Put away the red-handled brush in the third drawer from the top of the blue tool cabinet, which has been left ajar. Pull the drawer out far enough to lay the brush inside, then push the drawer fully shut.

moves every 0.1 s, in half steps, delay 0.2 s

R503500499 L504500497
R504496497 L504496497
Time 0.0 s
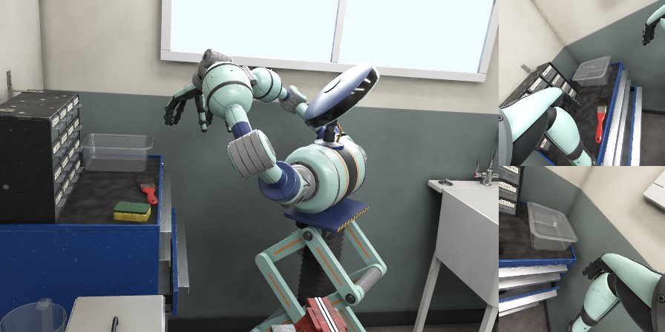C518 R480604671500600501419500559096t515488623i521606624m504606625r487607622e556578713 L462583580500600500581500441096t515512623i521394624m504394625r487393622e512579500

R504486497e493498501 L504486497e491474513
R504474497e493486501 L504474497e491462513
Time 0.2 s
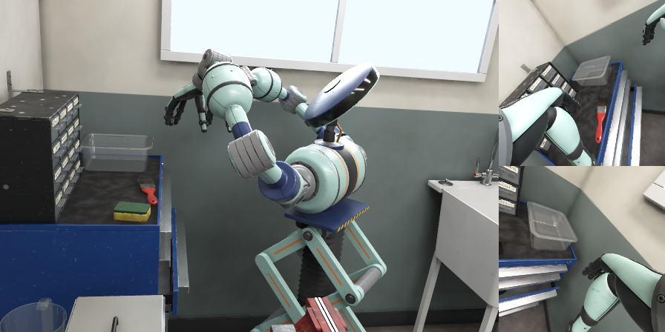C518 R480604671500600501419500559096t515488623i521606624m504606625r487607622e556578713 L462583580500600500581500441096t515512623i521394624m504394625r487393622e511579500

R504464497e493476501 L504464497e491452513
R504456497e493470501 L504456497e493444514
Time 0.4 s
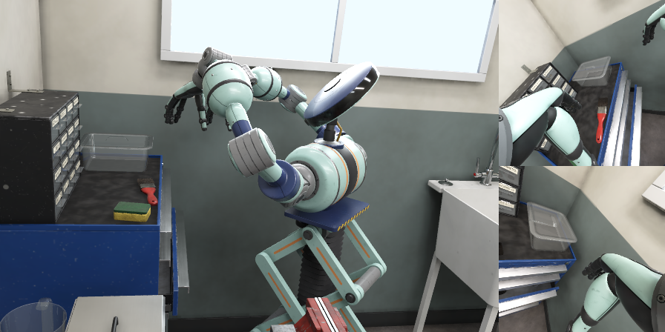C518 R480601671500600500419500559096t515488623i521606624m504606625r487607622e556575713 L462580580500600500581500441096t515512623i521394624m504394625r487393622e512576500

R501450498e492466498 L502450496e494438515
R501452498e492466498 L501452498e493440514
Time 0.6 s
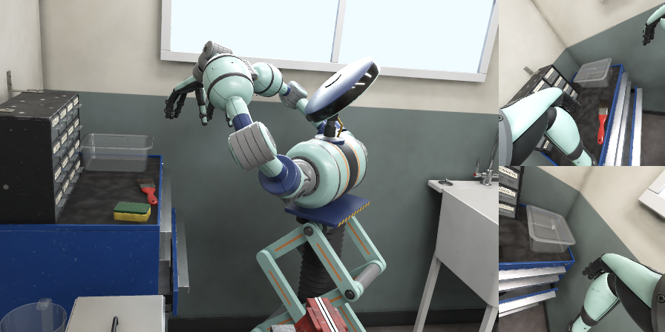C518 R480598671500600500419500559096t515488623i521606624m504606625r487607622e556573713 L462576580500600500581500441096t515512623i521394624m504394625r487393622e512574500

R504458497e493470501 L503460499e491446513
R504458497e492472503 L504460497e491446513
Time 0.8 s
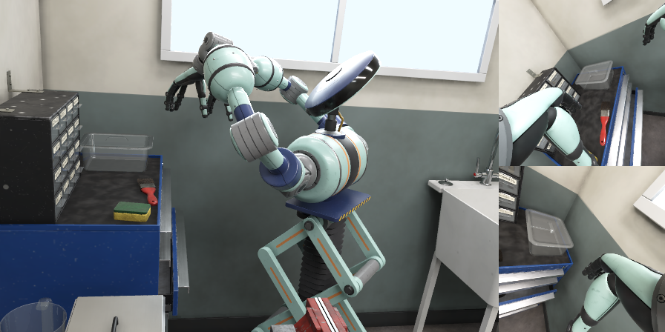C518 R480591671500600500419500559096t515488623i521606624m504606625r487607622e556566713 L462569580500600500581500441096t515512623i521394624m504394625r487393622e512566500

R504460497e492472503 L504460497e491446513
R504458497e493468501 L504458497e491444513
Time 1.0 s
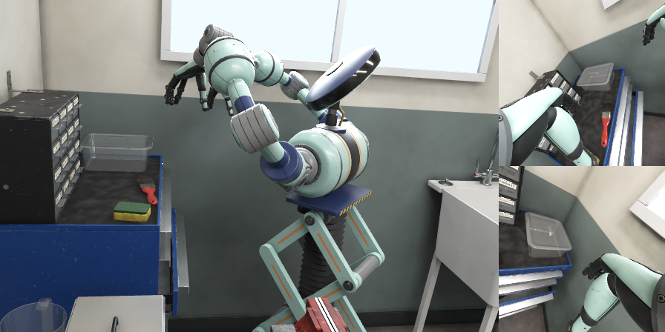C518 R480586671500600501419500559096t515488623i521606624m504606625r487607622e556562713 L462565580500600500581500441096t515512623i521394624m504394625r487393622e512562500

R503458499e493470501 L504458497e490446515
R503460499e492472503 L504460497e490448515
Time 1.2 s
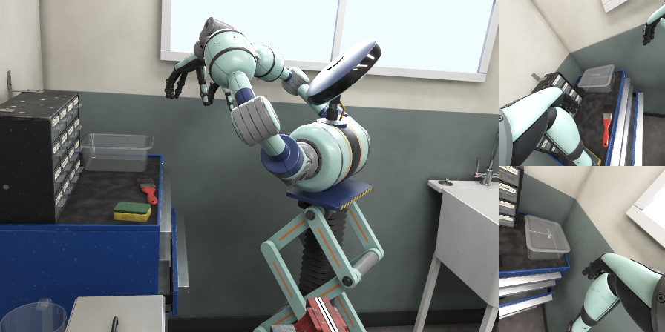C518 R480583671500600501419500559096t515488623i521606624m504606625r487607622e556559713 L462561580500600500581500441096t515512623i521394624m504394625r487393622e512559500

R504460497e492472503 L504462497e491446513
R502460496e492470503 L504460497e489446512
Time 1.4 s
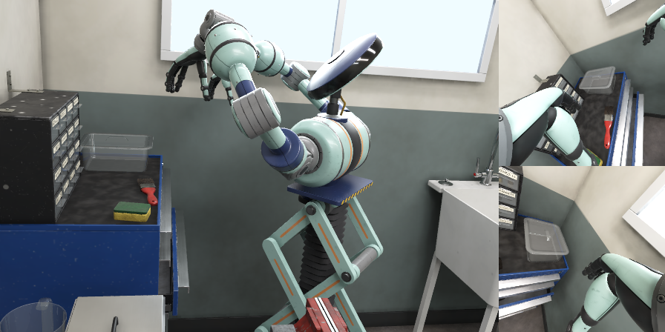C518 R480578671500600501419500559096t515488623i521606624m504606625r487607622e556555713 L462557580500600500581500441096t515512623i521394624m504394625r487393622e512555500

R502458496e490468502 L504456497e488444514
R504458497e492470503 L502458496e490442515
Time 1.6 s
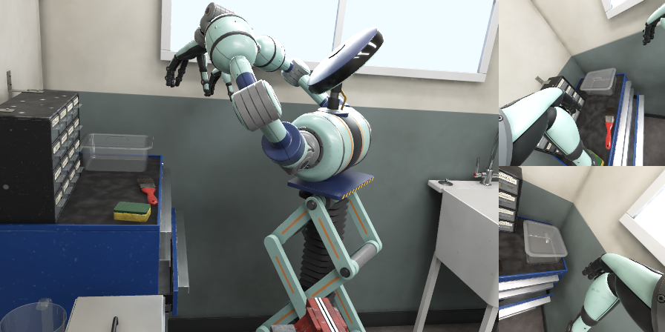C518 R480574671500600500419500559096t515488623i521606624m504606625r487607622e556550713 L462553580500600500581500441096t515512623i521394624m504394625r487393622e512550500

R504456497e493470501 L502458496e493442514
R503460499e492472503 L504460497e490446515
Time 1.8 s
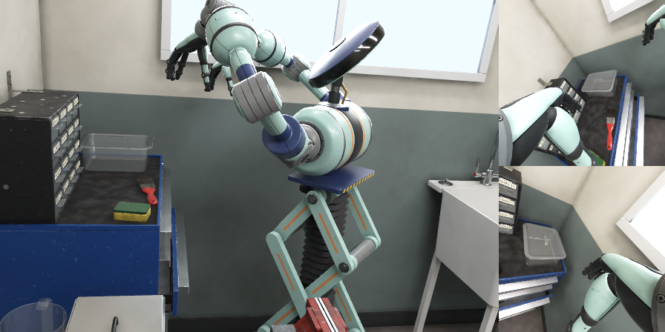C518 R480568671500600501419500559096t515488623i521606624m504606625r487607622e556543713 L462547580500600500581500441096t515512623i521394624m504394625r487393622e512543500

R504460497e492472503 L504462497e488446514
R504468497e491474504 L504470497e487450512
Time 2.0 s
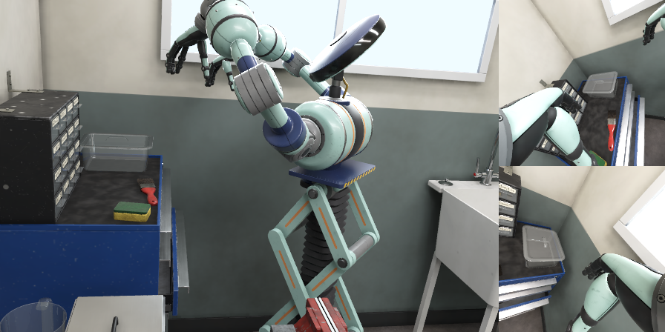C518 R480563671500600501419500559096t515488623i521606624m504606625r487607622e556539713 L462542580500600500581500441096t515512623i521394624m504394625r487393622e512539500

R502478496e491484504 L504478497e487460512
L504490497
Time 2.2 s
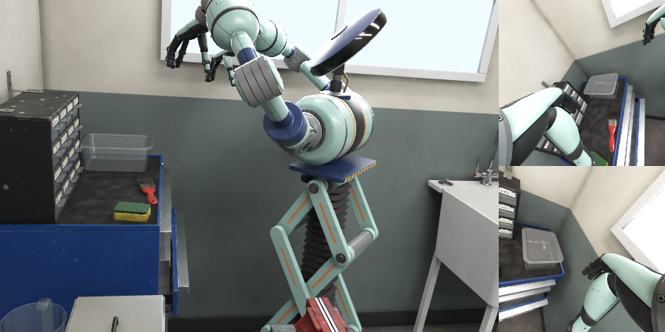C518 R480560671500600501419500559096t515488623i521606624m504606625r487607622e556536713 L462539580500600500581500441096t515512623i521394624m504394625r487393622e512537500

R503498499
hold
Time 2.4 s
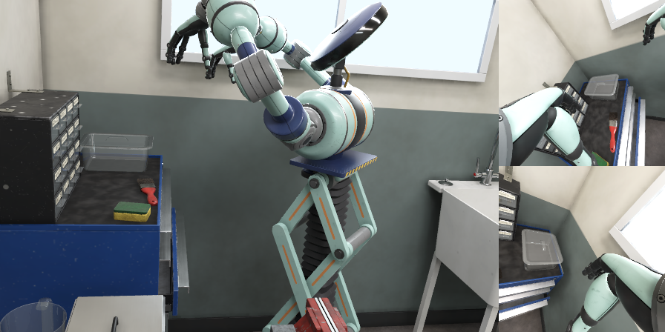C518 R480559671500600501419500559096t515488623i521606624m504606625r487607622e556533713 L462538580500600500581500441096t515512623i521394624m504394625r487393622e511534499

hold
hold
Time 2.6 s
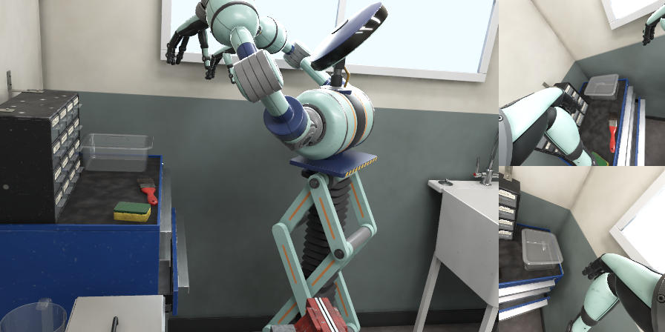C518 R480559671500600501419500559096t515488623i521606624m504606625r487607622e556533713 L462538580500600500581500441096t515512623i521394624m504394625r487393622e511534499

hold
R503500495
R500508491493502501500
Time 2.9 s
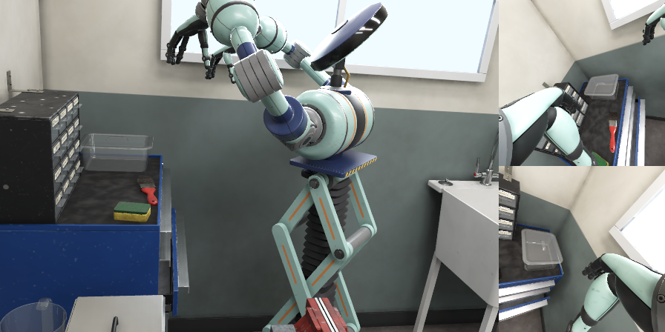C518 R480559671500600500419500559096t515488623i521606624m504606625r487607622e556533713 L462538580500600500581500441096t515512623i521394624m504394625r487393622e512534499

R496518487485502499500
R493528483479504498500e486530511
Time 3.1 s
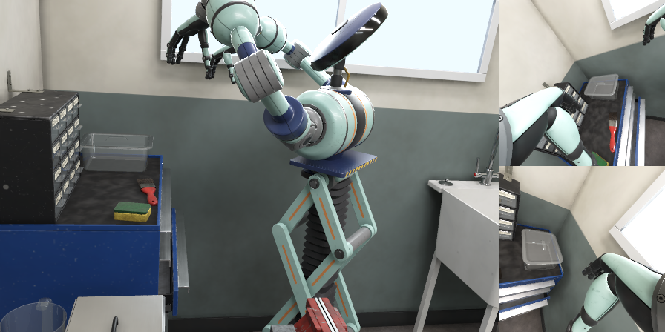C518 R480560670500600498419501559096t515488623i521606624m504606625r487607622e556534713 L462538580500600500581500441096t515512623i521394624m504394625r487393622e512534499

R490538475470506498500e486536513
R488546467461508498500e485546517
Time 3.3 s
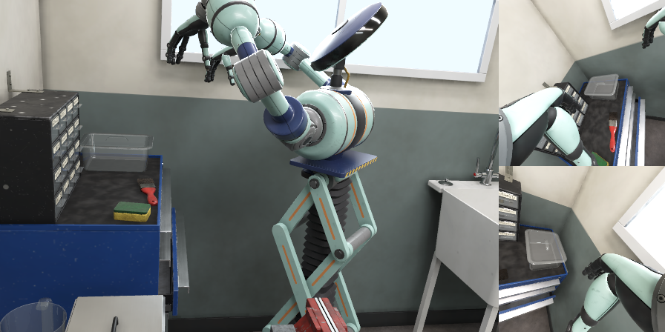C518 R479562669501600493420505559096t515488623i521606624m504606625r487607622e555535714 L462538580500600500581500441096t515512623i521394624m504394625r487393622e512534499

R486552461453512496500e482558518
R489552456446516492500e481564520
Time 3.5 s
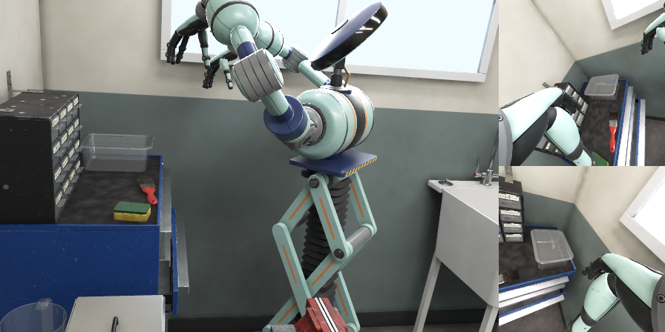C518 R478567666502598480421514560096t515488623i521606624m504606625r487607622e554537715 L462538580500600500581500441096t515512623i521394624m504394625r487393622e512534499

R489556452438522489500e483572520
R489556447433526486500e484576519
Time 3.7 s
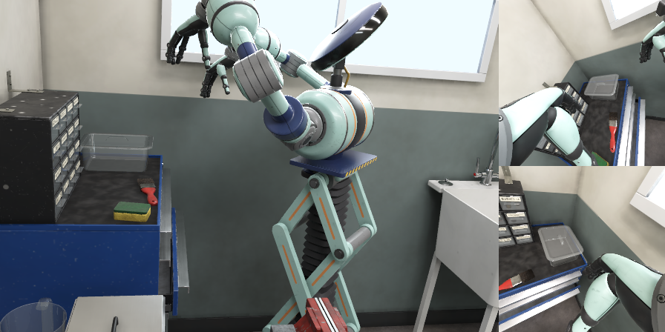C518 R476574659503590457426531560096t515488623i521606624m504606625r487607622e552546718 L462538580500600500581500441096t515512623i521394624m504394625r487393622e512534499

R491556444427530481500e485584517
R491546444422536473500e491592518
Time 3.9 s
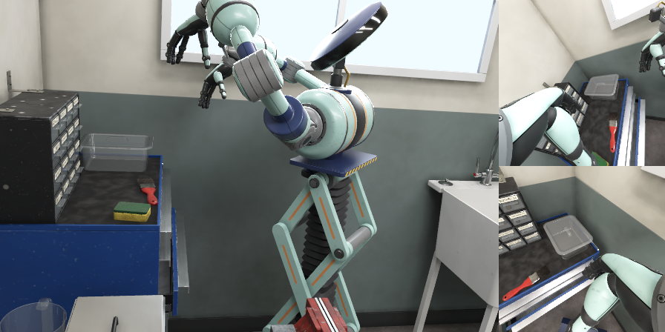C518 R474580652502576435435550557096t515488623i521606624m504606625r487607622e551553721 L462538580500600500581500441096t515512623i521394624m504394625r487393622e511534499

R489542447417542464500e493596514
R488538453414546458500e498600513
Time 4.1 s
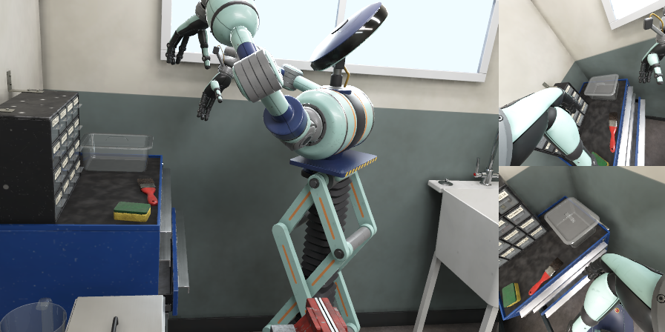C518 R473585645499554416448572546096t515488623i521606624m504606625r487607622e551562723 L462538580500600500581500441096t515512623i521394624m504394625r487393622e512534499

R482534464413548451500e503602508
R479534476412550444500e507606504
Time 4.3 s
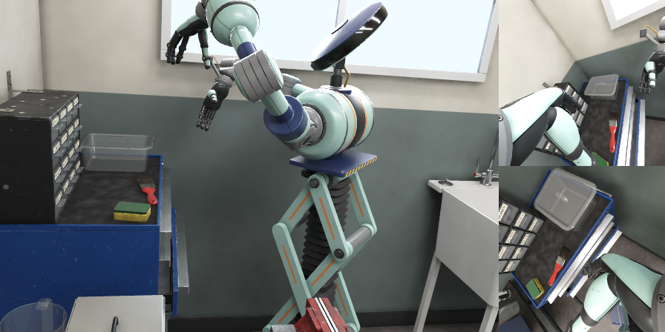C518 R471588639490525404469591527096t515488623i521606624m504606625r487607622e551571725 L462537580500600500581500441096t515512623i521394624m504394625r487393622e511534499

R477536488412552435500e513608500
R473540500410552429500e517612493
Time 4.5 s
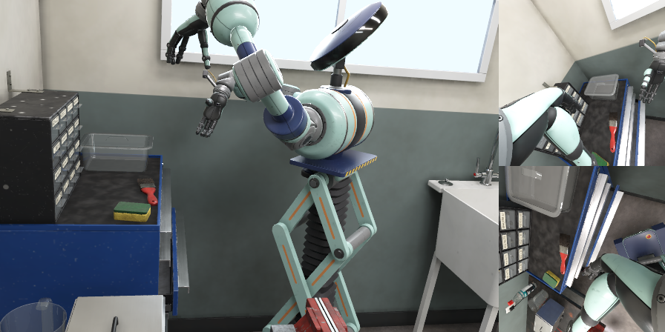C518 R468591637474496404493600498096t515488623i521606624m504606625r487607622e552582726 L462538580500600500581500441096t515512623i521394624m504394625r487393622e512534499

R471550512412550426500e522606489
R472562524413550420500
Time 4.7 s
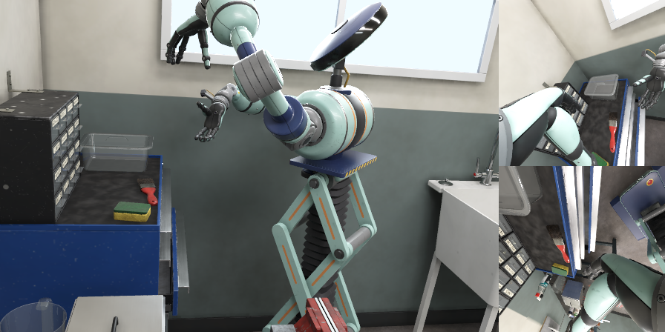C518 R464594637451476416516592464096t515488623i521606624m504606625r487607622e555593726 L462538580500600500581500441096t515512623i521394624m504394625r487393622e512534499

R475574532412548417500
R481588537414544418500
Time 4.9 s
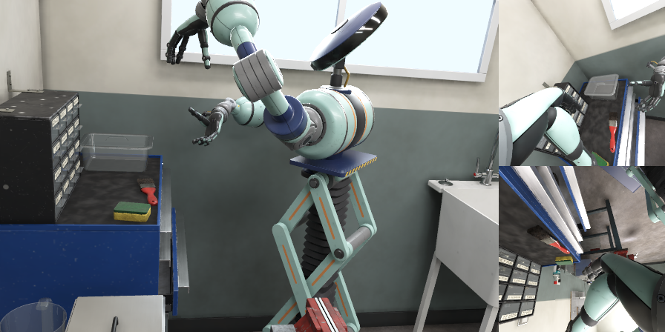C518 R461599639434470431529574440096t515488623i521606624m504606625r487607622e557598726 L462538580500600500581500441096t515512623i521394624m504394625r487393622e512534499

R486600540416542419500
R495612540416542419500
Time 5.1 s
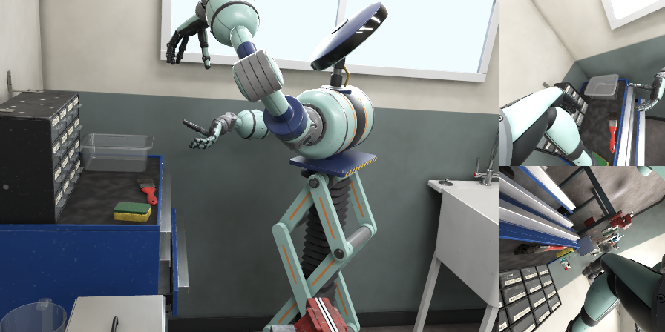C518 R456611645411480459534529411096t515488623i521606624m504606625r487607622e564613725 L462538580500600500581500441096t515512623i521394624m504394625r487393622e512534499

R506620537420540423500
R516624531426538426500
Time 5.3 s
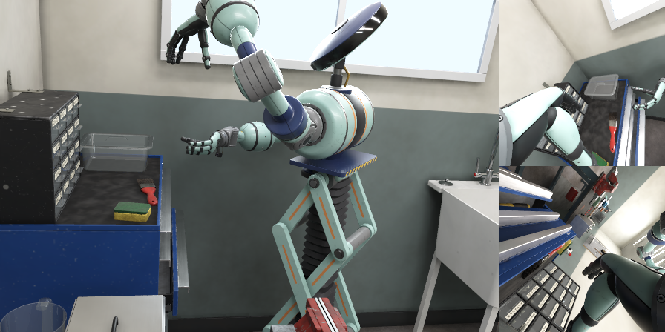C518 R455624650403501478522490403096t515488623i521606624m504606625r487607622e569622723 L462538580500600500581500441096t515512623i521394624m504394625r487393622e512534499

R526622524430536431500
R533618519433534437500
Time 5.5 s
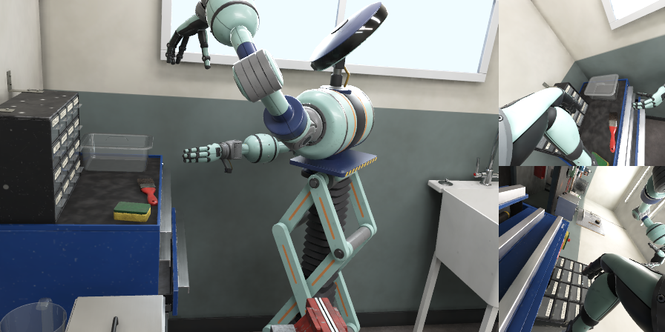C518 R456639655404525488500458409096t515488623i521606624m504606625r487607622e575629720 L462538580500600500581500441096t515512623i521394624m504394625r487393622e511534499

R538618517440532442500
R540608514447532446500
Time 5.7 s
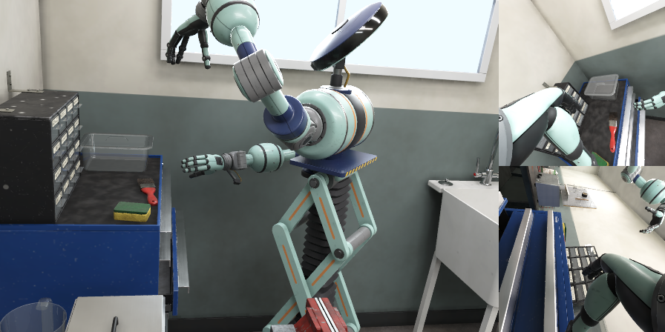C518 R460653657412547491476440424096t515488623i521606624m504606625r487607622e580636717 L462538580500600500581500441096t515512623i521394624m504394625r487393622e512534499

R542598510453530451500
R541584508460526459500e519520485
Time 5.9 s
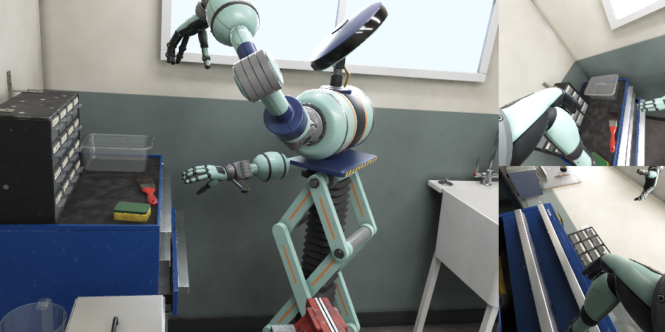C518 R464667659423563490454433442096t515488623i521606624m504606625r487607622e586640714 L462538580500600500581500441096t515512623i521394624m504394625r487393622e512534499

R538572506468522466500e512512490
R532558503475518474500e506508492
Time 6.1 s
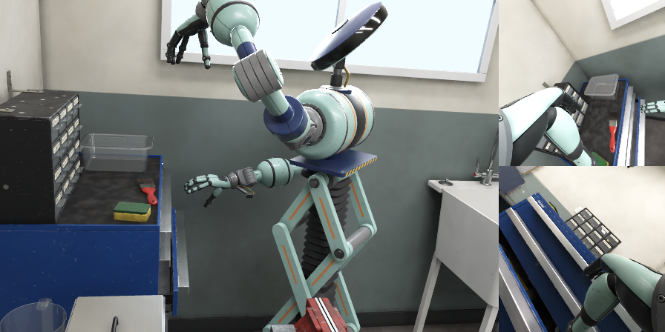C518 R469677660433573486437434458096t515488623i521606624m504606625r487607622e590643712 L462538580500600500581500441096t515512623i521394624m504394625r487393622e512534499

R526540502482514482500
R518524500488508487500
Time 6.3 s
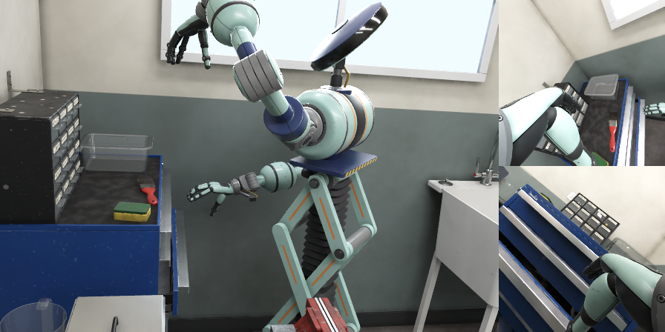C518 R473684661440578483428438469096t515488623i521606624m504606625r487607622e592645711 L462538580500600500581500441096t515512623i521394624m504394625r487393622e512534499

R507508499
R504502497
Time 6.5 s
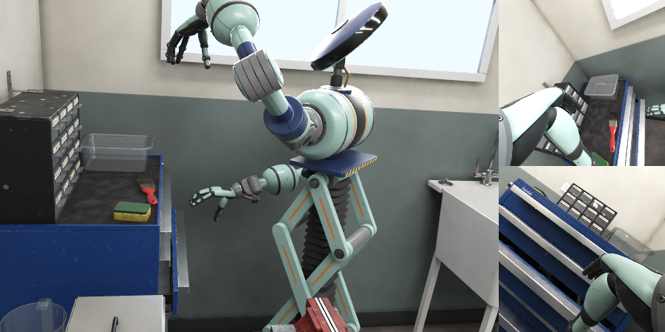C518 R475687661444580481424441475096t515488623i521606624m504606625r487607622e594646710 L462538580500600500581500441096t515512623i521394624m504394625r487393622e512534499

hold
hold
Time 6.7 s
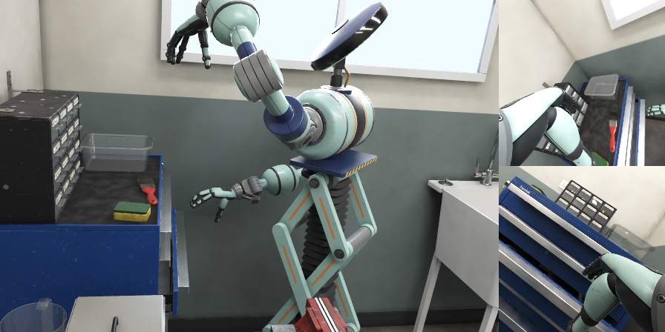C518 R475687661444581481423441475096t515488623i521606624m504606625r487607622e594646710 L462538580500600500581500441096t515512623i521394624m504394625r487393622e512534499

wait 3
R505496496
hold
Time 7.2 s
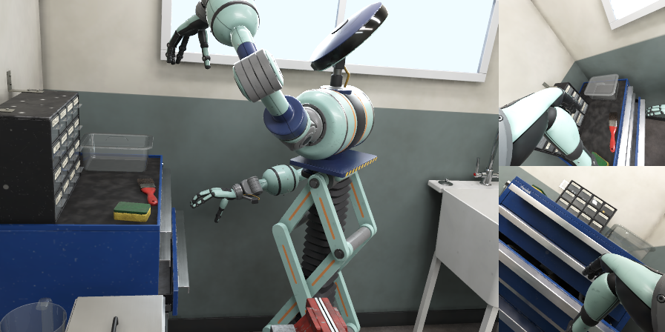C518 R475687661444581481423441475096t515488623i521606624m504606625r487607622e594646710 L462538580500600500581500441096t515512623i521394624m504394625r487393622e512534499

hold
R490518493500510500500t500501500i500499500m500499500r500499500 Lt500499500i500501500m500501500r500501500
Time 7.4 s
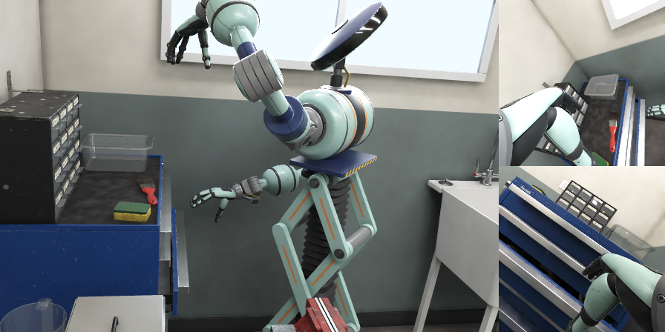C518 R475687660444581481423441475096t515488623i521606624m504606625r487607622e594646710 L462538580500600500581500441096t515512623i521394624m504394625r487393622e512534499

R475540487500518500500t500504501i500496501m500496500r500496500 Lt500496501i500504501m500504500r500504500
R460556482500522500500t500504501i500495501m500495500r500495500 Lt500493501i500507501m500507500r500508500
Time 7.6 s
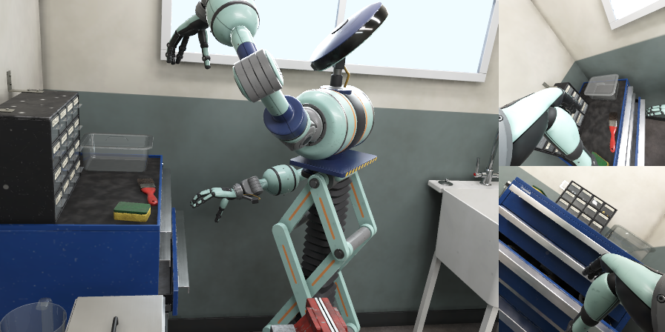C518 R475687661444581482423441475096t515488623i521606624m504606625r487607622e594648708 L462538580500600500581500441096t515512623i521394624m504394625r487393622e512534499

R446562483501520503500t500506501i500493501m500495500r500495500 Lt500491501i500509501m500510500r500509500
R441558483500512504500t500506500m500495500r500495500 Lt500490500i500510500m500510500r500510500
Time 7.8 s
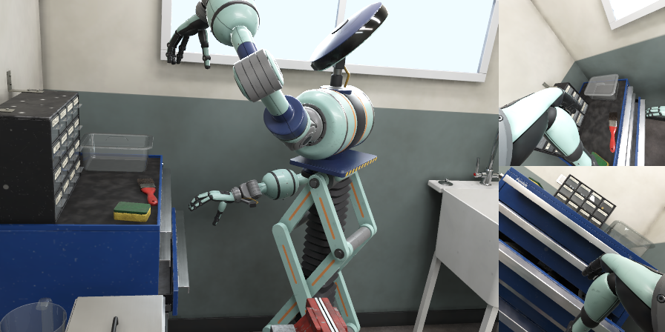C518 R471693659443581486421441482096t515490624i521603625m504604625r488604622e593653697 L462537580500600499581500441096t515509624i521397625m504397625r488396622e512534499

R442548486500504504500t500504501i500499500m500499500 Lt500490500i500509500m500511500r500510500
R443540489t500513502i500494501m500496501 Lt500490500i500509500m500510500r500511500
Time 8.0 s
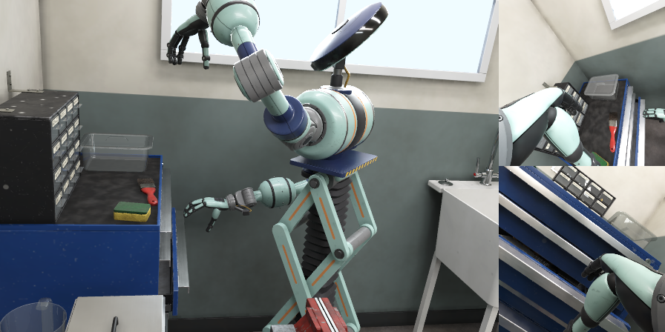C518 R464700658441580490421440487090t515494624i521598626m504601625r488601622e588657685 L462538580500600500581500441084t515503624i521404626m504403625r488403622e512534499

R451534491t500502500i500501500m500499500 Lt500490500i500510500m500511500r500511500
R469534491501500494500t500507500i500497500m500497500 Lt500489500i500511500m500511500r500510500
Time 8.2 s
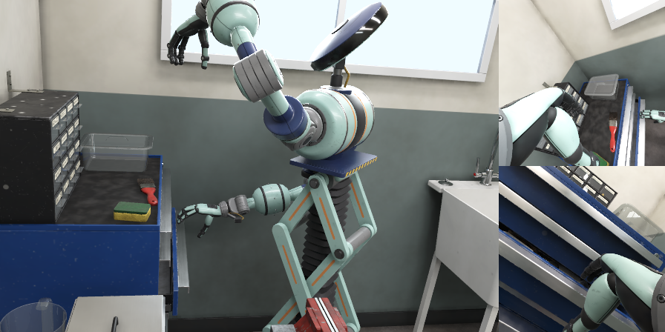C518 R457705656440579490422439488086t515497625i521597626m504599625r488598622e581657678 L462538580500600500581500441071t515496624i521410626m504410625r488410622e512534499

R489536495502500487500m500499500 Lt500489500i500511500m500511500r500510500
R506524501503502486500t500494499i500500499 Lt500498500i500502500m500501500r500505500
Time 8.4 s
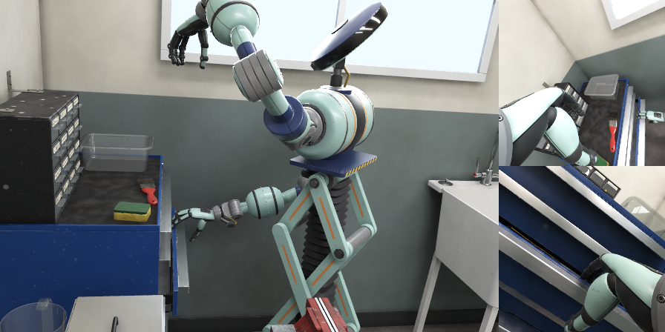C518 R452708656439579490422438488079t515503626i521596626m504597626r488598622e577656675 L462538580500600499581500441061t515492624i521415626m504415625r488415622e512534499

R526514506504502484500m500501500 Lt501486498i500508499m500504499r500505500
R544508511504500484500i500496501 Lt499500500i500503500m500503500r500502500
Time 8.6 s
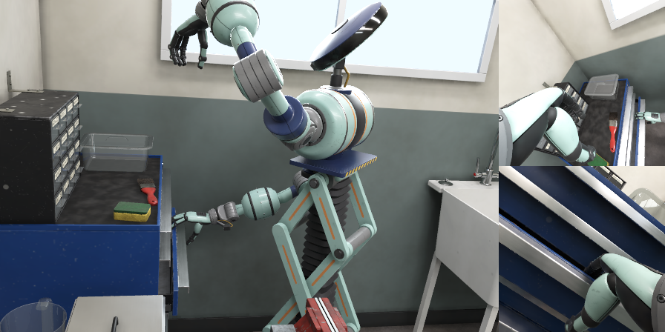C518 R450712655444582491419443487078t515505625i521599625m504596626r488598622e572654674 L462538580500600500581500441045t515483624i521424626m504424625r488423622e512534499

R561504513504500484500i500492503 Lt500499500r500502500
R584502516503502486500i500489503r500498500 Lt500493499i500505499m500502500
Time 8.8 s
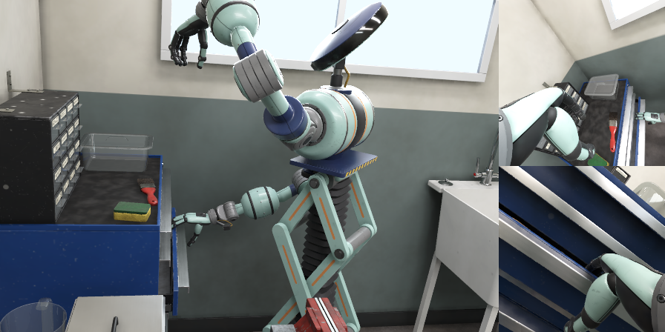C518 R453713655448585492416447487088t515498624i521604623m504597626r488599621e575653680 L462538580500600500581500441038t516478624i521427625m504424625r488425622e512534499

R603502519503502486500i500487504 Lt502479495i500512497m500505498
R612502519502500483500i499485504m500499500r500497500 Lt500501500i500498500m500501500
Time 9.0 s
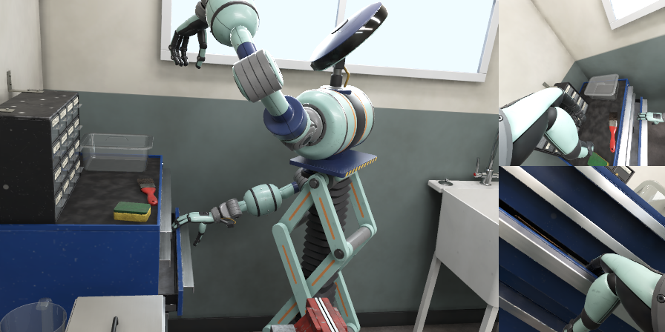C518 R460712656452588493414452486090t515497624i522605623m504598626r488599621e581654687 L462538580500600500581500441038t515480624i521427626m504426625r488426622e512534499

R616502519502500483500i498485503e560480576 Lt499509502m500499501
R614504518502500483500i498485503r500500501e558478566
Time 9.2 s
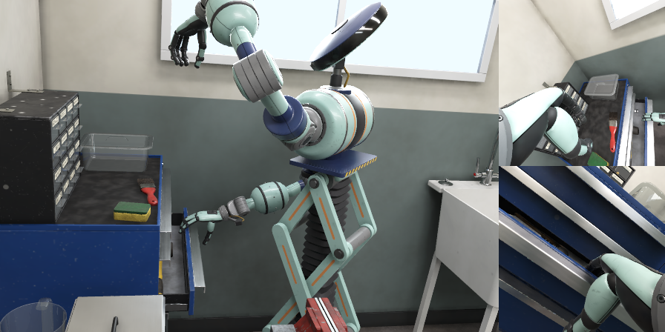C518 R470712658456590494411456486089t515497624i522604624m504598626r488598621e589653695 L462538580500600500581500441020t516467622i521435624m504429624r488426622e512534499

R613504517503500481500i498486502r500501500
R606504516502500483500i498488502
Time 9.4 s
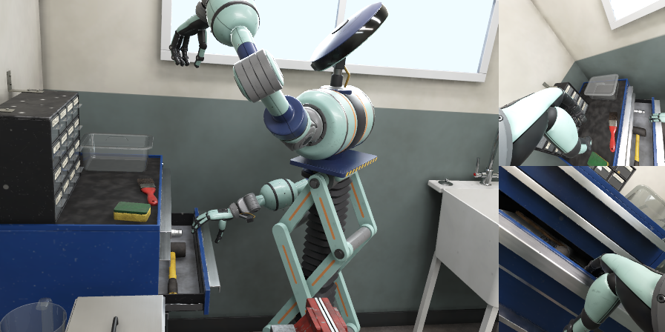C518 R479711660460592494410460485088t515496624i522601625m504597626r488597621e593652699 L462537580500600500581500441031t515475624i521429625m504428625r488426622e511534499

R603504514502500483500
R584502511502500487500
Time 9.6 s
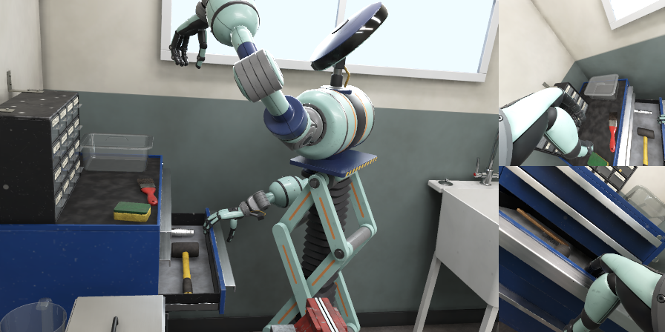C518 R491710662465594495408465485086t515496624i521597626m504597626r488597622e601651705 L462538580500600500581500441037t515479624i521427625m504427625r488426622e511534499

R561502509501502489500
R533502501i500497500
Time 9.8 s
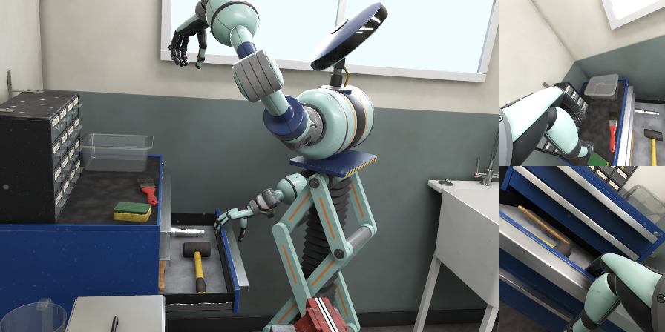C518 R503710664471596496405471485084t515496624i520593626m504597626r488597621e611648710 L462538580500600500581500441037t515479624i521427625m504427625r488426622e511534499

Ri500494501
R513500500500498500500
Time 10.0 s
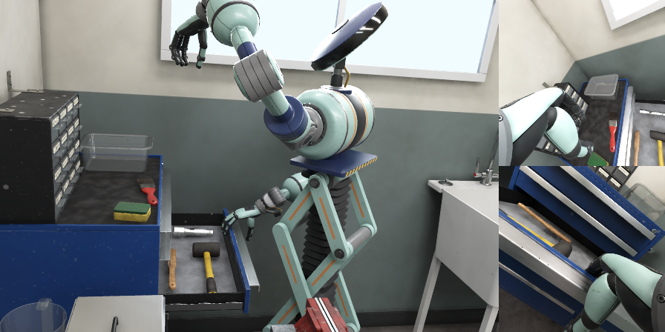C518 R508710665474597496405474485086t515496624i521598625m504597626r488598621e612647711 L462537580500600500581500441037t515479624i521427625m504427625r488426622e511534499

Ri500490502
R513502497
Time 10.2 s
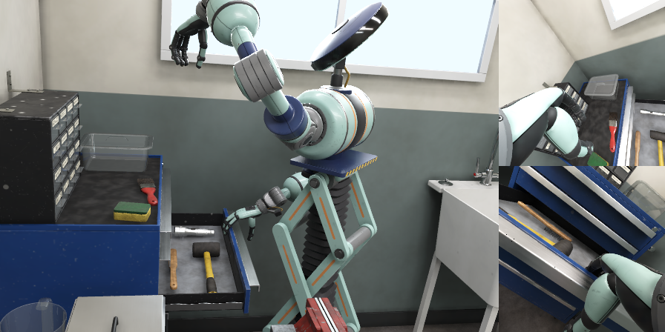C518 R508710665475597496404475485087t515496624i521599625m504597626r488598621e612647711 L462537580500600500581500441037t515479624i521427625m504427625r488426622e511534499

Ri499488502
Ri499487502 L500502496500498500500
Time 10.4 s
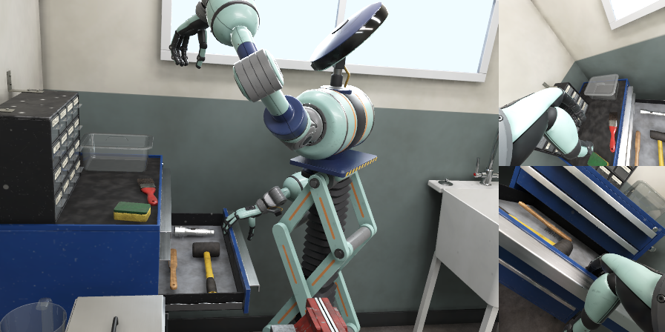C518 R508710665475597496404475485087t515496624i521600625m504597626r488598621e612647711 L462537580500600500581500441037t515479624i521427625m504427625r488426622e511534499

L493508492501494498500
Ri500487502 L483518485502490496500
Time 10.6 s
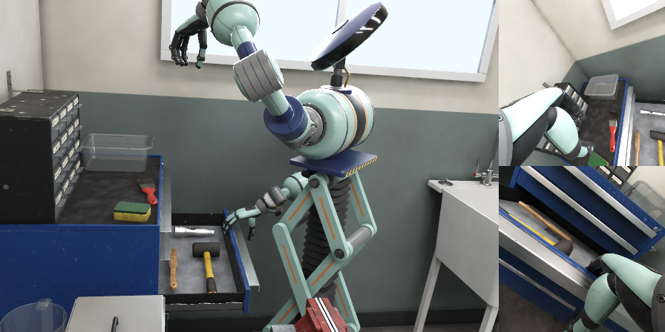C518 R508710665475597496404475485087t515496624i521599625m504597626r488598621e612647711 L462538580500600499581500442037t515479624i521427625m504427625r488426622e511534499

L473528477503484495500
Ri500487502 L464540470504480493500
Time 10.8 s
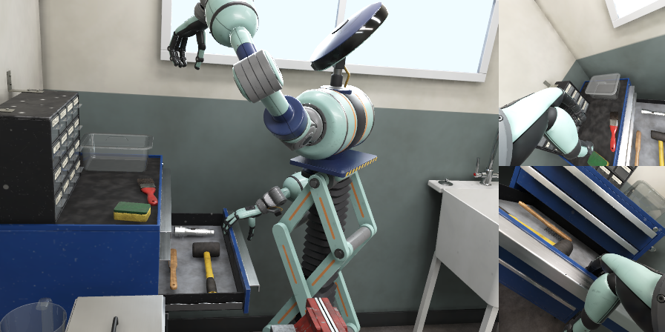C518 R508710665475597496404475485087t515496624i521599625m504597626r488598621e612647711 L461539579501600500583499444037t515479624i521427625m504427625r488426622e511534499

Ri500487502 L456550467505474491500
L452564466503470490500
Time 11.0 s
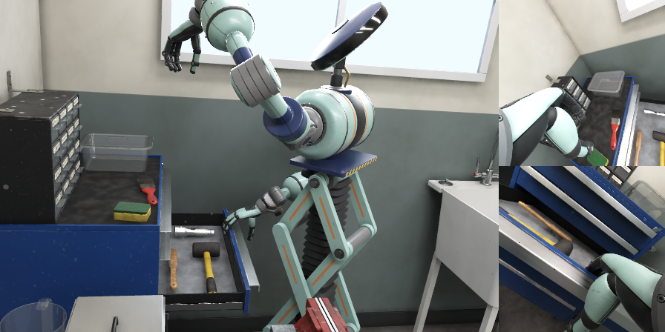C518 R508710665475597496404475485086t515496624i521598625m504597626r488598621e612647711 L456544576504600502587497451037t515479624i521427625m504427625r488426622e509538498

Ri499486502 L448576465503468490500e465532502
L447588464502466487500e463540501
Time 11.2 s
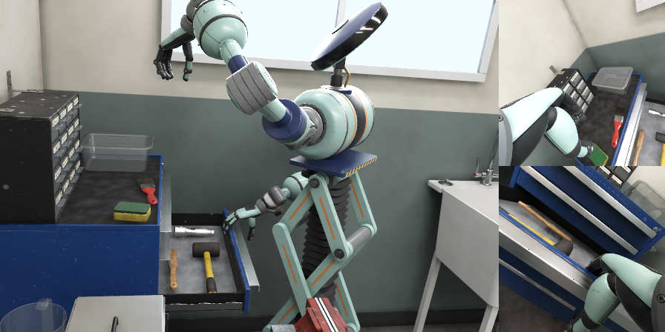C518 R508710665475597496404475485086t515496624i521598625m504597626r488598621e612647711 L451550573508600503592494461037t515479624i521427625m504427625r488426622e507543497

L448598465502464487500e466538505
L454606472499462488500e464536509
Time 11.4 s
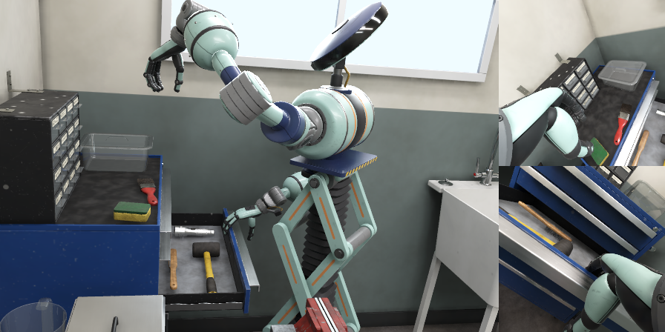C518 R508710665475597496404475485086t515496624i521598625m504597626r488598621e612647711 L445560569512599506596490472037t515479624i521427625m504427625r488426622e504549496

Ri500486502 L456614480497464492500e457540514
L460620491495466493500e445556519
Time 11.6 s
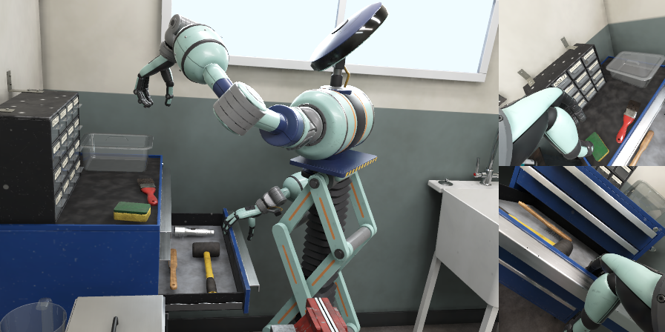C518 R508710665475597496404475485086t515496624i521598625m504597626r488598621e612647711 L440568568515599508597487482037t515479624i521427625m504427625r488426622e503552495

L466618501494468495500e432572528
Ri500486502 L473616513495472497500e424588535
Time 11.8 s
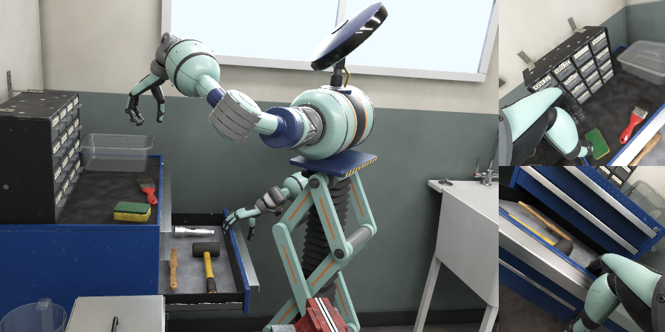C518 R508710665475597496404475485086t515496624i521598625m504597626r488598621e612647711 L434584567518598509598482499037t515479624i521427625m504427625r488426622e499558495

L479610528496474500500e419596544
L485606537495478502500
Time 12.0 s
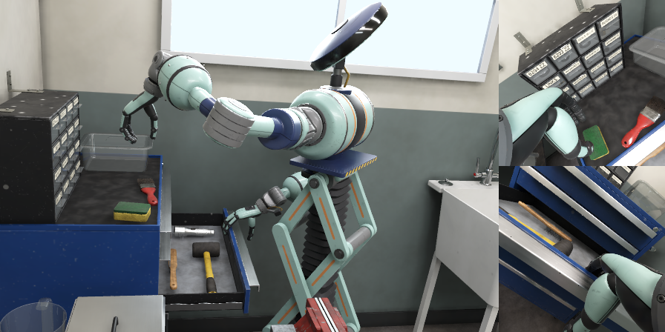C518 R508710665475597496404475485086t515496624i521598625m504597626r488598621e612647711 L430597568519598509597480510037t515479624i521427625m504427625r488426622e495563497

Ri499485502 L492598543493482505500e423602557
Re496496503 L495590549494484508500e431594561
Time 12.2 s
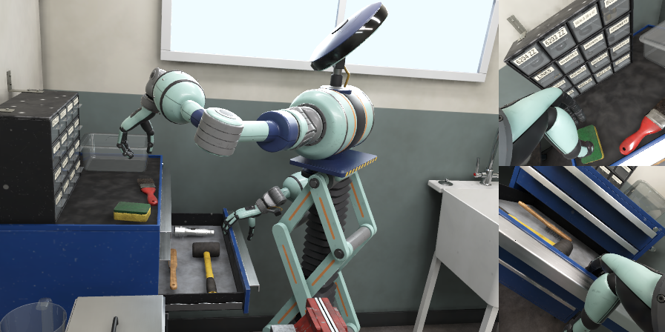C518 R508710665475597496404475485086t515496624i521598625m504597626r488598621e612647711 L429606571518598509596480517037t515479624i521427625m504427625r488426622e492566498

L500578554496486512500e439582563
R514502498 L505568556496490512500e444574566
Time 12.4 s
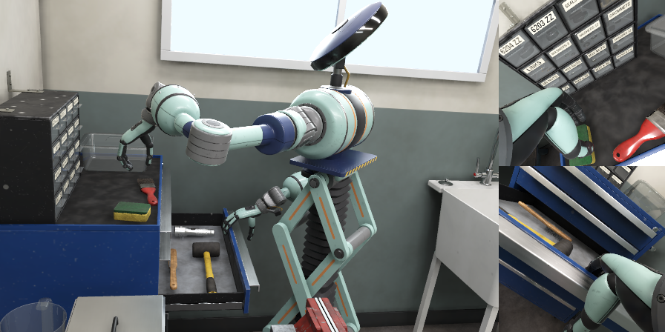C518 R508710665475597496404475485086t515496624i521598625m504597626r488598621e612646711 L427619577515599507595483526037t515479624i521427625m504427625r488426622e484577504

Ri500485502 L508558554498494513500e451562565
L510548550500496513500e459550558
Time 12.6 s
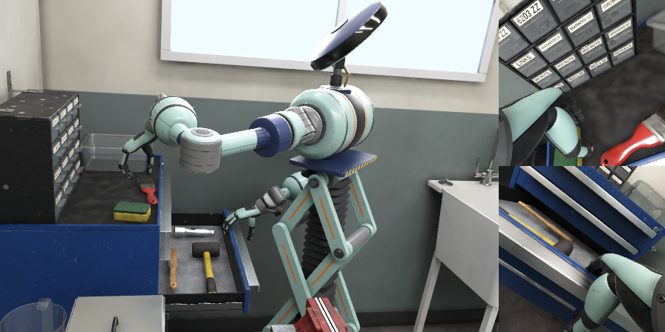C518 R508710665475597496404475485086t515496624i521597625m504597626r488598621e612646711 L427625582512599507595487529037t515479624i521427625m504427625r488426622e482580506

L510538546501496512500e463542555
L511528539501496512500e467532551
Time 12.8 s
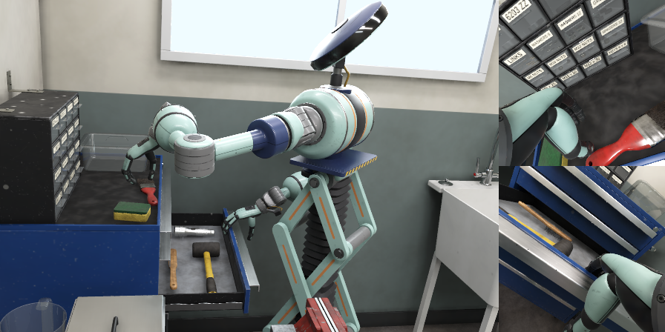C518 R508710665475597496404475485086t515496624i521597625m504597626r488598621e612646711 L428631588507600506595491531037t515479624i521427625m504427625r488426622e478585511

L510522532500498509500
L508516524501500507500
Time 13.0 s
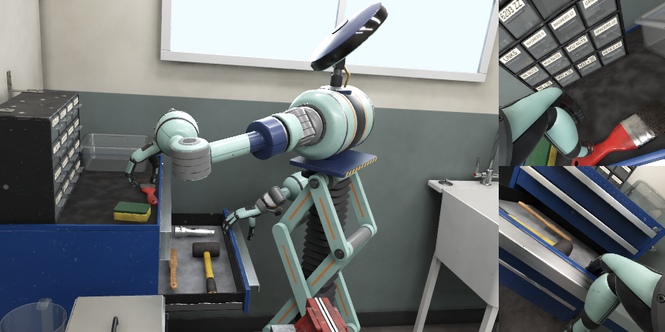C518 R508710665475597496404475485086t515496624i521597625m504597626r488598621e612647712 L429635594502600506594496533037t515479624i521427625m504427625r488426622e474589516

L505510516
L505504507501500503500
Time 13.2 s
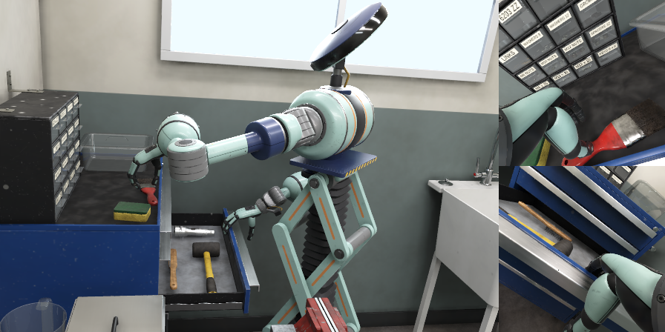C518 R508710665475597496404475485086t515496624i521597625m504597626r488598621e612647712 L429637597499600506594499533037t515479624i521427625m504427625r488426622e472591519

Ri500485502 L504500500
hold
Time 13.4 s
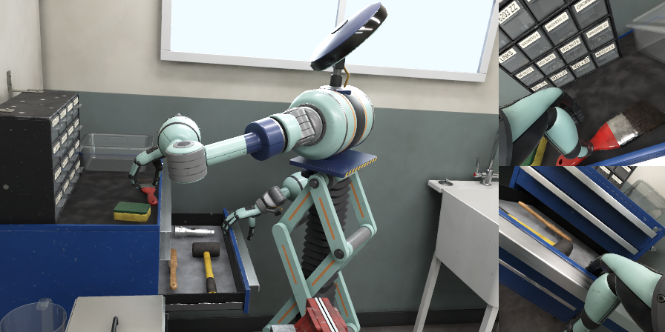C518 R508710665475597496404475485086t515496624i521597625m504597626r488598621e612647712 L429638599498600506594500533037t515479624i521427625m504427625r488426622e472592520

Ri499484502
hold
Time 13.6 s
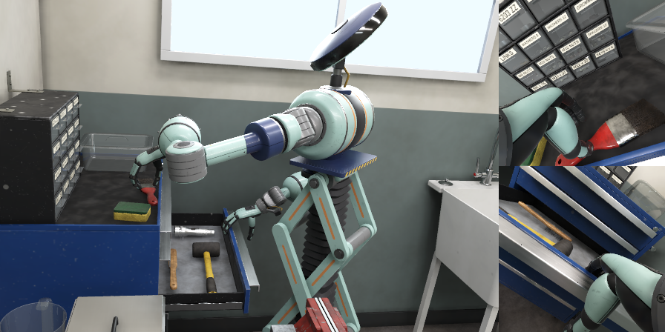C518 R508710665475597496404475485086t515496624i521597625m504597626r488598621e612647712 L429638599498600506595500533037t515479624i521427625m504427625r488426622e472592520

hold
L506502496
L507506495
L507506495
L506506496
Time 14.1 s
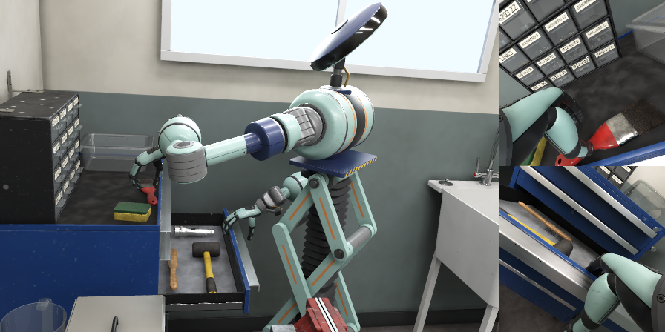C518 R508710665475597496404475485086t515496624i521597625m504597626r488598621e611647712 L430639599498600506595500533037t515479624i521427625m504427625r488426622e472592520

L506508496
L506510496
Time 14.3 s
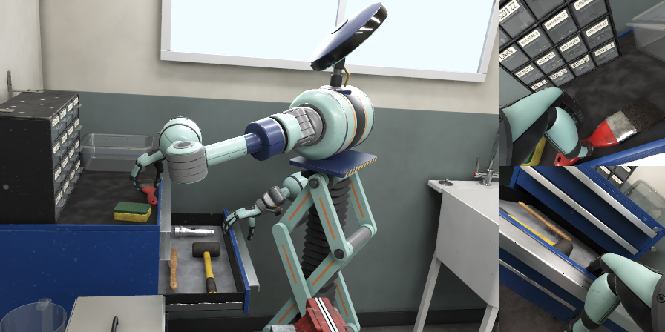C518 R508710665475597496404475485086t515496624i521597625m504597626r488598621e611647712 L430639598498600506595500533037t515479624i521427625m504427625r488426622e472592519

L504510497
L502510496
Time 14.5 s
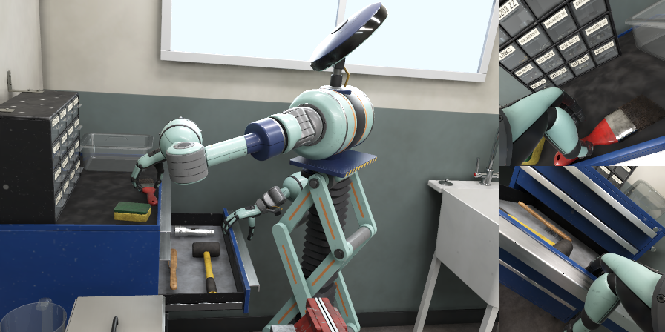C518 R508710665475597496404475485086t515496624i521597625m504597626r488598621e611647712 L431641598498600506595500533037t515479624i521427625m504427625r488426622e472593519

L502510496
L504510497
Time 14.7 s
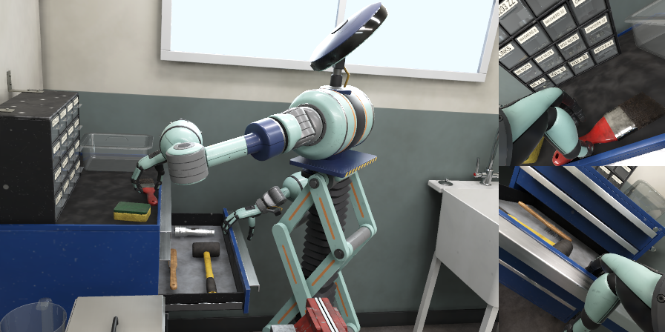C518 R508710665475597496404475485086t515496624i521597625m504597626r488598621e611647712 L431642598498600507595500533037t515479624i521427625m504427625r488426622e473593519

L503510499
L501508498
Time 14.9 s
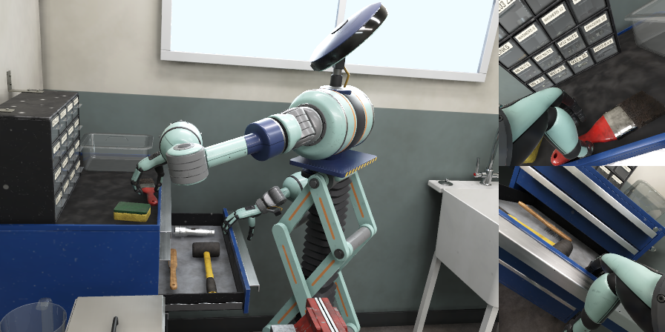C518 R508710665475597496404475485086t515496624i521597625m504597626r488598621e611647712 L431643598498600506594500533037t515479624i521427625m504427625r488426622e473593519

L502508496
Ri500485503 L504510497
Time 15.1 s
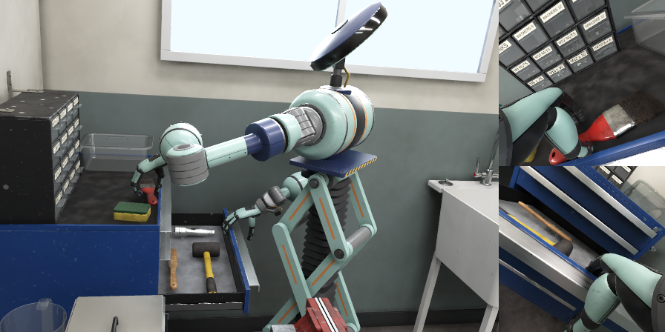C518 R508710665475597496404475485086t515496624i521597625m504597626r488598621e611647712 L431644598498600506595500533037t515479624i521427625m504427625r488426622e473594519

L504510497
L504510497
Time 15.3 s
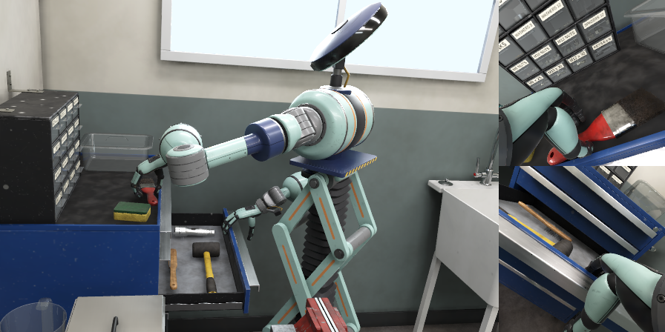C518 R508710665475597496404475485086t515496624i521597625m504597626r488598621e611647712 L431645598498600506595500533037t515479624i521427625m504427625r488426622e473594519

R503498499500500500500i500483502 L504498497
Lt500502500
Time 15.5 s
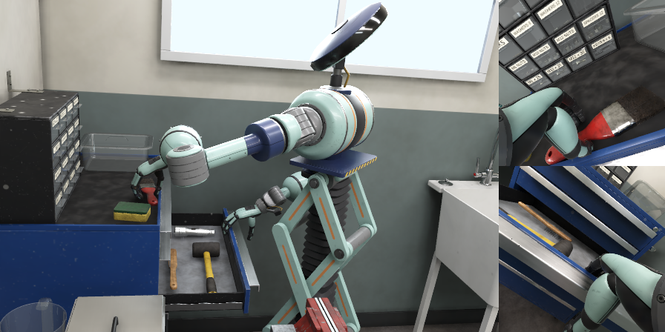C518 R508710665475597496404475485086t515496624i521598626m504597626r488598621e611647712 L431646598498600506595500533036t515478624i521427625m504427625r488426622e473594519

Ri499486501 Lm500499500
Ri499490500
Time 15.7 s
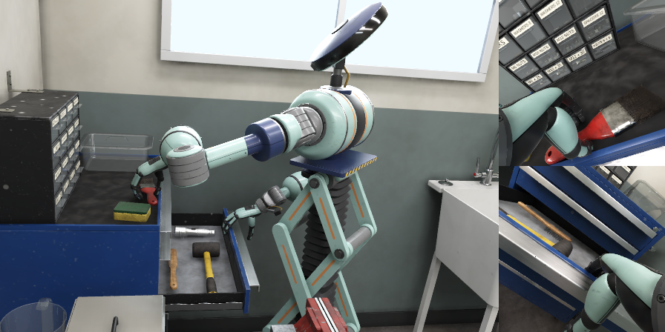C518 R507710665476597496404476485084t515496624i522592627m504597626r488598621e610647712 L431646598498600506595500533036t515478624i521427625m504427625r488426622e473594519

Ri499491500 Lt500503500
Ri499493500
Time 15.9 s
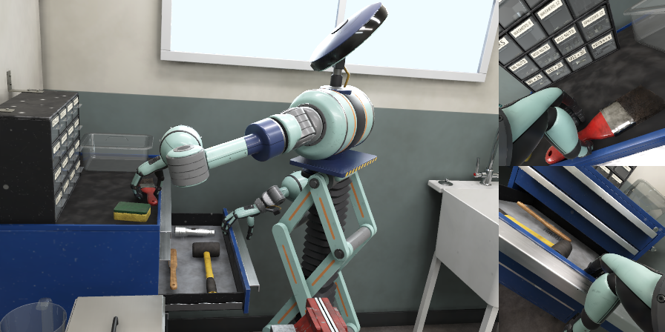C518 R507710665476597496404476485083t515496624i521592626m504597626r488598621e610647712 L431646598498600506595500533037t515478624i521427625m504426625r488426622e473594519

Ri499494501 Lt500501500m500501500r500501500
Ri499495501 L502502496t500497500i500504500m500504500r500505500
Ri499495501 L501504498m500505500
Ri499495501 L502504496t500496500i500505500m500505500r500505500
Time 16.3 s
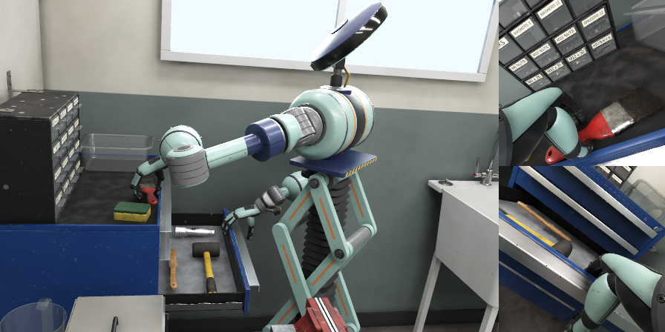C518 R507710665476597496404476485084t515496624i521593626m504597626r488598621e611647712 L431646598498600507595500533035t515478624i521428625m504428625r488428622e473594519

Lt500497500i500504500m500504500r500505500
Ri499495501 Lt500497500i500504500m500504500r500505500
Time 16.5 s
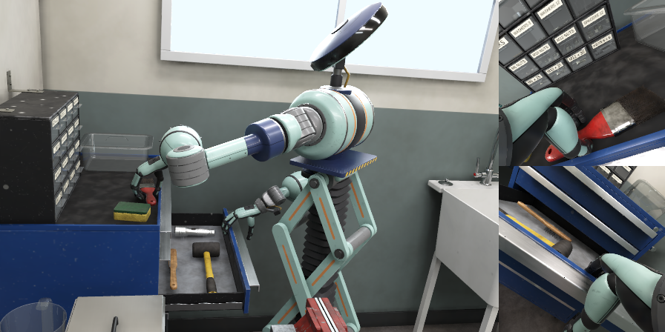C518 R507710665476597496404476485084t515496624i521594626m504597626r488598621e611647712 L430646598498600506595500533031t515476624i521430625m504430625r488431622e473594519

Ri499495500 Lt500497500i500505500m500504500r500505500
Ri500495500 Lt500501500i500505500r500505500
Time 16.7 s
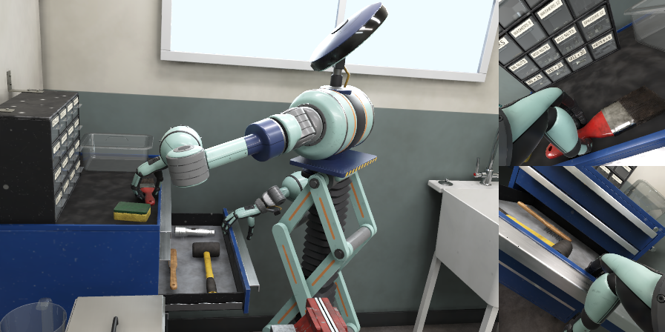C518 R507710665476597496404475485085t515496624i521595626m504597626r488598621e611647712 L430647598498600506595500533027t515474624i521433625m504432625r488434622e473594519

Ri500496500 Li500505500m500504501r500499500
Ri500497501 Li500505500r500498500
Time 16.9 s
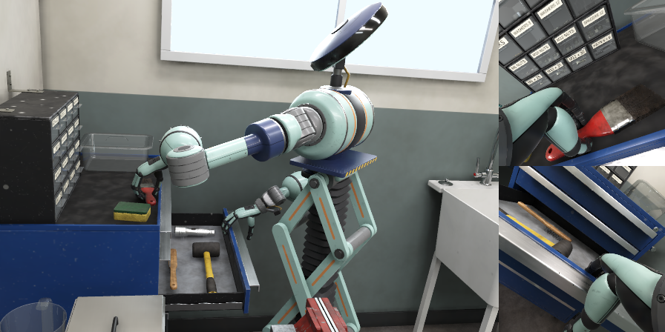C518 R507710665476597496404475485084t515496624i521594626m504597626r488598621e611647712 L431647598498600506595500533023t515473624i521437625m504434625r488437622e473594519

Li500499500m500504501
Ri500497501 L503502499i500499500m500505500
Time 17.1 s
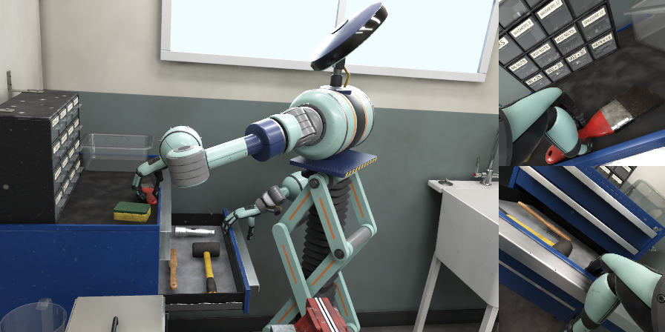C518 R507710665476597496404475485085t515496624i521595625m504597626r488598621e611647712 L430646598497600506595500533023t515475624i521439626m504436625r488436622e473594519

L505484498m500505500
Ri499497500 L509458500m500505500
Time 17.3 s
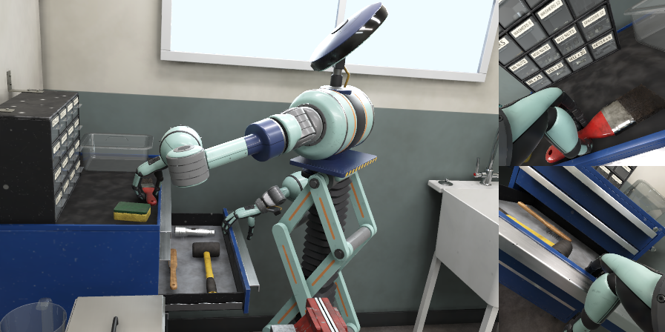C518 R507710665476597496404475485085t515496624i521596626m504597626r488598621e611647712 L430646598498600506595500533022t515475624i521438626m504439625r488435622e473594519

L520444506m500505500
L532444516500502500500t501490499i500506499m500502499r500502499
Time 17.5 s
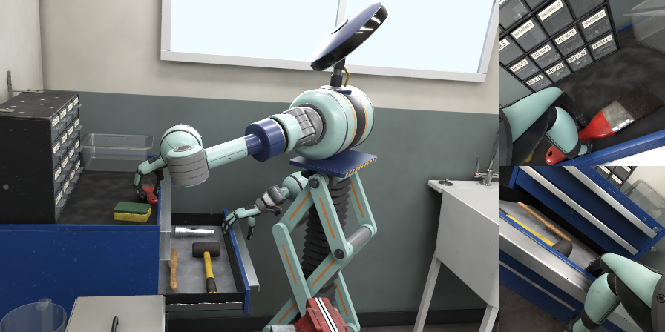C518 R507710665476597496404475485085t515496624i521596626m504597626r488598621e611647712 L431644598498600506595500533021t515475624i521438626m504440625r488435622e473594519

Ri500498501 L555472533501504498500t502480495i500512496m500503498r500503499
L575506547502506496500t500499500i500502500m500502500r500503500
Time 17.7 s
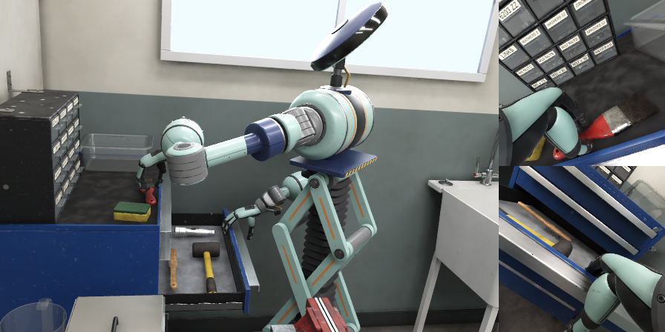C518 R507710665476597496404475485085t515496624i520596625m504597626r488598621e611647712 L434637600498600506595500532016t515473624i521439625m504444625r488436622e471593521

L584536547500508496500t499503502i500500501m500503501r500504500
L584554538500508496500t499503503i500499502m500503501r500504500
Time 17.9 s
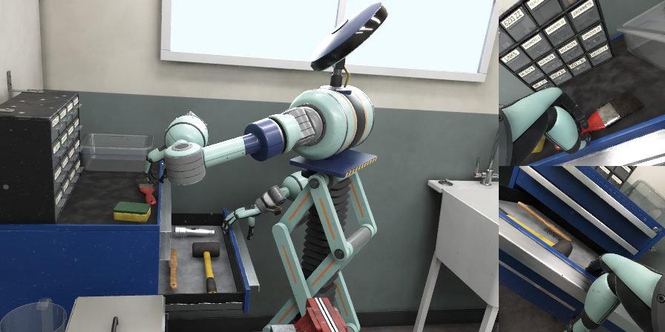C518 R507710665475597496404475485086t515496624i521597626m504597626r488598621e611647712 L442637606499600507595498530002t516462622i521446623m504445624r488438621e470596525

L578572519501504494500i500503500m500504500r500505500e497546537
Ri500497500 L564584499502502492500t500494500i500505500r500504500
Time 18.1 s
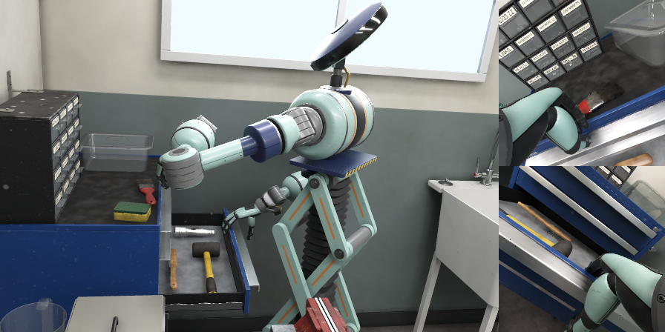C518 R507710665475597496404475485086t515496624i521597626m504597626r488598621e611647712 L451643610501600507596497527008t515468625i521444625m504447625r488440621e469602530

L553594484502502492500t500493500i500505500r500505500
L545598474502500492500t500494500r500505500
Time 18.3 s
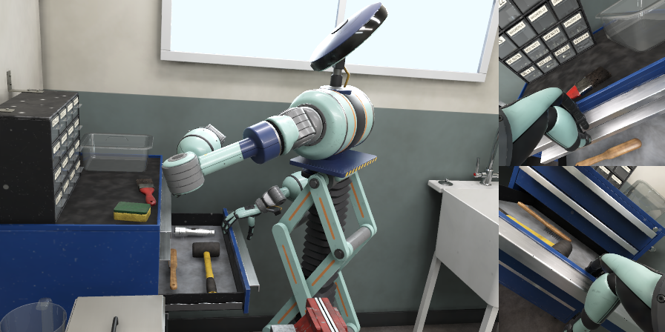C518 R507710665475597496404475485086t515496624i521597626m504597626r488598621e611647712 L458652611504600508596494526002t515465625i521446625m504449625r487443621e470605530

L537598463502498492500t500494500r500504500
L531596457502500492500t501488496i499507498m500503499r500503500
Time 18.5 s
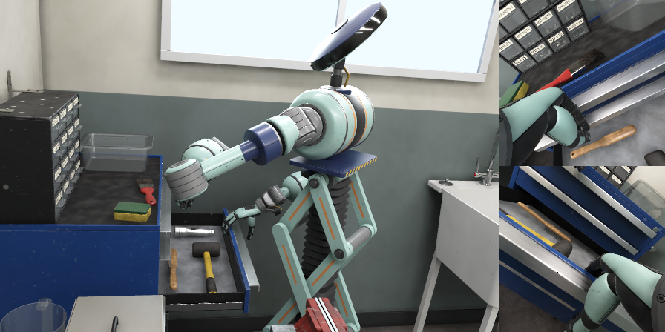C518 R507710665475597496404475485085t515496624i521596625m504597626r488598621e611647712 L463663608507599508596491526000t515461625i521449626m504450625r487446621e473609528

L526598453500502500500t502480491i499512495m500505497e521516481
L521596450498502508500t501488495i499509497m500503499e520520488
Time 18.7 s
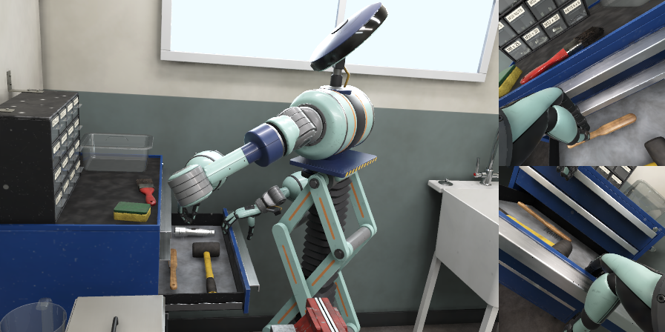C518 R507710665475597496404475485085t515496624i521596625m504597626r488598621e611647712 L466671605510599509596488526000t515459625i521448626m504450625r487448621e474610526

Ri500499500 L517592450498502513500t501495498i499505498m500501500e521524490
Ri500499501 L512584450499504515500t500499499i499502499m500499500e520524492
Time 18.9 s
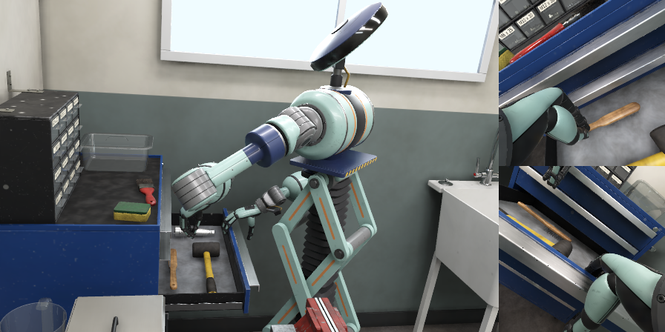C518 R507710665475597496404475485085t515496624i521596625m504597626r488598621e611647712 L469682600509599508596489525000t515457624i522449626m504451624r487449622e477611522

L511568456498504513500t500499499i500501499
L506548467499502511500t501496499
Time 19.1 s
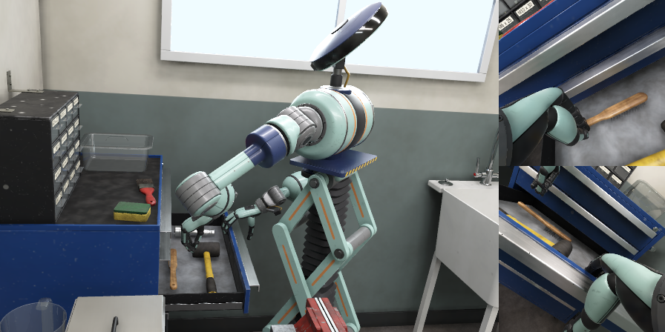C518 R507710665476597496404475485086t515496624i521597625m504597626r488598621e611646712 L470693594504600507597494525000t514459624i521450625m504451625r487449621e480613520

L503524481
Ri500496500 L504508493t501495498
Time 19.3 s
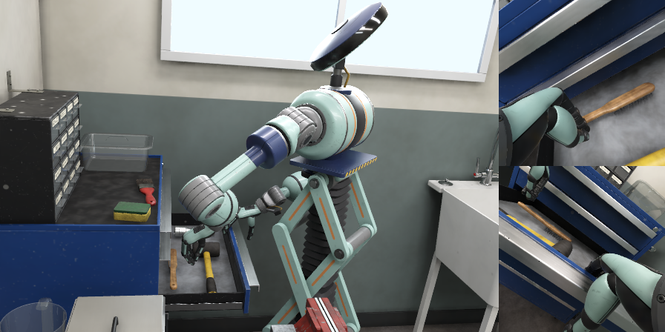C518 R507710665475597496404475485086t515496624i521598626m504597626r488598621e611647712 L471701589499600507597500523000t514461624i521451625m504450624r487449621e483615518

Lm500501500
Lt501496498
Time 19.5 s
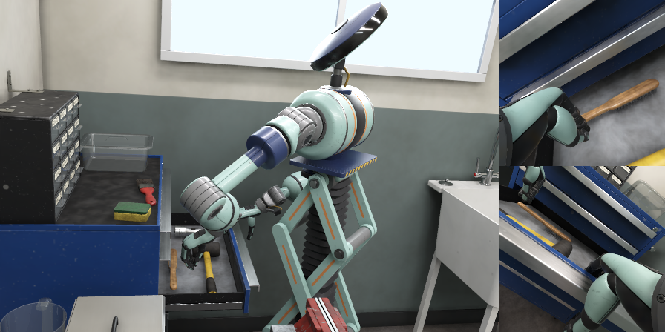C518 R507710665475597496404475485086t515496624i521597625m504597626r488598621e611647712 L471702589498600507597500523000t514460624i521451625m504450624r487449621e484616518

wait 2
Li501499500
hold
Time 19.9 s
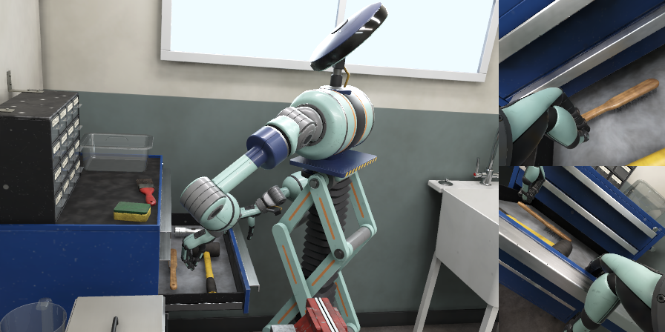C518 R507710665475597496404475485086t515496624i521597625m504597626r488598621e611647712 L471702589498600507597500523000t514461624i521451625m504451625r487449621e484616518

Ri500498501
L504498497
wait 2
R501476498 L504474506t500497499i501496501m500499500r500499500
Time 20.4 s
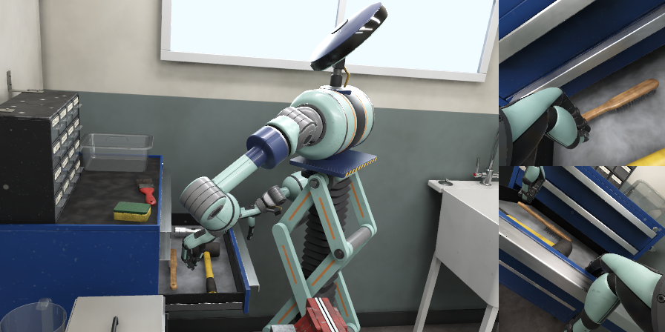C518 R507710665475597496404475485086t515496624i521598625m504597626r488598621e611647712 L471702589498600507597500523000t514461624i522452625m504451625r487449621e484616518

R500452500 L503446517t500505500i501488502m500491501r500491501
R509436513i500499500 L501428530500492496500t500516500i500479501m500485501r500486501
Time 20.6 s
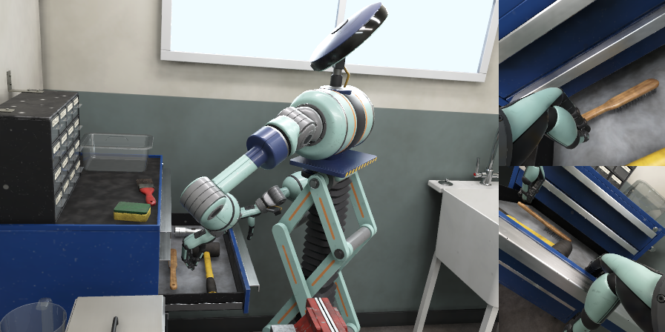C518 R507709665476597496404475485086t515496624i521597626m504597626r488598621e611647712 L471701589498600507597500523000t514461624i522452625m504451625r487449621e484616518

R526434529501500498500i500501499 L499418542499486493500t500520500i501478501m500484500r500483500
R549456550502500492500i500502499 L498412553500482491500i499484498m500486500r500490499e466508552
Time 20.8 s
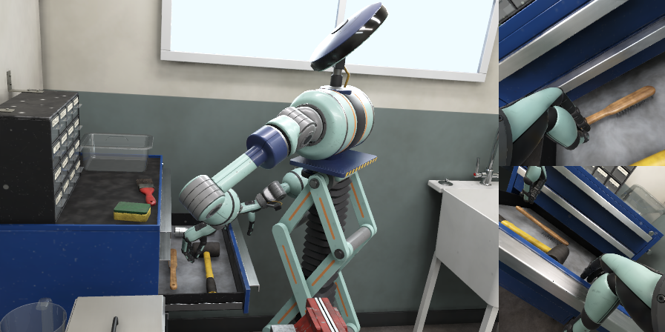C518 R508701666475597496404475485085t515496624i521595626m504597626r488598621e612643716 L471692592499600507597499525009t514466624i522442628m504443625r487441622e482614518

R566486568501500485500 L497412555501480489500t500507500m500490500r500491499
R571502572502500483500i500501500 L492412550499480488500t501501500
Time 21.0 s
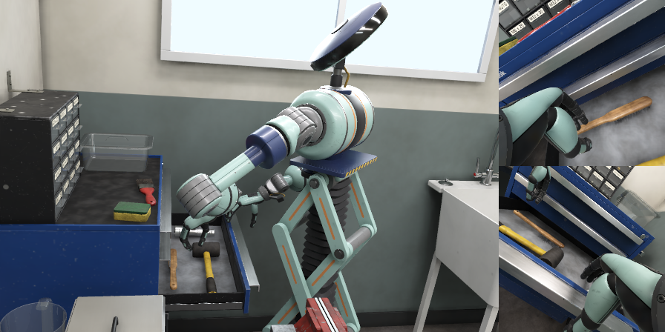C518 R513696672478598497404478485085t515496624i521596625m504597626r488598621e615638721 L470682598502600507595496532033t514479624i522429626m504433625r487432622e479614523

R571510568502500483500e526438547 L487408543498480490500
R553530550502498487500 L478406529501488494500
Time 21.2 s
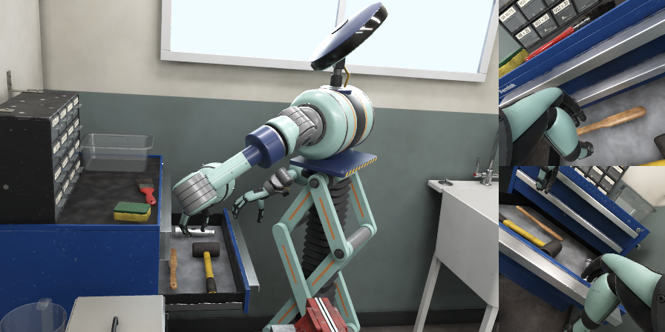C518 R520696680485599498402484485086t515496624i521597625m504597626r488598621e621631727 L469672604506600508592492539039t514481624i521426626m504428625r487428621e476615528

R534550531502500492500 L470404519501498498500t500499501i500501500e460456534
R516558513 L460408504500504500500e459424515
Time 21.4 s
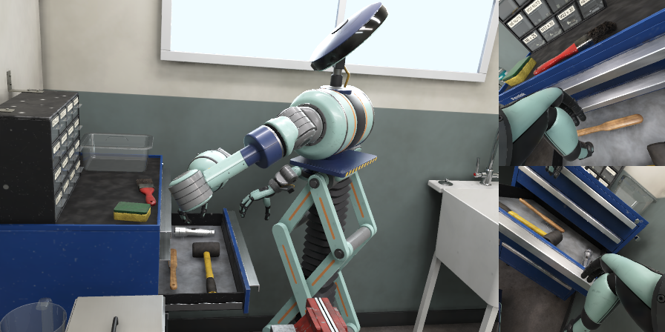C518 R527699686489599498402489484086t515496624i521597625m504597626r488598621e624626730 L467662608508599508589489544039t515480624i521426626m504427625r487427621e472614533

R502556501 L448412491499506502500e468412497
R487534495 L440424481500506504500e486428484
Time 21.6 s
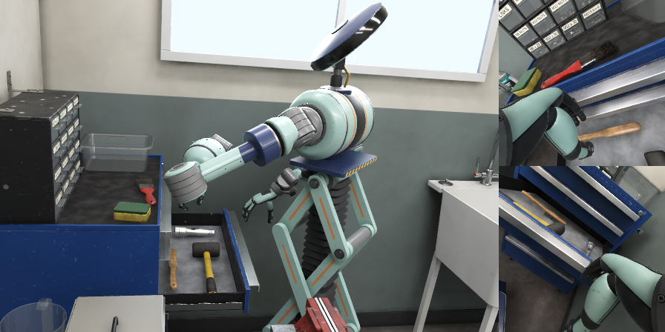C518 R528704688491600499402491485086t515496624i521597625m504597626r488598621e625627730 L464654609508599508590490543038t515480624i521427626m504427625r487427621e470610534

R477512493 L433434473501508507500
R474502494 L424448464500510509500
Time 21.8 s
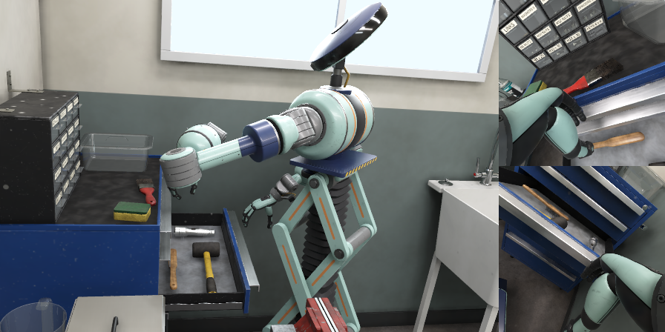C518 R528710688491600499402491485086t515496624i521597625m504597626r488598621e624629728 L457645608507599508591491541037t515479625i521427626m504427625r487427621e467600532

R475500492 L422466460499510511500
R485498494 L427486463499510511500
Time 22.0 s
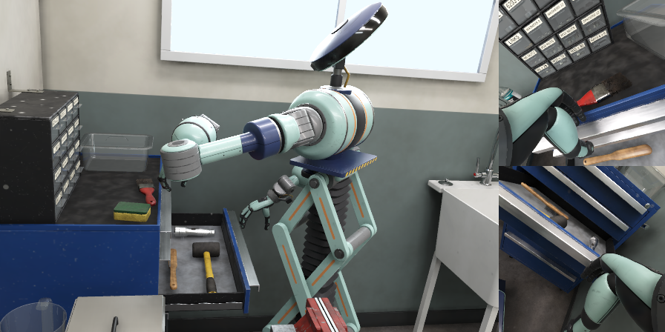C518 R524711687491600499402491485086t515496624i521597625m504597626r488598621e620631727 L447637603504600507593494537037t515479625i521427626m504427625r487427621e469591525

L439504471500508509500
Rm500503499 L454520481
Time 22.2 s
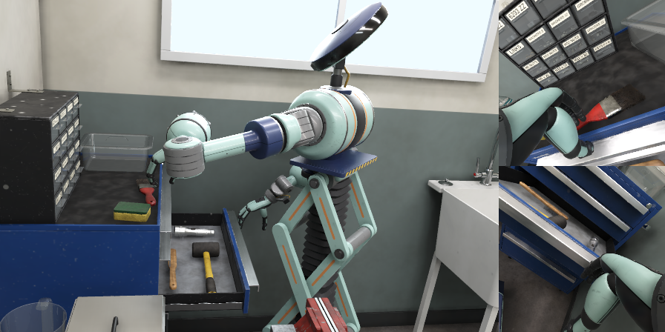C518 R522711687491600499402491485084t515496624i521597625m504594626r488598621e618632726 L438636599500600507594498534037t515479625i521427626m504427625r487427621e471589520

Rm500504499 L470526489
L485518494
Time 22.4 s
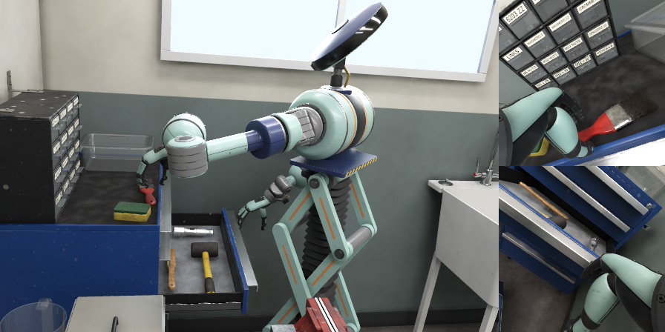C518 R522711687491600499402491485084t515496624i521597625m504594626r488598621e618632726 L433638597498600506595499532037t515479625i521427626m504427625r487427621e473588518

Rm500505499
R501498498m500505499
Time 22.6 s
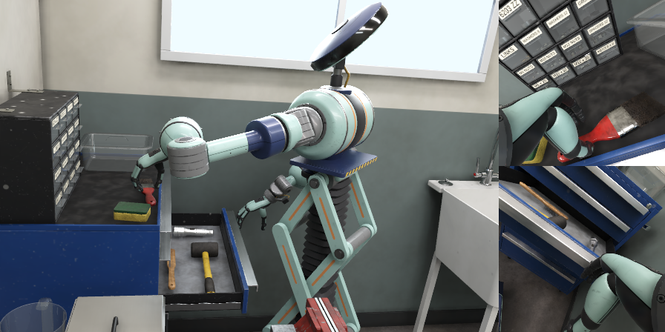C518 R522711687491600499402491485084t515496624i521597625m504594625r488598621e618632726 L431640596498600506595499532037t515479625i521427626m504427625r487427621e473588517

Rm500506499
hold
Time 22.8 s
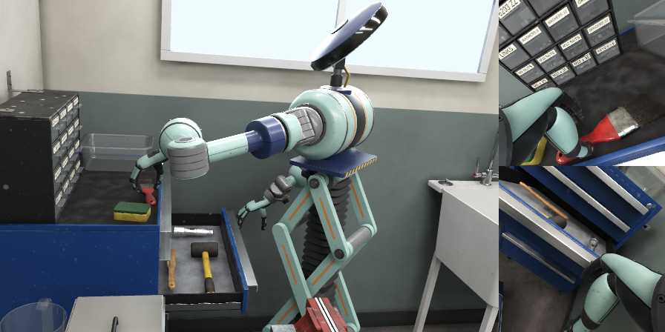C518 R522711687491600499402491485085t515496624i521597625m504595625r488598621e618632726 L431640596498600506595500532037t515479625i521427626m504427625r487427621e473589517

L501502498
Rm500505500 L501504498
L501506498
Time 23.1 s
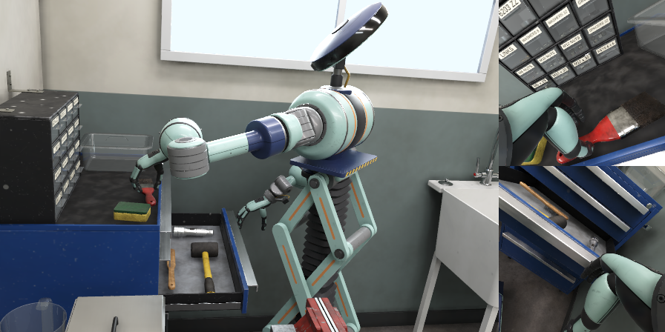C518 R522711687491600499402491485085t515496624i521597625m504596625r488598621e618632726 L431640596498600506595500532037t515479625i521427626m504427625r487427621e473589517

L503508499
L503510499
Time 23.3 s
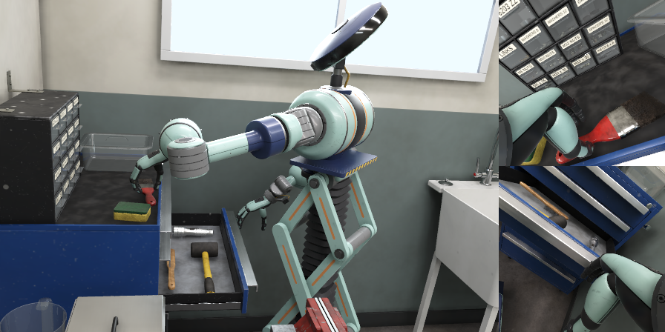C518 R522711687491600499402491485086t515496624i521597625m504597625r488598621e618632726 L430641596498600506595500532037t515479625i521427626m504427625r487427621e473589517

L501510498
L502510496
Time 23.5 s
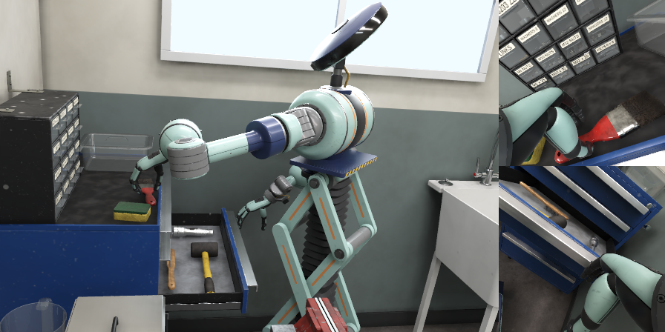C518 R522711687491600499402491485086t515496624i521597625m504597626r488598621e618632726 L431642597498600507595500532037t515479625i521427626m504427625r487427621e473589518

Rm499504499 L502510496
L501510498
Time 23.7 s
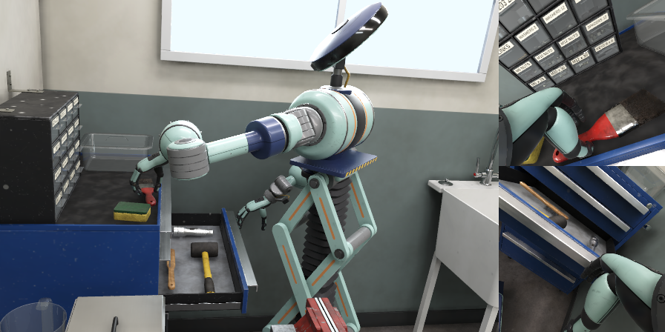C518 R522711687491600499402491485086t515496624i521597625m504597626r488598621e618632726 L431643597498600507595500532037t515479625i521427626m504427625r487427621e473589518

L501510498
L503510499
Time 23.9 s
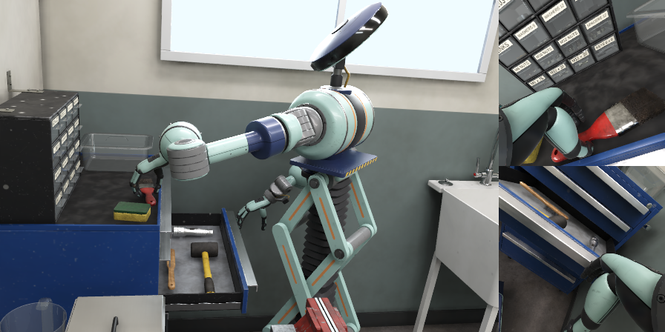C518 R522711687491600499402491485086t515496624i521597625m504597625r488598621e618632726 L431644596498600507595500532037t515479625i521427626m504427625r487427621e473590518

L503510499
L501510498
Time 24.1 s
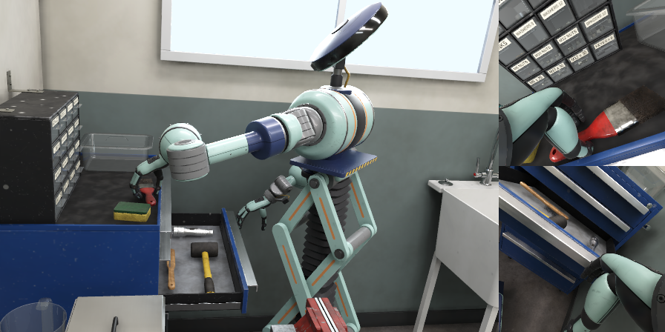C518 R522711687491600499402491485085t515496624i521597625m504597625r488598621e618632726 L430645597498600507595500532037t515479625i521427626m504427625r487427621e473590518

R501498498 L503498499
L504498497m500499501
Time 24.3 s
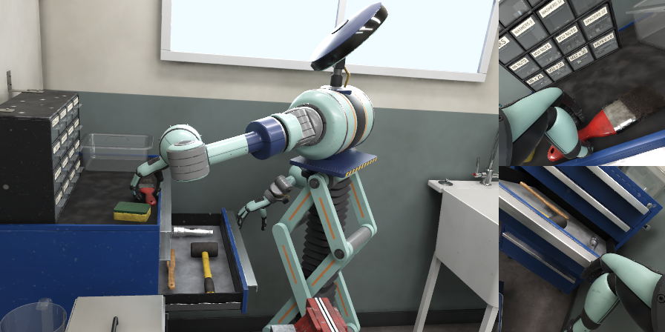C518 R522711687491600499402491485085t515496624i521597625m504597625r488598621e618632726 L431646597498600507595500532037t515479625i521427626m504427625r487427621e473591518

hold
hold
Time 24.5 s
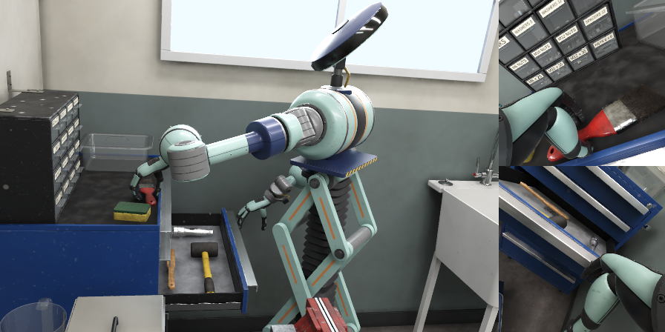C518 R522711687491600499402491485086t515496624i521597625m504597625r488598621e618632726 L431646597498600506595500532037t515479625i521427626m504427625r487427621e473591518

Rm500504500
hold
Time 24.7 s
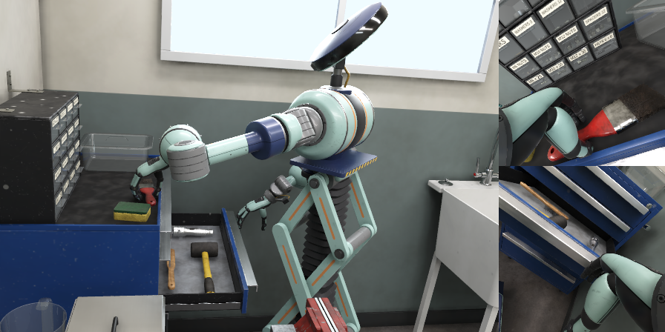C518 R522711687491600499402491485086t515496624i521597625m504598625r488598621e618632726 L431646597498600507595500532037t515479625i521427626m504427625r487427621e473591518

Lt500498500i500502500m500501500
Lt500494500i500505500m500505500r500504500
R501498498m501503499 L501500498i500506500
Lt500494500i500506500m500505500r500504500
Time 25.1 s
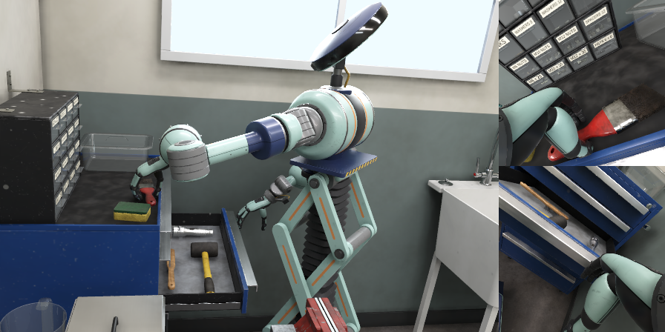C518 R522711687491600499402491485086t515496624i521597625m504598626r488598621e618632726 L431646597498600506595500532033t515477625i521429626m504429625r487428621e473591518

Lt500495500i500506500m500505500r500504500
Lt500495500i500506500m500505500r500504500
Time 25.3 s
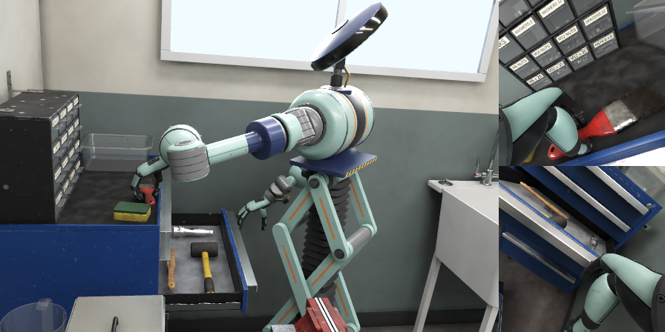C518 R522711687491600499402491485086t515496624i521597625m504597625r488598621e618632726 L431646597498600506595500532026t515473625i521433626m504432625r487431621e473591518

Rm500503500 Lt500498500i500506500m500505500r500504500
Lt500500499m500501500r500499500
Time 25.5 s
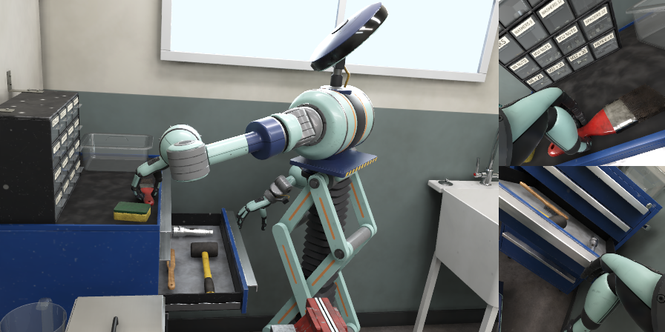C518 R522711687491600499402491485086t515496624i521597625m504597625r488598621e618632726 L431646597498600506595500532020t515471625i521437626m504435625r487433621e473591518

Lt501489497i500505498m500501499r500501500
Lt502477493i499510496m500504498r500502499
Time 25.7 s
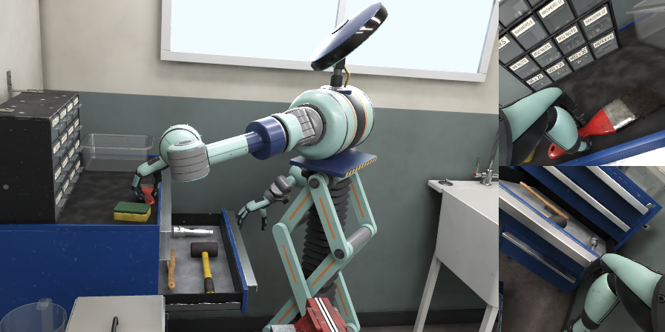C518 R522711687491600499402491485086t515496624i521597625m504598625r488598621e618632726 L431646597498600506595500532020t515472625i521439626m504436625r487434621e473591518

Lt503469488i499515494m500507497r500504499
hold
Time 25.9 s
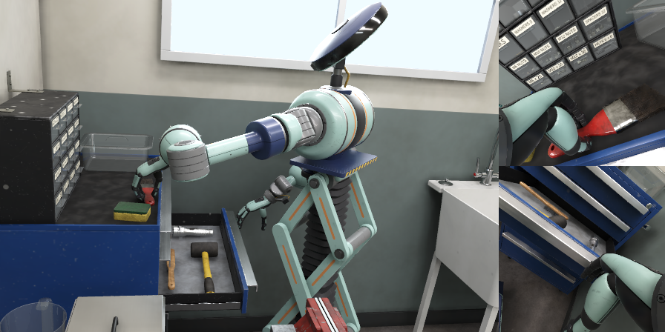C518 R522711687491600499402491485086t515496624i521597625m504598625r488598621e618632726 L431646597498600506595500532018t515470624i521439626m504436625r487433621e473591518

Li499517494m501508497
Rm500502499 Lr501504499
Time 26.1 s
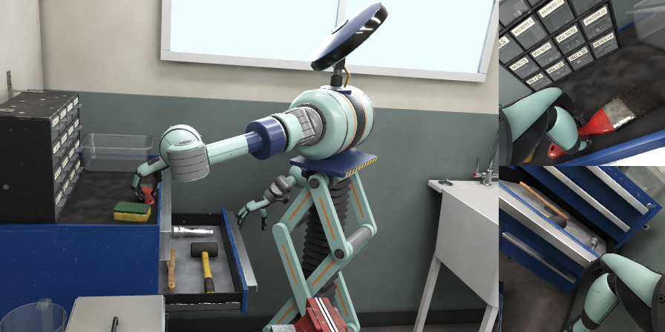C518 R522711687491600499402491485086t515496624i521597625m504597625r488598621e618632726 L431646597498600506595500532016t516468624i521438626m504436625r487434621e473591518

Lt502473489
Rm500502500
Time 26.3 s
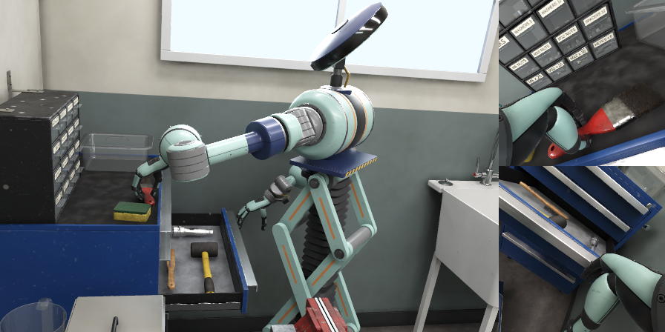C518 R522711687491600499402491485086t515496624i521597625m504598625r488598621e618632726 L431646597498600507595500532016t516468624i521438626m504436625r487434621e473591518

hold
hold
L502500496
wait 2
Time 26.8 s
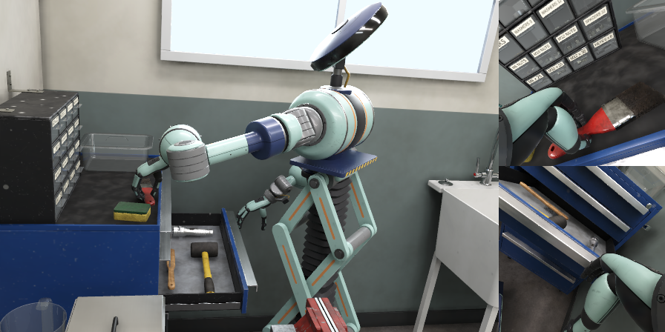C518 R522711687491600499402491485086t515496624i521597625m504597625r488598621e618632726 L431646597498600507595500532016t516468624i520438626m504436625r488434621e473591518

L504476497
L507452499
L512442504
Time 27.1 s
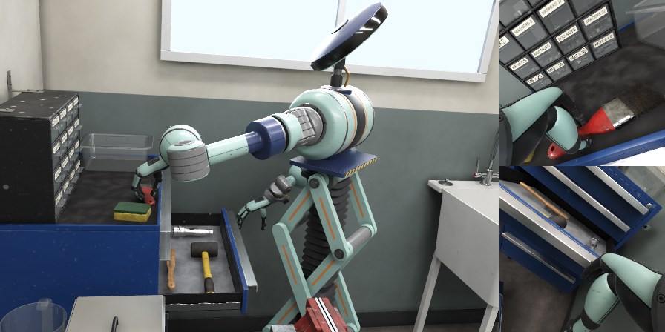C518 R522711687491600499402491485086t515496624i521597625m504597625r488598621e618632726 L431646596498600506595500532016t516468624i520438626m504436625r488434621e473590518

L521446511
Rm499502499 L542468533501506498500t500473489i500518493m500508497
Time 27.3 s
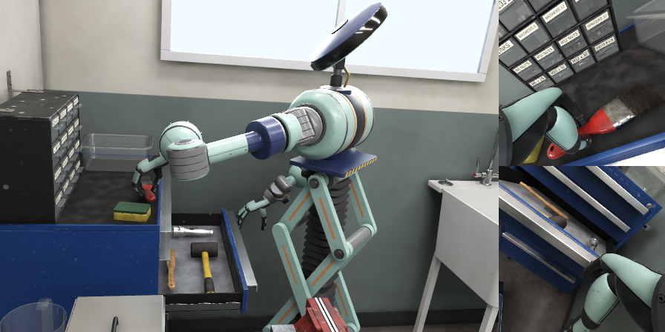C518 R522711687491600499402491485086t515496624i521597625m504597626r488598621e618632726 L431640597498600507595500532016t516468624i520438626m504436625r488434621e473589518

L561496552503512495500
L574516562502516492500
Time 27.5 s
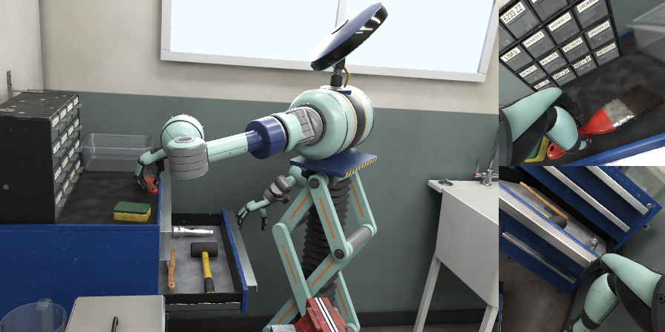C518 R522711687491600499402491485086t515496624i521597625m504597626r488598621e618632726 L434635599498600507595500532016t516468624i521438626m504436625r488434621e471589520

L577530560501514494500
Rm500503500 L577550544501512494500e482542554
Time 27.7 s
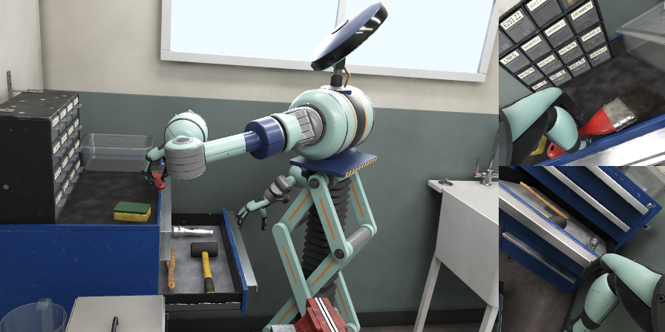C518 R522711687491600499402491485085t515496624i521597625m504597625r488598621e618632726 L440635604500600508596498528016t516469624i522438626m504436625r488434621e470591522

L570570520502508492500e494538533
L561586500e504540513
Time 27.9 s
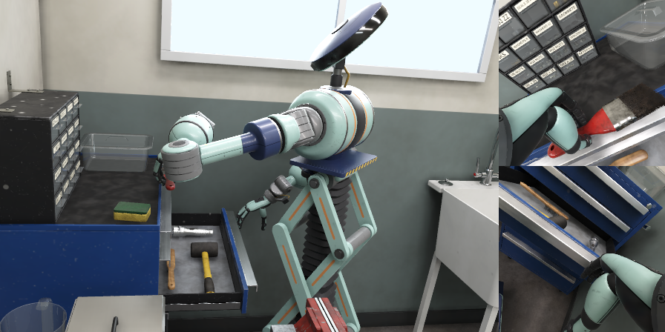C518 R522711687491600499402491484085t515496624i521597625m504597625r488598621e618632726 L448638611503600508597495523016t516469624i522439626m504436625r488434621e467595528

L552594482501500494500
L541594469501498494500
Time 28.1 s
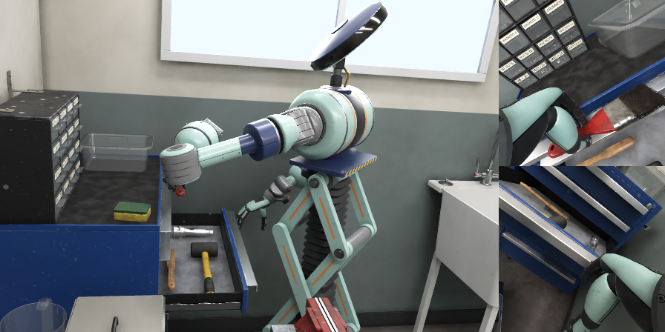C518 R522711687491600499402491484086t515496624i521597625m504597625r488598621e618632726 L457648614507599508598492519016t516469624i522439626m504436625r488434621e468600531

L533594463502496496500
Rm500502500 L526596457502496496500
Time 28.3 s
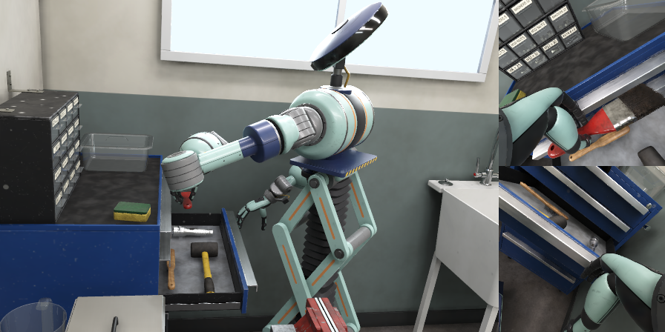C518 R522711687491600499402491485086t515496624i521597625m504597625r488598621e618632726 L463659611509599508598490519016t516469624i522439626m504436625r488434621e470604528

L522594453
L519594449499500502500e517518484
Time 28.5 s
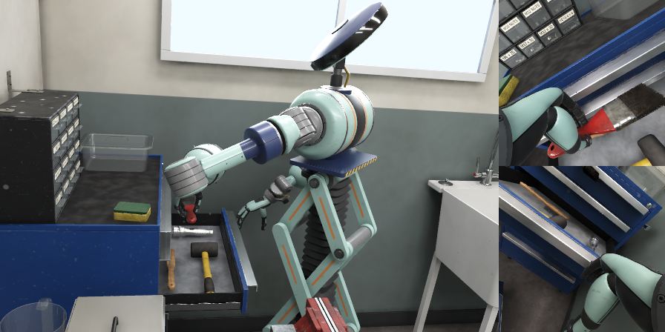C518 R522711687491600499402491485086t515496624i521597625m504597625r488598621e618632726 L466670607510599509597488521016t516469624i522439626m504436625r488434621e473607525

L514592446498502508500e516520490
L509588444497504514500e518522491
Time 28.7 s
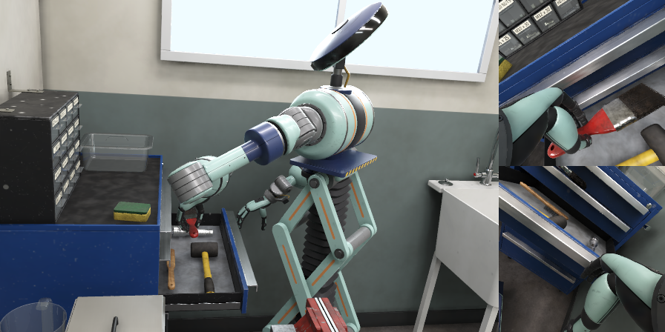C518 R522711687491600499402491485086t515496624i521597625m504597625r488598621e618632726 L468680602511599509597487521016t516469624i522439626m504436625r488434621e476608522

L504580444499504515500e517522493
L501560453500502513500
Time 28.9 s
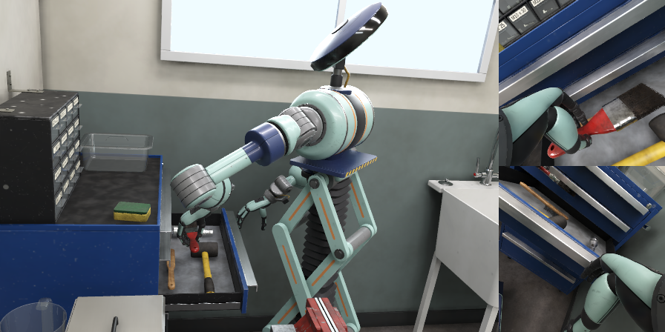C518 R522711687491600499402491485086t515496624i521597625m504597625r488598621e618632726 L470691596507599508598491520016t516469624i522439626m504436625r488434621e479610520

L499542466500502509500
L499520484500502504500
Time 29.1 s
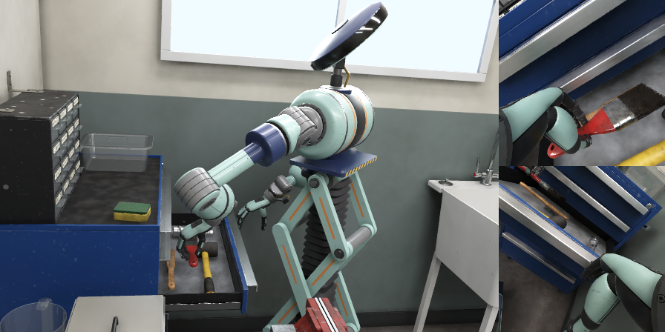C518 R522711687491600499402491485086t515496624i521597625m504597625r488598621e618632727 L470699590502600507598497518016t516469624i522439626m504436625r488434621e481612518

hold
hold
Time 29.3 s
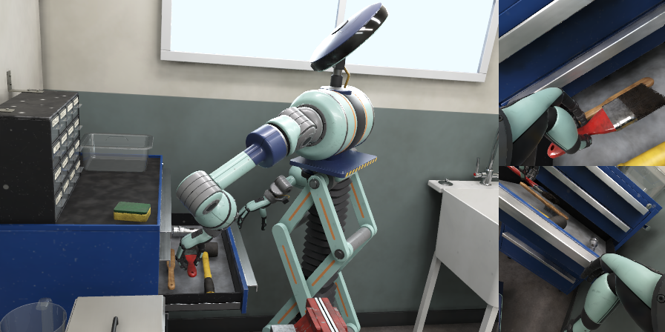C518 R522711687491600499402491485086t515496624i521597625m504597625r488598621e618632727 L469703587499600507598499518016t516469624i522439626m504436625r488434621e481612517

hold
hold
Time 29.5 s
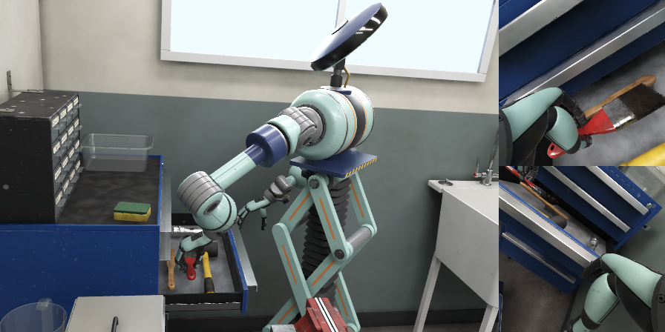C518 R522711687491600499402491485086t515496624i521597625m504597625r488598621e618632727 L469703587499600507598500517016t516469624i522439626m504436625r488434621e481612518

L501520498
L501542498
L503552499
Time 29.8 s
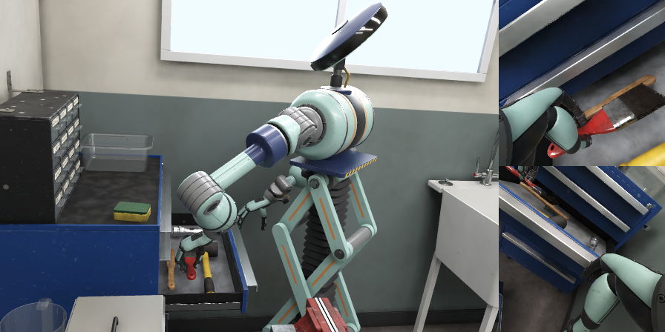C518 R522711687491600499402491485086t515496624i521597625m504597625r488598621e618632727 L469704587499600507598500518016t516469624i522439626m504436625r488434621e482613518

L503554499
L503544499t499473489
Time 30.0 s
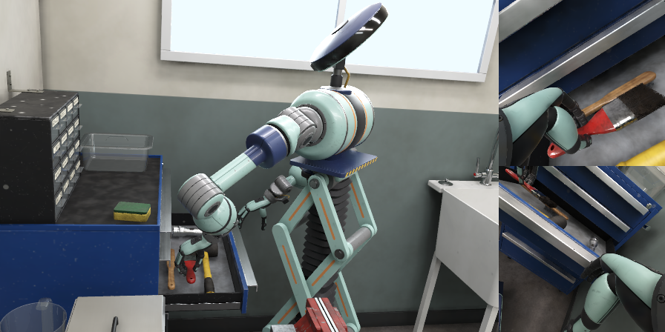C518 R522711687491600499402491485086t515496624i521597625m504597625r488598621e618632727 L469709587499600507598500517016t516469624i522439626m504436625r488434621e482616520

L503532499
L501522498
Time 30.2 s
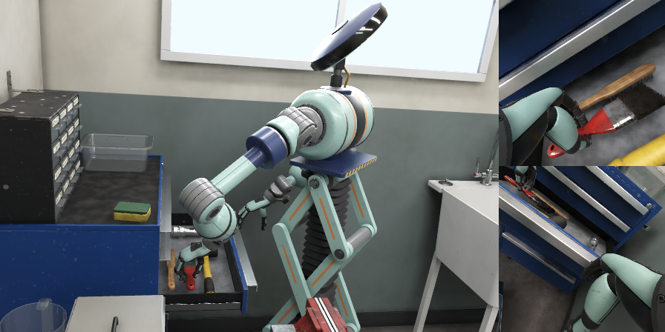C518 R522711687491600499402491485086t515496624i521597625m504597625r488598621e618632727 L469715587499600507598500517016t516469624i522439626m504436625r488434621e483620521

L501516498e494512520
Rm501502499 L501510498e493508519
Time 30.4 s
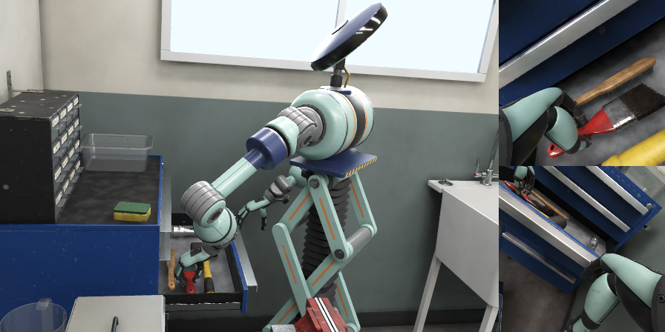C518 R522711687491600499402491485086t515496624i521597625m504597625r488598621e618632727 L470718587499600507598500517016t515469624i522439626m504436625r488434621e483620522

hold
hold
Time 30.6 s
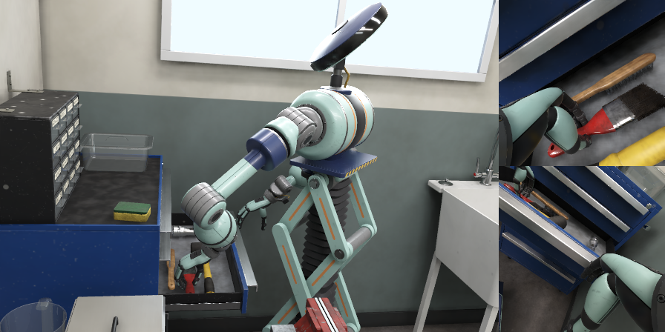C518 R522711687491600499402491485086t515496624i521597625m504597625r488598621e618632727 L469720587499600507598500517016t515469624i522439625m504436625r488434621e483621523

Rm500501500 L501498498
hold
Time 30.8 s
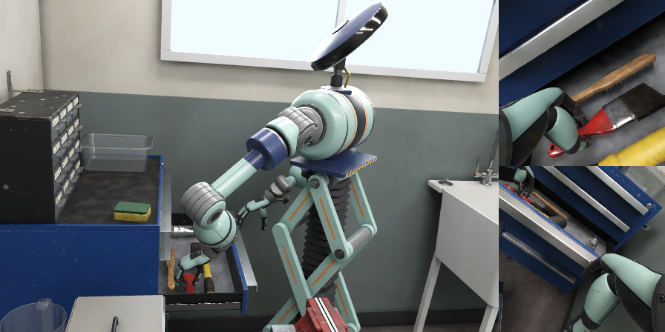C518 R522711687491600499402491485086t515496624i521597625m505597625r488598621e618632727 L469720587499600507598500518016t515469624i522439625m504436625r488434621e483621523

hold
hold
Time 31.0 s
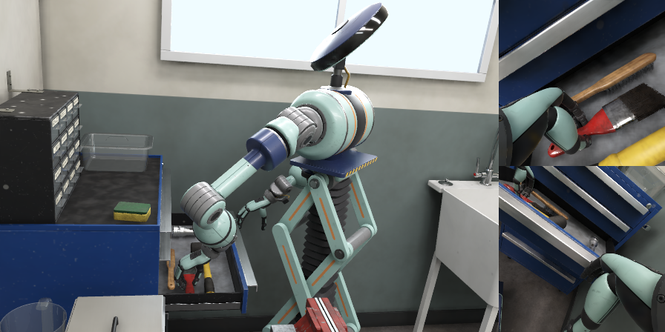C518 R522711687491600499402491485085t515496624i521597625m504597625r488598621e618632727 L469720587499600507598500517016t515469624i522439625m504436625r488434621e483621523

Lt500475491i499515494m500507498
Lt500489497i499507498m500503499r500502500
Lt500501500i499500500m500500499r500499500
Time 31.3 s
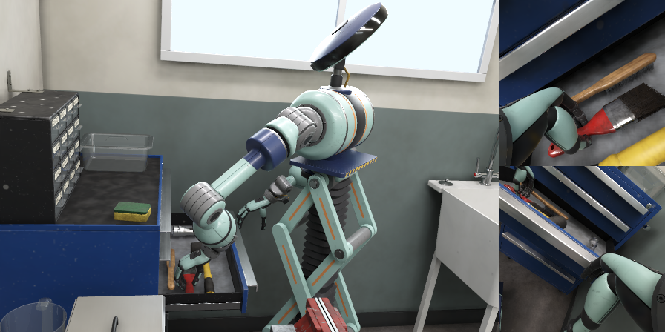C518 R522711687491600499402491485085t515496624i521597625m504597625r488598621e619632727 L469720587499600507598500517016t515469624i522439625m504436625r488434621e483621523

Li500499500m500499500
Lm500499500r500499500
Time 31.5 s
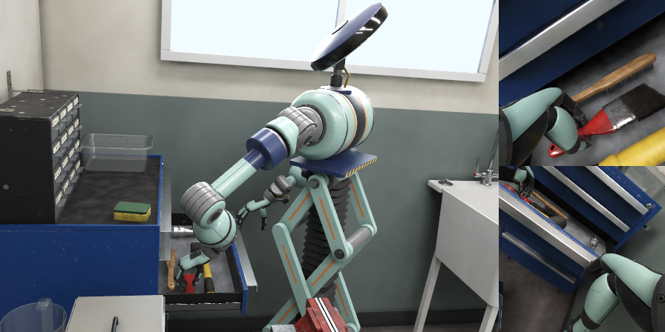C518 R522711687491600499402491485085t515496624i521597625m504597625r488598621e618632727 L469720587499600507598500517019t515471625i521439626m504436625r488433622e483621523

Rm499502500 Lt500500499i501499500m500499500r500499500
Lt500501500i500498500m500498500r500498500
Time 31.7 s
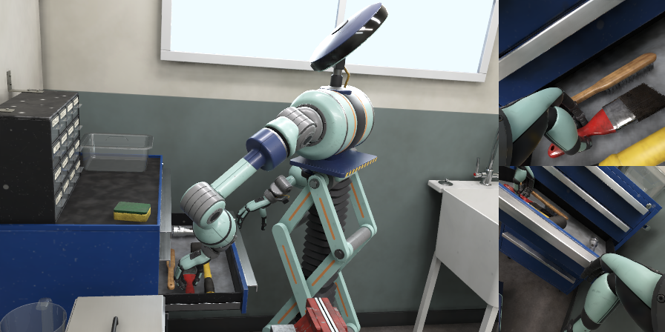C518 R522711687491600499402491485085t515496624i521597625m504597625r488598621e618632727 L469720587499600507598500517020t515471625i522438626m504435625r488433621e483621523

Lt500505500i500493500m500494500r500494500
Lt500507500i500491499m500492500r500493500
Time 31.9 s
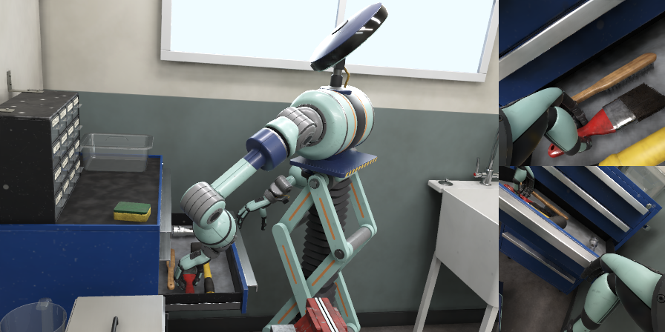C518 R522711687491600499402491485086t515496624i521597625m504597625r488598621e618632727 L469720587499600507598500517021t515472624i522437626m504434625r488432621e483621523

Lt500505500i499494500
Lr500499500
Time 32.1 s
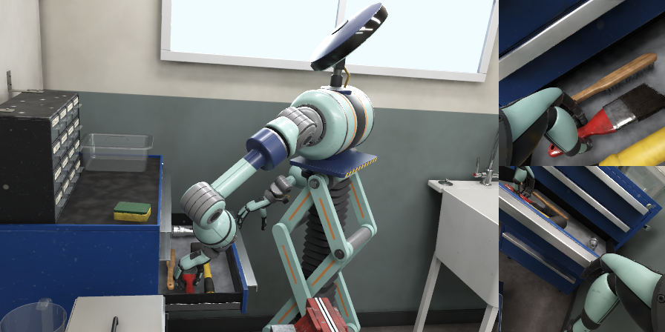C518 R522711687491600499402491485086t515496624i521597625m504597625r488598621e618632727 L469720587499600507598500517031t515476624i522431625m504429625r488427622e483621523

Lr500502500
hold
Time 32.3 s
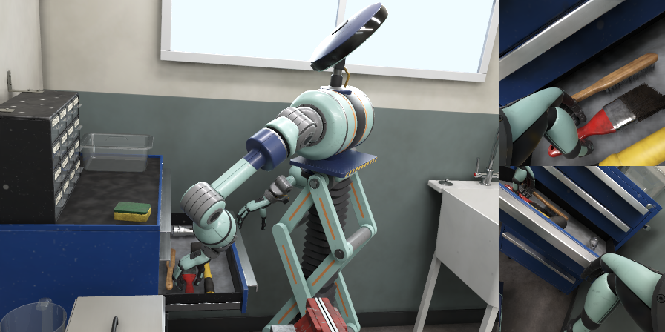C518 R522711687491600499402491484086t515496624i521597625m504597625r488598621e618632727 L469720587499600507598500517036t515478624i521428626m504426625r488425622e483621523

Rm500502500 L503482499r500502500
Rm500502501 L505456498
L507434499m500501501
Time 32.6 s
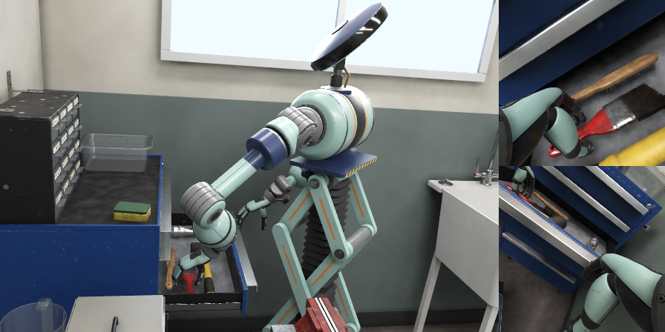C518 R522711687491600499402491484086t515496624i521597625m504597625r488598621e618632727 L469720587499600507598500517036t515478624i521428626m504426625r488427621e483620522

L509420505
L519414516m500502500
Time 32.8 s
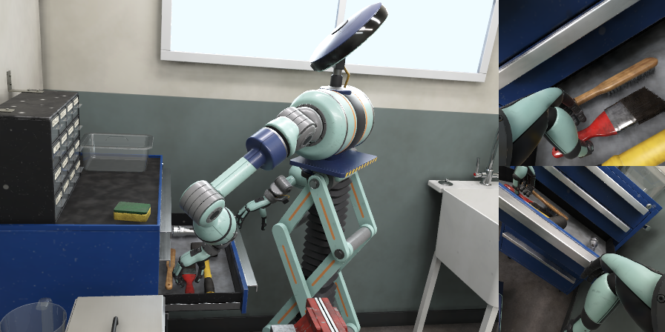C518 R522711687491600499402491484086t515496624i521597625m504597626r488598621e618632727 L470715587499600507598500518036t515478624i521429626m504426625r488428621e483619521

Rm500501499 L533420528e484492514
L535434529
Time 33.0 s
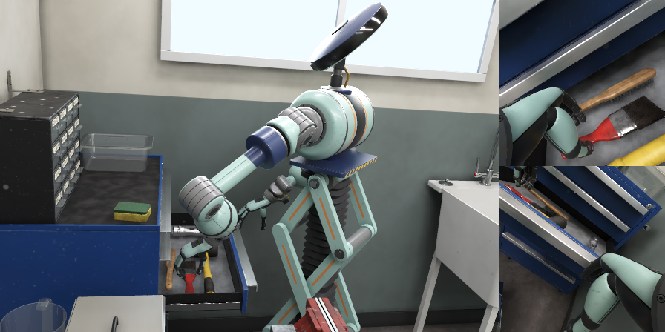C518 R522711687491600499402491485086t515496624i521597625m504598626r488598621e618632727 L471704588499600507598500518036t515478624i521429626m504427626r488428621e482614518

L529452526
L518474514
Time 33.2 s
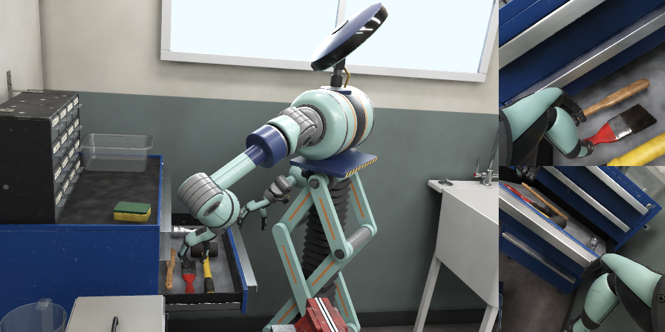C518 R522711687491600499402491485086t515496624i521597625m504598626r488598621e618632727 L473698591499600507598500518035t515478624i521429626m504428625r488428621e481613519

hold
L503500499
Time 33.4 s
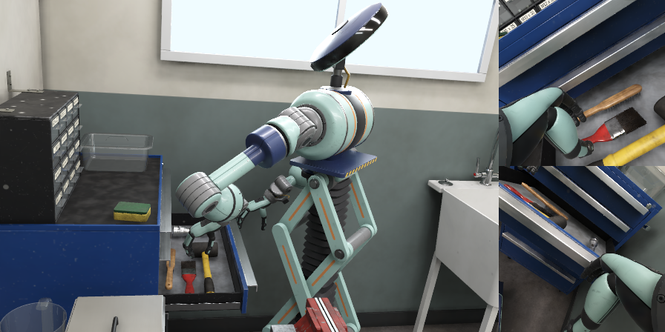C518 R522711687491600499402491485086t515496624i521597625m504597625r488598621e618632727 L476692594499600507598500518035t515478624i521429626m504428625r488428621e480614520

hold
L503500499
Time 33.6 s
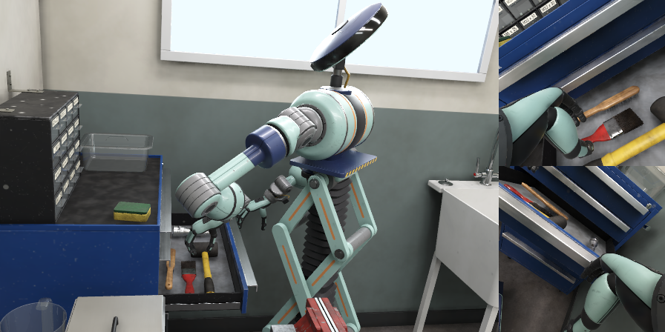C518 R522711687491600499402491485086t515496624i521597625m504597625r488598621e618632727 L477691595499600507598500518035t515478624i521429626m504428625r488428621e480614521

Rm500501499
L503500499
hold
L503500499
hold
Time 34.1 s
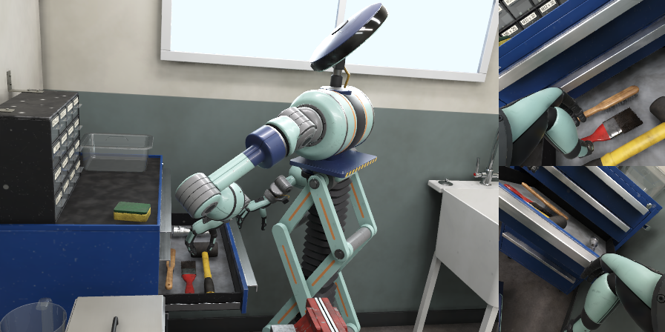C518 R522711687491600499402491485085t515496624i521597625m504597625r488598621e618632727 L477691595499600507598500518035t515478624i521429626m504428625r488428621e480614521

Rm500502500
hold
R495500497
R474502494500500504500
R447502489499500511500m500503500
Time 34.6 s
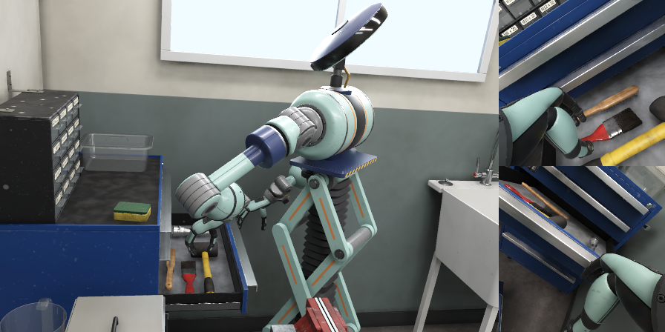C518 R522711687491600499402491485085t515496624i521597625m504597625r488598621e618633727 L477691595499600507598500518035t515478624i521429626m504428625r488428621e480614521

R422506485497500514500
R409506485497500514500m500506500
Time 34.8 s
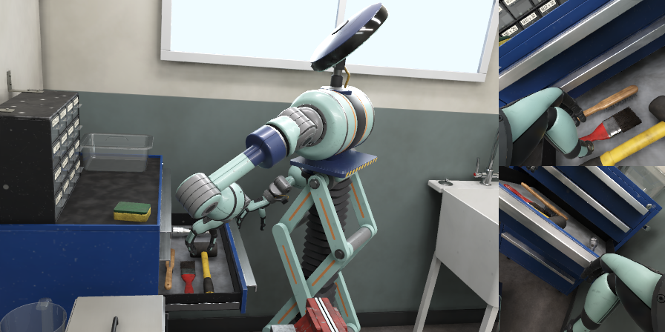C518 R518711686488599499402488485084t515496624i521597625m504594625r488598621e616635725 L478691595499600507598500518035t515478624i521429626m504428625r488428621e480614521

R405506483499498515500m500508500
R407506484498498517500
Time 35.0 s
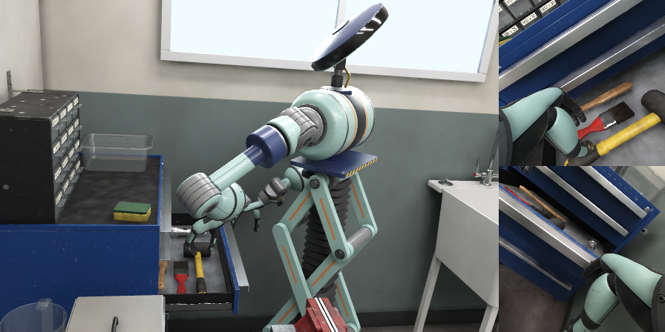C518 R509712685482598497403482485084t515496624i521597625m504593626r488598621e610639721 L477691595499600507598500518035t515478624i521429626m504428625r488428621e480614521

R409504485498500517500m500508499
R407504484498500517500
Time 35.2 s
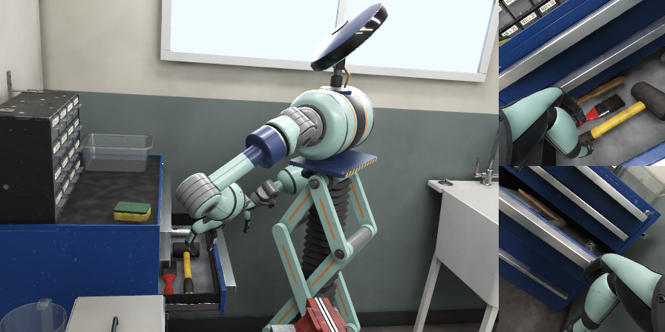C518 R501713684478598497404478485084t515496624i521597625m504594626r488598621e606640720 L477691595499600507598500518035t515478624i521429626m504428625r488428621e480614521

R408504482497500519500
R408504482497500519500
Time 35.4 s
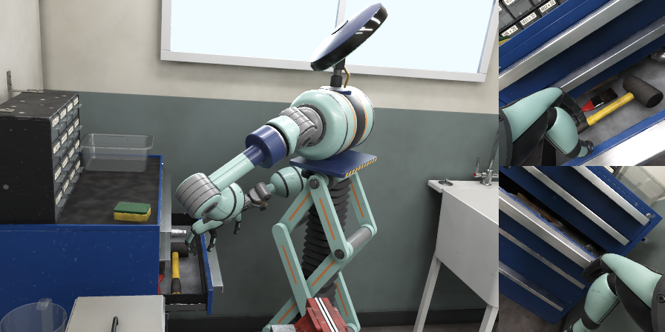C518 R491714682472596496405472485085t515496624i521597625m505595626r488598621e600644715 L477691595499600507598500518035t515478624i521429626m504428625r488428621e480614521

R412504484498500517500m499508498
R419502483499500515500
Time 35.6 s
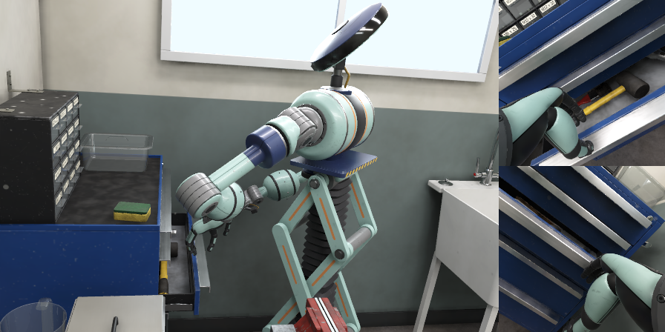C518 R478715680464593495408464486085t515496624i521597625m505596626r488598621e589648707 L477691595499600507598500518035t515478624i521429626m504428625r488428621e480614521

R435502487500500513500
R450500488499500511500
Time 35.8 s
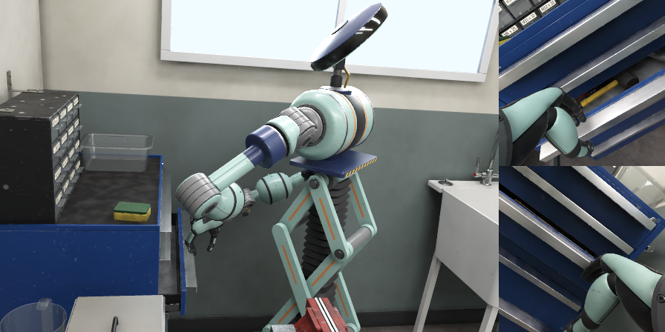C518 R468716679459591494410458486086t515496624i521597625m504597625r488598621e582649701 L477691595499600507598500518035t515478624i521429626m504428625r488428621e480614521

R467500490m500503500
R475498492
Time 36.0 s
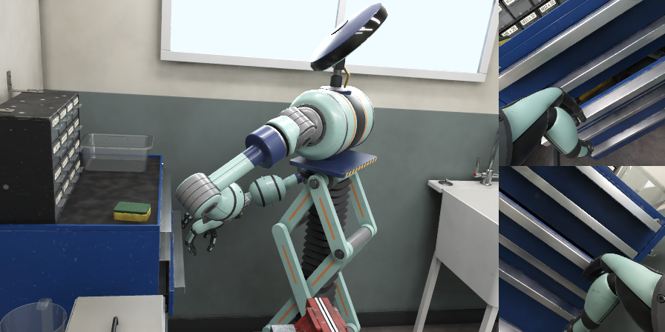C518 R461716677454589493412454486087t515496624i521597625m504601624r488598621e577649696 L477691595499600507598500518035t515478624i521429626m504428625r488428621e480614521

R478498491m500502500
R478498491m500501500
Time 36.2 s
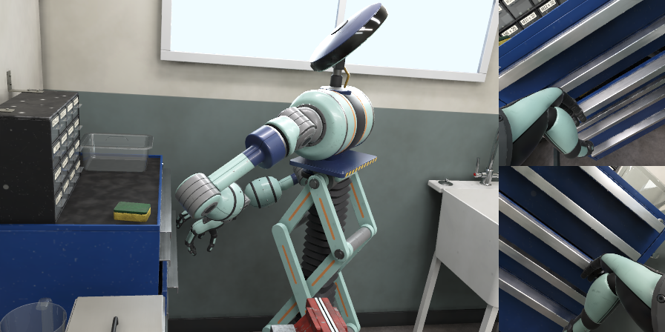C518 R458716677453588493413453486087t515496624i521597625m504600624r488598621e575649695 L477691595499600507598500518035t515478624i521429626m504428625r488428621e480614521

R479498492
R486498493m500497500
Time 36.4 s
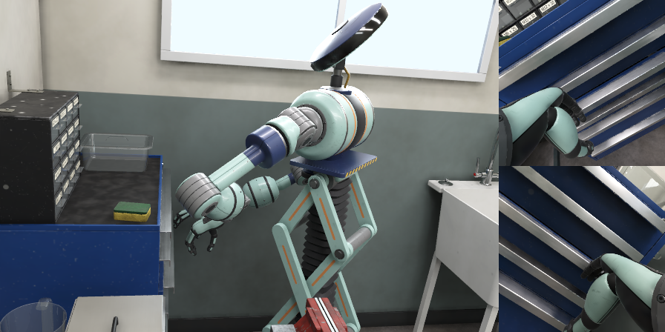C518 R454716676453588493413452486087t515496624i521597625m504601625r488598621e570647693 L477691595499600507598500518035t515478624i521429626m504428625r488428621e480614521

R494496495m500498500
hold
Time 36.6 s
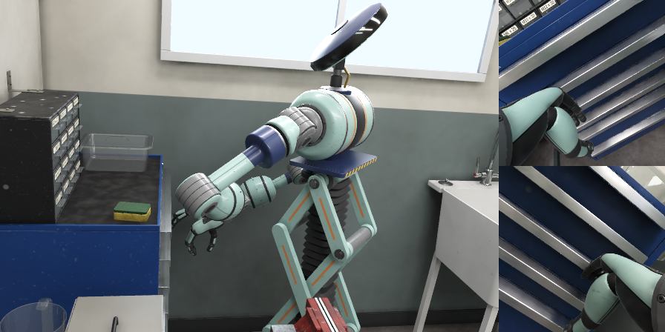C518 R451716676453588493413453486086t515496624i521597625m504598625r488598621e568647692 L477691595499600507598500518035t515478624i521429626m504428625r488428621e480614521

hold
R523500498m500505500
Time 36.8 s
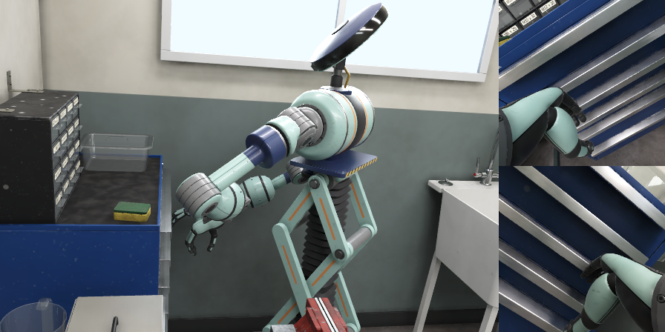C518 R451715676452588493413452486084t515496624i521597625m504594625r488598621e567646691 L477691595499600507598500518035t515478624i521429626m504428625r488428621e480614521

R550498503m499506500
R575488507m500502500
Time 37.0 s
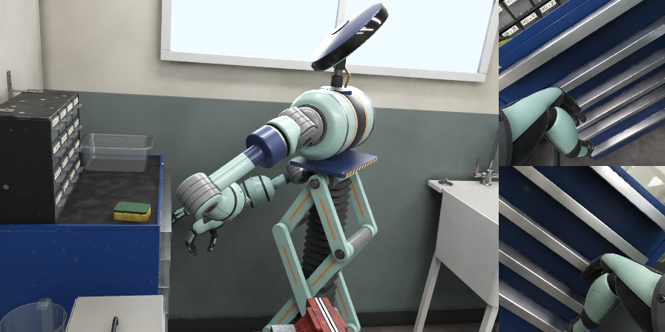C518 R451715676452588494414452486084t515496624i521597625m504594625r488598621e569647692 L477691595499600507598500518035t515478624i521429626m504428625r488428621e480614521

R590472508m500499500
R588466507
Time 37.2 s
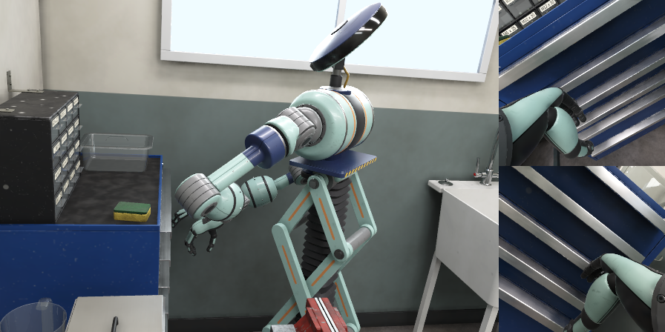C518 R457715677453588494413453486086t515496624i521597625m504598625r488598621e578649697 L477691595499600507598499518035t515478624i521429626m504428625r488428621e480614521

R578466506
R560474506
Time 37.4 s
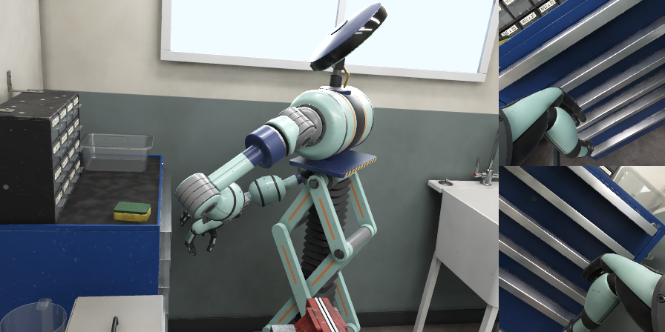C518 R467711678453588494413453486086t515496624i521597625m504598625r488598621e589650702 L477691595499600507598500518035t515478624i521429626m504428625r488428621e480614521

R543482504
R522488500
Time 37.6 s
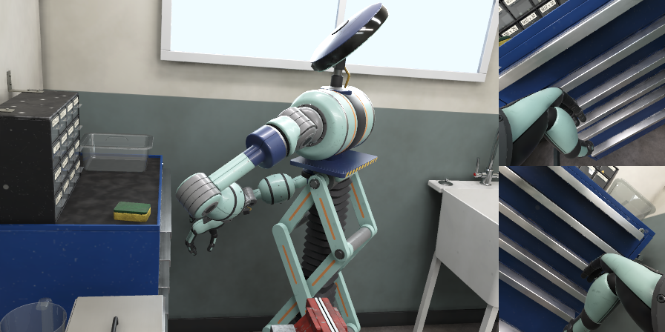C518 R475708680453588493413453486086t515496624i521597625m504597625r488598621e596650705 L477691595499600507598500518035t515478624i521429626m504428625r488428621e480614521

hold
hold
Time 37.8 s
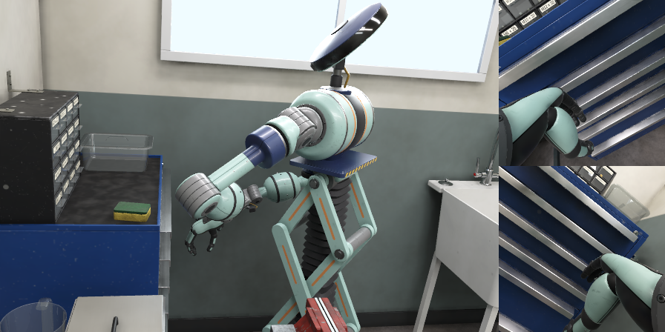C518 R478706680453588493413453486086t515496624i521597625m504597625r488598621e598650706 L477691595499600507598500518035t515478624i521429626m504428625r488428621e480614521

hold
hold
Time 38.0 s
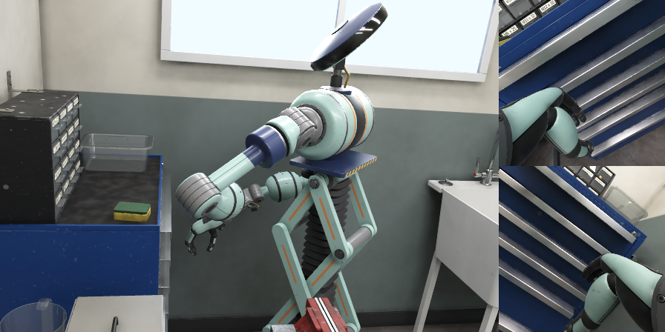C518 R479706680453588493413453486086t515496624i521597625m504597625r488598621e599650707 L477691595499600507598500518035t515478624i521429626m504428625r488428621e480614521

hold
hold
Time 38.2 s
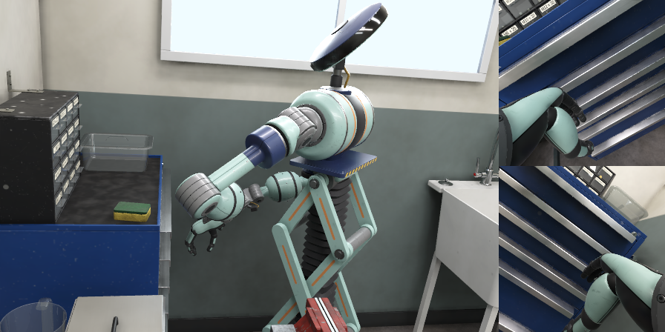C518 R479706680453588493413453486086t515496624i521597625m504597625r488598621e599650707 L477691595499600507598500518035t515478624i521429626m504428625r488428621e480614521

hold
hold
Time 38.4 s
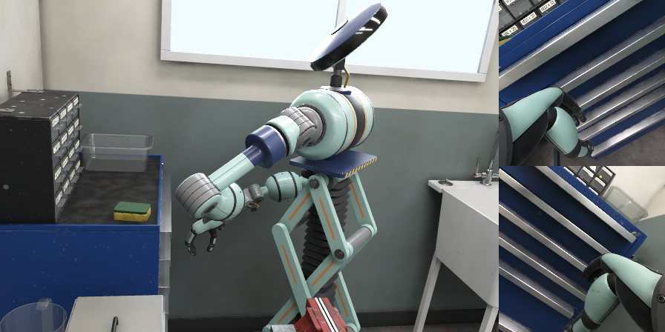C518 R479706680453588493413453486086t515496624i521597625m504597625r488598621e599650707 L477691595499600507598500518035t515478624i521429626m504428625r488428621e480614521

hold
hold
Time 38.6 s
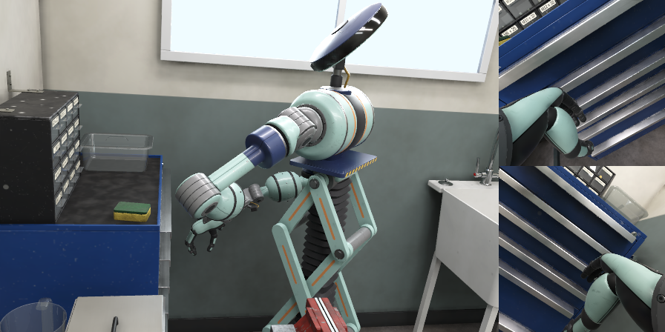C518 R479706680453588493413453486086t515496624i521597625m504597625r488598621e599650707 L477691595499600507598500518035t515478624i521429626m504428625r488428621e480614521

done
